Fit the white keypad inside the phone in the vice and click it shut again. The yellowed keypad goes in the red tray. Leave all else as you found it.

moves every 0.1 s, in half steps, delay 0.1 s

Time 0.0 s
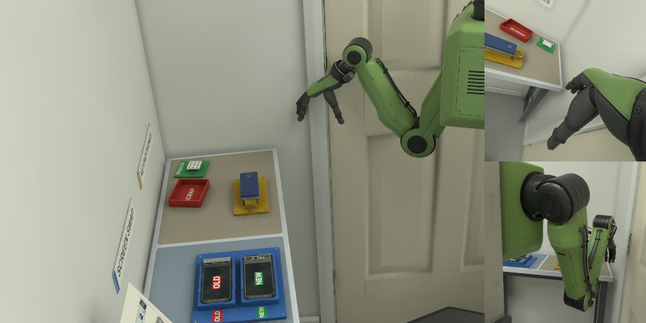C530 R540703653500600499408500538096t515488623i521606624m504606625r487607622e604712629

hold
R500496500
R500488500e500490500
R500478500e502478499
R500468500e502466499
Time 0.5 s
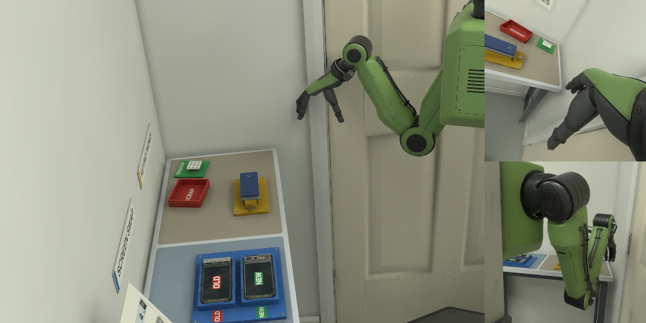C530 R540701653500600499408500538096t515488623i521606624m504606625r487607622e604711630

R500460500e500460500
R500452500e495456503
R500450500e493456502
R500452500e495456503
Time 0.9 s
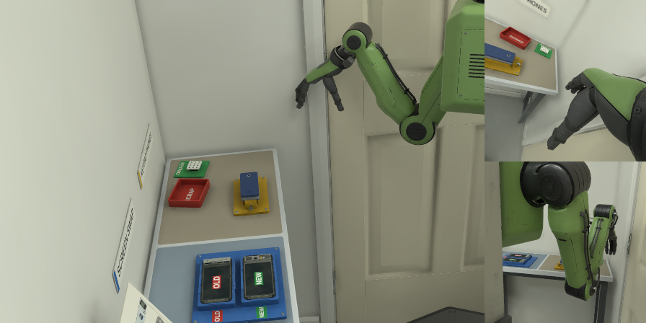C530 R540692653500600499408500538096t515488623i521606624m504606625r487607622e603703630

R500456500e498458499
R500458500e500460500
R500462500e502460499
R500462500e502460499
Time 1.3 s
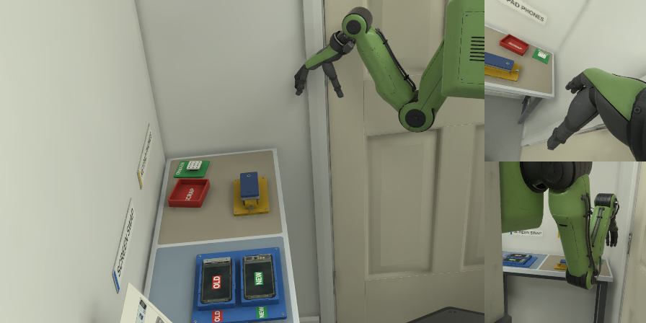C530 R540682653500600499408500538096t515488623i521606624m504606625r487607622e602693630

R500460500e500460500
R500460500e500460500
R500460500e500460500
R500460500e500460500
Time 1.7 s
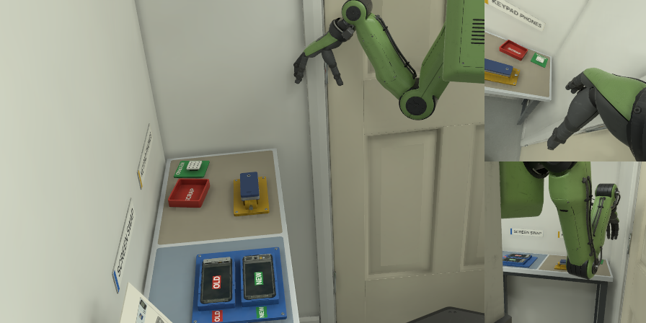C530 R540673653500600499408500539096t515488623i521606624m504606625r487607622e603684630

R501460498e500460500
R501460498e501460498
R500460500e500460500
R500462500e500460500
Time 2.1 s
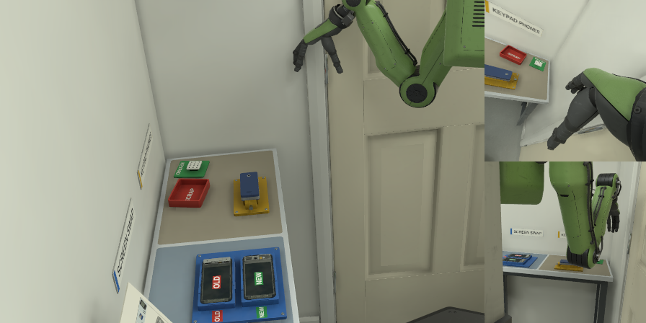C530 R540664653500600499408500538096t515488623i521606624m504606625r487607622e603675630

R500462500e500460500
R500462500e502460499
R500464500e505460497
R500472500e510464494
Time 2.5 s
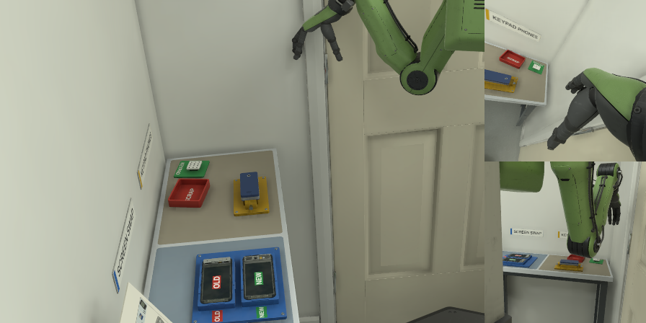C530 R540656653500600499408500538096t515488623i521606624m504606625r487607622e603666630

R500482500e507476496
hold
hold
hold
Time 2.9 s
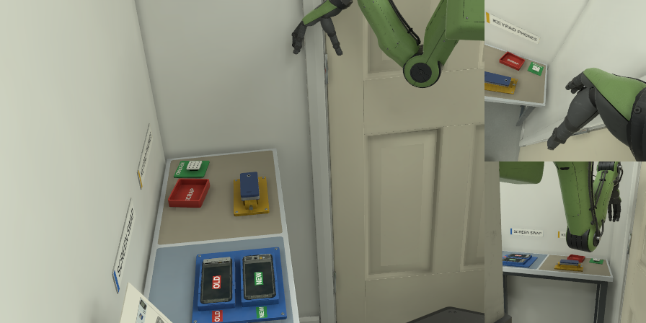C530 R540653653500600499408500538096t515488623i521606624m504606625r487607622e604661629

hold
hold
hold
B498500505
B495500513
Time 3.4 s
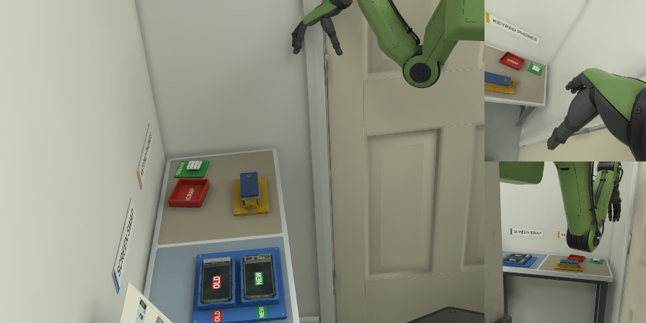C530 R540653653500600499408500538096t515488623i521606624m504606625r487607622e604661629

B492500523
R501498496 B489500532
B486499541
B483499549
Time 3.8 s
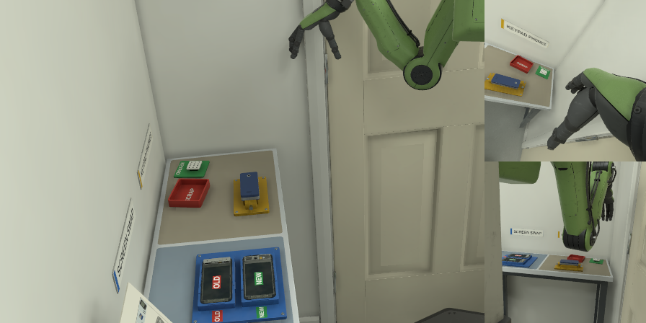C530 R537653643500600499405500531096t515488623i521606624m504606625r487607622e604661626

B480499555
R500498500 B478499560
R501498498 B476499567
B475498572
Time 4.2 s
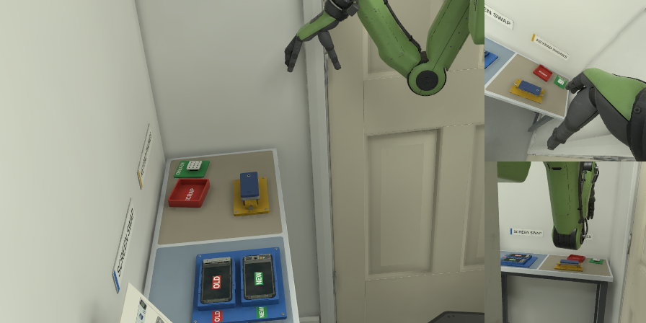C530 R535652622500600499401500514096t515488623i521606624m504606625r487607622e603661617

B473498576
B472498577
B472498579
B472498580
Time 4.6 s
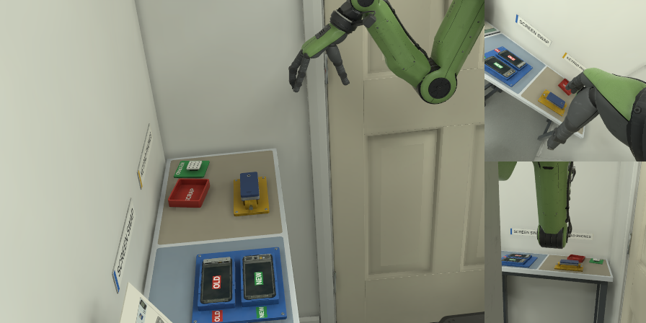C530 R537652594500600499400500490096t515488623i521606624m504606625r487607622e605661605

B472498579
B472498577
B473498575
B475498570
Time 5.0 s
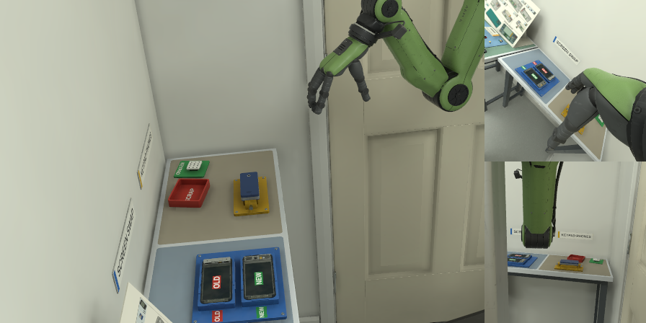C530 R547652566501600499406500466096t515488623i521606624m504606625r487607622e609661594

B477498565
B479498559
B481498552
B484499544
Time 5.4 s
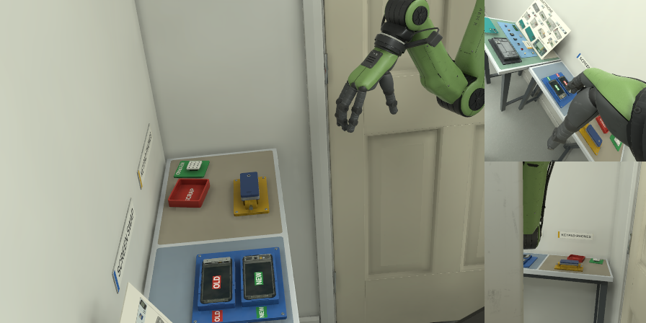C530 R559652546501600499414500448096t515488623i521606624m504606625r487607622e615661585

R500500500 B487499536
B490499529
B493499521
R498500499 B496499512
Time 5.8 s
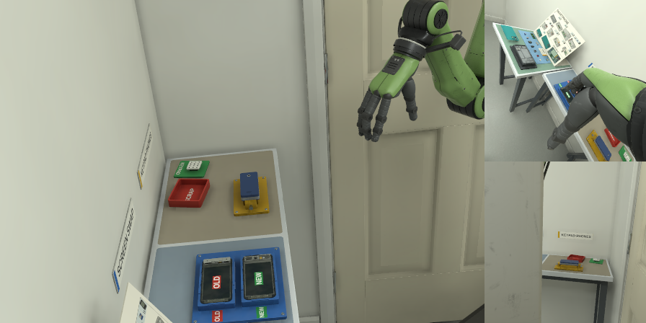C530 R567652536501600499420500440096t515488623i521606624m504606625r487607622e620661580

R499500502 B500499504
B508499499
B519499498
B530499499
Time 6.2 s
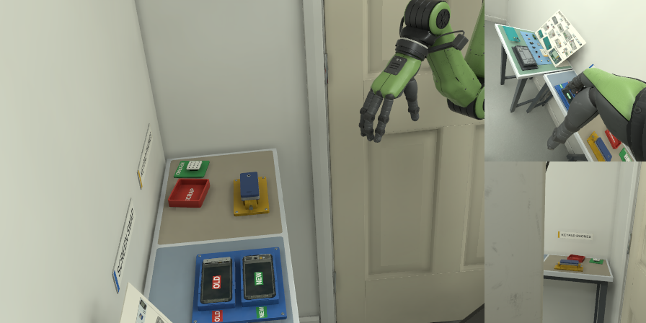C530 R567652536500600499420500440096t515488623i521606624m504606625r487607622e619661579

R491504493 B539500501
B547500501
B554500498
B559500495
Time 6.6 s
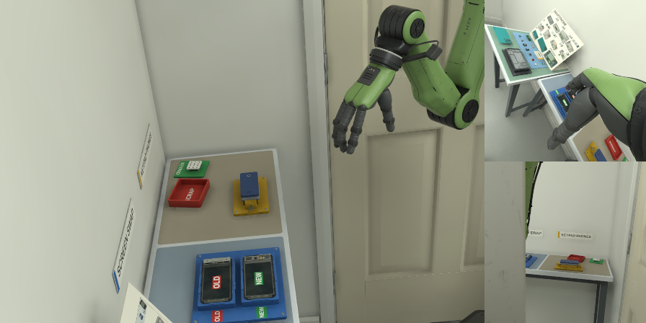C530 R551652526501600499420500441096t515488623i521606624m504606625r487607622e606661571

B563500494
B566500493
B566500493
B565500493
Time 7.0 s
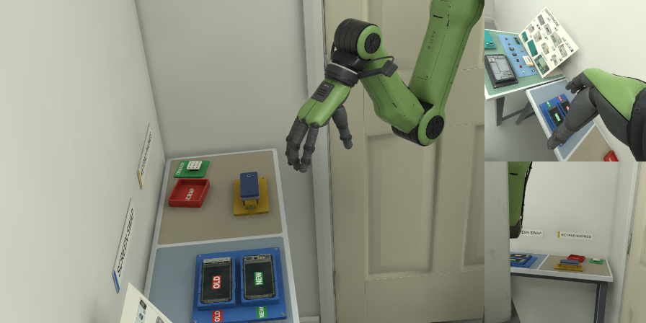C530 R527652512501600499418500442096t515488623i521606624m504606625r487607622e584661556

B562500493
B558500493
B552500493
B544500494
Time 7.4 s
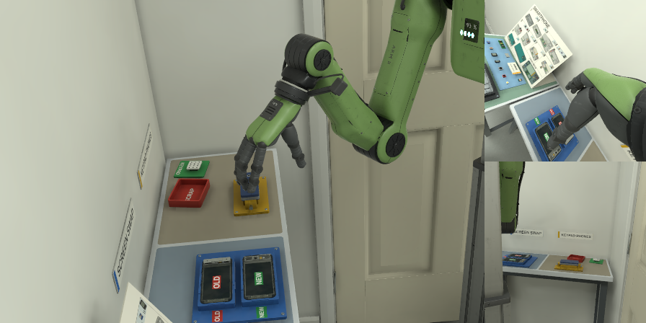C530 R504652499501600499417500444096t515488623i521606624m504606625r487607622e561661542

B536500495
B527500497
B517500498
hold
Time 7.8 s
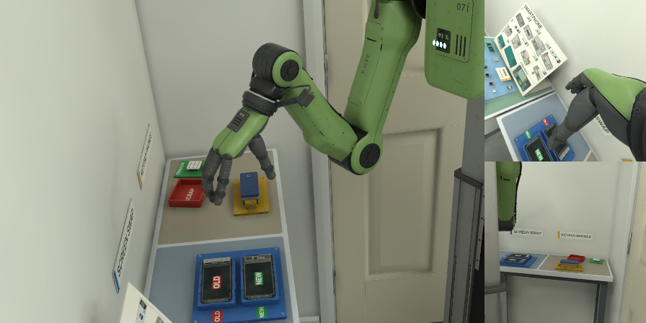C530 R491653492501600499417500445096t515488623i521606624m504606625r487607622e547661533

hold
hold
hold
hold
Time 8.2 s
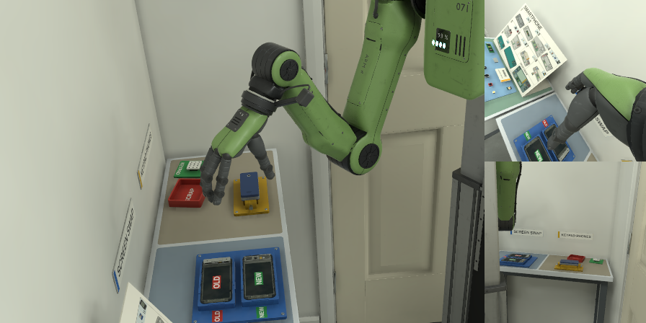C530 R491652492501600499417500445096t515488623i521606624m504606625r487607622e546661532

hold
hold
hold
hold
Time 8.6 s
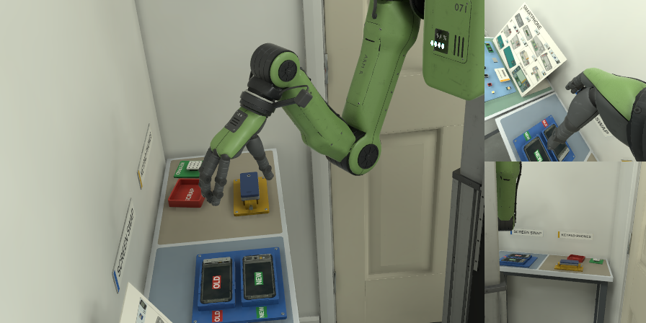C530 R491652492501600499416500445096t515488623i521606624m504606625r487607622e546661533

Ri499500500m500493500r500499500
Ri497500500m500467494r500480501
Ri495500500m501445473r501448487
Rm502451457r502438457
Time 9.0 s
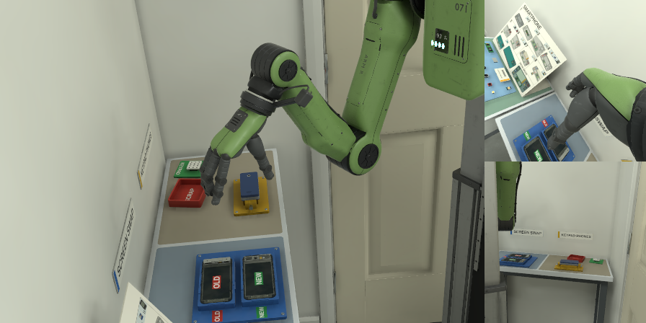C530 R491652492501600499416500445091t515488623i519606624m504582622r487592623e546661533

Ri497500500m502474462r502460448
Rr502488462
Rm500497492r501499487
Rm500500494r500500495
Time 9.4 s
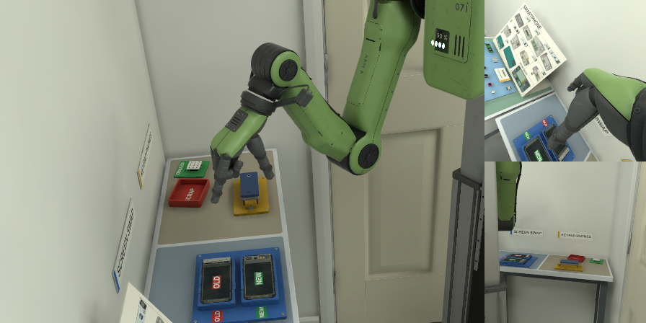C530 R491652492501600499416500445072t515488623i515605624m506544579r490540569e546661533

R499502504500502500500t500504501i500492501m500500496
R498510522499512502500t500512501i500484500
R498522545498522501500t500512501i500485497
R499532568497532503500t500511499i500486488
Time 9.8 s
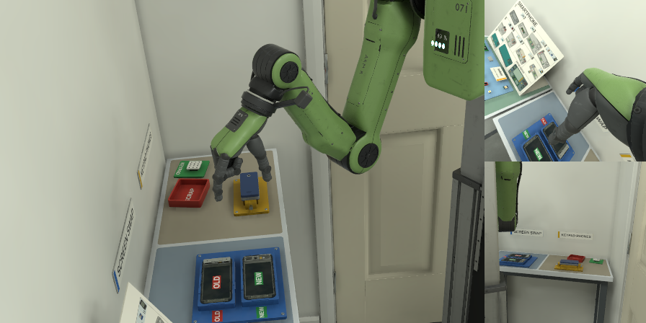C530 R490654496500600499413499450057t515496624i515592625m506543574r490540566e546662535

R501540585497538503500t500510493i500495492
R500546596499540504500t500512486i500497493
R501548598500538506500t500512490i500498500
R504546597500534506500t501516500i502484493m500500498r500501498
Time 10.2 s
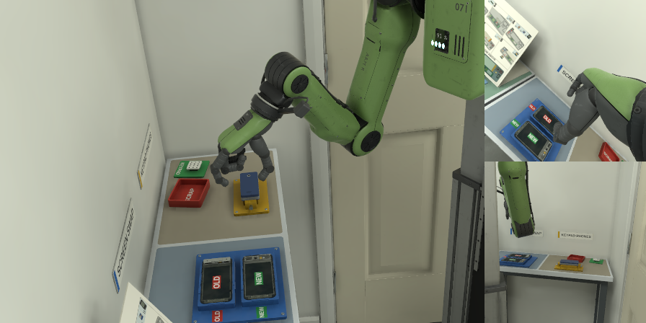C530 R490663515497600497403496477036t516512615i515582614m506543574r490540566e552665558

R504546597503530505500t500499500i500498495m500500499r500500499
R501548598505526505500t500500497i500501500
R501548598505522505500t499495493i499507500m500500501r500500501
R501548598507518504500t500497496
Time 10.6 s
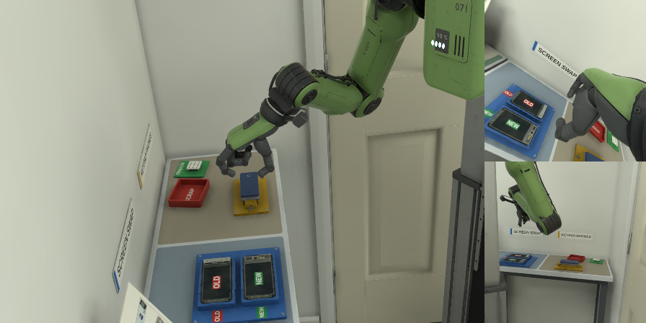C530 R491674536492600501400492498029t516517612i516578612m506543573r490540565e558657590

R500548596508514502500t500497498
R500548596508508500500
R498548595509506498500
R496548595509502496500
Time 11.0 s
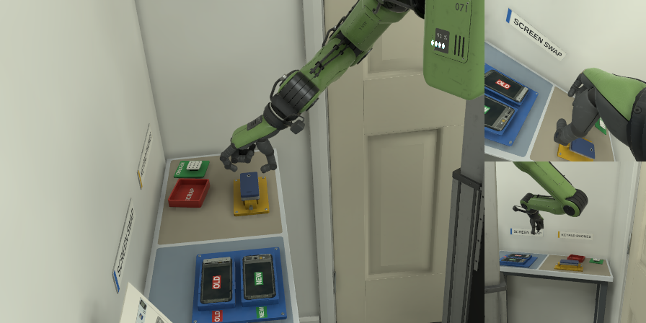C530 R491685558491599507401491506033t516514609i515580610m506543574r490541566e557636616

R494550594510498494500
R492550595508496492500
R490548595507496490500
R492546593506494487500
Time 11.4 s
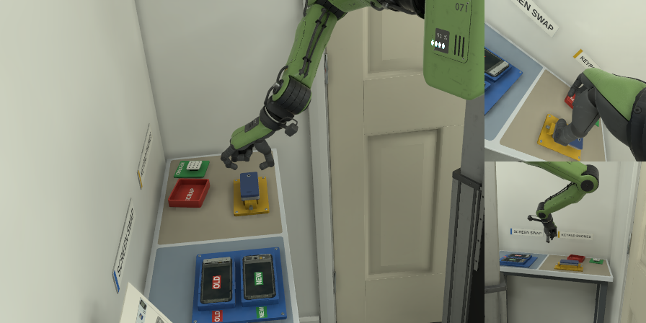C530 R489696579496599514400495504033t516514609i515580610m506543574r490541566e547612627

R497546593506492485500
R502538582506494485500
R507530571504496487500
R508522554503496488500
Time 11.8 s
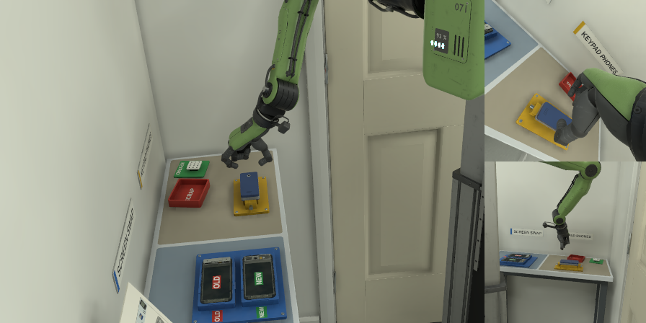C530 R489705598506598518400506499033t516514609i515580610m506543574r490541566e536597627

R508514540503498490500
R504506522
R500502506501500498500
hold
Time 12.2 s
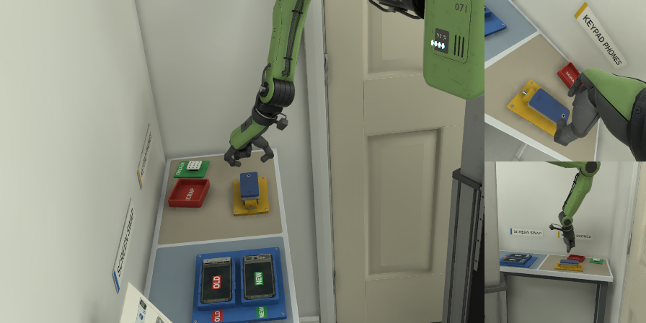C530 R490708606511598519401512498033t515514609i515580610m506543574r490541566e532593626

hold
hold
hold
R499500498497506503500
R497502497492514506500
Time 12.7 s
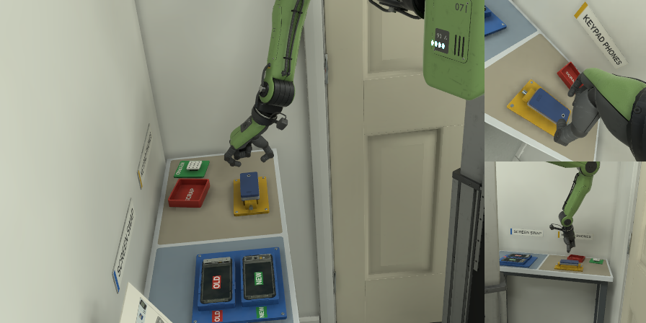C530 R490708606511598518401511498033t515514609i515580610m506543574r490541566e531593625

R496504501488520507500
R493508504483522508500
R492518506483514508500
R492526508486502506500
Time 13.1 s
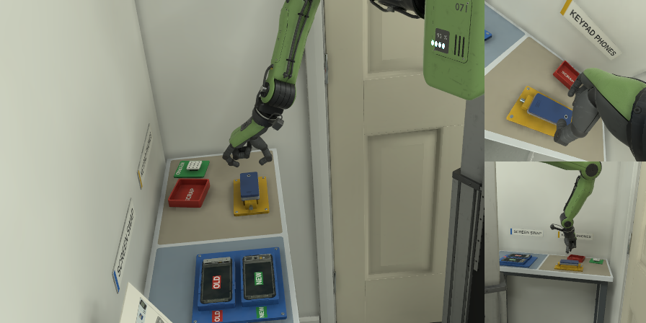C530 R489710606508599507401507512033t516514609i515580610m506543574r490541566e537597628

R492524506491490504500
R495518503496480501500
R496512501498480499500
R498506501500486500500
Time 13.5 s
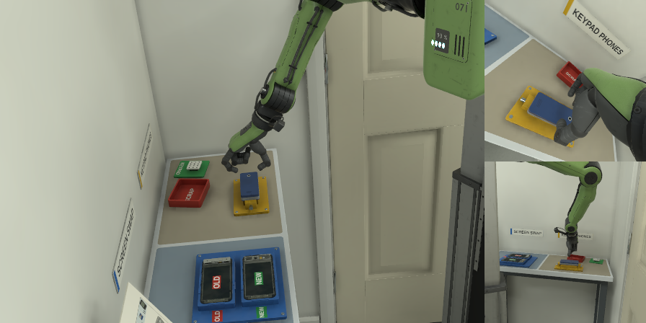C530 R487714607506600501400506502033t516514609i515580610m506543574r490541566e546605629

R500504500500492500500
R500502500
hold
hold
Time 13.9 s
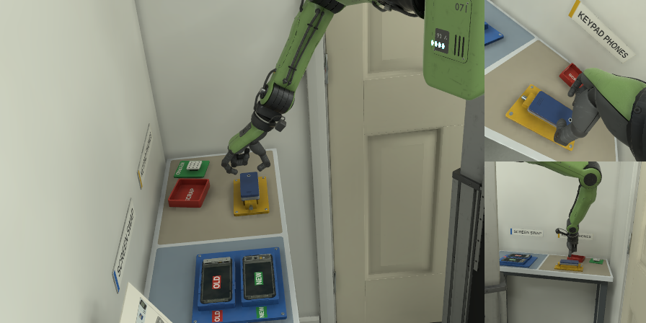C530 R487715607505600501400505497033t515514609i515580610m506543574r490541566e547607629

hold
R501510498e500510500
R500524500e500524500
R500532500e498532499
R498528499e498528499
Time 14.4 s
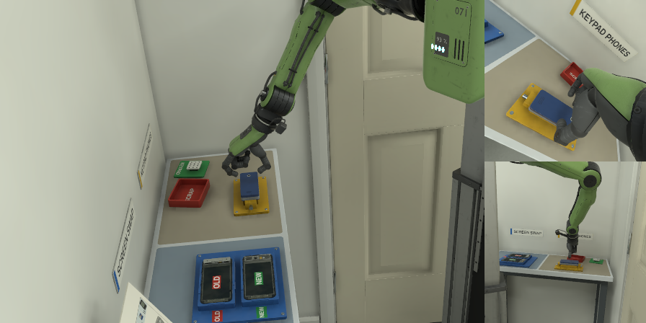C530 R487718607505600501400505497033t516514609i515580610m506543574r490541566e547609629

R498514499
hold
hold
hold
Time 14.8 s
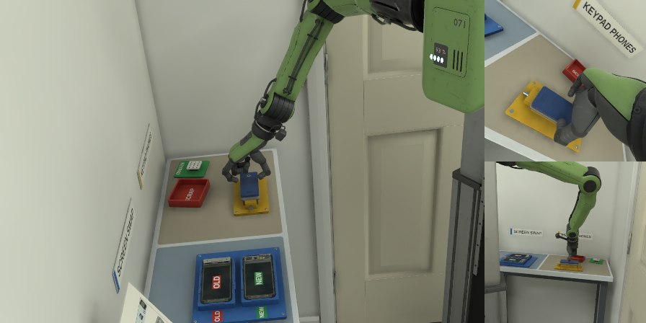C530 R487721607505600501400505497033t515514609i515580610m506543574r490541566e547613629

hold
R500514500499500504500
R500528500498500508500
R502530499498500508500
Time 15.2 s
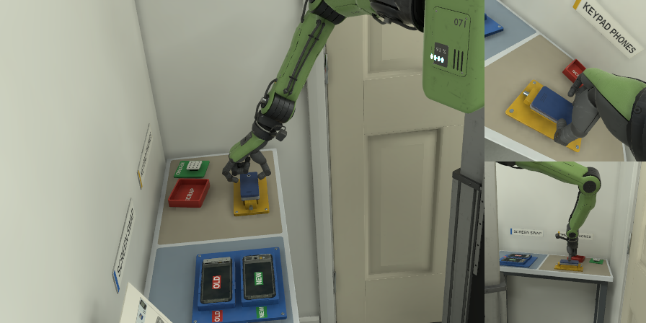C530 R487722607504600501400504497033t515514609i515580610m506543574r490541566e549615629

R502526499
R501520498499500504500
R499514498
R501508498
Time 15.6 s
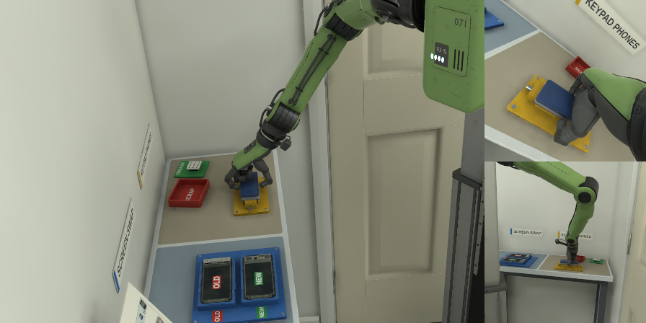C530 R487728607500600500400500497033t515514609i515580610m506543573r490541566e556625627

Rt501505497i501495497
R504508499501500498500
Rt499500500
Rt499499500i500495500
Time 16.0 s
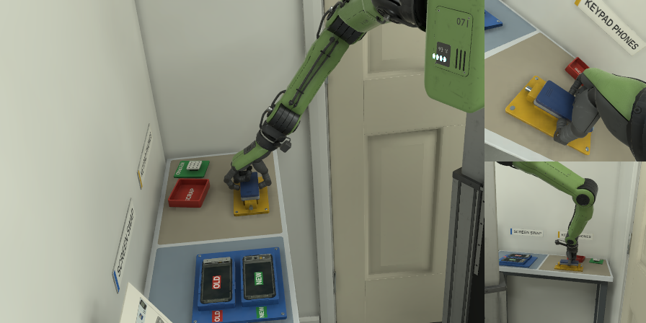C530 R486728607498600501400498497029t516515608i516576607m507543571r490541566e557627626

hold
R506506500t500501500i500500501
Rt501513498i502491497m500501502r500500499
Rt502525494i504482491m500502500r500500497
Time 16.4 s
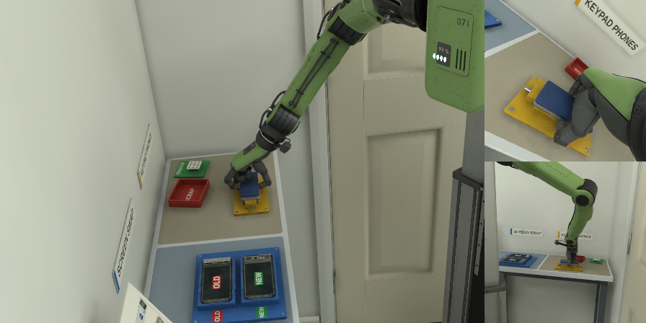C530 R486728607498600501400498498029t516513609i516573608m507542570r490541566e557627626

Rt503533489i505476486m500501498
R508506500m500500497r500500497
Rt504531488i505474485m500500497r500500497
hold
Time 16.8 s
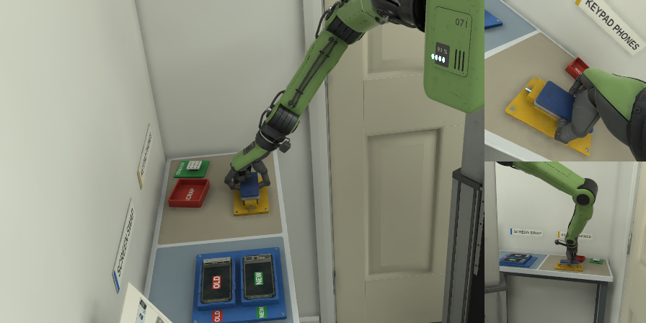C530 R486728607499600501400499497026t515517607i517572607m507544568r490541562e556626627

Rm500500497r500501497
Rt503529488m500500497
hold
R504504499i505471484m500500497r500501497
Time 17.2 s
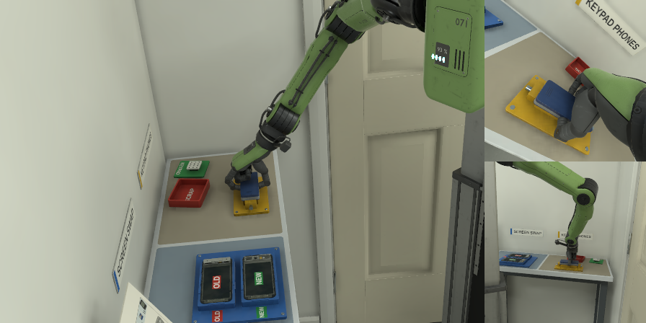C530 R487728607499600501400499497025t516519608i518573608m507545566r490542559e556626627

R504498499499500498500
R504490499
R504482501499502496500
R504472501501502496500
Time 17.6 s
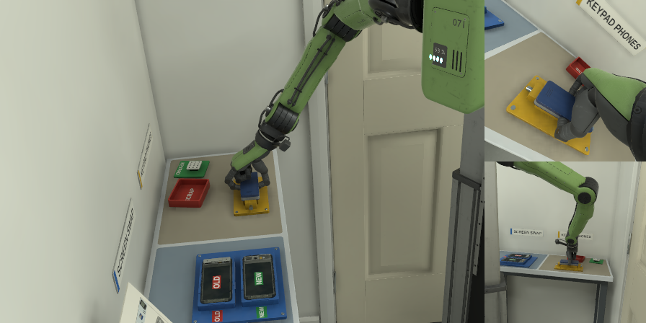C530 R487728607501600500400501496025t516519609i516573608m507545563r490542556e555624627

R504466501502500494500t503529485r500501499
R502462499502500494500
R504474499502502494500
R500484500502502494500
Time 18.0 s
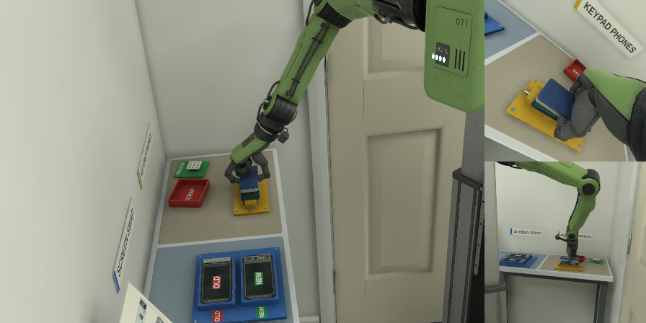C530 R488722607504600502400504497025t517520608i516575609m507545563r490543555e550616629

R499490502502500494500t502528488i506470483
R502492501
hold
hold
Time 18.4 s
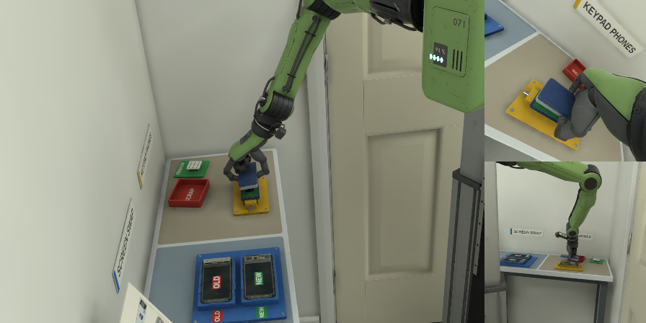C530 R487720607507600502400507497025t516520607i518575609m507545563r490543555e545611629

hold
hold
R496500520501496498500t503523491i504472485m500500499
R494500544499494496500t502519494i503476489
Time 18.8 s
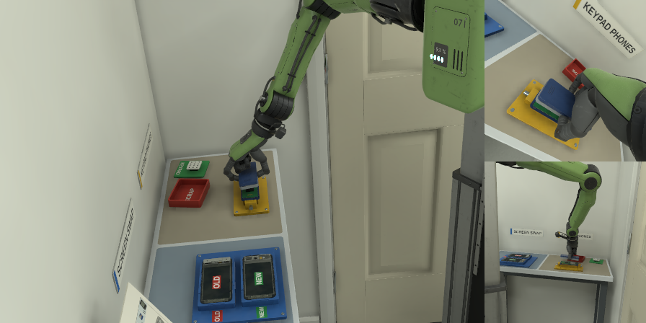C530 R487720607507600502400507497025t516520607i518575609m507545563r490543555e545610629

R495502569500494494500t501514496i502480492
R500500587500494492500t500512496i502483493
R508500598498498493500t501511497i502485494
R511500601499504498500t500510498i502487495
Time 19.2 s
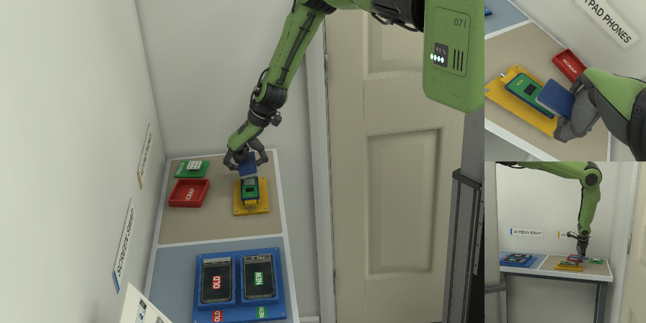C530 R487720624512599502401513492027t517518607i516575609m507545562r490543555e542607629

R513502599501510502500t500509498
R513506593504512507500i502488495
R510516569503514511500t501509498
R507526541503516513500t501508498i502489496
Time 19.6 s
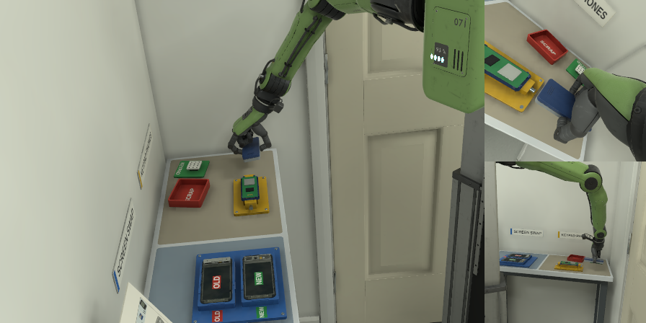C530 R490721645510600502400510500027t516517608i516574608m507545562r490543555e548611630

R503530518501514511500
R501528504502510509500
R498516499501506504500
hold
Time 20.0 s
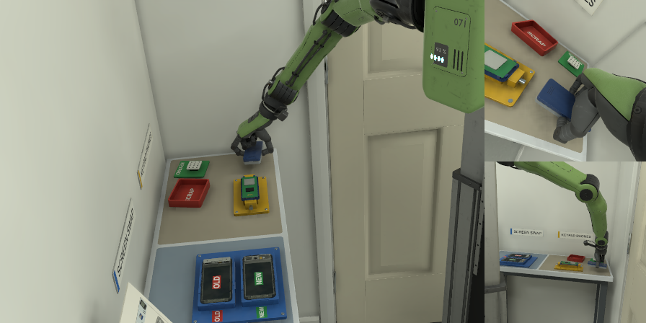C530 R490727649502600502400502509028t517517608i517574608m507545562r490543555e554622628

R500500500t500508499
R500500500500500500500
R500502500i502490496
R501510498e500510500
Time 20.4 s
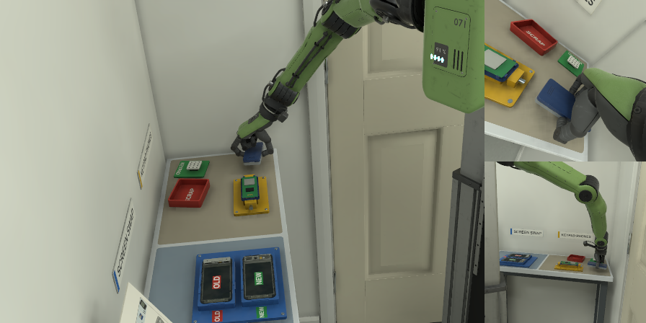C530 R490728649502600502400502509028t517517608i517574608m507545562r490543555e555623628

R500522500e500522500
R498530499e498530499
R498524499e498526499
hold
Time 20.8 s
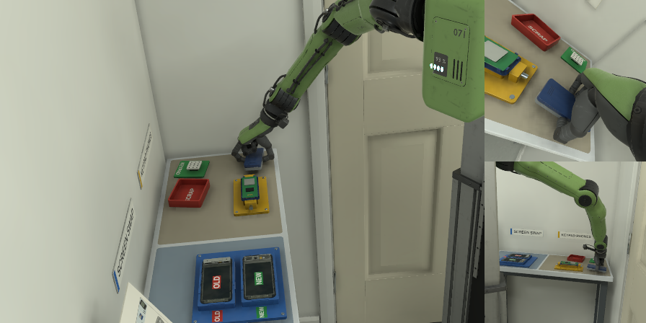C530 R490733649502600502400502509028t517516608i517574608m507545562r490543555e555627628

R500500500
hold
hold
hold
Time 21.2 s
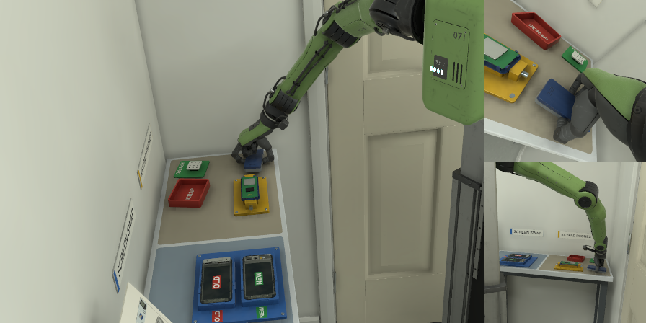C530 R490733649502600502400501509028t517516608i517574608m507545562r490543555e555628628

R500506500499500502500
R500510500501500502500
R500508500501500502500
R501506498
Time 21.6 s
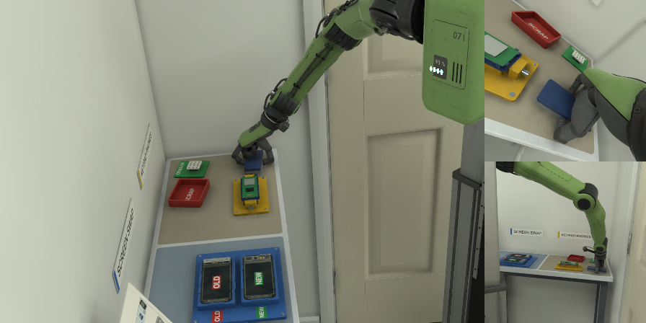C530 R490734649500600503400500509028t517516608i517574608m507545562r490543555e555630627

hold
R500506500
hold
hold
R500502500
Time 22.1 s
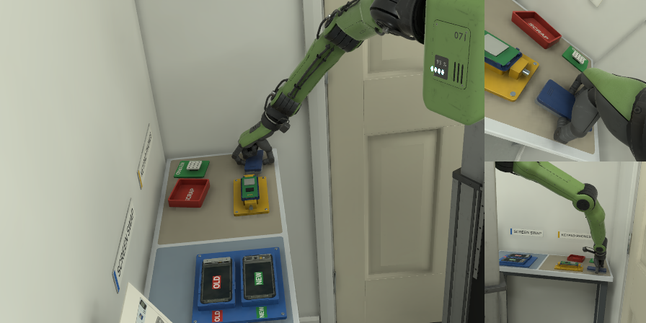C530 R490735649500600503400500509028t516517607i517574608m507545562r490543555e556631627

R500500500t501506499i501493497
R500500500t500502499i500497499
R500500500500500500500t500499500i500501500
Rt499498500i500502500
Rt499496502i500503500
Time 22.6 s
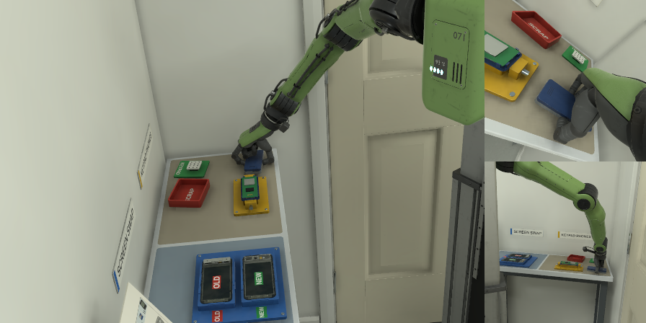C530 R490735649500600503400500509029t517516608i517575608m507545562r490543555e555630627

Rt499496503i500503500
Rt499496503
Rt499496503
Rt499495504i499503504m500499502r500499502
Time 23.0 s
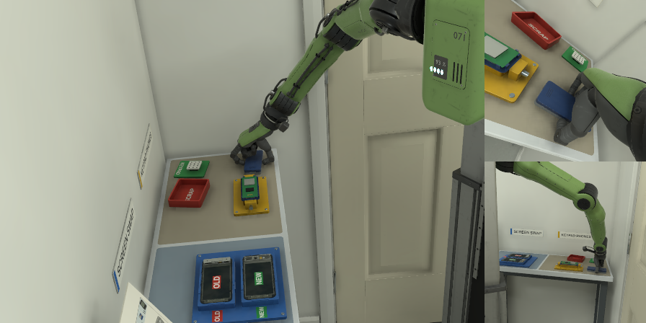C530 R490734649500600503400500509033t516514609i517579608m507545562r490543555e555630627

R504502501t499494504i498502503m500499506r500498506
R504500501499500498500t498493505i498503504m500500507r500497506
R504498501t498493504i499501502m500500506r500498506
R501496502499500498500t499492504m500500506r500499505
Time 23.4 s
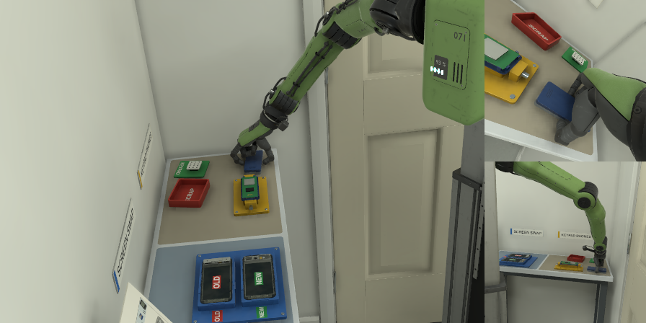C530 R490733648501600502400501509035t514513612i515582612m507544567r490541560e555629628

R499492502499500498500
R500488500499500496500t500497501m500500503
R498486499t502504497r500500501
R498490499499500498500t502506496
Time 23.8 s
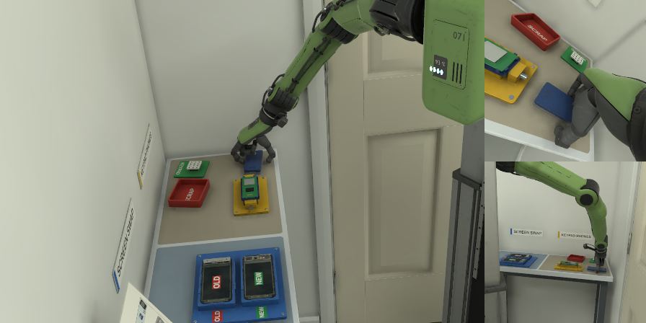C530 R490731649504600502401504509043t513505616i515582613m507544573r490540565e553625629

hold
R500498500
hold
hold
R501498498
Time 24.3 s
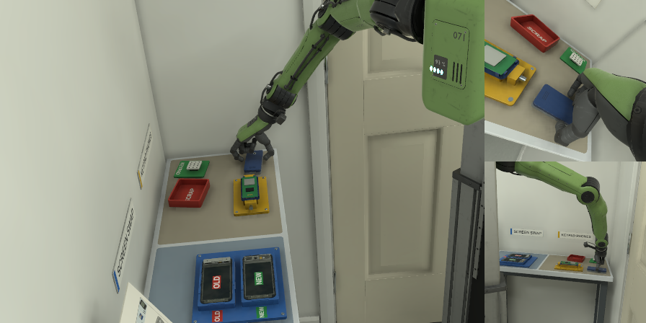C530 R490730649505600501401505509037t515511612i515582613m507544574r490540566e553624629

R501490498e498488501
R500478500e500476500
R502470501e500470500
R502476499e500476500
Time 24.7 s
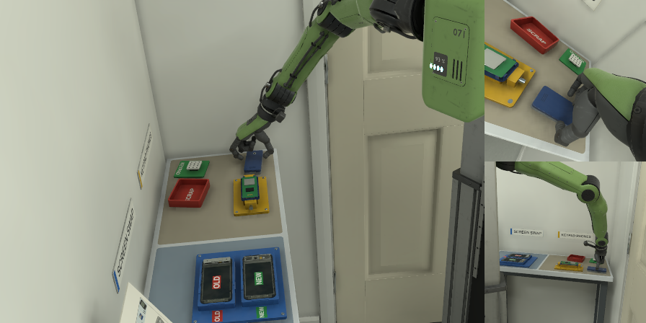C530 R490728649505600501401505509037t515511612i515582613m507544574r490540566e552621629

hold
hold
R498500499
hold
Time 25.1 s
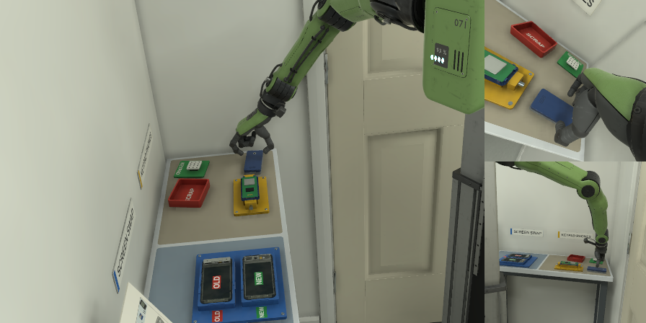C530 R490725649505600501401505509037t515511612i515582613m507544574r490540566e553618629

hold
R498498477499496498500t501505494i501495494
R493496450499490496500
R490496426499486496500t500502498i500499499
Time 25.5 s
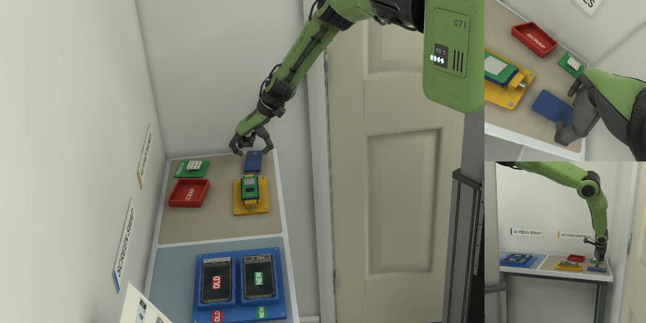C530 R490725647505600500400505508034t515513611i515580612m507544574r490540566e552618629

R489494406497484495500t500503500i500498499m500500499r500500499
R492494398499486498500t500501499i500499499m499500500r501500500
R492492398498490499500
R495492409498496501500m500500501r500500501
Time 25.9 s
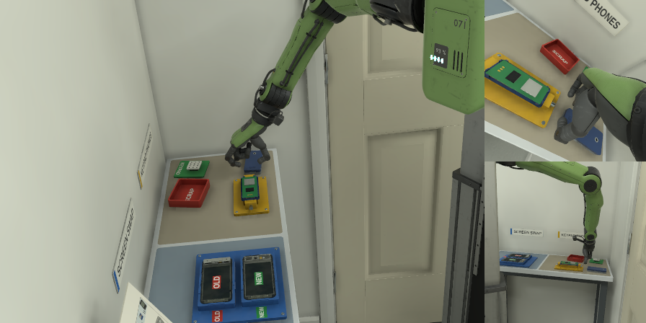C530 R488724628508600501400508497028t516517608i516577608m506544573r490540565e548613630

R497494422495500503500
R500496442495502503500
R501496459495504503500
R500498477
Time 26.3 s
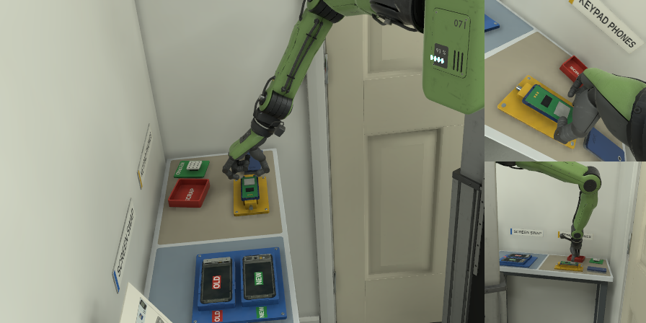C530 R487722610507600498400507496029t516517607i516577607m506544574r490540566e547613629

hold
hold
hold
R502510501499500502500
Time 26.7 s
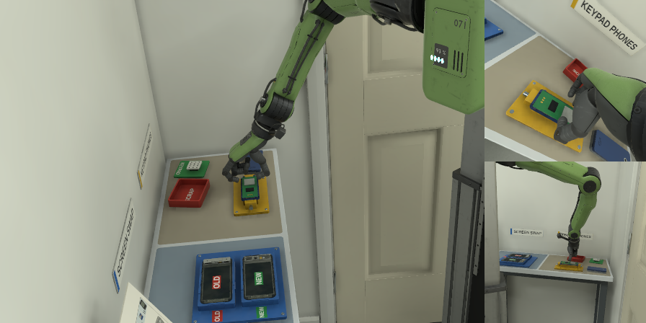C530 R487722607506600497400506497029t516517607i516577607m506544574r490540566e547613629

R502520501498498506500
R502520501498498506500
R502518501499500504500
R501514498499500504500
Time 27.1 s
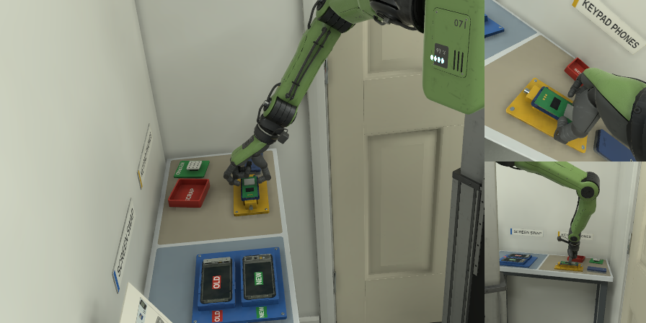C530 R487726608503600496400502496029t516517607i516577607m506544574r490540566e552619629

R499510498
hold
R500502500
hold
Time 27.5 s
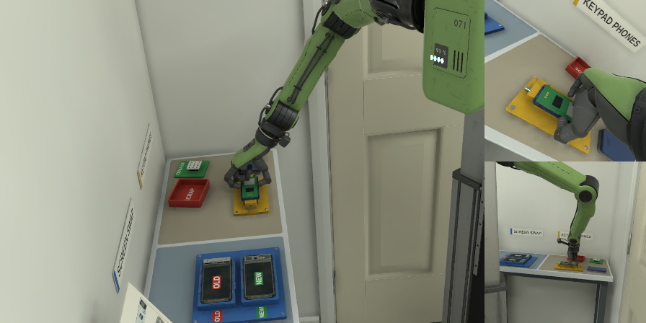C530 R487728607501600495400501496029t516517607i516577607m506544574r490540566e554623628

Rt501505500i501495500
hold
Ri501495500
Rt500502500i500495500
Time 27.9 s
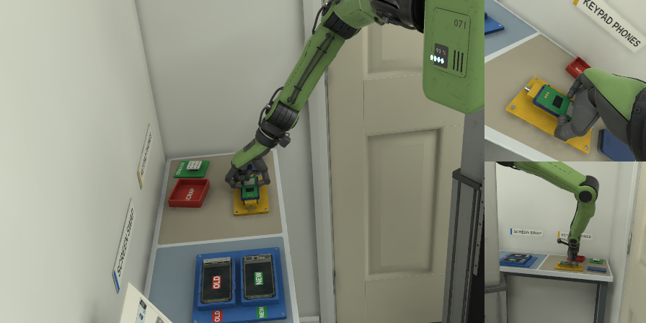C530 R487728607501600495400501496022t517521607i517573607m506544574r490540566e555623628

Rt500498500i500499500
Rt499500499i500498499m500500499r500500498
Rt500502499i501498499m500500497r500500497
Ri501496499r500500497
R500498500t500504499m500500497r500500497
R500494500501500498500i500496499m500500497r500500497
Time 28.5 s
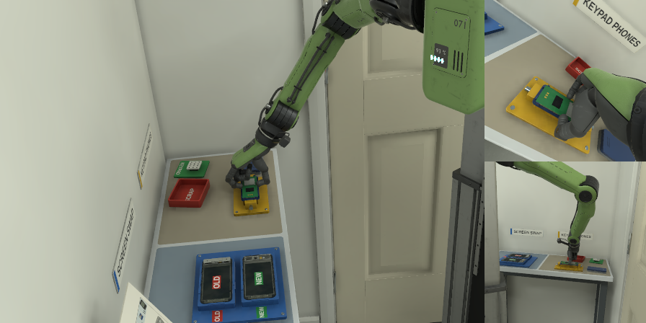C530 R487728607501600495400501496021t517521606i517571607m506544572r490540564e555623628

R500488500501500496500t500503499m500500497r500500497
R500484500501500496500m500500497r500500497
R500482500502500494500
R500482500m500500497r500501498
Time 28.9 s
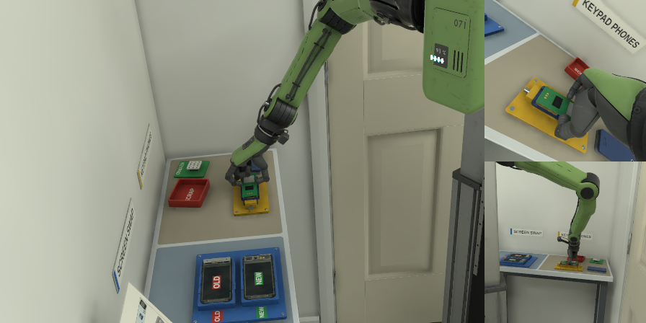C530 R487725608503600496400503496021t517522606i517571607m506544568r490540560e552619629

R500486500501500496500
hold
Rm500501499r500502499
hold
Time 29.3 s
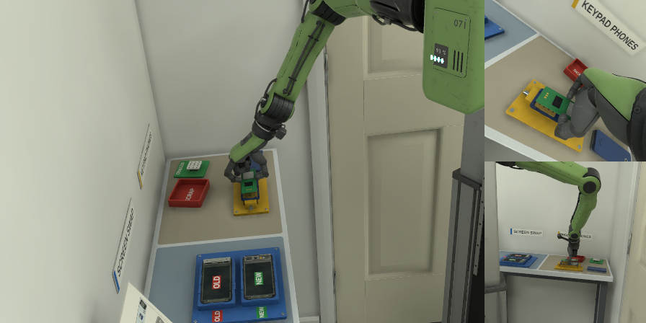C530 R487723608506600497400506496020t517522606i517571607m506544565r490541558e548614629

hold
R486500492500506506500
R468500481503512513500
R450498469503516518500
R438500462505522520500
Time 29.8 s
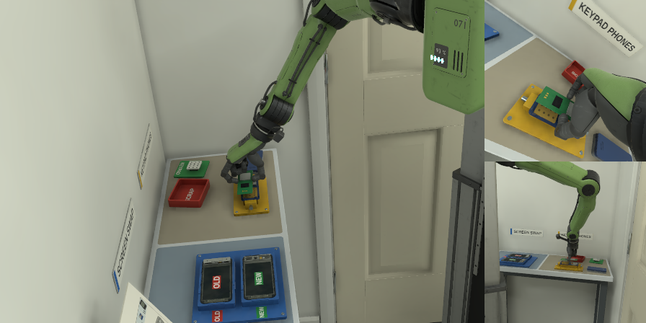C530 R483723606501600497400501501021t517522606i517571607m506545565r490543557e550618629

R430502455503528518500
R424502453502530515500
R418500452501532511500
R412500452500534506500
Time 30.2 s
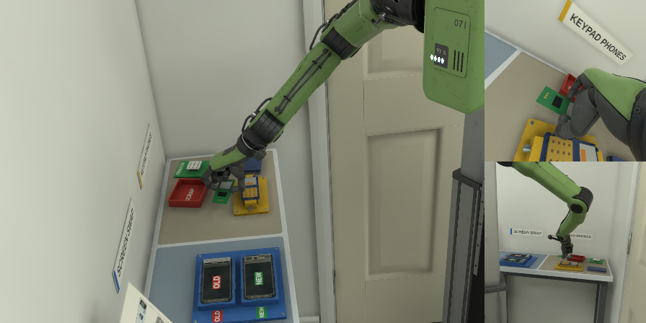C530 R469723597488599501403488520021t517522606i517571607m506545565r490543557e553636620

R411502454496534501500
R416504458492534498500
R435512467491532493500
R452524478492530492500
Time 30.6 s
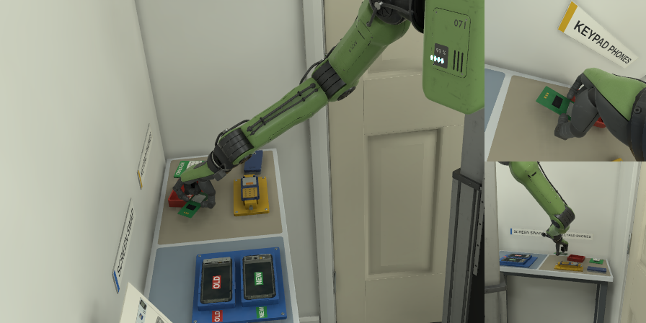C530 R450724587487599502412488545021t517522606i517571607m506545565r490543557e544653600

R474530490493526488500
R490528499495522488500
R498524501498514491500
R501520502497506495500
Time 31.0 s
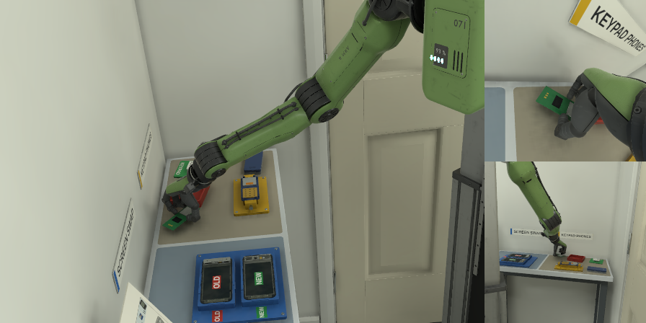C530 R444731583496600498422498563021t517522606i517571607m506545565r490543557e533657585

R501514502
R501510502t500502499i501497499
R500506500500500500500t500501500i500499500
Rt500499500i500501500
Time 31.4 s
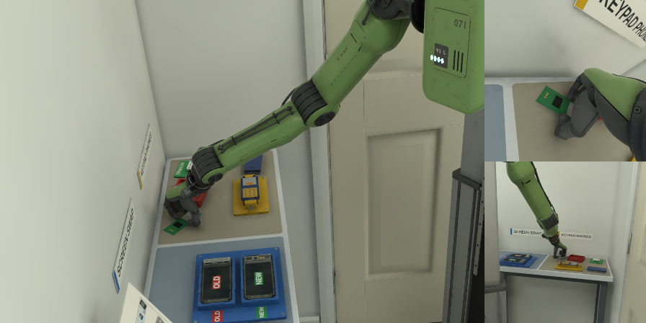C530 R444735583498600497424501565021t517522606i517571607m506545565r490543557e532657582

Rt500497500i500502500
Rt499496500i500504500
Rt499496500i499505500
hold
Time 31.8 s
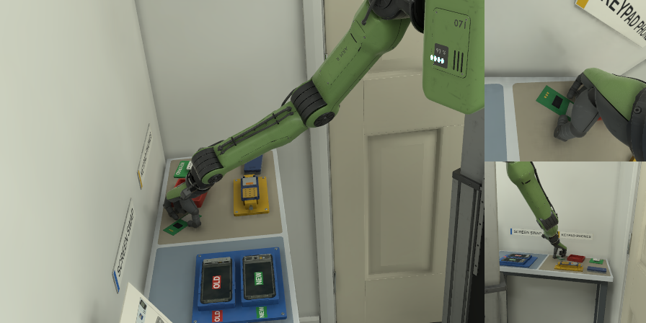C530 R444735583498600497424501565025t516519607i517573607m506545565r490543557e531657581

Ri499503500
hold
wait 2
R500494500
R500488500502500501500
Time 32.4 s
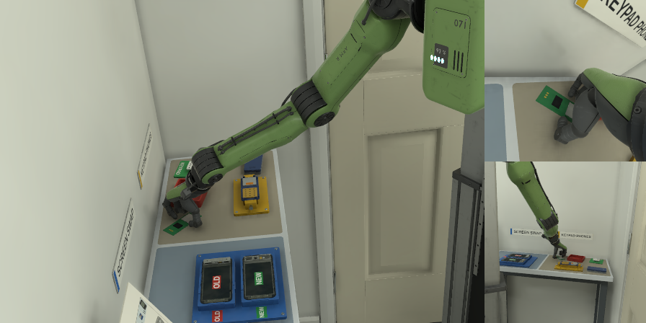C530 R444735583498600497424501565029t516517607i516577607m506545565r490543557e531657582

R500480500503498503500m500499504r500499503
R502472501505494505500t500501500m500499510r500497509
R506462502506484510500t500503500i500497500m500499508r500498507
R515458504506476514500t500501500i500498500m500500505r500499505
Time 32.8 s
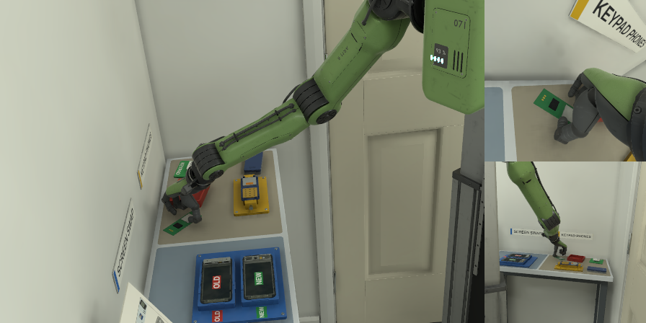C530 R444730584496600499422498563029t516517607i516577607m506544569r490541561e533657585

R540464511507470512500t500502500i500498500m500500501r500500501
R563476520508468508500t501500500i500500501r500500501
R577490528507468504500i500501500
R582498532504466501500
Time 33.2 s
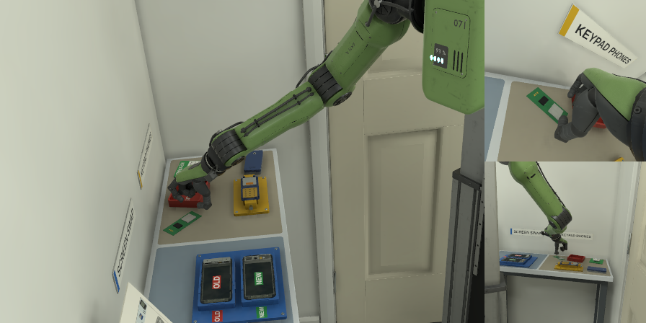C530 R452723587487599503411487545025t516519607i516575608m506543574r490540565e545652601

R584502532501466498500t500499500
R582502532498466493500
R579502531497468489500i500499500
R573500529496472486500
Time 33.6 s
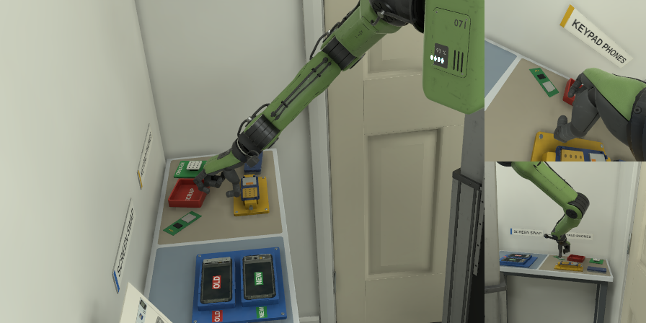C530 R469722594488599501403488520027t516518607i516576607m506543574r490540566e553637620

R561500526494476486500
R550500520494480486500
R539498515496486486500
R528498510497490489500
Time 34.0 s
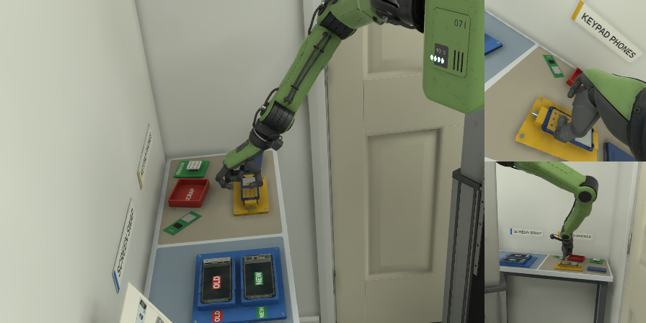C530 R483722599499600496400499501026t516518607i516575607m506543574r490540566e552621628

R515498506
hold
hold
hold
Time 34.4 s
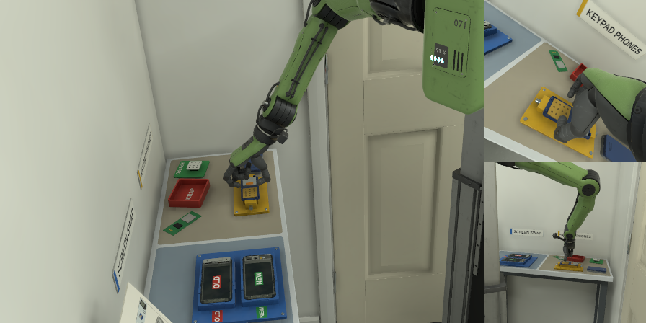C530 R487722601504600494400504497026t516518607i516575607m506543574r490540566e550617629

R500510500499500502500
R500520500498500506500
R502522501
R501518498499500504500
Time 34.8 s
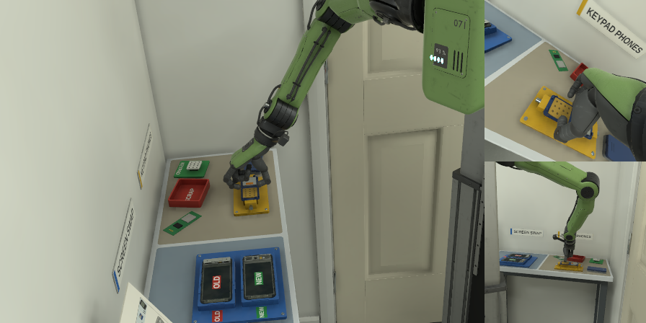C530 R487724601502600494400502497026t516518607i516575607m506543574r490540566e552620628

R501514498
R501510498
R500504500500502500500
hold
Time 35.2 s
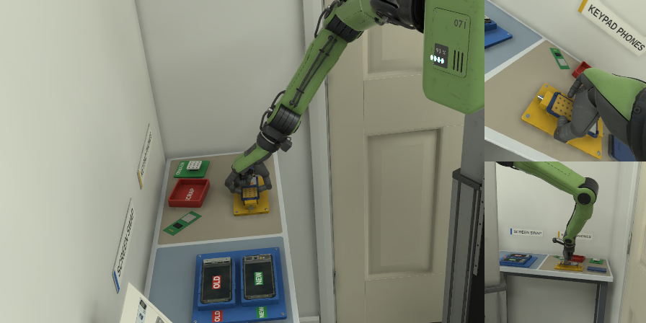C530 R487728600500600493400500497026t516518607i516575607m506543574r490540566e556625627

R498500499
Rt500504500i500496500
Rt500505500i500495500
Ri500495500
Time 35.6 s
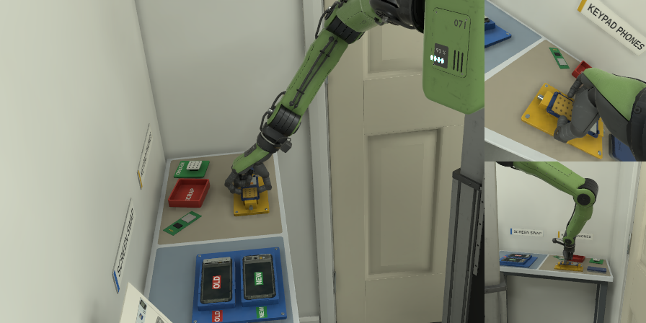C530 R487728601500600493400499498025t516519607i516574607m506543574r490540566e556626627

Ri500495500
Rt500497500i500499500
Rt500500499i500498499m500500499r500500499
Rt500502499i501497499m500500497r500500497
Rm500500497
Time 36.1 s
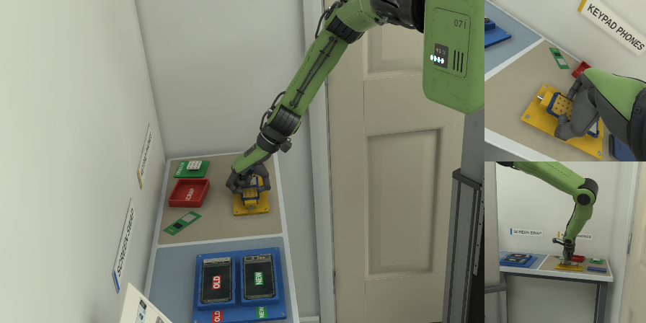C530 R487728600500600493400499498021t516521607i517570608m506543574r490540566e556626627

Rt500504499i500495499m500500497r500500497
R500496500i500495499m500500497r500500497
R500492500m500500497
R500486500501500496500m500500497r500500497
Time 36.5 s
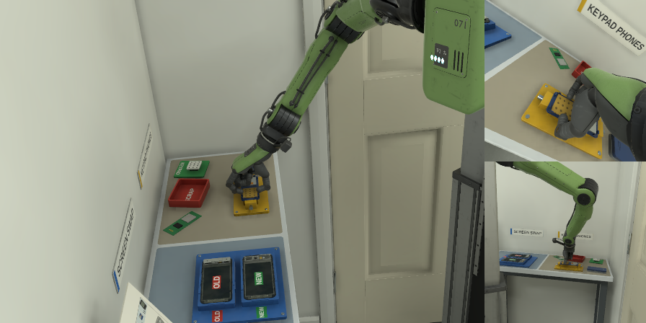C530 R487727601500600493400500498020t517522607i517570608m506544570r490540562e556625627

R500482500501500496500
R500482500501500496500m500500497r500501498
R500484500501500496500
R500490500
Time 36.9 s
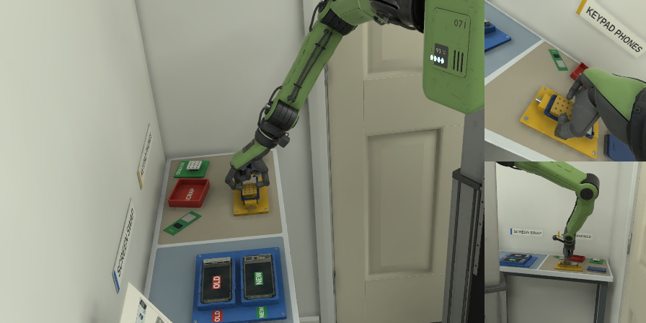C530 R487724601502600494400502498020t517522607i517570608m506544566r490541559e552620629

Rm500501499r500501499
hold
hold
R486496504507510504500
R468492510512522510500
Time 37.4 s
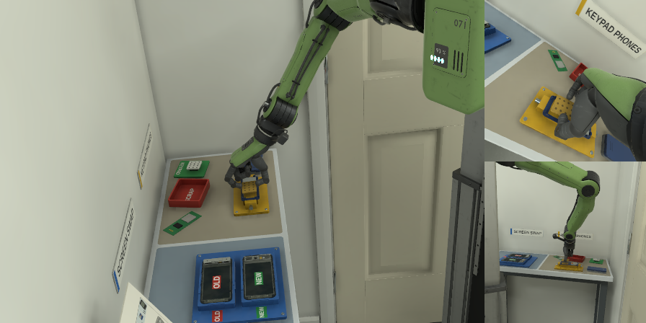C530 R487723601503600494400503498020t517522607i517570608m506544564r490542557e550618629

R448494514513534514500
R432498520510546517500
R421502523508554517500
R416502524506556514500
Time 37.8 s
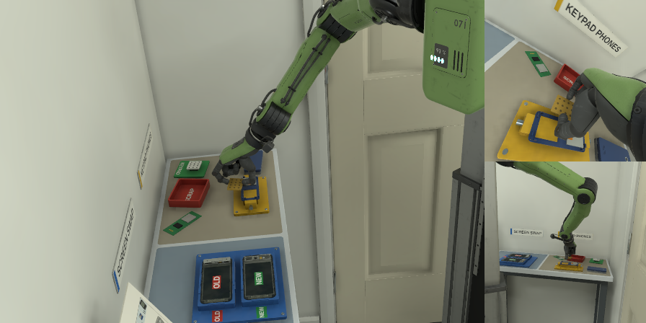C530 R476722605493600503403493523020t517522607i517570608m506545564r490542557e552627625

R412500525505558512500
R412496525502558507500
R418496525501558502500
R428496525499556498500
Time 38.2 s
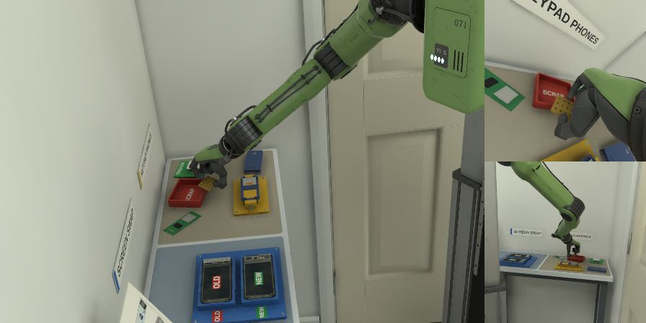C530 R458723610488599510423484561020t517522607i517570608m506545564r490542557e546645611

R442498523495550495500
R457502519491544493500
R478506512491534493500
R492508506493522494500
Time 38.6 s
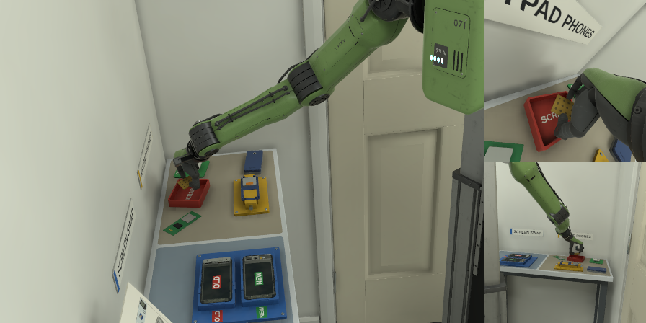C530 R445723614496599509451490587020t517522607i517570608m506545564r490542557e529650592

R499504502497510497500
hold
hold
hold
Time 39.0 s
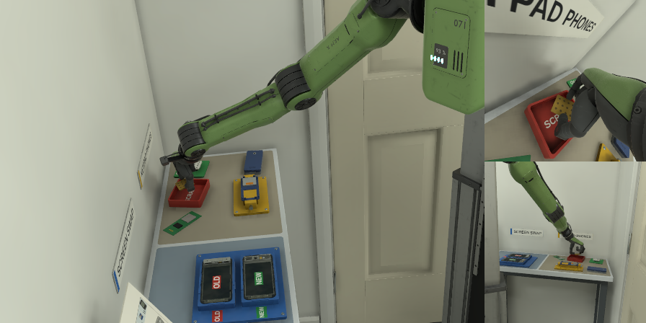C530 R444725615500600506460494591020t517522607i517570608m506545564r490542557e523649587

hold
Rt499502499i501494497
R502508501498502499500
R503524503496502499500
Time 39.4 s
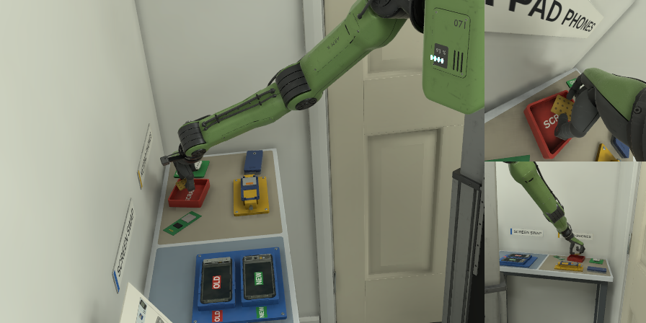C530 R444725615500600506460494591021t517522607i517570608m506545564r490542557e523649587

R503532503494500498500
R500530500494500500500
R500522500494500500500
R502514501
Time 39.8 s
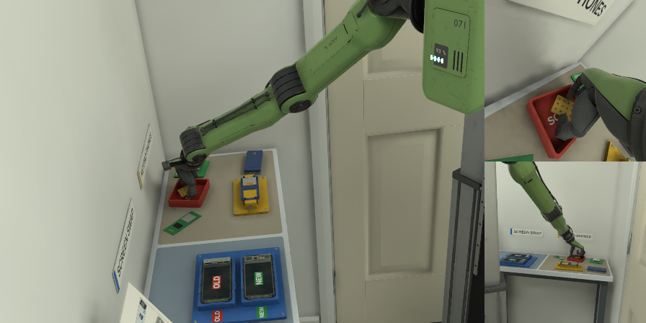C530 R444731615500600502461499592021t516522607i517570608m506545564r490542557e520648583

R500508500t500502499i501497499
Rt500500501i500499500
R500500500500500500500t500498500i500502500
Rt499497500i499503500
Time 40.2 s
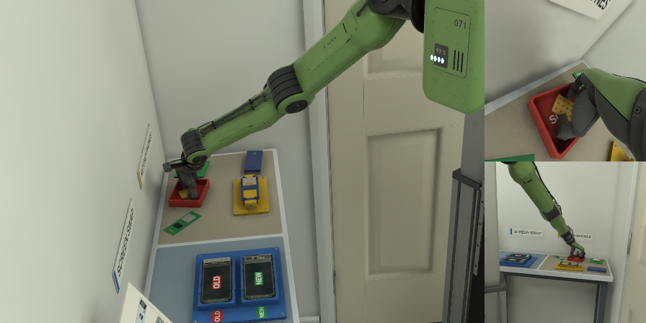C530 R444733615500600500460500592021t516521608i517570608m506545564r490542557e518647581

Rt499496499i499506500m500500502r500499502
Rt500498500m500499505r500499505
Rt501499500m500499507r500499506
Rm500500506r500499505
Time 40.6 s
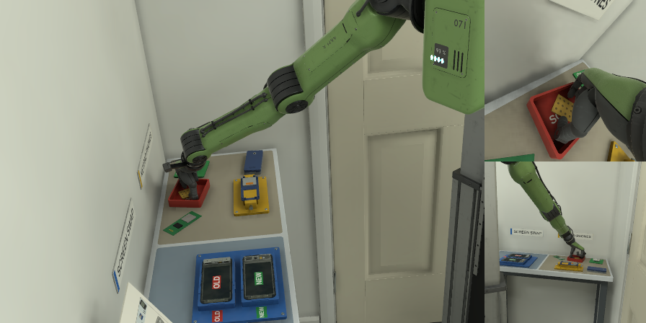C530 R445733615500600500460500592027t516518607i516575608m506544568r490541561e518647581

Rt500501499m500500505r500499504
hold
hold
R501492498502500501500
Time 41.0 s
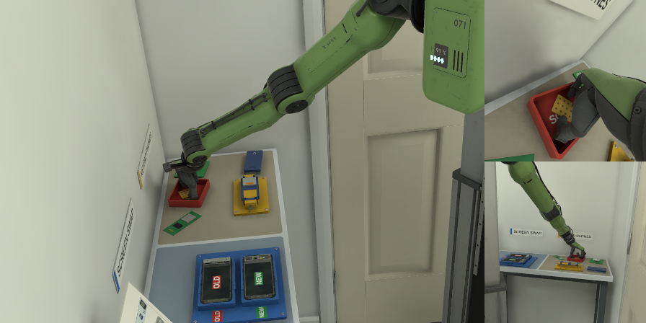C530 R445733615500600500460500592026t516519606i516576608m506543574r490540566e518647581

R501484498504500501500
R500474500506500500500
R500464500508496500500t500498500i500501499
R500460500512478508500
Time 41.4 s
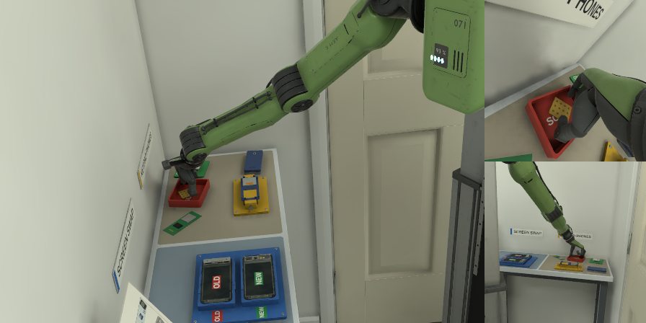C530 R444728615500600504460496592026t516519606i516576608m506543574r490540566e521648584

R502460499515460513500i500501500
R504460499515450515500
R505460497512444516500
R503460497508442515500
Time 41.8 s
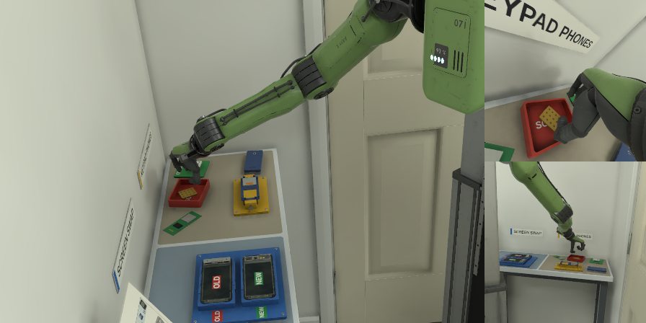C530 R445719616488598513435482574028t516517607i516577608m506543574r490540566e533648599

R503462497507444512500
R502462499504444509500
R502460501503442505500
R501456502502442501500
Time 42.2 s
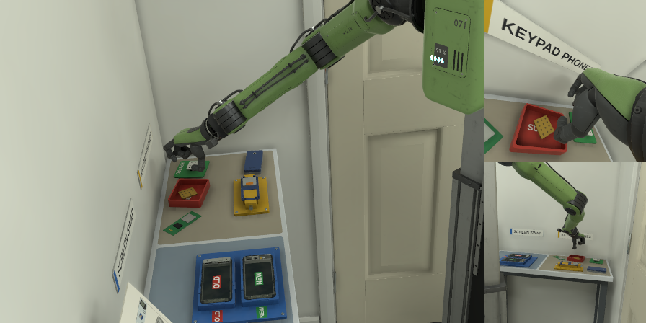C530 R445710616475596510412473538028t516517607i516577608m506543574r490540566e541636615

R499454504501442496500
R497448503500442492500
R494442507497442487500
R491434510495446480500
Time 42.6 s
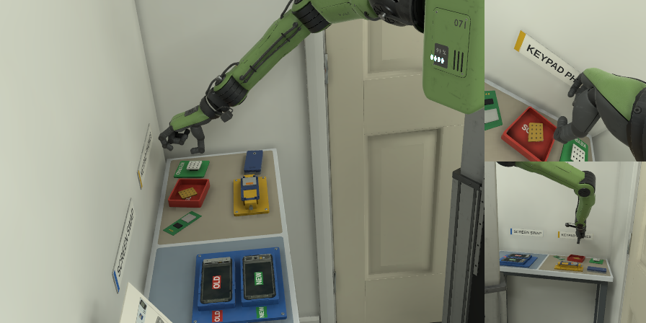C530 R444699616476597499403476496028t516517607i516577608m506543574r490540566e537616624

R492426521495452474500
R496424545496470470500
R501430571497494466500
R507454587499522473500
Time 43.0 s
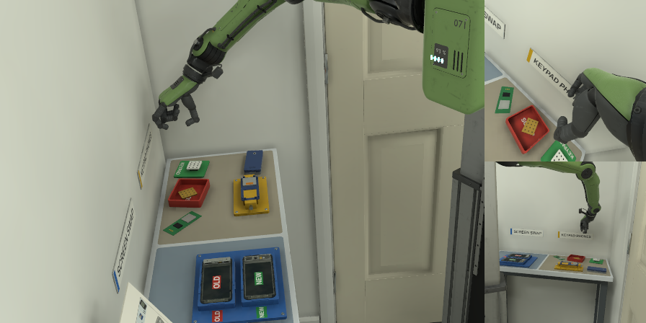C530 R444684624497600492405495469028t516517607i516577608m506543574r490540566e524596621

R509482594503542482500
R509496586505548491500
R506500568503544497500
R503502549502534499500
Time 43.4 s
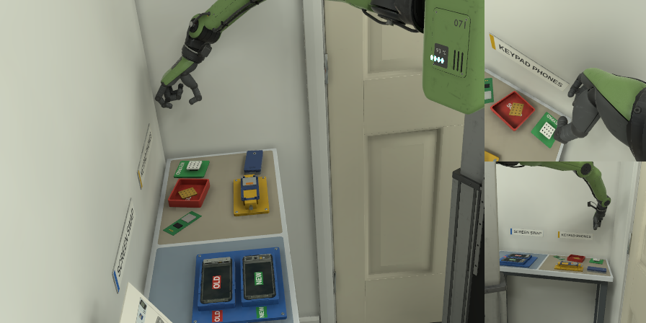C530 R446680643507599492400507498028t516517607i516577608m506543574r490540566e520593618

R503502534502524501500
R501500517502514501500
hold
R500500500
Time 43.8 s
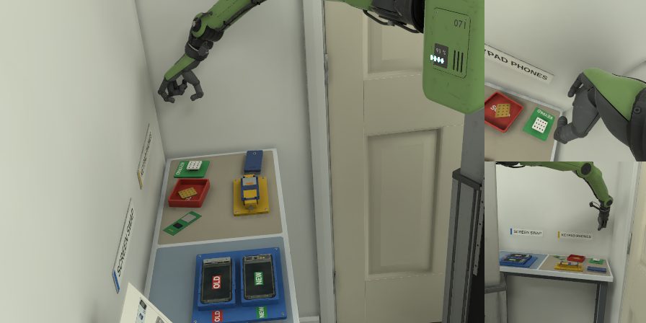C530 R446680649506599492401507514028t516517607i516577608m506543574r490540566e520593618

hold
hold
hold
R501500498
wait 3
R501504498e502506501
R501516498e502518501
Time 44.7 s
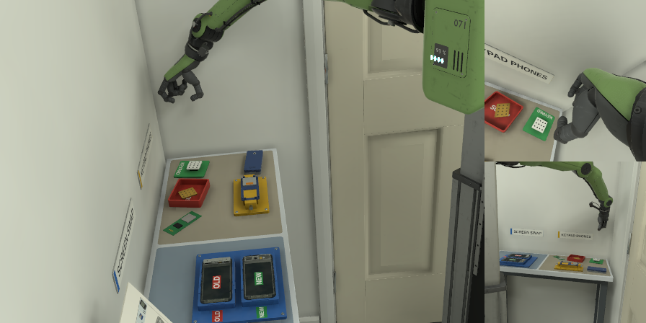C530 R446680649506600492401507514028t516517607i516577608m506543574r490540566e520593618

R500528500e500530500
R499538502e502538501
R498546499e502542501
R498552499e501544502
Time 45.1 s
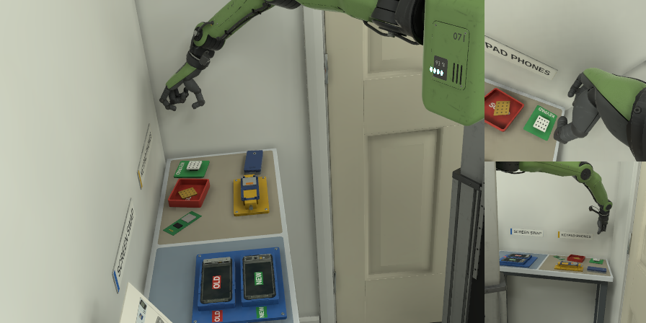C530 R446687649506600492401507514028t516517607i516577608m506543574r490540566e520599618

R500548500e501544502
R499546502e501544502
R498544501e502544501
R498546501498498499500e502544501
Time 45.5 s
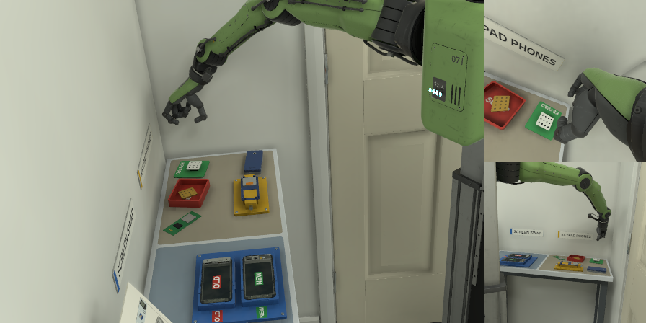C530 R446698649506600493401507514028t516517607i516577608m506543574r490540566e520609618

R498546501e502544501
R498548501e502544501
R498546501e500544500
R498546501e500544500
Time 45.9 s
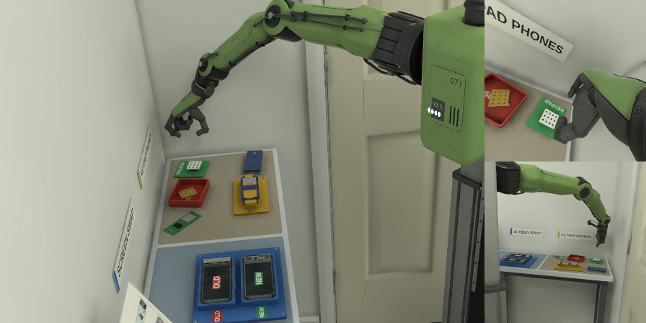C530 R446708649505600493401506514028t516517607i516577608m506543574r490540566e520619618

R498544501e500544500
R498546501e500544500
R498546501e500544500
R498544501e500544500
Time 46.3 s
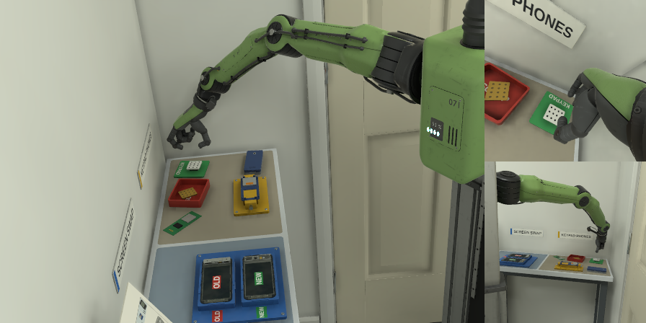C530 R446718649505600493401506514028t516517607i516577608m506543574r490540566e520629618

R498538501e498542499
R498528501e498538499
R500516500e498522499
hold
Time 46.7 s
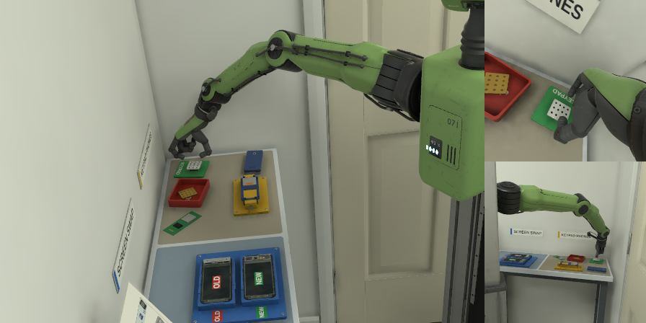C530 R446726649506600492401507513028t516517607i516577608m506543574r490540566e520638618

R502500499
hold
hold
hold
R500510500503500503500
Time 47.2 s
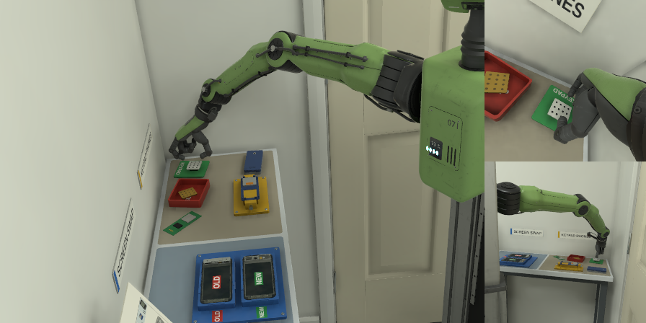C530 R446726649506600492401507513028t516517607i516577608m506543574r490540566e520639618

R501520498507502506500
R501522498509502507500
R502518499509500505500
R502514501507500504500
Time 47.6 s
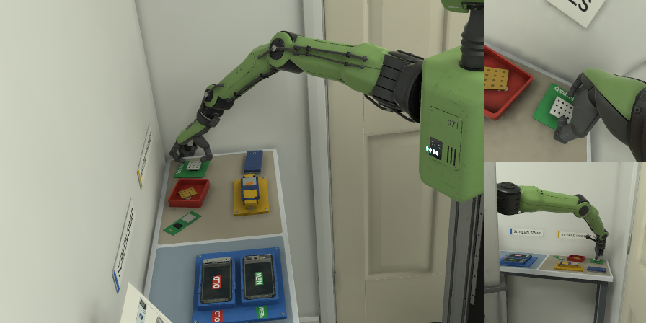C530 R446729649503600496401503515028t516517607i516577608m506543574r490540566e521640619

R500508500505500504500
R501504498
hold
hold
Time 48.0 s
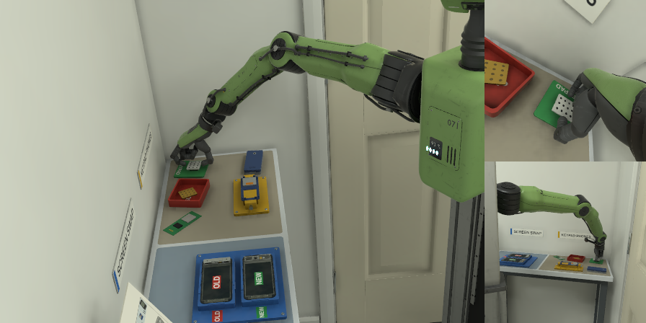C530 R446731649500600500401500514028t516517607i516577608m506543574r490540566e522640619

Rt500504500i500496500
Rt500505500i500495500
Ri501495500
Rt501503500i501495500
Ri501495500
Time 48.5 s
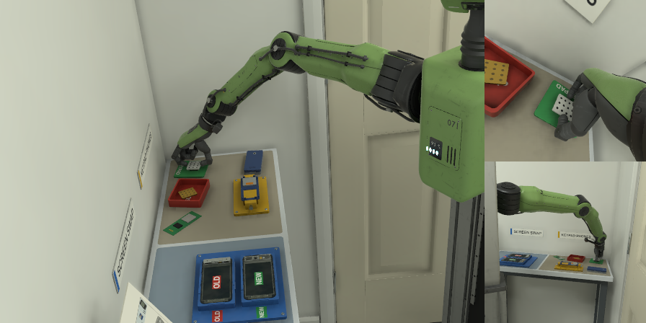C530 R446731649500600500401500514022t516521607i517572608m506543574r490540566e522640619

Rt500498500i500499500
Rt499500499i500498499m500500499r500500499
Rt499502499i500497499m500500497r500500497
R500500500t500502499
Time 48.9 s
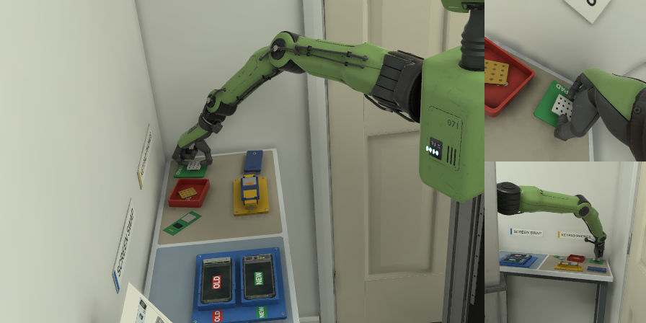C530 R446731649500600500401500514021t516521606i517570608m506543574r490540566e522640619

R500496500498500499500t501504499i501495499m500500497r500500497
R500492500495500496500m500500497r500500497
R498486499493500496500t500503499m500500497
R498482499491500495500m500500497r500500497
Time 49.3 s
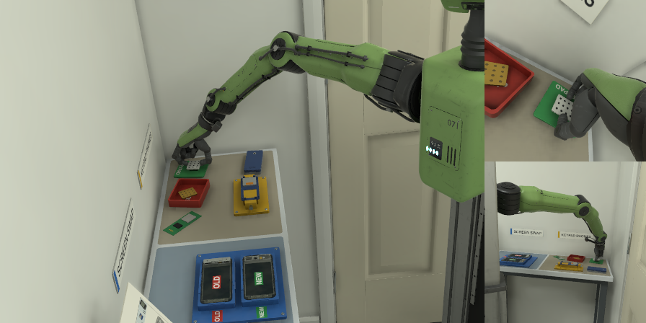C530 R446730649501600499401502514020t517522607i517570608m506544570r490540562e521640619

R499482502493500494500
R501484502495500495500m500500497r500501498
R500490500497500497500
R501496498498500499500
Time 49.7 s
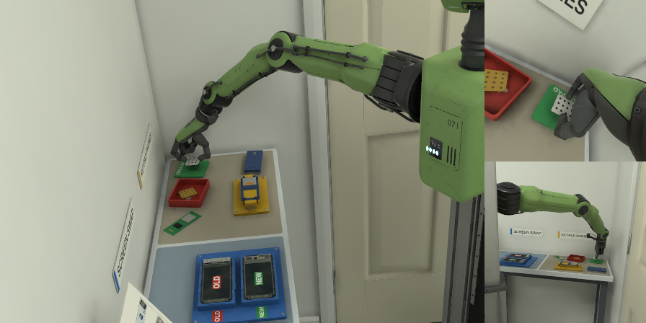C530 R446727649505600493401506514020t517522607i517570608m506544566r490540559e520639618

Rm500501499r500501499
R500500500
R500500500500498500500
R502498494502486501500
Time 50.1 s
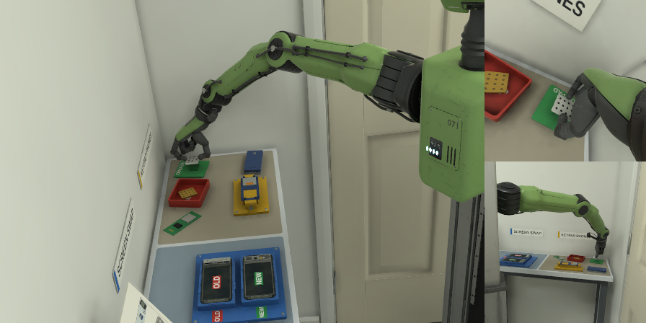C530 R446726649506600492401507514021t517522607i517570608m506544564r490542557e520639618

R504494487504474499500
R508494473504462499500
R511496460502450499500
R516498451500444500500
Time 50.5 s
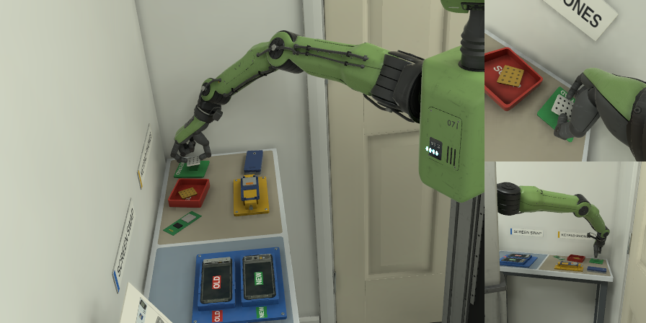C530 R447726645507600497401507491021t517522607i517570608m506545564r490542557e520639618

R515500446498444499500
R517500440498444501500
R517498432495442503500
R521498427493442502500
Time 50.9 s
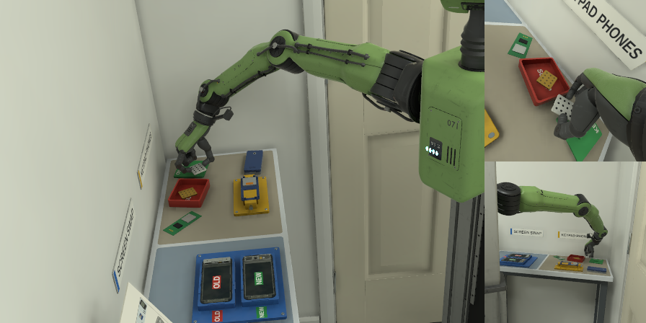C530 R451726632507600499414506450021t517522607i517570608m506545564r490542557e521639619

R524498424493444502500
R525500418491444502500
R529500411490444499500
R533500405490446499500
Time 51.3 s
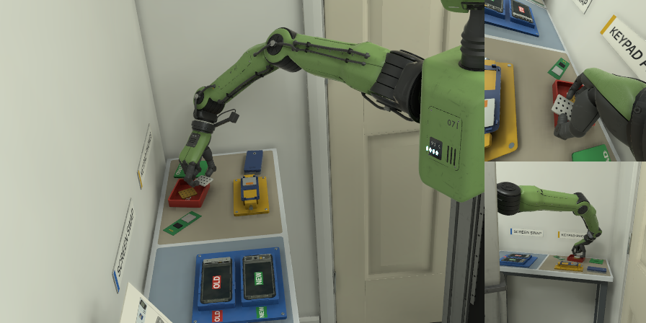C530 R456726615507600496443501418021t517522607i517570608m506545564r490542557e519637617

R534502403489452501500
R529514421493466502500
R523526442500482506500
R513530468506492508500
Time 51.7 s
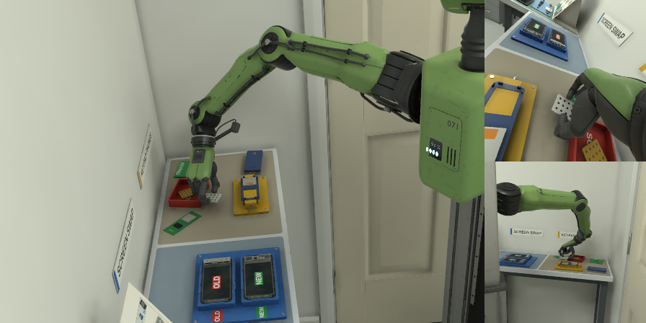C530 R462728596507600494472496404021t517522607i517570608m506545564r490542557e516635614

R505528491508498508500
R500520500507502506500
R500514500503502503500t499502499i500496498
Rt500501500i500499500
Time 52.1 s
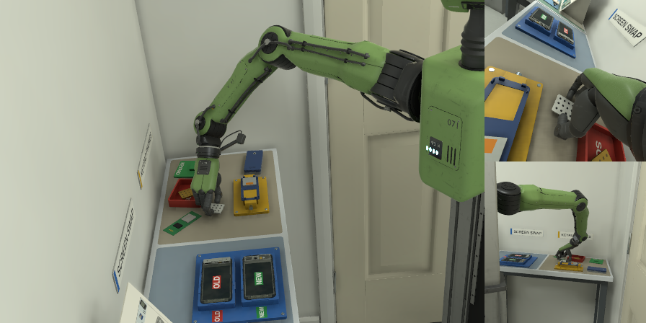C530 R463733594502600499473499404021t517522607i517570608m506545564r490542557e515634614

Rt500499500i500501500
Rt500497500i500502500
Rt500496500i500504500
Rt499496500i499506500m500499503r500499503
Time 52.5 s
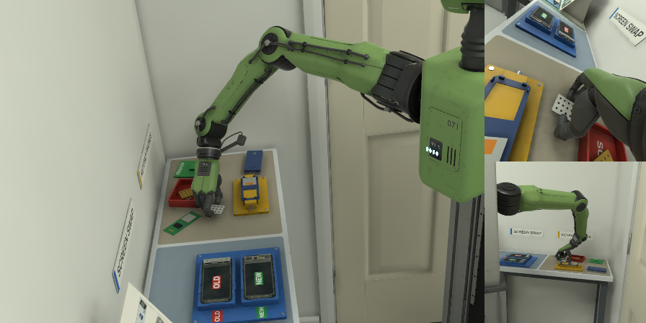C530 R463734594502600499473499404023t517520607i517571608m506545564r490542557e516635614

Rm500500506r500499505
Rm500500506r500499506
Rm500500506r500499505
hold
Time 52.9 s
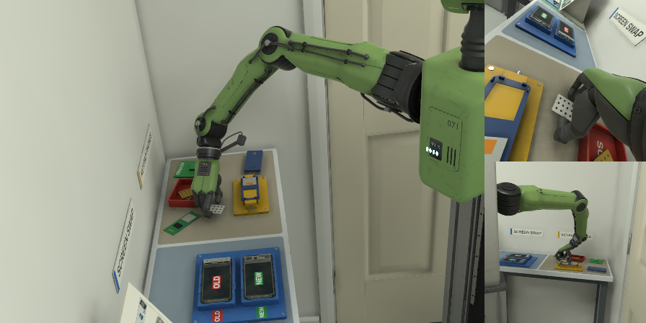C530 R463734594502600499473499404029t516517607i516577608m506544570r490540563e516635614

Rm500500503r500500502
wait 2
R500498500
R500490500e500488500
R500476500e500476500
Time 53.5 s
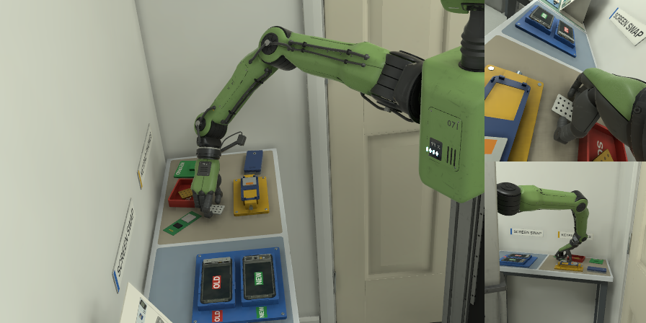C530 R463734594502600499473499404029t516517607i516577608m506544574r490540566e516635614

R501466498e500464500
R502456499e500460500
R502448499e498456499
R502446499e498454499
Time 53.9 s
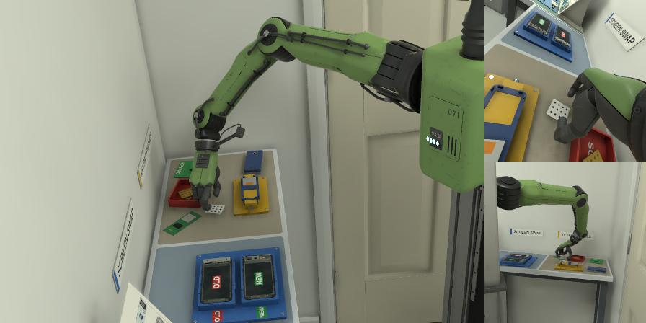C530 R463727594502600499473499404029t516517607i516577608m506544574r490540566e515628614

R502452499e500456500
R502454501e500456500
R502454501e500458500
R504452499e500456500
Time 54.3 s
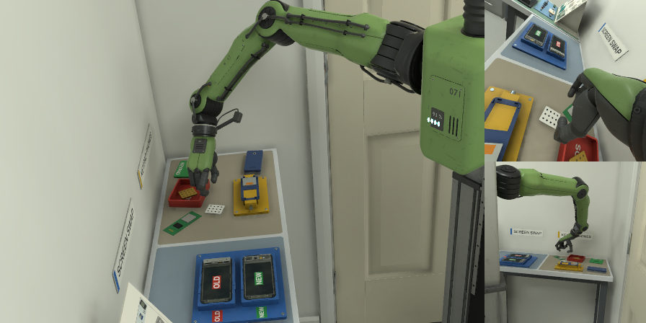C530 R463716594502600498473499404029t516517607i516577608m506544574r490540566e515618614

R504454499e500458500
R502452499e500456500
R502454499e500456500
R502454499e500456500
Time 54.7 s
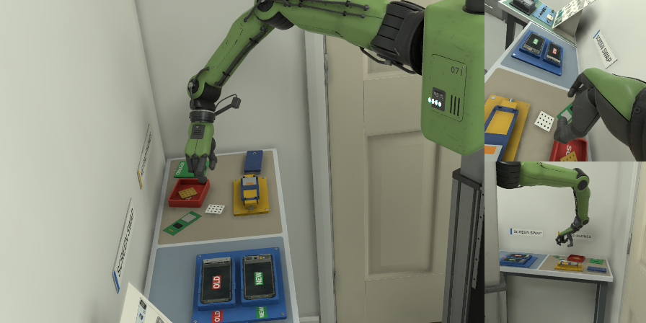C530 R463706594502600498473499404029t516517607i516577608m506544574r490540566e515608614

R502454499e500458500
R502452501e500456500
R502452501e500458500
R502456499e500458500
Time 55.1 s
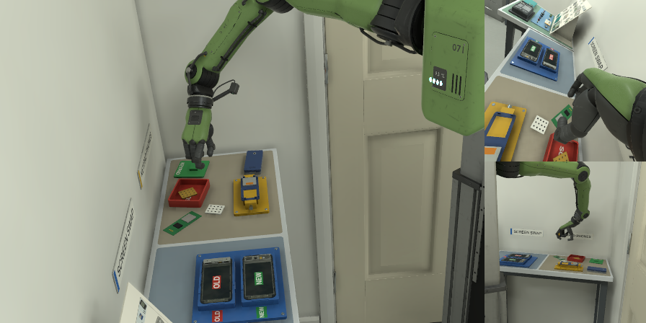C530 R463696594502600498473499404029t516517607i516577608m506544574r490540566e515598614

R504464499e502458501
R504474499e501468502
Re500484500
R498498499
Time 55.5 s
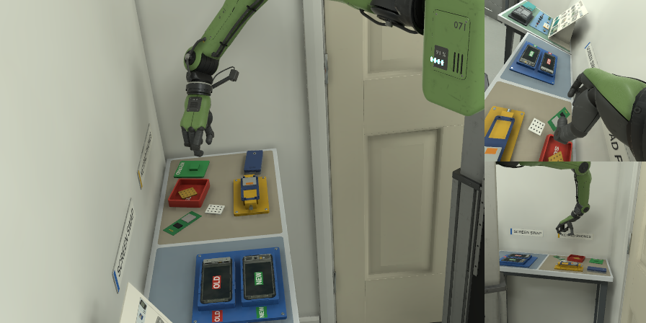C530 R463688594502600499473499404029t516517607i516577608m506544574r490540566e516589615

hold
hold
R500498500
hold
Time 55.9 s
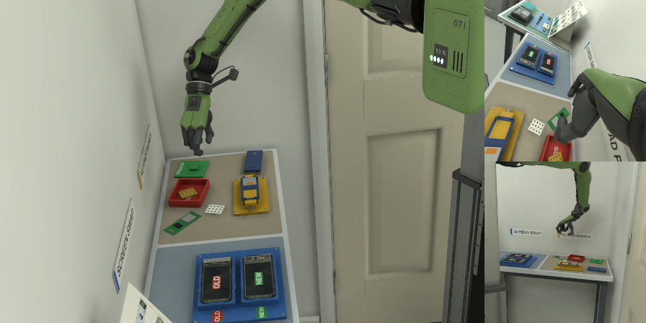C530 R463688594502600499473499404029t516517607i516577608m506544574r490540566e516589614

R498504499501508502500
R495516496501520502500
R495526495501534502500
R495534495501546504500
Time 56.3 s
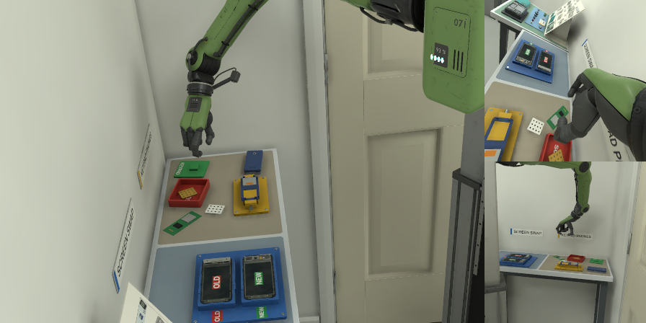C530 R462690593501600499466500406029t516517607i516577608m506544574r490540566e517590615

R495536495500552506500
R497538497498554508500
R499536498497556510500
R502532501497556510500
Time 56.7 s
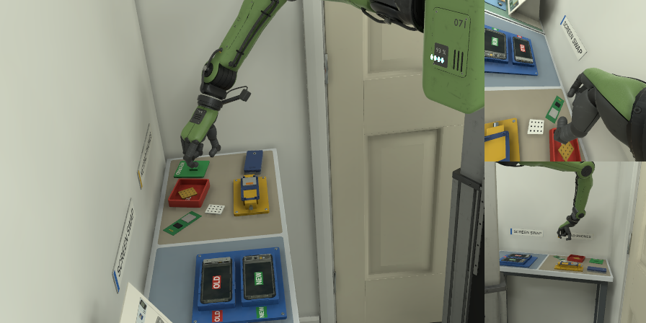C530 R461698593497600500434498425029t516517607i516577608m506544574r490540566e523595621

R506530502497556510500
R507528504495556509500
R507528504493554509500
R507526504494554507500
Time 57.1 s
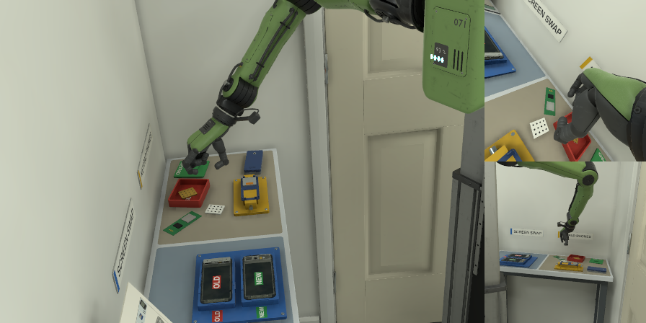C530 R462704593490599500409491460029t516517607i516577608m506544574r490540566e534606625

R507524504492556506500
R505524504492556506500
R503524503493556504500
R501522502491554504500
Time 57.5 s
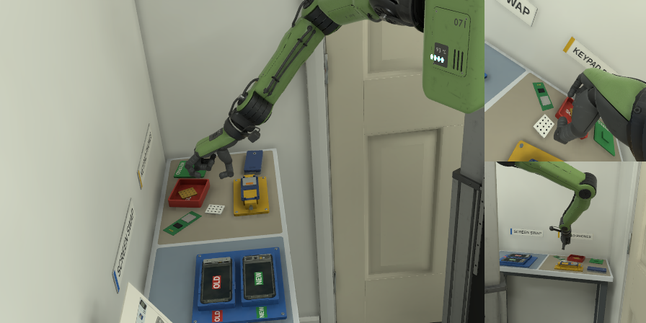C530 R464710594485599499401485502029t516517607i516577608m506544574r490540566e544621625

R499522502491554502500
R498522501491556502500
R496520501490556499500
R495520503492556500500
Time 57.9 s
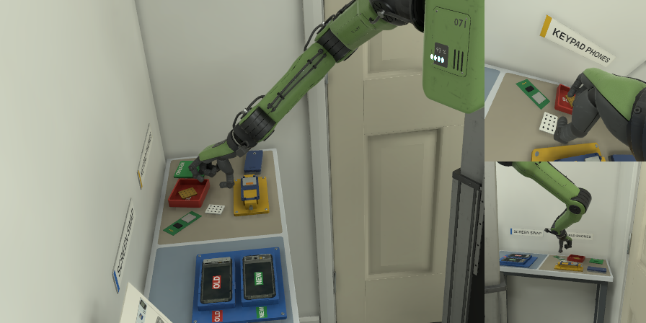C530 R464715594483599498411485544029t516517607i516577608m506544574r490540566e550636619

R495520505492554498500
R493520502492554498500
R491518502492556498500
R491518504492556498500
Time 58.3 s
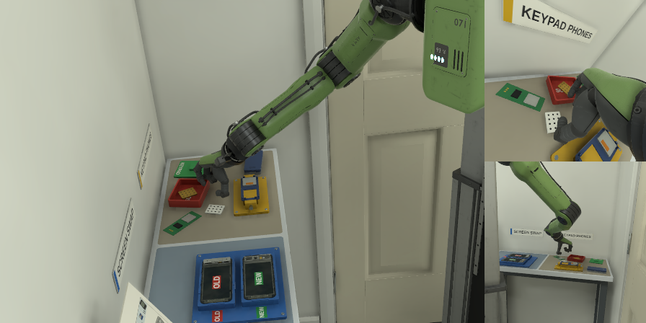C530 R463720595484599498437491577029t516517607i516577608m506544574r490540566e549649608

R493518504493556496500
R497518503495556496500
R499516502495554495500
R502516501497554495500
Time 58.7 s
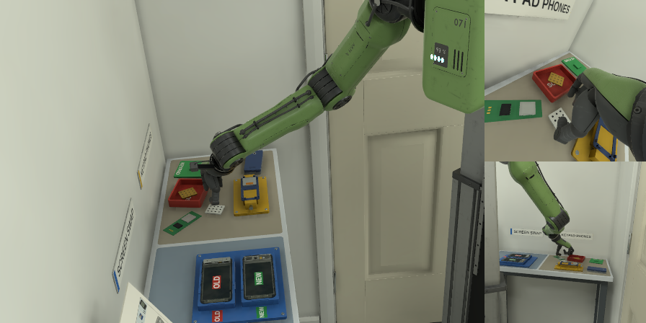C530 R461724595486599499476497597029t516517607i516577608m506544574r490540566e541655595

R507516498498550493500
R509514496500544494500
R510512493500536494500
R510508493502526494500
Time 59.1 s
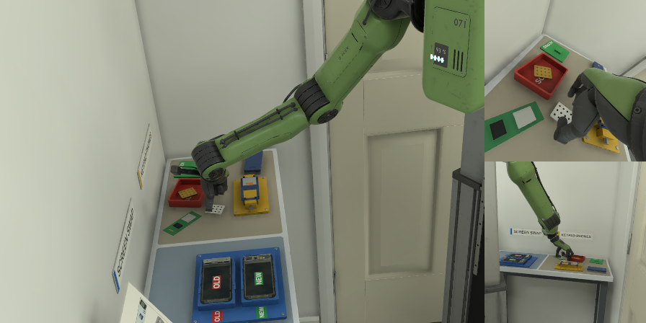C530 R462728595491600502514499599029t516517607i516577608m506544574r490540566e533657583

R507504496501516496500
hold
R500500500
hold
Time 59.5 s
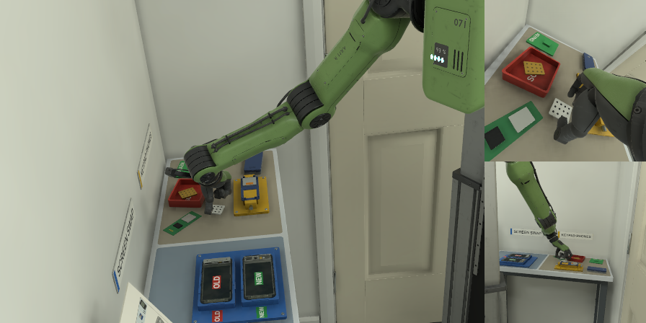C530 R464730594494600503527499596029t516517607i516577608m506544574r490540566e529657579

hold
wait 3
R499500502
hold
hold
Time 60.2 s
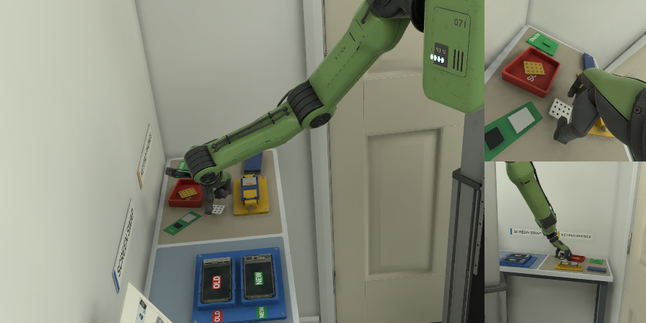C530 R464730594494600503527499596029t516517607i516577608m506544574r490540566e529657579

hold
R500510500499500502500
R500522500498500501500
R501522498
R500516500498500499500
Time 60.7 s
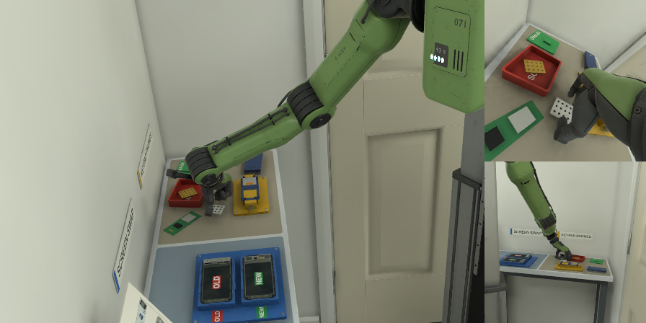C530 R464732594493600502527500596029t516517607i516577608m506544574r490540566e529657578

R500512500
R501508498
R501504498500500500500
hold
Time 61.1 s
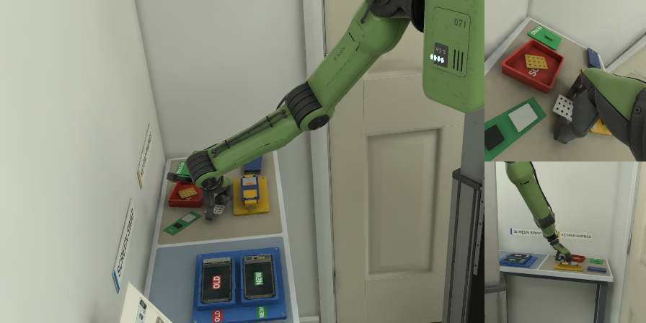C530 R464735594493600501527501596029t516517607i516577608m506544574r490540566e528657577

hold
Rt500505499i500496500
Rt501506499i501495500
Ri501495500
Ri501495500
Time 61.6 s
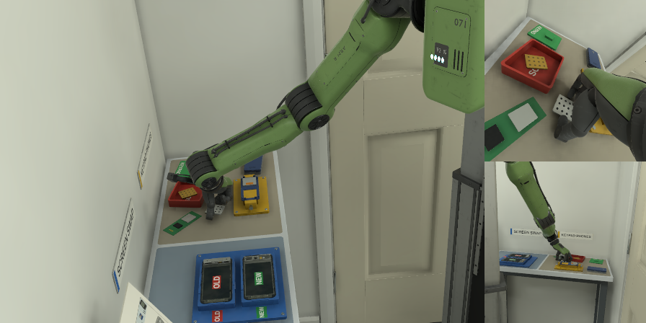C530 R464735594493600501527501596024t516520606i516574607m506544574r490540566e528657577

Ri500495500
Rt500498500i500499500
Rt499501500i500498499m500500497r500500497
hold
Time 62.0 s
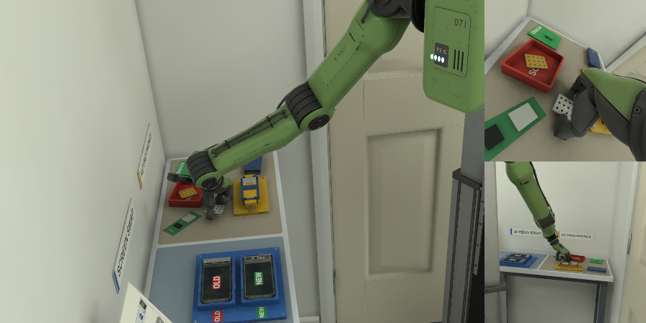C530 R464735594493600501527501596021t517521606i517570607m506544574r490540566e528657577

R500500500t500504499i500496499m500500497r500500497
R500494500t500504499m500500497r500500497
R500488500502500501500m500500497
R500478500504500501500m500500497r500500497
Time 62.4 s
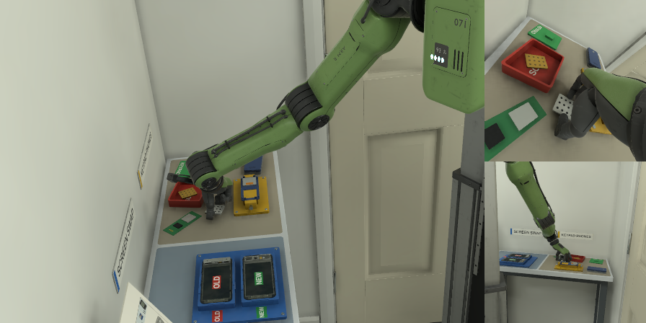C530 R464735594493600501527501596020t517522606i517570607m506544570r490540562e528657577

R502474501504500499500m500500497
R502482501
Rm500500497r500501499
hold
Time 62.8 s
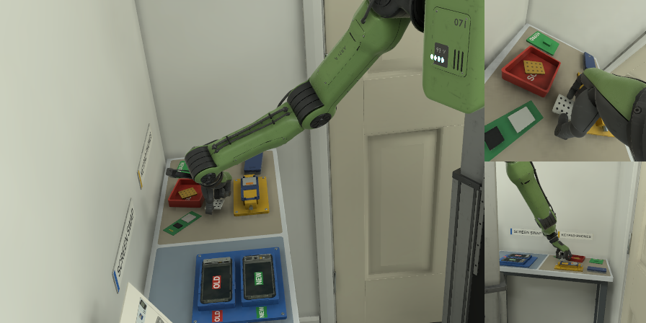C530 R464730594493600503527499596020t517522607i517570607m506544566r490540559e529657579

hold
R500494500500488500500r500501499
R500488500501472498500
R499484502501458498500
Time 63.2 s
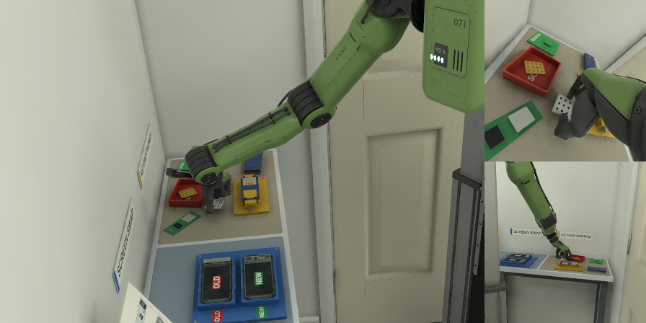C530 R464730594494600503524499597020t517522607i517570607m507544564r490542558e530657580

R500482500500450500500
R500480500502446501500
R500480500503444503500
R504478499505442505500
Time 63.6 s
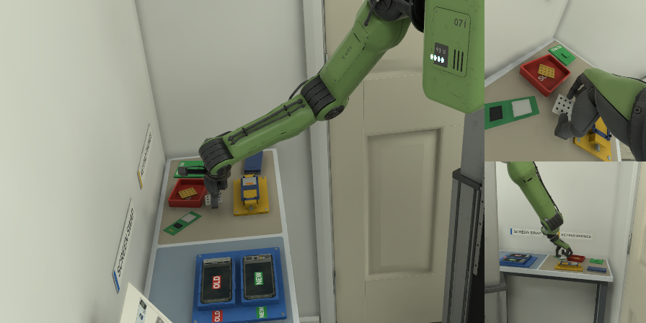C530 R464726594494600502488498599020t517522607i517570607m507544564r490542557e538657590

R508476500507442506500
R514476502507444504500
R520480504507444504500
R527484506508444502500
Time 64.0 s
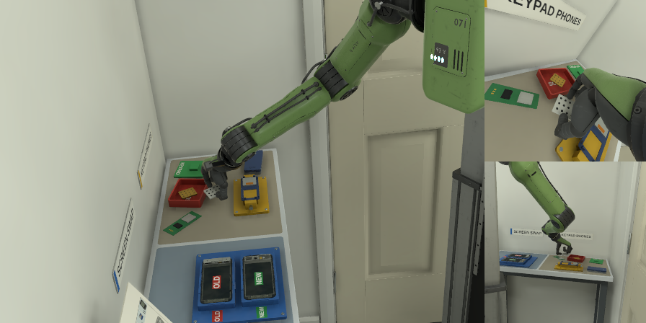C530 R466720595489599503446492584020t517522607i517570607m507544564r490542557e548651604

R533488507506442500500
R539494509503442497500
R542496512500444494500
R546498513499446489500
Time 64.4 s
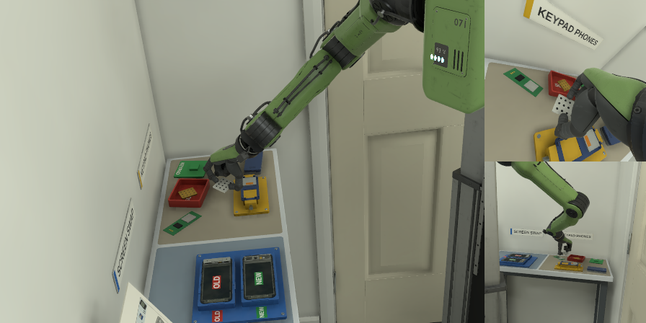C530 R472717596488599502416489552020t517522607i517570607m507544564r490542557e553636620

R546500513496448484500
R540500511495454482500
R535500510493462479500
R529500506495472482500
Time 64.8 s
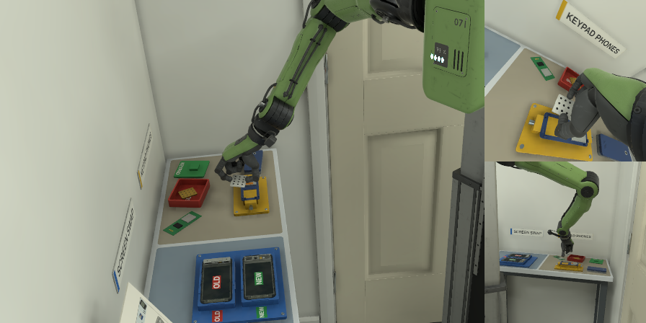C530 R482717599499600497401499516020t517522607i517570607m507544564r490542557e547616628

R522500504496480486500
R510500503498490491500
hold
hold
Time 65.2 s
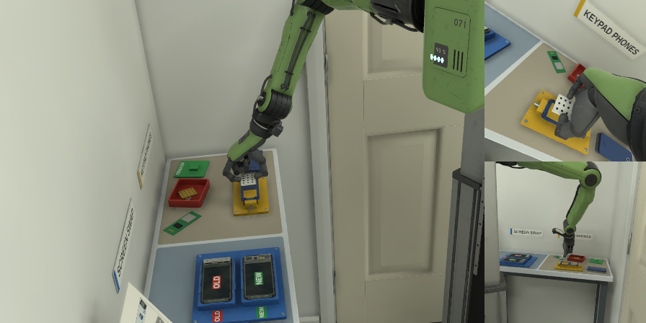C530 R487717600510599495400510500020t517522607i517570607m507544564r490542557e540607628

R501498498
hold
R500510500e506512502
R500526500e506528502
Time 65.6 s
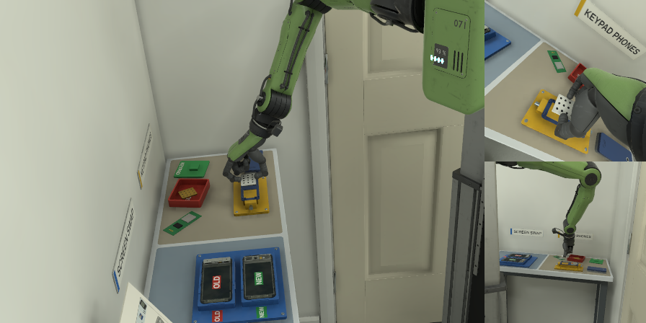C530 R487717600510599495401510500020t517522607i517570607m507544564r490542557e539606628

R500536500e502538501
R498536499e500536500
R498524499e500524500
Re500508500
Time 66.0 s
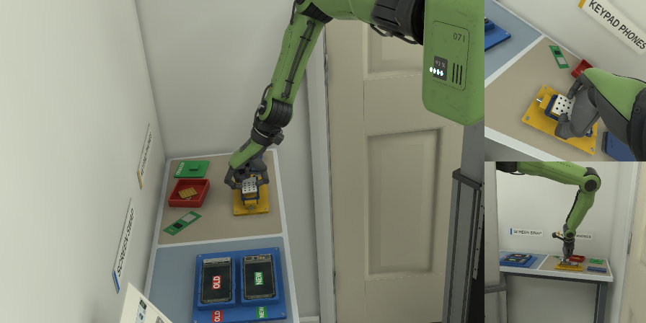C530 R487724600510599495400510500020t517522607i517570607m507544564r490542557e540613628

hold
hold
hold
hold
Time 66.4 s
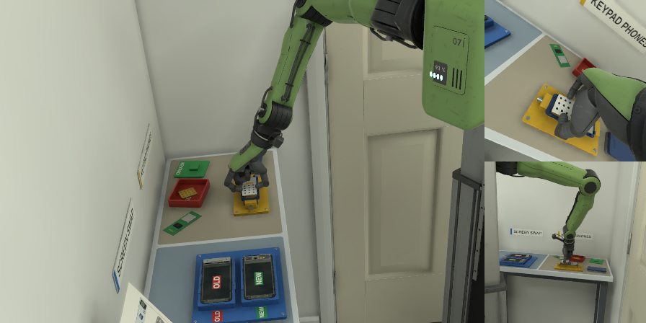C530 R487725600510599495400510500020t517522607i517570607m507544564r490542557e540614628

R500504500498500501500
R502508501495500503500
R502510501497500503500
R502508501499500504500
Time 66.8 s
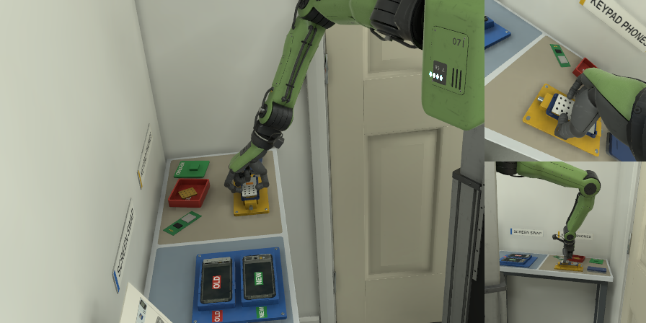C530 R487726600509599493400509500020t517522607i517570607m507544564r490542557e542616629

R501506498497500503500
R501504498
R500504500499500502500
Ri500497500
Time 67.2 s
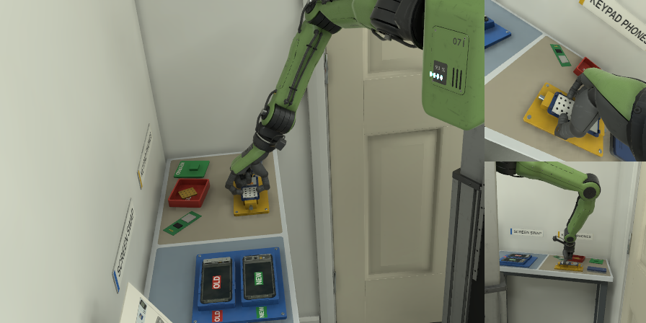C530 R487728600507599491400507500020t516522607i517570607m507544564r490542557e545619629

Rt500501499i500499500
Rt500499500i500501500
R500502500t500498500i500503500
Rt499496500i499504501
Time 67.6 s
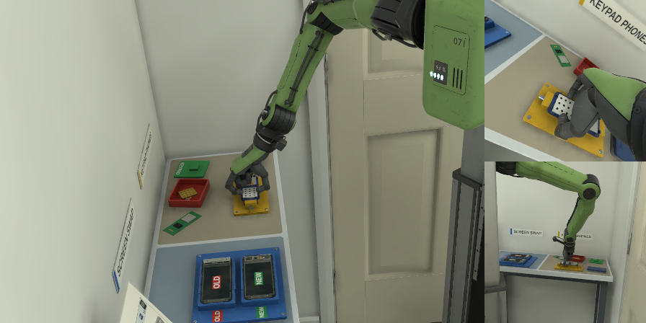C530 R487728600506599492400506499020t516522607i517570607m507544564r490542557e546620629

Rt498496500i499505501
Rt500497500i499506501m500499504r500499504
Ri499507501m500500506r500499505
Ri499506502m500499507r500499506
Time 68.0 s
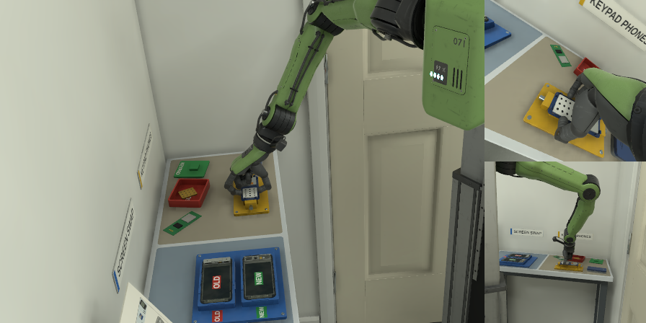C530 R487728600506599491400506499026t515518607i517574606m507544565r490542558e546621629

Rm500500505r500499505
Ri500499500m500500504
hold
hold
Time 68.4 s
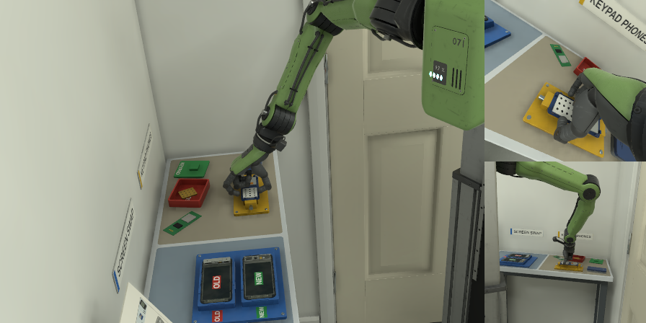C530 R487728600506599492400506500029t516517607i516579608m507543573r490540565e546621629

Ri500499500
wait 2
R500490500e502492501
R500476500e502476501
R502466501e502468501
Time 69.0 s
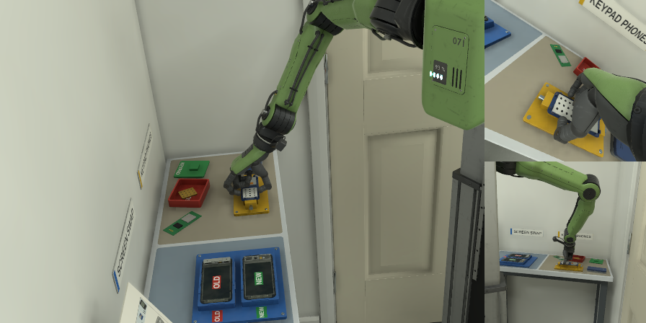C530 R487727600506599492400506500028t516517607i516577608m506543574r490540566e546620629

R502470501e504470501
R502484501e502484501
Re502496501
hold
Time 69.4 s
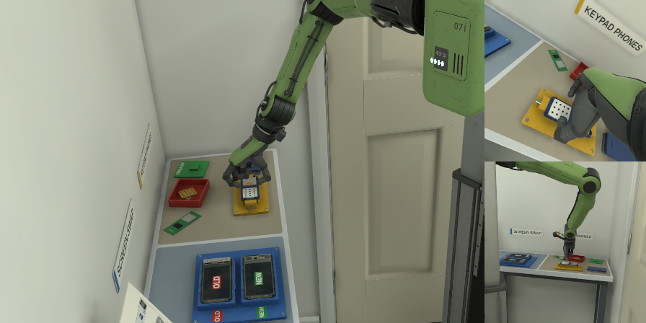C530 R488722600506599492400506500028t516517607i516577608m506543574r490540566e546614629

hold
hold
R485498494502504507500
R470498487505508512500
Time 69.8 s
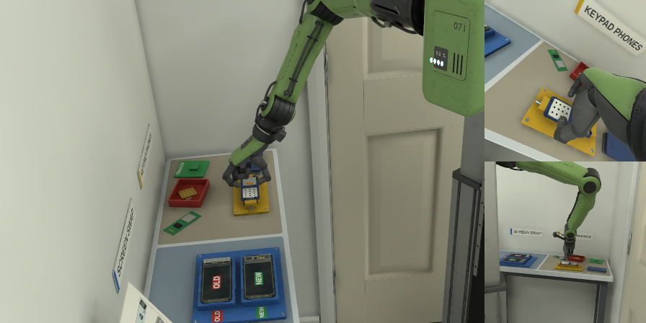C530 R487722600506599492400506500028t516517607i516577608m506543574r490540566e546614629

R454498481508514517500
R441500475509520519500
R430500468507526519500
R422502466506530516500
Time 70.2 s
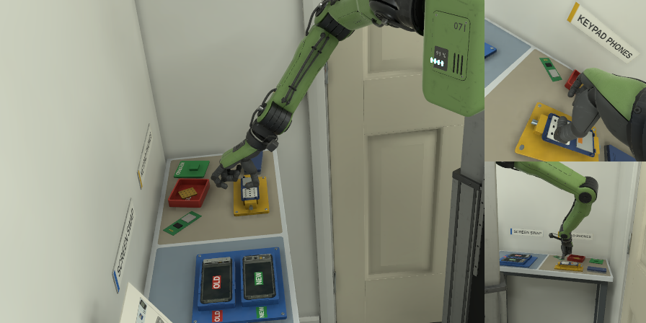C530 R477721597494600497401494510028t516517607i516577608m506543574r490540566e551626626

R417502464503532511500
R412500465500532506500
R412498467497534503500
R417500470494534500500
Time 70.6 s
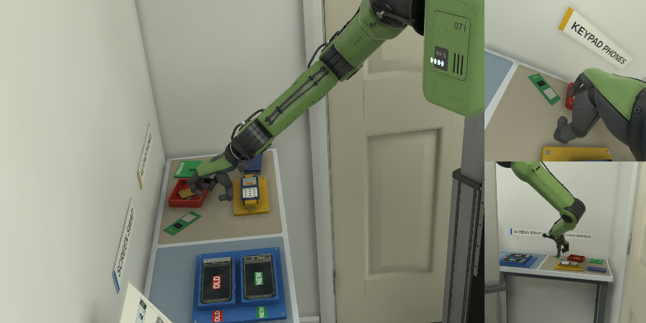C530 R460722589485599502407486533028t516517607i516577608m506543574r490540566e550647612

R432510477490530497500
R449518483488528497500
R471524494489526495500
R487526501491522493500
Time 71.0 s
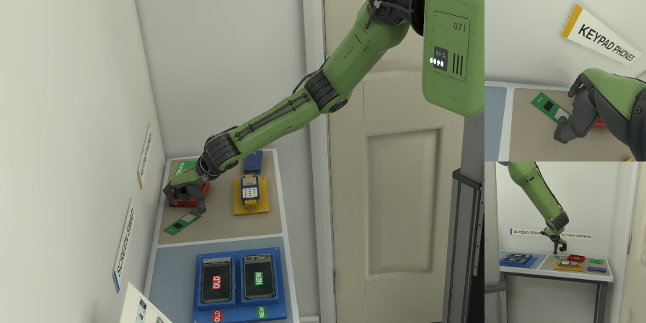C530 R445725583488599498417491555028t516517607i516577608m506543574r490540566e539657593

R498522501495516495500
R500516500497512495500
R501508502499506498500
hold
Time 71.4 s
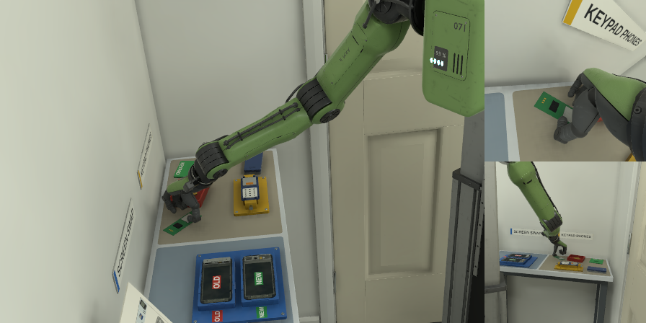C530 R444730583492600495425497566028t516517607i516577608m506543574r490540566e535658586

hold
R500498500
R500500500
R500510500498500499500
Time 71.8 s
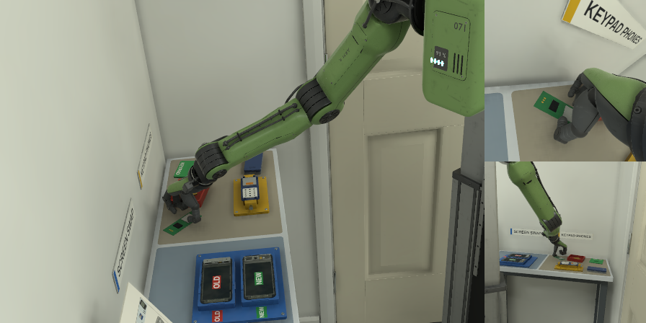C530 R444731583492600495425497567028t516517607i516577608m506543574r490540566e535658586

R500520500
R500522500498500499500
R498516499498500499500
R500510500
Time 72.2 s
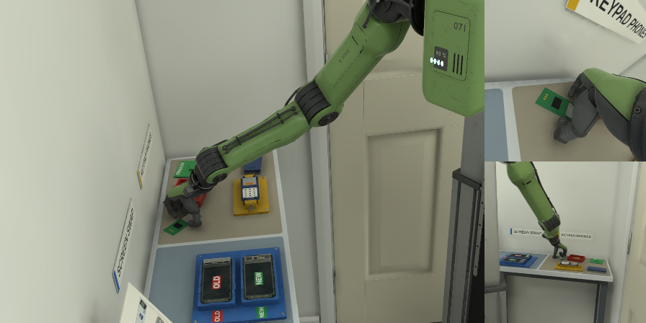C530 R444735583493599493425499567028t516517607i516577608m506543574r490540566e534659584

R502510501
hold
R501508504501500498500t501503500i500496500
Rt502504500i501495500
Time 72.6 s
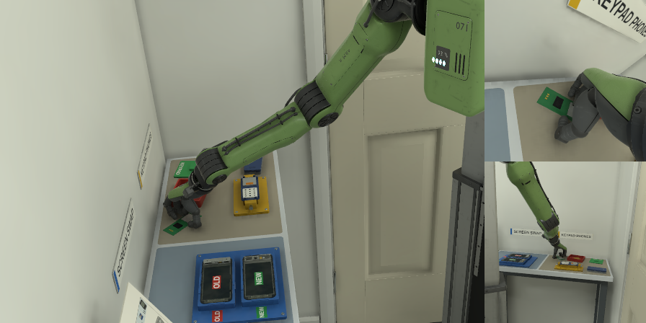C530 R443735583492599493425499566027t515518606i516577607m506543574r490540566e533659583

Ri501495500
R500508506i501495500
Ri500495500
Rt502504500i500495500
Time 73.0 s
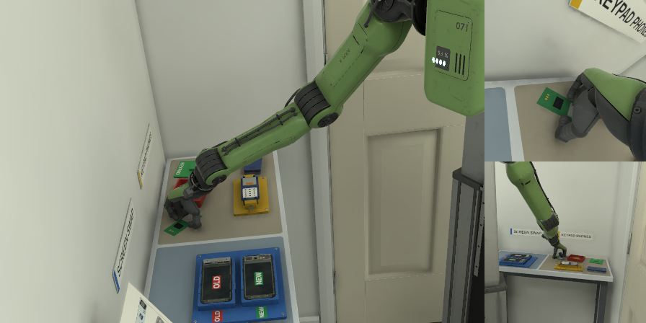C530 R444735582493599493425499566022t515520606i517571607m506543574r490540566e533659583

Rt501500501i500499500
Rt501503500i500497499m500500498r500500498
Rm500500497r500500497
R500500508m500500497r500500497
R500494508502500501500m500500497r500500497
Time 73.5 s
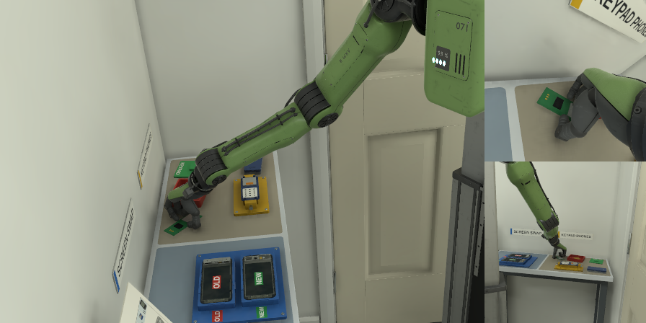C530 R444735582493599493425499566021t516521606i517571607m507543572r490540563e533659583

R500482508i501495499m500500497r500500497
R501472504503500503500
R502478501m500500497r500501497
hold
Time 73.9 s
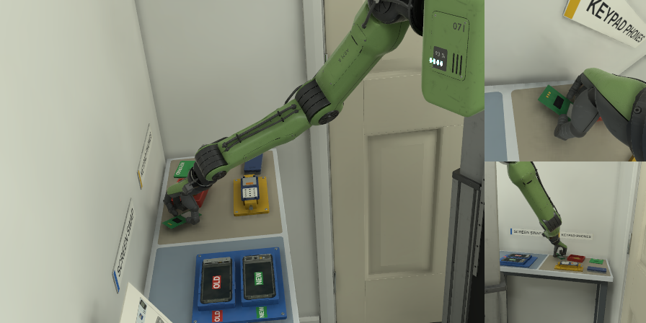C530 R443731583492599495425497566021t517521607i517570608m507543569r490540560e534658586

Rt499502499m500500497
Rm500501498r500501499
R500496500
R502482501503490505500
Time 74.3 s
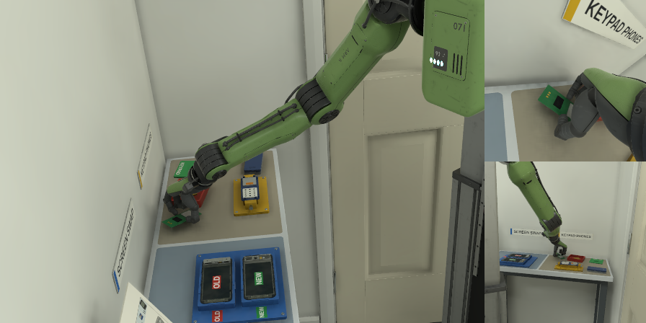C530 R443731583492600495425497566021t517521607i517570608m507544565r490542558e535658586

R506464502507478510500
R520448510511468513500
R540444522513462514500
R565462533512462508500
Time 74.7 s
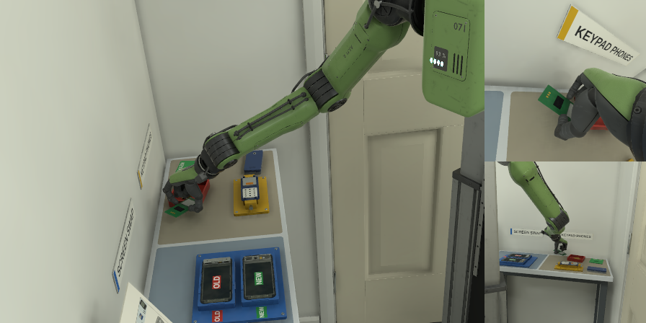C530 R446722585484599499415487551021t517521607i517570608m507544565r490542558e540656596

R586482543510464501500
R593496547508464494500
R595500548506466487500
R592500549505466481500
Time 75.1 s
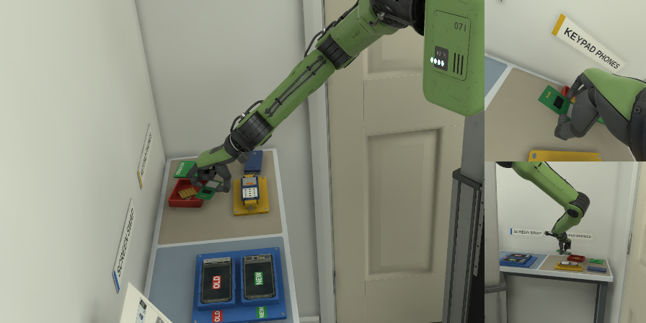C530 R464718595485599502404485524021t517521607i517570608m507544565r490542558e550639618

R586500547509468476500
R573500542510472474500
R557500533511476476500
R539500524509482482500
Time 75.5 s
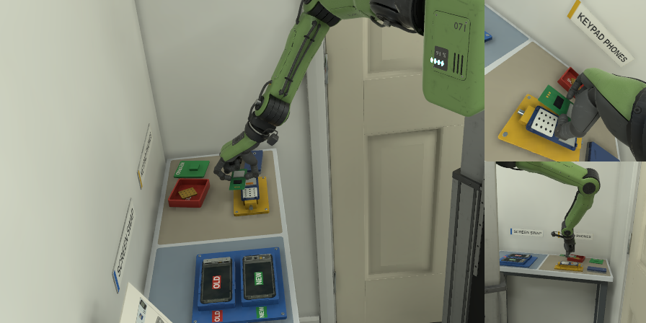C530 R482718604502600507400502501021t517521607i517570608m507544565r490542558e544614628

R527500516506490487500
R514498510504494493500
hold
Rt498502498m500500499
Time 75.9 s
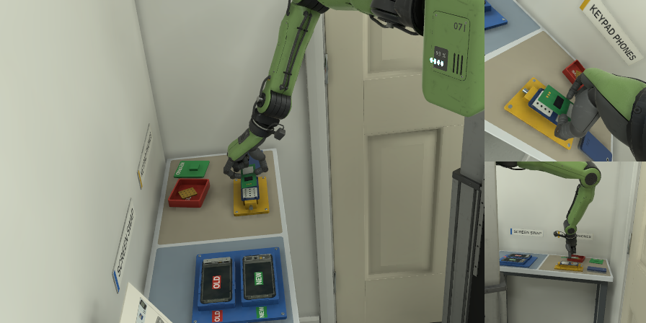C530 R487718607509599512401510493021t517521607i517570608m507544565r490542558e538606628

hold
R500500500
R500510500e500510500
R500522500e498522499
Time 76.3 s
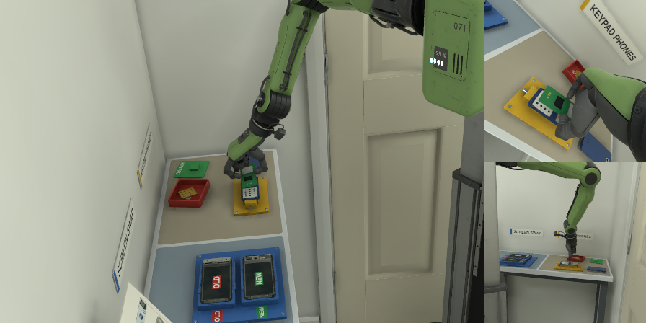C530 R487719607509599512401510493021t515522606i517571608m507544564r490542558e537606628

R500530500e498530499
R500526500e498526499
Re498512499
hold
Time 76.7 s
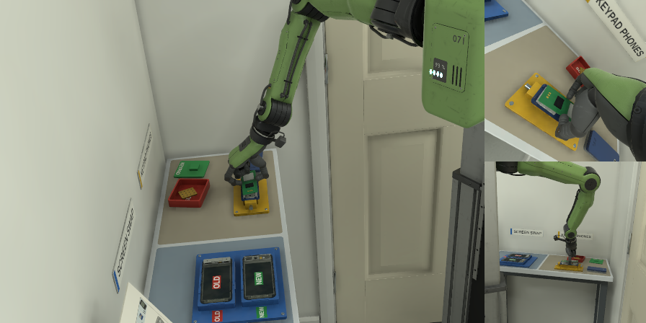C530 R487724608509599512401510493021t515522606i517571608m507544564r490542558e538611628

hold
hold
hold
R500506500499504504500
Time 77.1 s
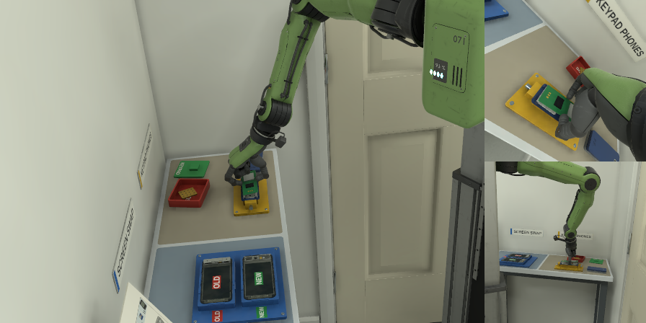C530 R487724608509599512401510493021t515522606i517571608m507544564r490542558e537611628

R501512498496506505500
R502512499496502505500
R502508499
R501504496499500502500
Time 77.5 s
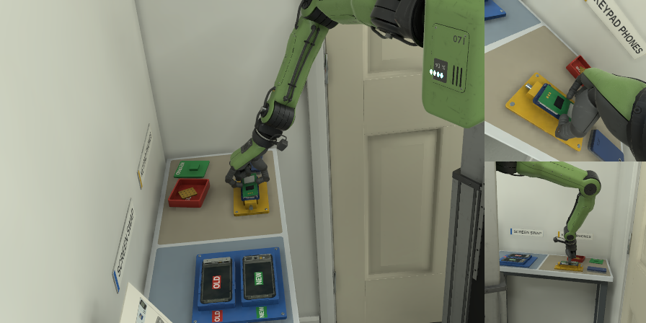C530 R487726607506599510400507495021t515522606i517571608m507544564r490542558e543616629

R500502494
R499502496
R501502498
hold
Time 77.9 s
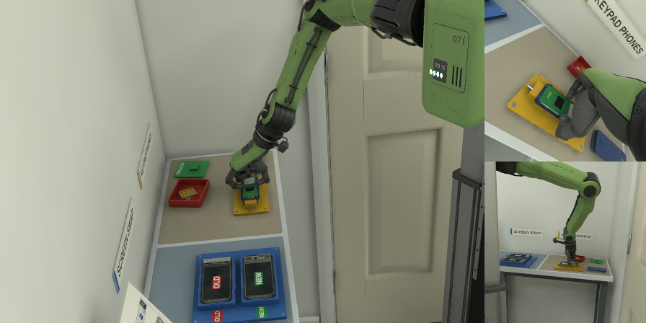C530 R487727607505599510400506495021t515522606i517571608m507544564r490542558e545618629

R498502499
R496502499501500502500e502506501
hold
R500500500
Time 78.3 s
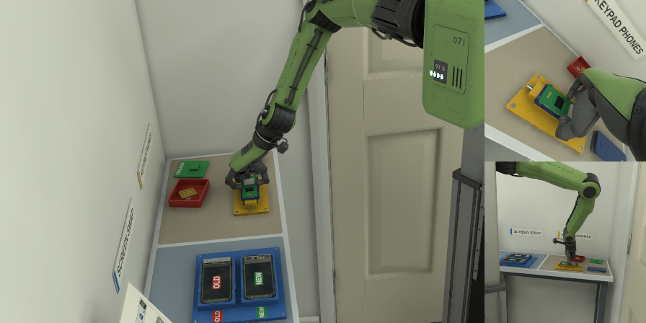C530 R487727607505599510400505496021t515521606i517570608m507544564r490542558e545619629

hold
hold
R500502500t500501499i501497499
Rt500501500i500499500
Rt500499500i500501500
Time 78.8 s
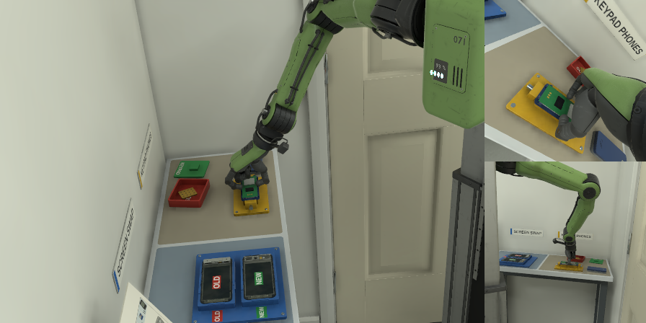C530 R487727607504599510400505495022t515521606i517570607m507544564r490542558e546620629

Rt500498500i500503501
Rt498497500i499504501
Rt498496500i499505500
Rt499497500
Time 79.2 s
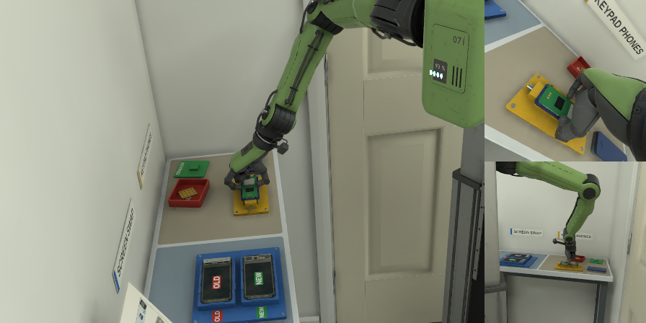C530 R487727607504599510400505495025t515519607i517572608m507544564r490542558e546620629

Rt502499500i500503500m500499504r500499503
Rm500500506r500499505
Ri500501500m500499507r500499506
Rm500500506r500499505
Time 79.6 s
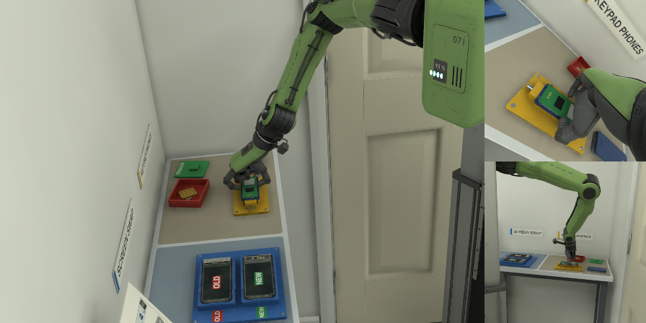C530 R487727607504599510400505495029t515516607i516577608m507544568r490541560e546620629

hold
Rr500500502
R500498500
R500494500501500498500m500500501
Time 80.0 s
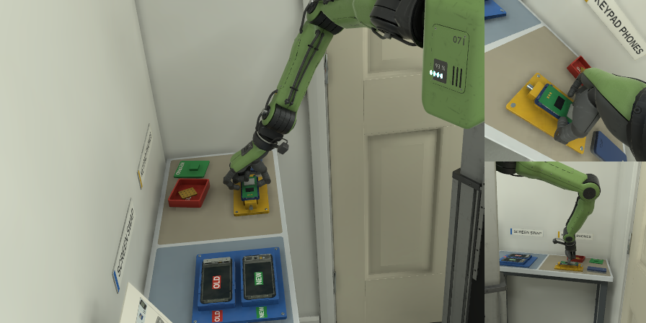C530 R487727607504599510400505495029t516516607i516577608m507544573r490540565e546620629

R500488500501502496500
R500480500504504495500
R500476500505510495500t500497502i499503502
R500480506504520499500
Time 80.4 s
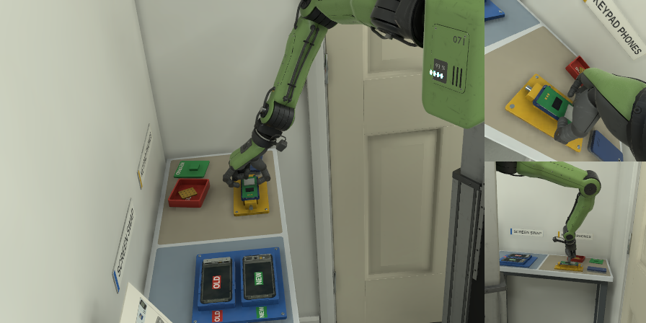C530 R487725607507599511400507497029t516516607i516577608m507544574r490540566e541614629

R502488515503530505500
R503494526500534508500
R504498537498534508500
R503506555496530505500
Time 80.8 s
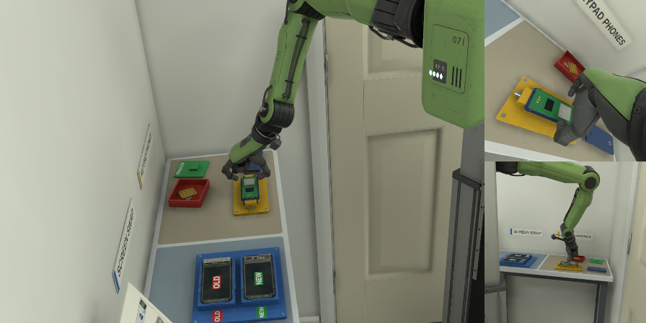C530 R487722610507599512402505517033t516514609i515580610m507544574r490540566e536610627

R498512572497526503500
R492514581498510499500
R487512582497494495500
R493512575494484492500
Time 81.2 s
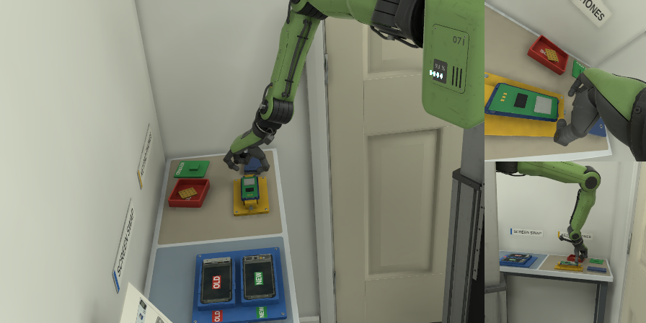C530 R486724625506599508406503534033t516514609i515580610m507544574r490540566e537610628

R502510565492480492500
R508508558491480493500
R512506551490480497500
R515506542489482501500
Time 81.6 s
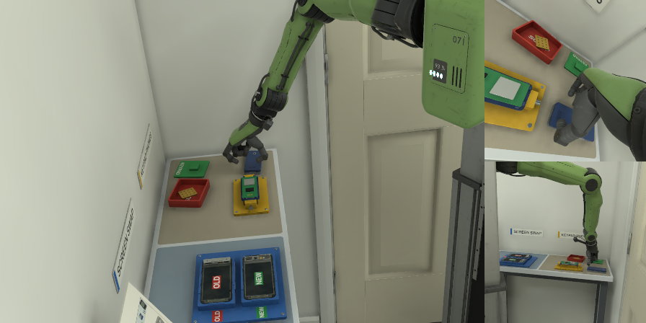C530 R486726640511599503403510520033t516514609i515580610m507544574r490540566e542613629

R515504533491486504500
R512504524493490504500
R510504517495492503500
hold
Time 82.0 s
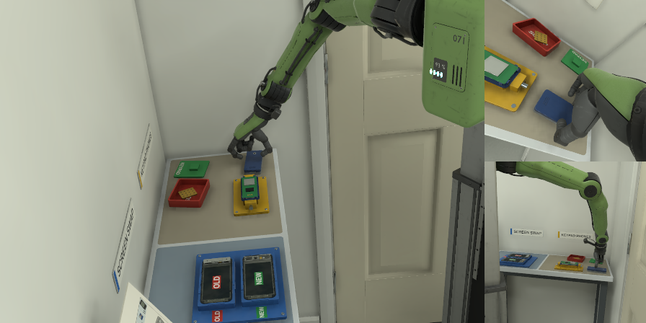C530 R489727647510600497401510508033t516514609i515580610m507544574r490540566e548619630

hold
hold
hold
hold
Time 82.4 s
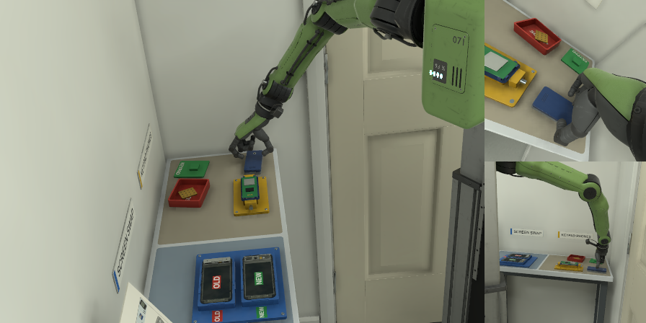C530 R490728648509600497401510506033t516514609i515580610m507544574r490540566e549620630

hold
Rt501505498i501495498
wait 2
Rt500504499i501495500
Rt500504500i500495500
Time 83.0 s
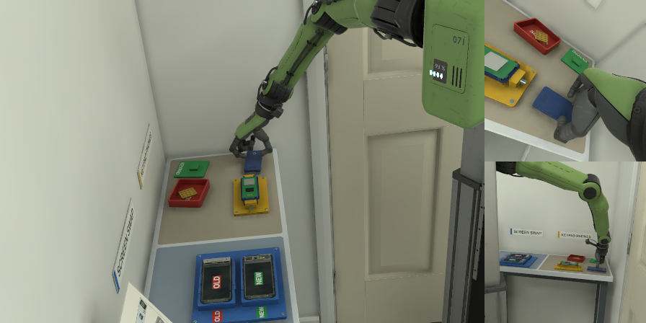C530 R490728648509600497401510507027t516518607i516575608m507544574r490540566e549620630

Rt500504500i500495500
Ri500495500
Ri501495500
Rt501502500i501495500
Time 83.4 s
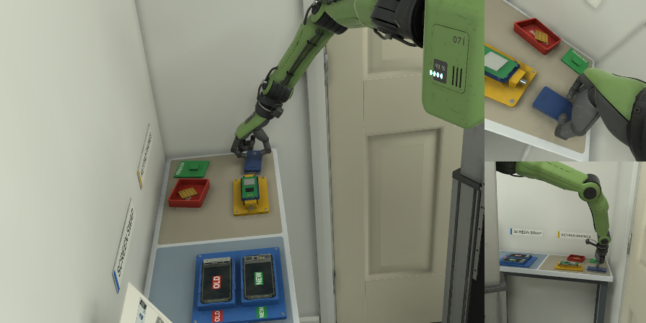C530 R490728648509600497401510507019t516523607i517569608m507544574r490540566e549620630

Rt501503500i501495500
Rt501504500i501495500
Rt500504500i500495500
Rt500504500i500495500
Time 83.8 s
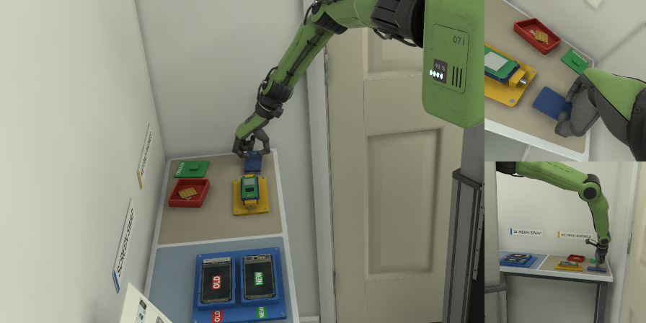C530 R490728648509600497401510507013t517526607i518563608m507544574r490540566e549620630

Rt500504500i500495500
Rt500504500i500495500
Rt500504500i501495500
Rt500504500i501495500
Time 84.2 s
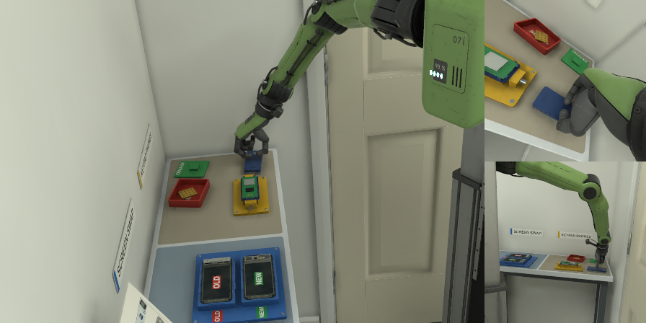C530 R490728648509600497401510507004t517531607i518557608m507544574r490540566e549620630

Rt500504499
Rt500504499i500497499
Rt500504500
R499504502499500502500t500504500i500499500
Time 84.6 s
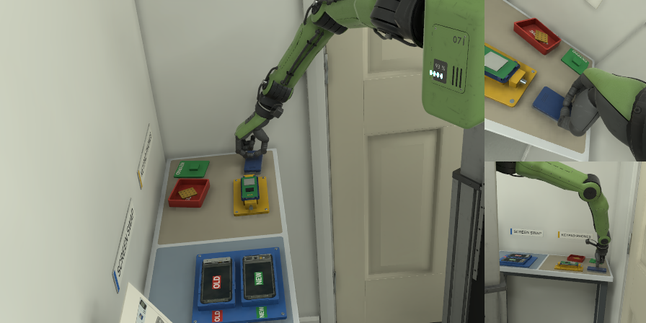C530 R490728648509600497401510507000t517536606i519552608m507544574r490540566e549620630

R501514504502500507500t500504500
R501520504504500509500t500505500
R499518502502500507500t500502499i500498499
R501514498503500505500t501502498i501497498m500500497r500500498
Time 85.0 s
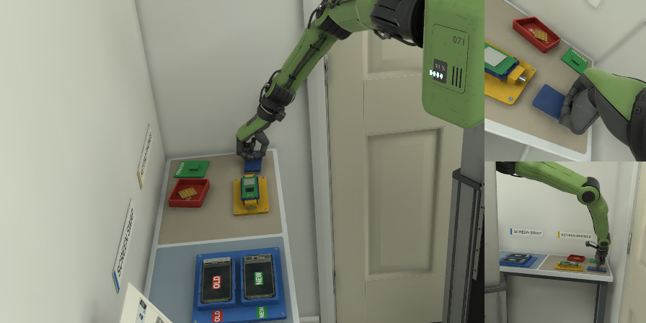C530 R490730649505600498400505507000t517540607i519552608m507544574r490540566e552625629

R502516499501500504500t501505497i501496498r500500497
R502518499t502511494i502491495m500500497
Rt502516491i502487492m500500497r500500497
Rm500500497r500500497
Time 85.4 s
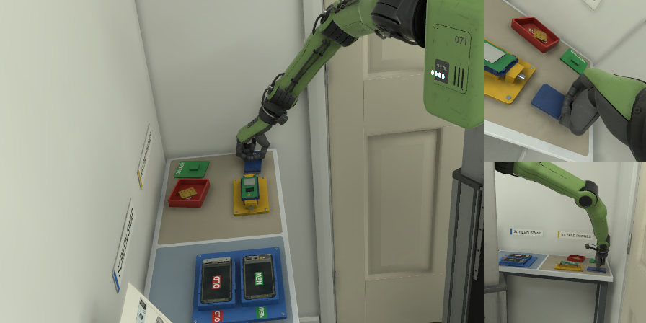C530 R489731649501600499400501507000t517539605i520550606m507544571r490540563e553628628

R504514499501500498500t502515492m500500497r500500497
R505514497m500500497r500500497
Rm500500497
R505516497m500500497r500501497
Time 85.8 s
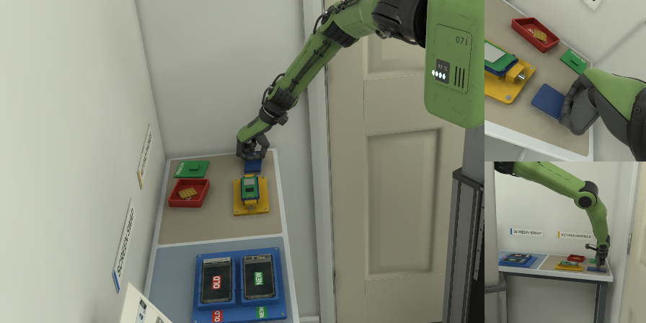C530 R489731649501600499400501507000t518540605i520550605m507544567r490541560e553629628

R505518497500500500500m500500497
R505522497m500501498
R505524497502500501500m500501498r499501499
R505528497
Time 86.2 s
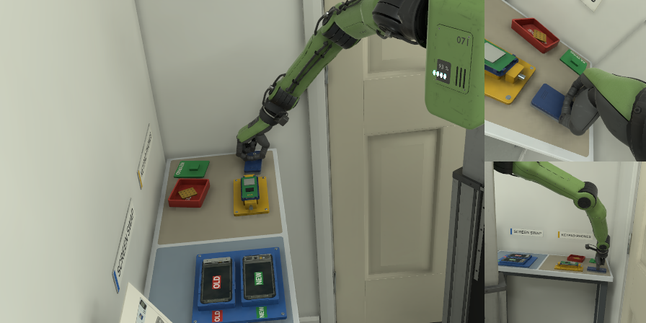C530 R489732650500600499400500506000t518539604i520550605m507544564r490541557e554630628

R507532498500500500500i502488494r500501499
R507532496
R492510506499500498500t502516494
R492510508499500498500
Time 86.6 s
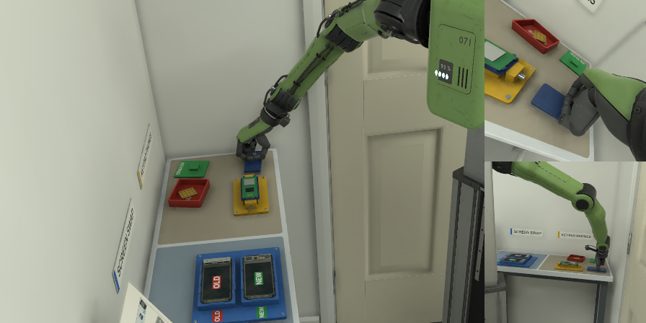C530 R489732650498600500400498506000t518539603i520549604m507545563r490543556e554631627

hold
hold
hold
R514506494500502492500
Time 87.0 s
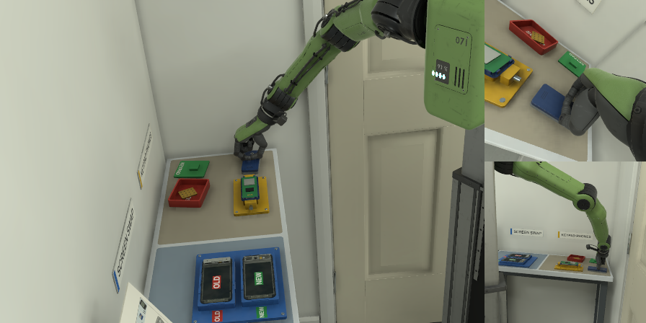C530 R487731650498600499400498505000t518539605i520549606m507545563r490543556e553631627

R522498490500502485500
R521498491499502487500
Ri503487491
hold
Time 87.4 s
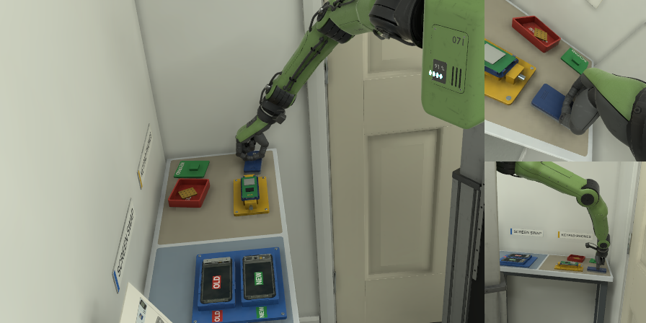C530 R490731649505600499400505507000t517540606i520550607m507545563r490543556e552625629

hold
hold
hold
R496492499499502498500t502512493i502490493m500500501r500500501
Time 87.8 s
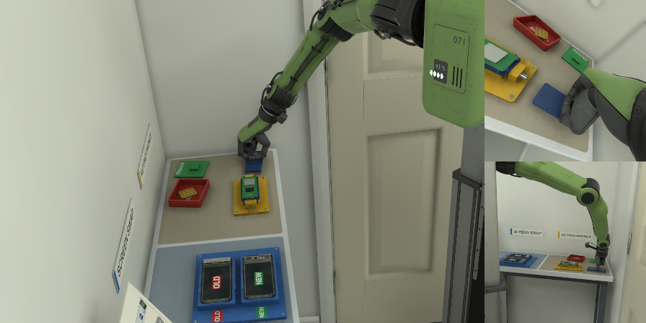C530 R491731649505600499400506507000t517540606i519550607m507545563r490543556e552625629

R494484498497502495500t500497500i499506500m500499505r500499504
R496484499497502495500t498480504i497524503m500499510r500499505
R501488498497502495500t496473503i496529503r500497507
R503492497t499479503i497523502r500498507
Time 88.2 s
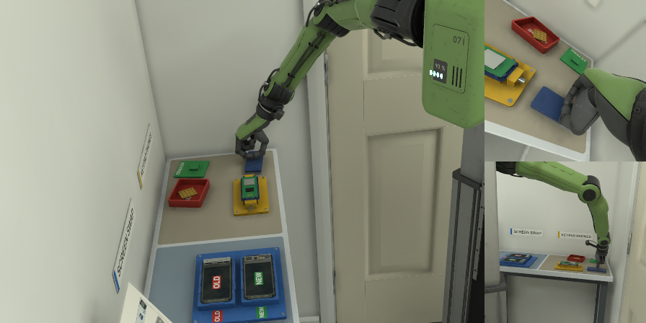C530 R490729649508600497401508508001t517535607i518558608m507544568r490542559e550622630

Rt500489499i499510500m499500503
hold
Rt500499499
R500502500i500499500
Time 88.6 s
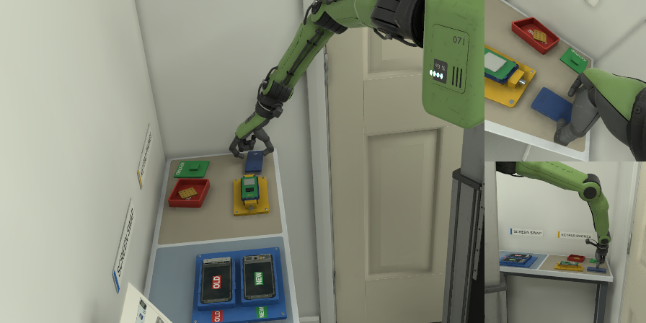C530 R490728649510599496401510508034t515513609i516581610m506543574r490540566e549620630

R501512498503500505500
R502524499504500509500
R502526499503500511500
R502524501502500509500
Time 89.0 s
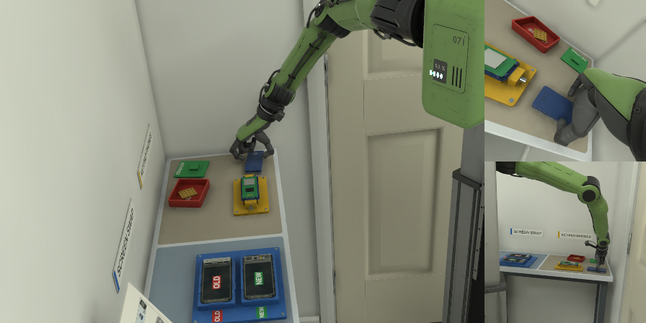C530 R490730649506600498401506509033t515514608i516580610m506543574r490540566e552624629

R501518498501500504500
R501512498501500502500
R498506499
hold
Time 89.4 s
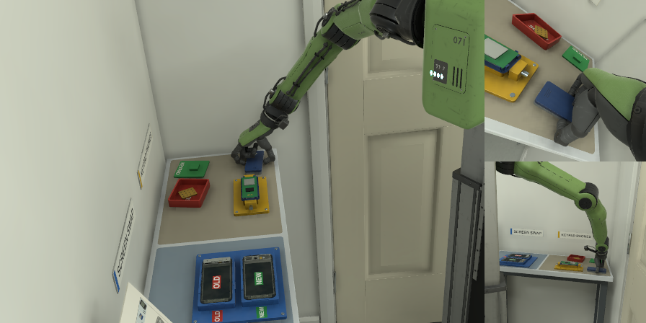C530 R490734649501600499400502509033t515514608i516579609m506543574r490540566e554630628

Ri499502501
Rt501505498i500497499
Rt501506498i501496499
hold
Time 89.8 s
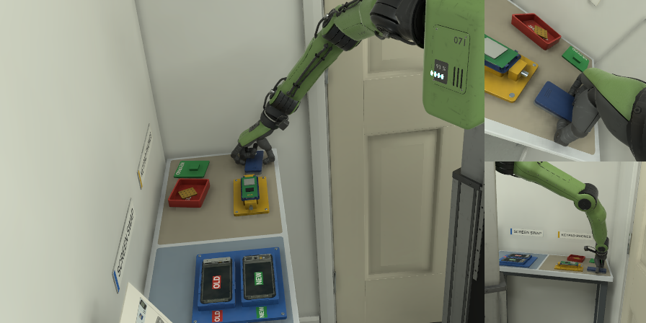C530 R490734649501600499400501509031t515515608i516578609m506543574r490540566e554630628

Rt500500501i500500501
Rt500502500i500498500m500500498r500501498
Rt500505500i501495499m501500497r500500497
Rm501500497r500500497
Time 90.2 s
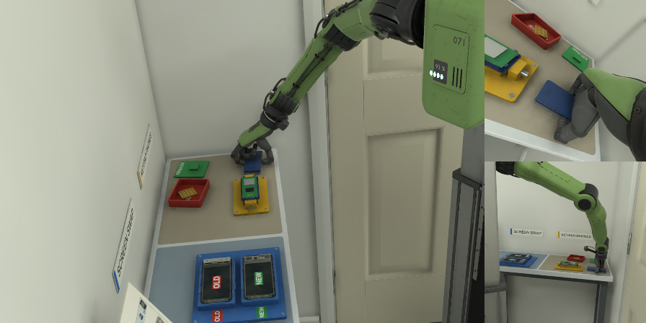C530 R490735649501600499400501509029t516517608i516577608m506544574r490540566e554631628

R502496499t501507498i501492498m500500497r500500497
R502492499499500498500m500500497r500500497
R502486501499500496500m500500497r500500497
R500482500498500493500t500507498m500500497r500500497
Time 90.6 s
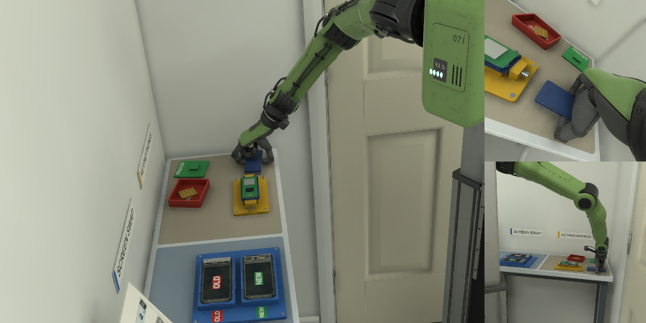C530 R490734649502600499400502509027t516518607i516576607m506544570r490540561e555629628

R498480499498500493500
R498482499498500493500m500500497r500501497
R500490500
Rm500500497
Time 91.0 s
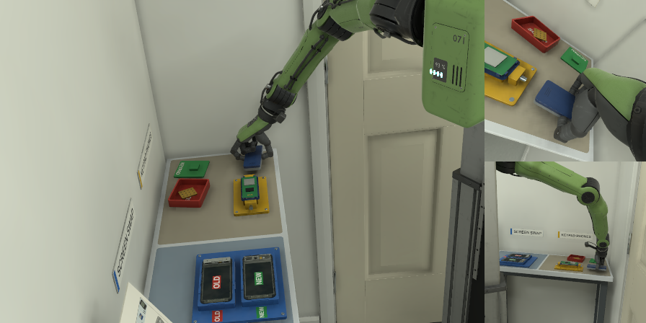C530 R490730649506600497401506509027t516518607i516576607m506544566r490541558e552624629

Rm500501498r500501499
hold
R500498500501498498500
R498488499499492496500
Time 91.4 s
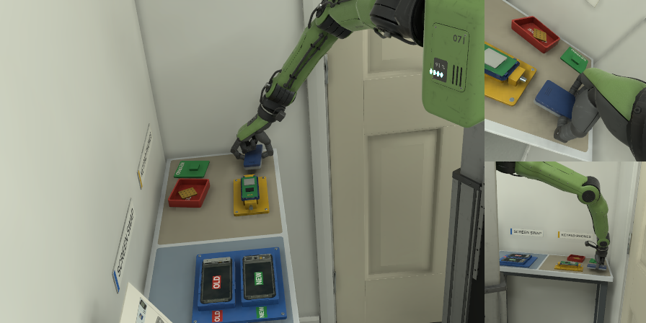C530 R490730649506600497401507509027t516518607i516576608m506545564r490542556e551623630

R499476498498484491500
R496464493496478484500
R489458480493476481500
R467468455497484487500
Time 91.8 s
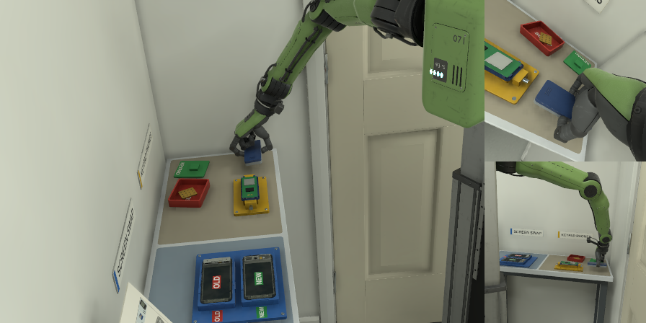C530 R490725648513599497401513498027t516518607i516576608m506545564r490542556e546617630

R446480435503496497500
R441490438513504506500
R448494450521506512500
R463498456523508513500
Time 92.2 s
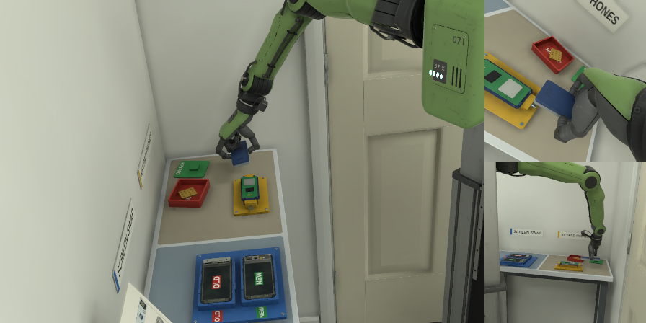C530 R480720637517598500402517493027t516518607i516576608m506545564r490542556e535609627

R478500459521510512500
R497500460521512512500
R513500460520514512500
R533500455516516511500
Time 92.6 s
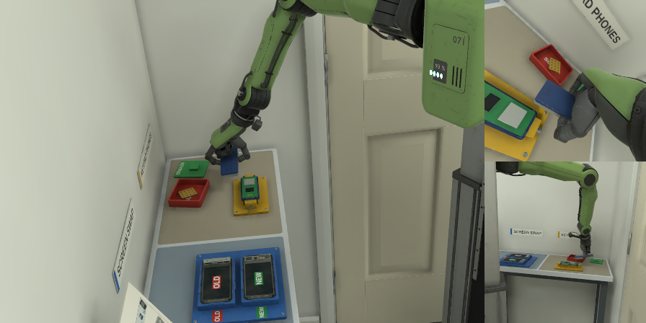C530 R475720628509598516400508503027t516518607i516576608m506545564r490542556e530606625

R549500452510516507500
R552498440503510503500
R545498430496502499500
R523504440485492494500
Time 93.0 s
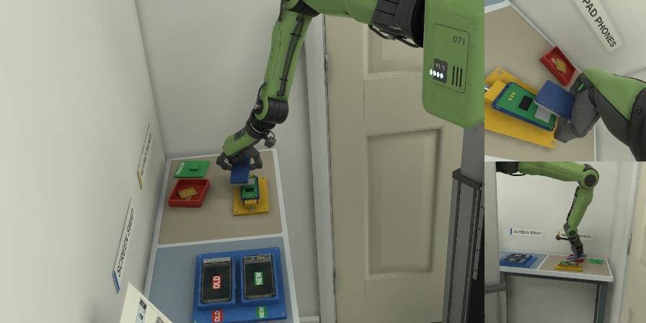C530 R484720617506597524401502513027t516518607i516576608m506545564r490542556e532607626

R503514459479482488500
R497518481477482487500
R497516497477488492500
R499512502483492495500
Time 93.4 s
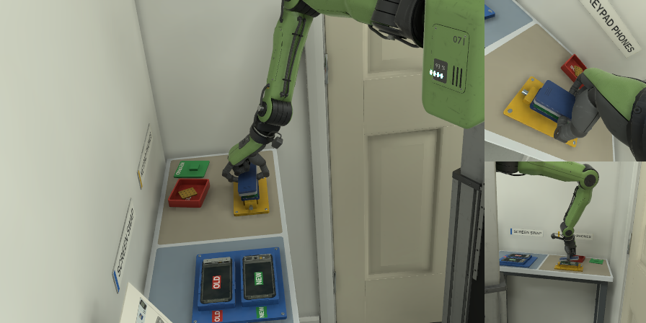C530 R487722607511599511401510503027t516518607i516576608m506545564r490542556e532607626

R501506502487494496500
R500502500
hold
hold
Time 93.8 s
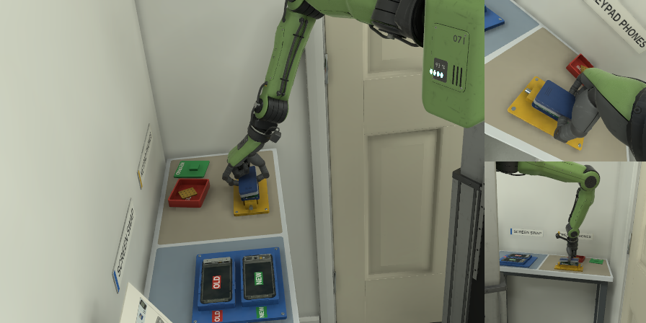C530 R487724607513599502401514497027t516518607i516576608m506545564r490542556e535609627

hold
R499504502499500502500
R501508502498500506500
R502508501498502506500
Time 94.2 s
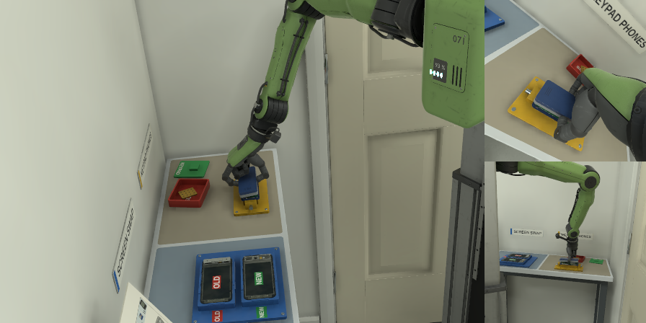C530 R487724607513599502401513497027t516518607i516576608m506545564r490542556e536610627

R502506499499502504500
R500506500499500502500
R499504504
R499502504
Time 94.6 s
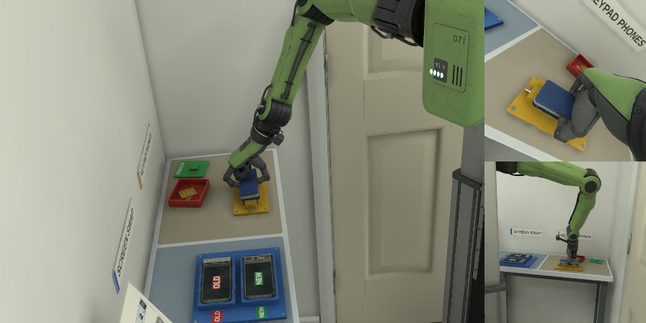C530 R487726607510600501400510498027t516518607i516576608m506545564r490542556e541614629

R499502502499500502500
R500502500
R502502501499500502500
R504502501500500500500
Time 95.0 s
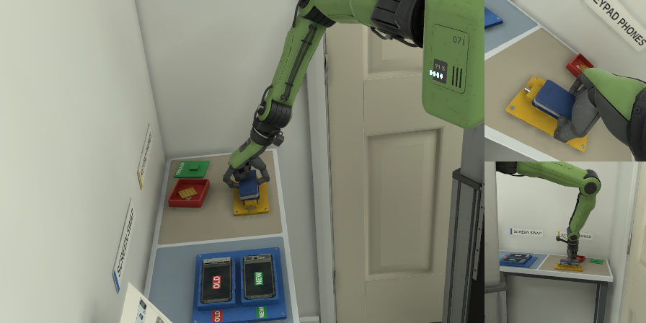C530 R487726607509600500400509497027t516518607i516576608m506545564r490542556e542615629

R506500500
R506502500
hold
R500504500500500500500
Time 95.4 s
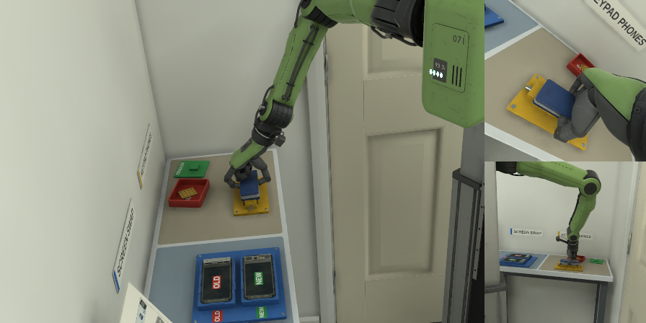C530 R488727607509600500400509497027t516519607i516576607m506545564r490542556e543616629

R498504499499500502500t499504499i501494499m500500499r500501500
Rt499501500i500498500m500500499
Rt499500500i500501501m500500501r500499500
Rt499499500i499503501r500499500
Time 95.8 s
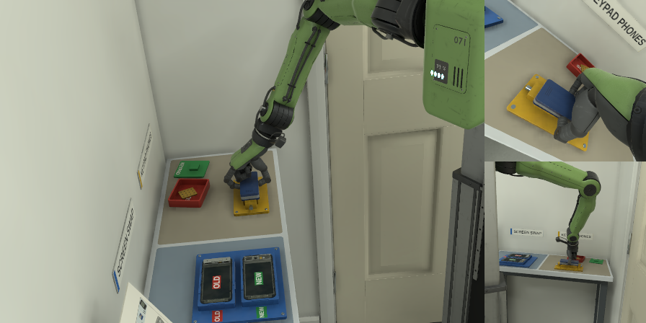C530 R487727607508600500400508498028t516518607i516576607m506545563r490543556e544617629

Rt500497501i499504503m500500501
Rt499496504i499505505
Rt499495505m500500504r500499504
Rm500499506r500499505
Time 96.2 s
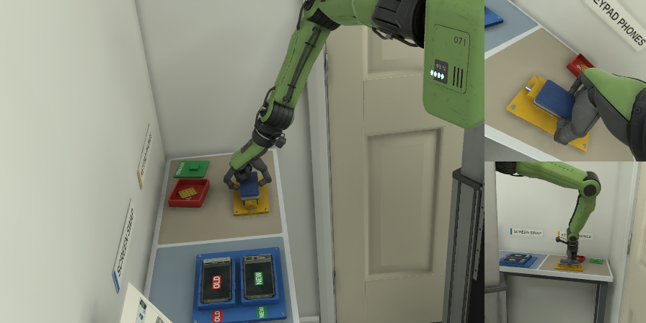C530 R487727607507600500400507498033t516514609i515581611m507544563r490542556e544617629

R502500501501500498500m500500511r500499506
R501492502501500496500m500501510r500499506
R502484501504500493500m499501509
R501478498509500490500m499501504r500500503
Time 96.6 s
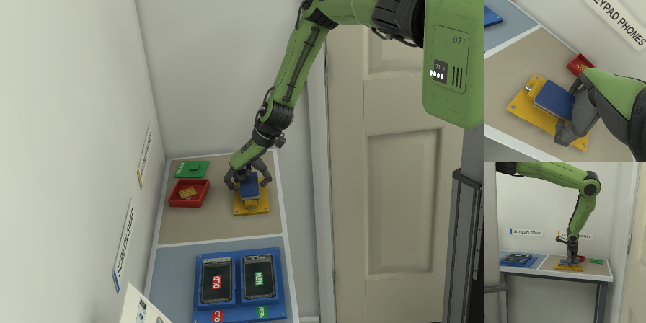C530 R487727607509600501400509498037t515511613i515583613m507543573r490540563e542616629

R499478496513500491500m500500499
R500484494517500499500
R501488496518498503500
R502490499515498504500
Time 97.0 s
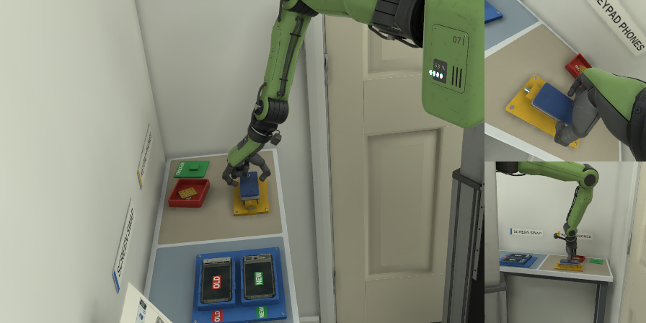C530 R487723607513599510401513499038t515511613i515583613m506544575r490540566e531607625

R502492499512500503500
R501494498
R499498498502500501500
hold
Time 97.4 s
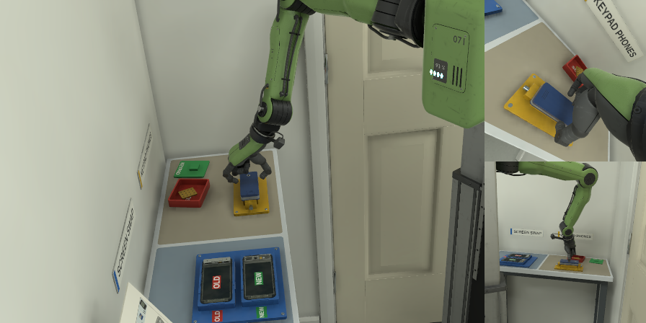C530 R488721607511598519401511499038t515511613i515583613m506544575r490540566e529605624

hold
hold
hold
Rt501505494i501494495
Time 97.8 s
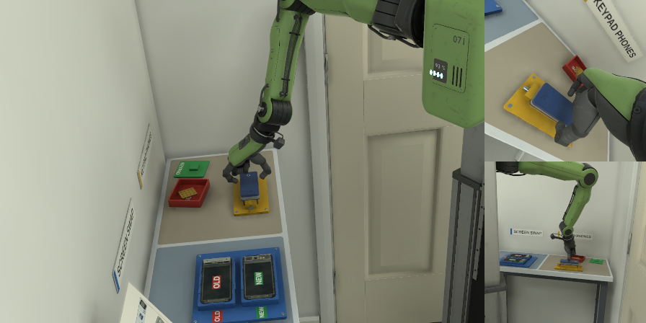C530 R487721607510598519401511499038t515511613i515583613m506544575r490540566e529606624

hold
Rt501504495
Rt501505498i501497499
Rt501505499i501495499
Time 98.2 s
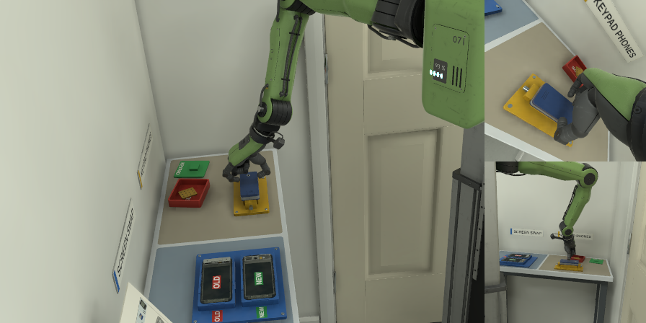C530 R487721607510598519401511499029t516516607i516577608m506544575r490540566e529606624

Rt501505500i501495500
Ri500495500
Rt500502500i500495500
Rt500502500i500495500
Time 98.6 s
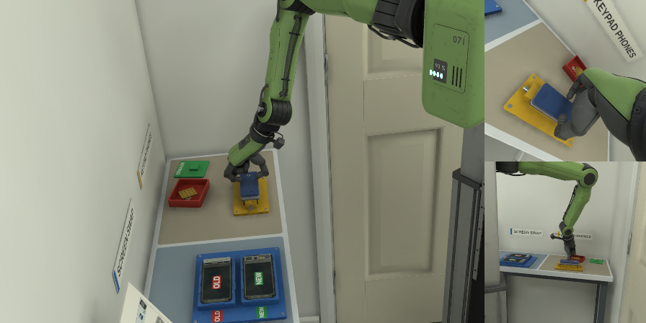C530 R487721607510598519401511499021t517522607i517570608m506544575r490540566e529606624

Ri501495500
Rt501503500i501495500
Rt501504500i501495500
Rt500504500i500495500
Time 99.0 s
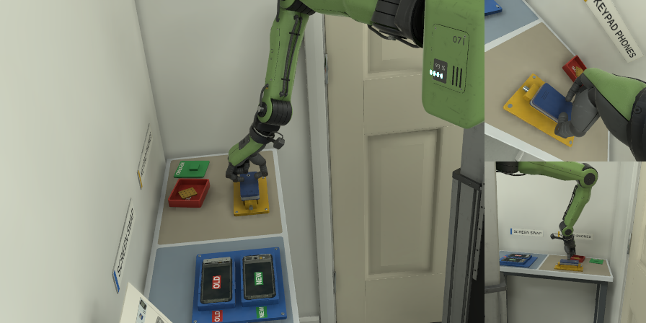C530 R487721607510598519401511499014t517525607i518564608m506544575r490540566e529606624

Rt500504500i500495500
Rt500504500i500495500
Rt500504500i501495500
Rt500504500i501495500
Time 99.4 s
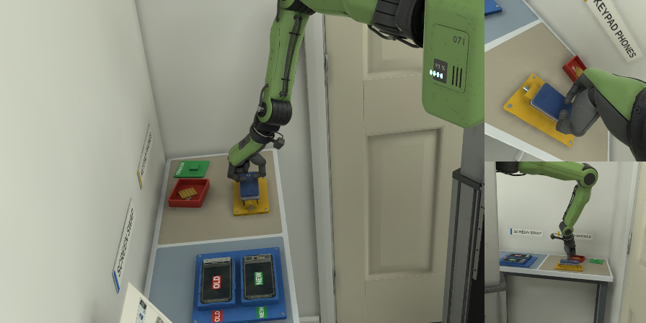C530 R487721607510598519401511499006t517530607i518558608m506544575r490540566e529606624

Rt500504500i501495500
Rt500504500i500495500
Rt500504500
Rt500504500
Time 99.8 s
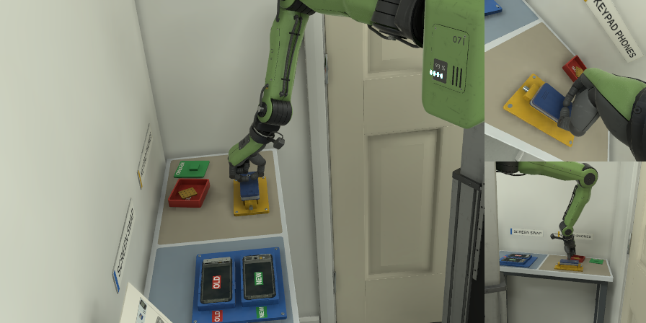C530 R487721607510598519401511499000t517535607i519552608m506544575r490540566e529606624

Rt500504499
R499504502494502500500t500505499
R499514504484504499500t500505499
R499518504479502500500t500502500i500499499
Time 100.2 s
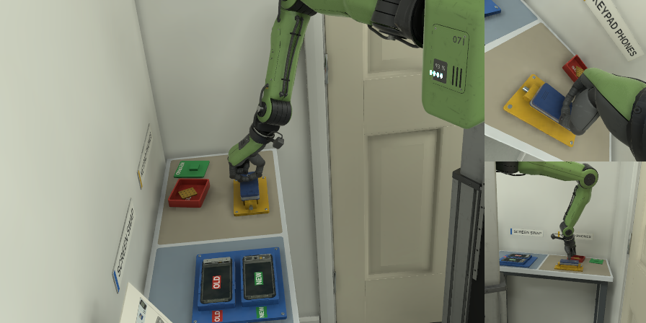C530 R487722607511598515401511500000t517539607i519552609m506544575r490540566e530606625

R501516502485500502500t501502499i501497498m500500498r500500499
R502514501489500503500m500500497r500500497
R504516499493500502500m500500497
R504516499496500501500m500500497r500500497
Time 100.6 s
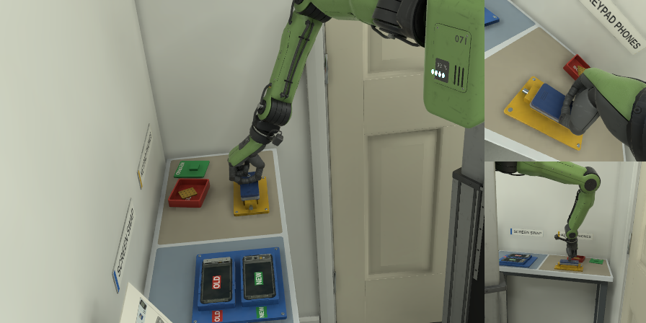C530 R487724608509600504400509500000t518539606i520550606m506544572r490540564e538612628

Rt501508496i501494498m500500497r500501498
Rt502514493i502490495m500500497r500501498
Rt502517492i502488494m500500497r500500497
Rt502517492m500500497r500500497
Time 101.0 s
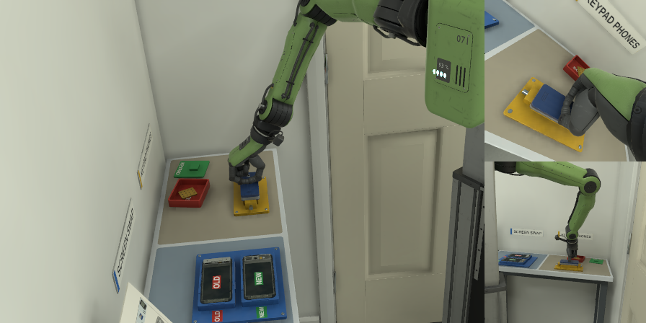C530 R486725607507600503400507500000t518538605i520549605m507544569r490541561e541614629

R508514500501500498500m500500497
R508518500m500500497r500501498
R491506502501500498500m500500497r500501498
R491506502501500498500m500501498r500501498
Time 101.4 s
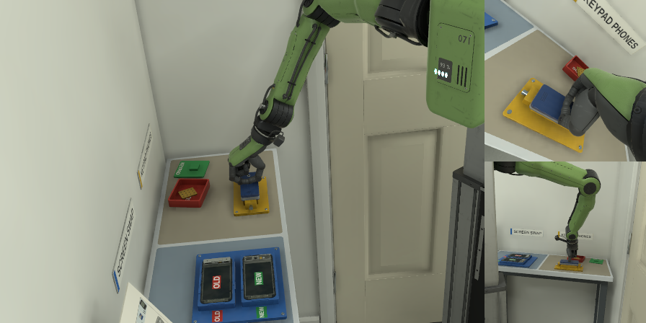C530 R486725607506600502400506500000t518538604i520548605m507544565r490542558e542616629

Ri502489493m500501498r500501498
hold
Rt501516492i502491493
Rt501515493i502492494r500501500
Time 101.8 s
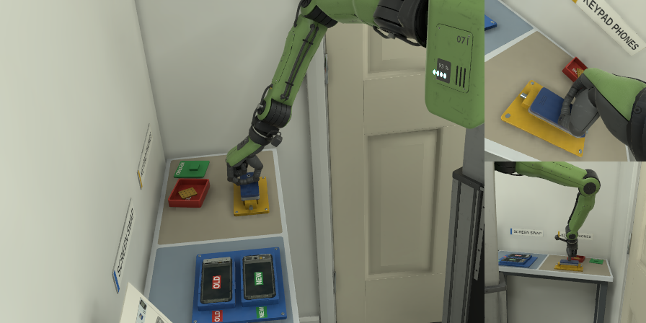C530 R485724607506600502400506500000t518538605i520547605m507545563r490543556e541615628

R509502505508500494500t501511496i501496497m500501498r500501498
R519492507518500488500t500506499i501500500m500501497
R519490505517500490500t500500501i500502501m500500499
Rt500499500m500499503r500499502
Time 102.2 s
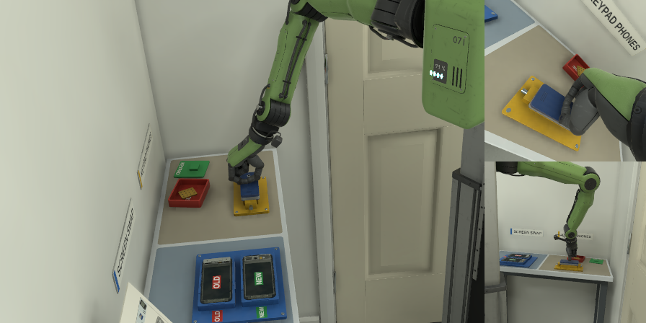C530 R486724608510599510401510500000t518539605i520550606m507546560r490544554e537611627

R508494500502500499500m500498505r500499504
Rm500499505r500499505
Rt501506497i501495497m500499504r500499504
R498498499502500499500t501502502i500499503m500500503r500499503
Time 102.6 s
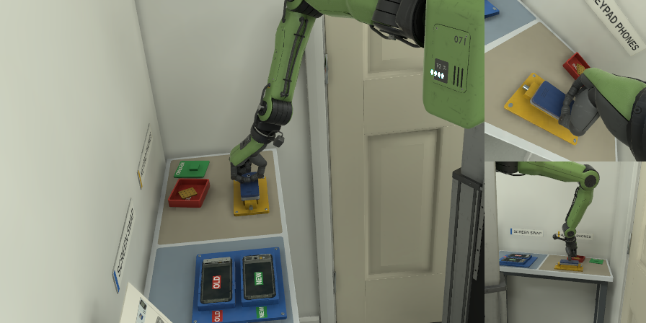C530 R488723608511599512401511501000t518538605i520551607m507544566r490542558e533608626

R499494498506500500500t500482517i496521518m500500504r500499504
R501490496508500500500t498457520i496549519m500500506r500499505
R503490497512500503500t500454512i496552512m500500506r500499505
R505498504512498503500t497448501i497559503
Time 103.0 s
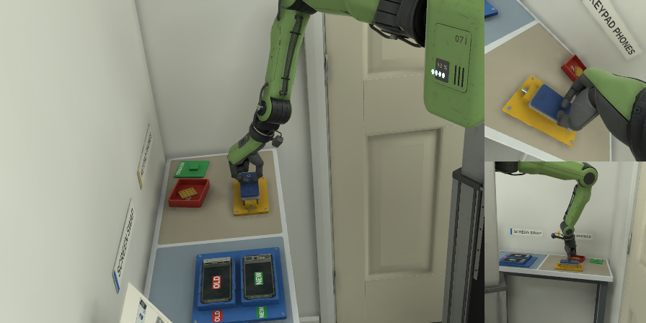C530 R487720607510598517401510502012t516523624i518556621m507544572r490541564e529605624

R497506510508500502500t498474494i498562494
R490508512504500499500t498493498i499562489
R492512514t500502501i501561483
Ri501514494
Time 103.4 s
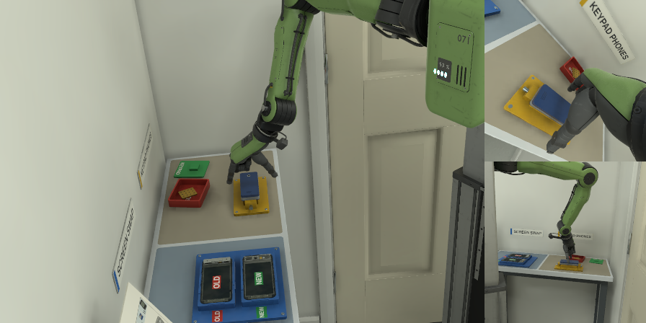C530 R488719607508597522400508501081t515484622i515615619m507544574r490540566e530606625

Ri500489505
R509494496502500501500t500502501i499484508
Ri500489505
Ri500495502
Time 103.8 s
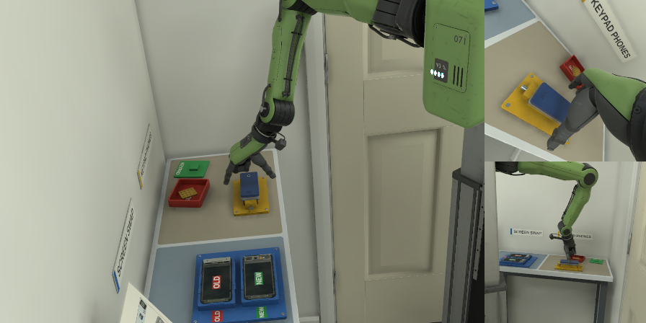C530 R488720608508597522400508502074t515487623i515609622m507544574r490540566e530606625

hold
hold
hold
hold
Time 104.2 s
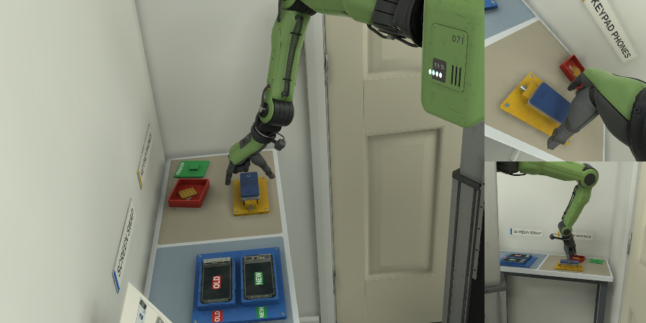C530 R488720608509597522400509502072t515488623i515606623m507544574r490540566e530606625

R500498500
R498490501e493486496
R498474499e498472499
R502458499e491458495
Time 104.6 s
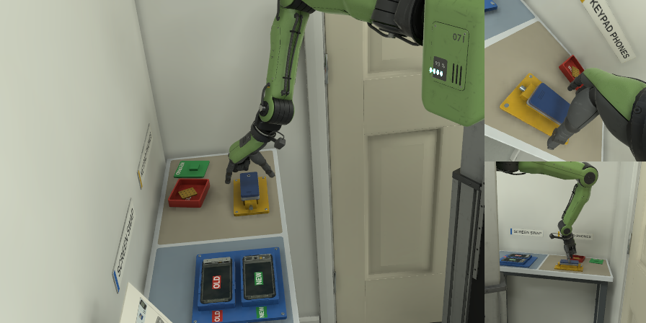C530 R487718608509597523400509502072t515488623i515606623m507544574r490540566e529605624

R504446499e484448491
R502442501e484448491
R499448502e493452496
R501454502e504458501
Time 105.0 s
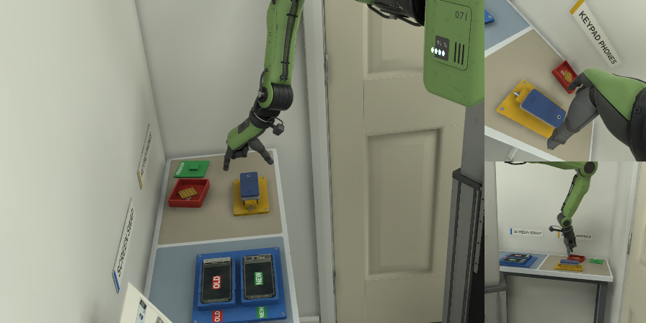C530 R487708608509597524400508503072t515488623i515606623m507544574r490540566e527594623

R503466503e521472512
R503482503e520490512
Re507500504
hold
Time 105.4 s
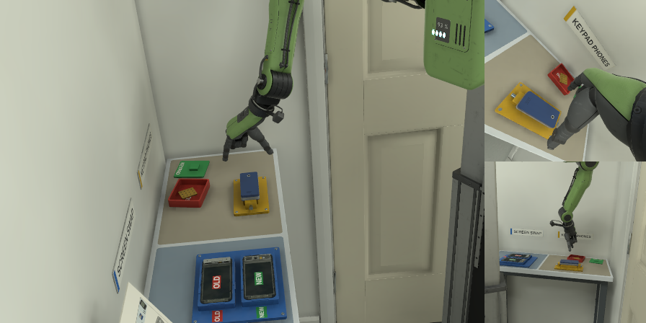C530 R488702608509597523400509502072t515488623i515606623m507544574r490540566e530587624

hold
R499500498
hold
hold
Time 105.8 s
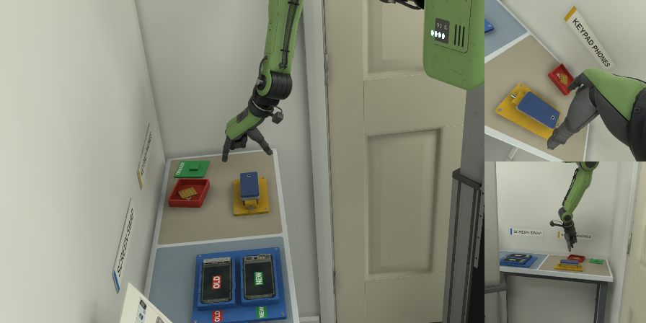C530 R488702608509597522400509502072t515488623i515606623m507544574r490540566e530588624

hold
hold
hold
hold
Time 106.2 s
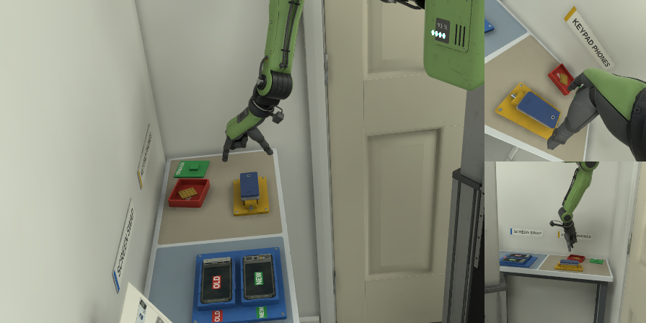C530 R488702608509597522400509502072t515488623i515606623m507544574r490540566e530588624

hold
hold
hold
hold
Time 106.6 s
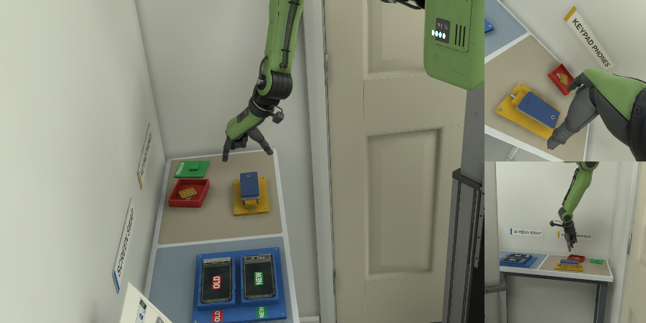C530 R488702608509597522400509502072t515488623i515606623m507544574r490540566e530588624

hold
hold
hold
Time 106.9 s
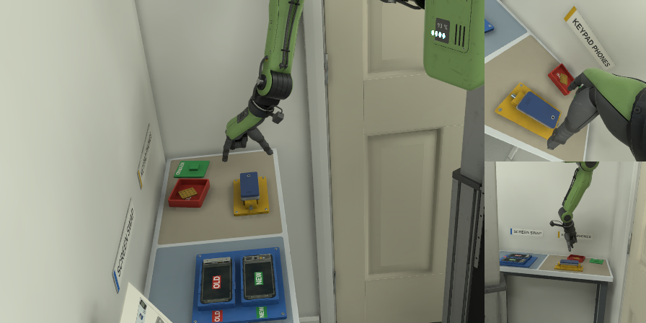C530 R488702608509597522400509502072t515488623i515606623m507544574r490540566e530588624

hold
hold
hold
hold
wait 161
done
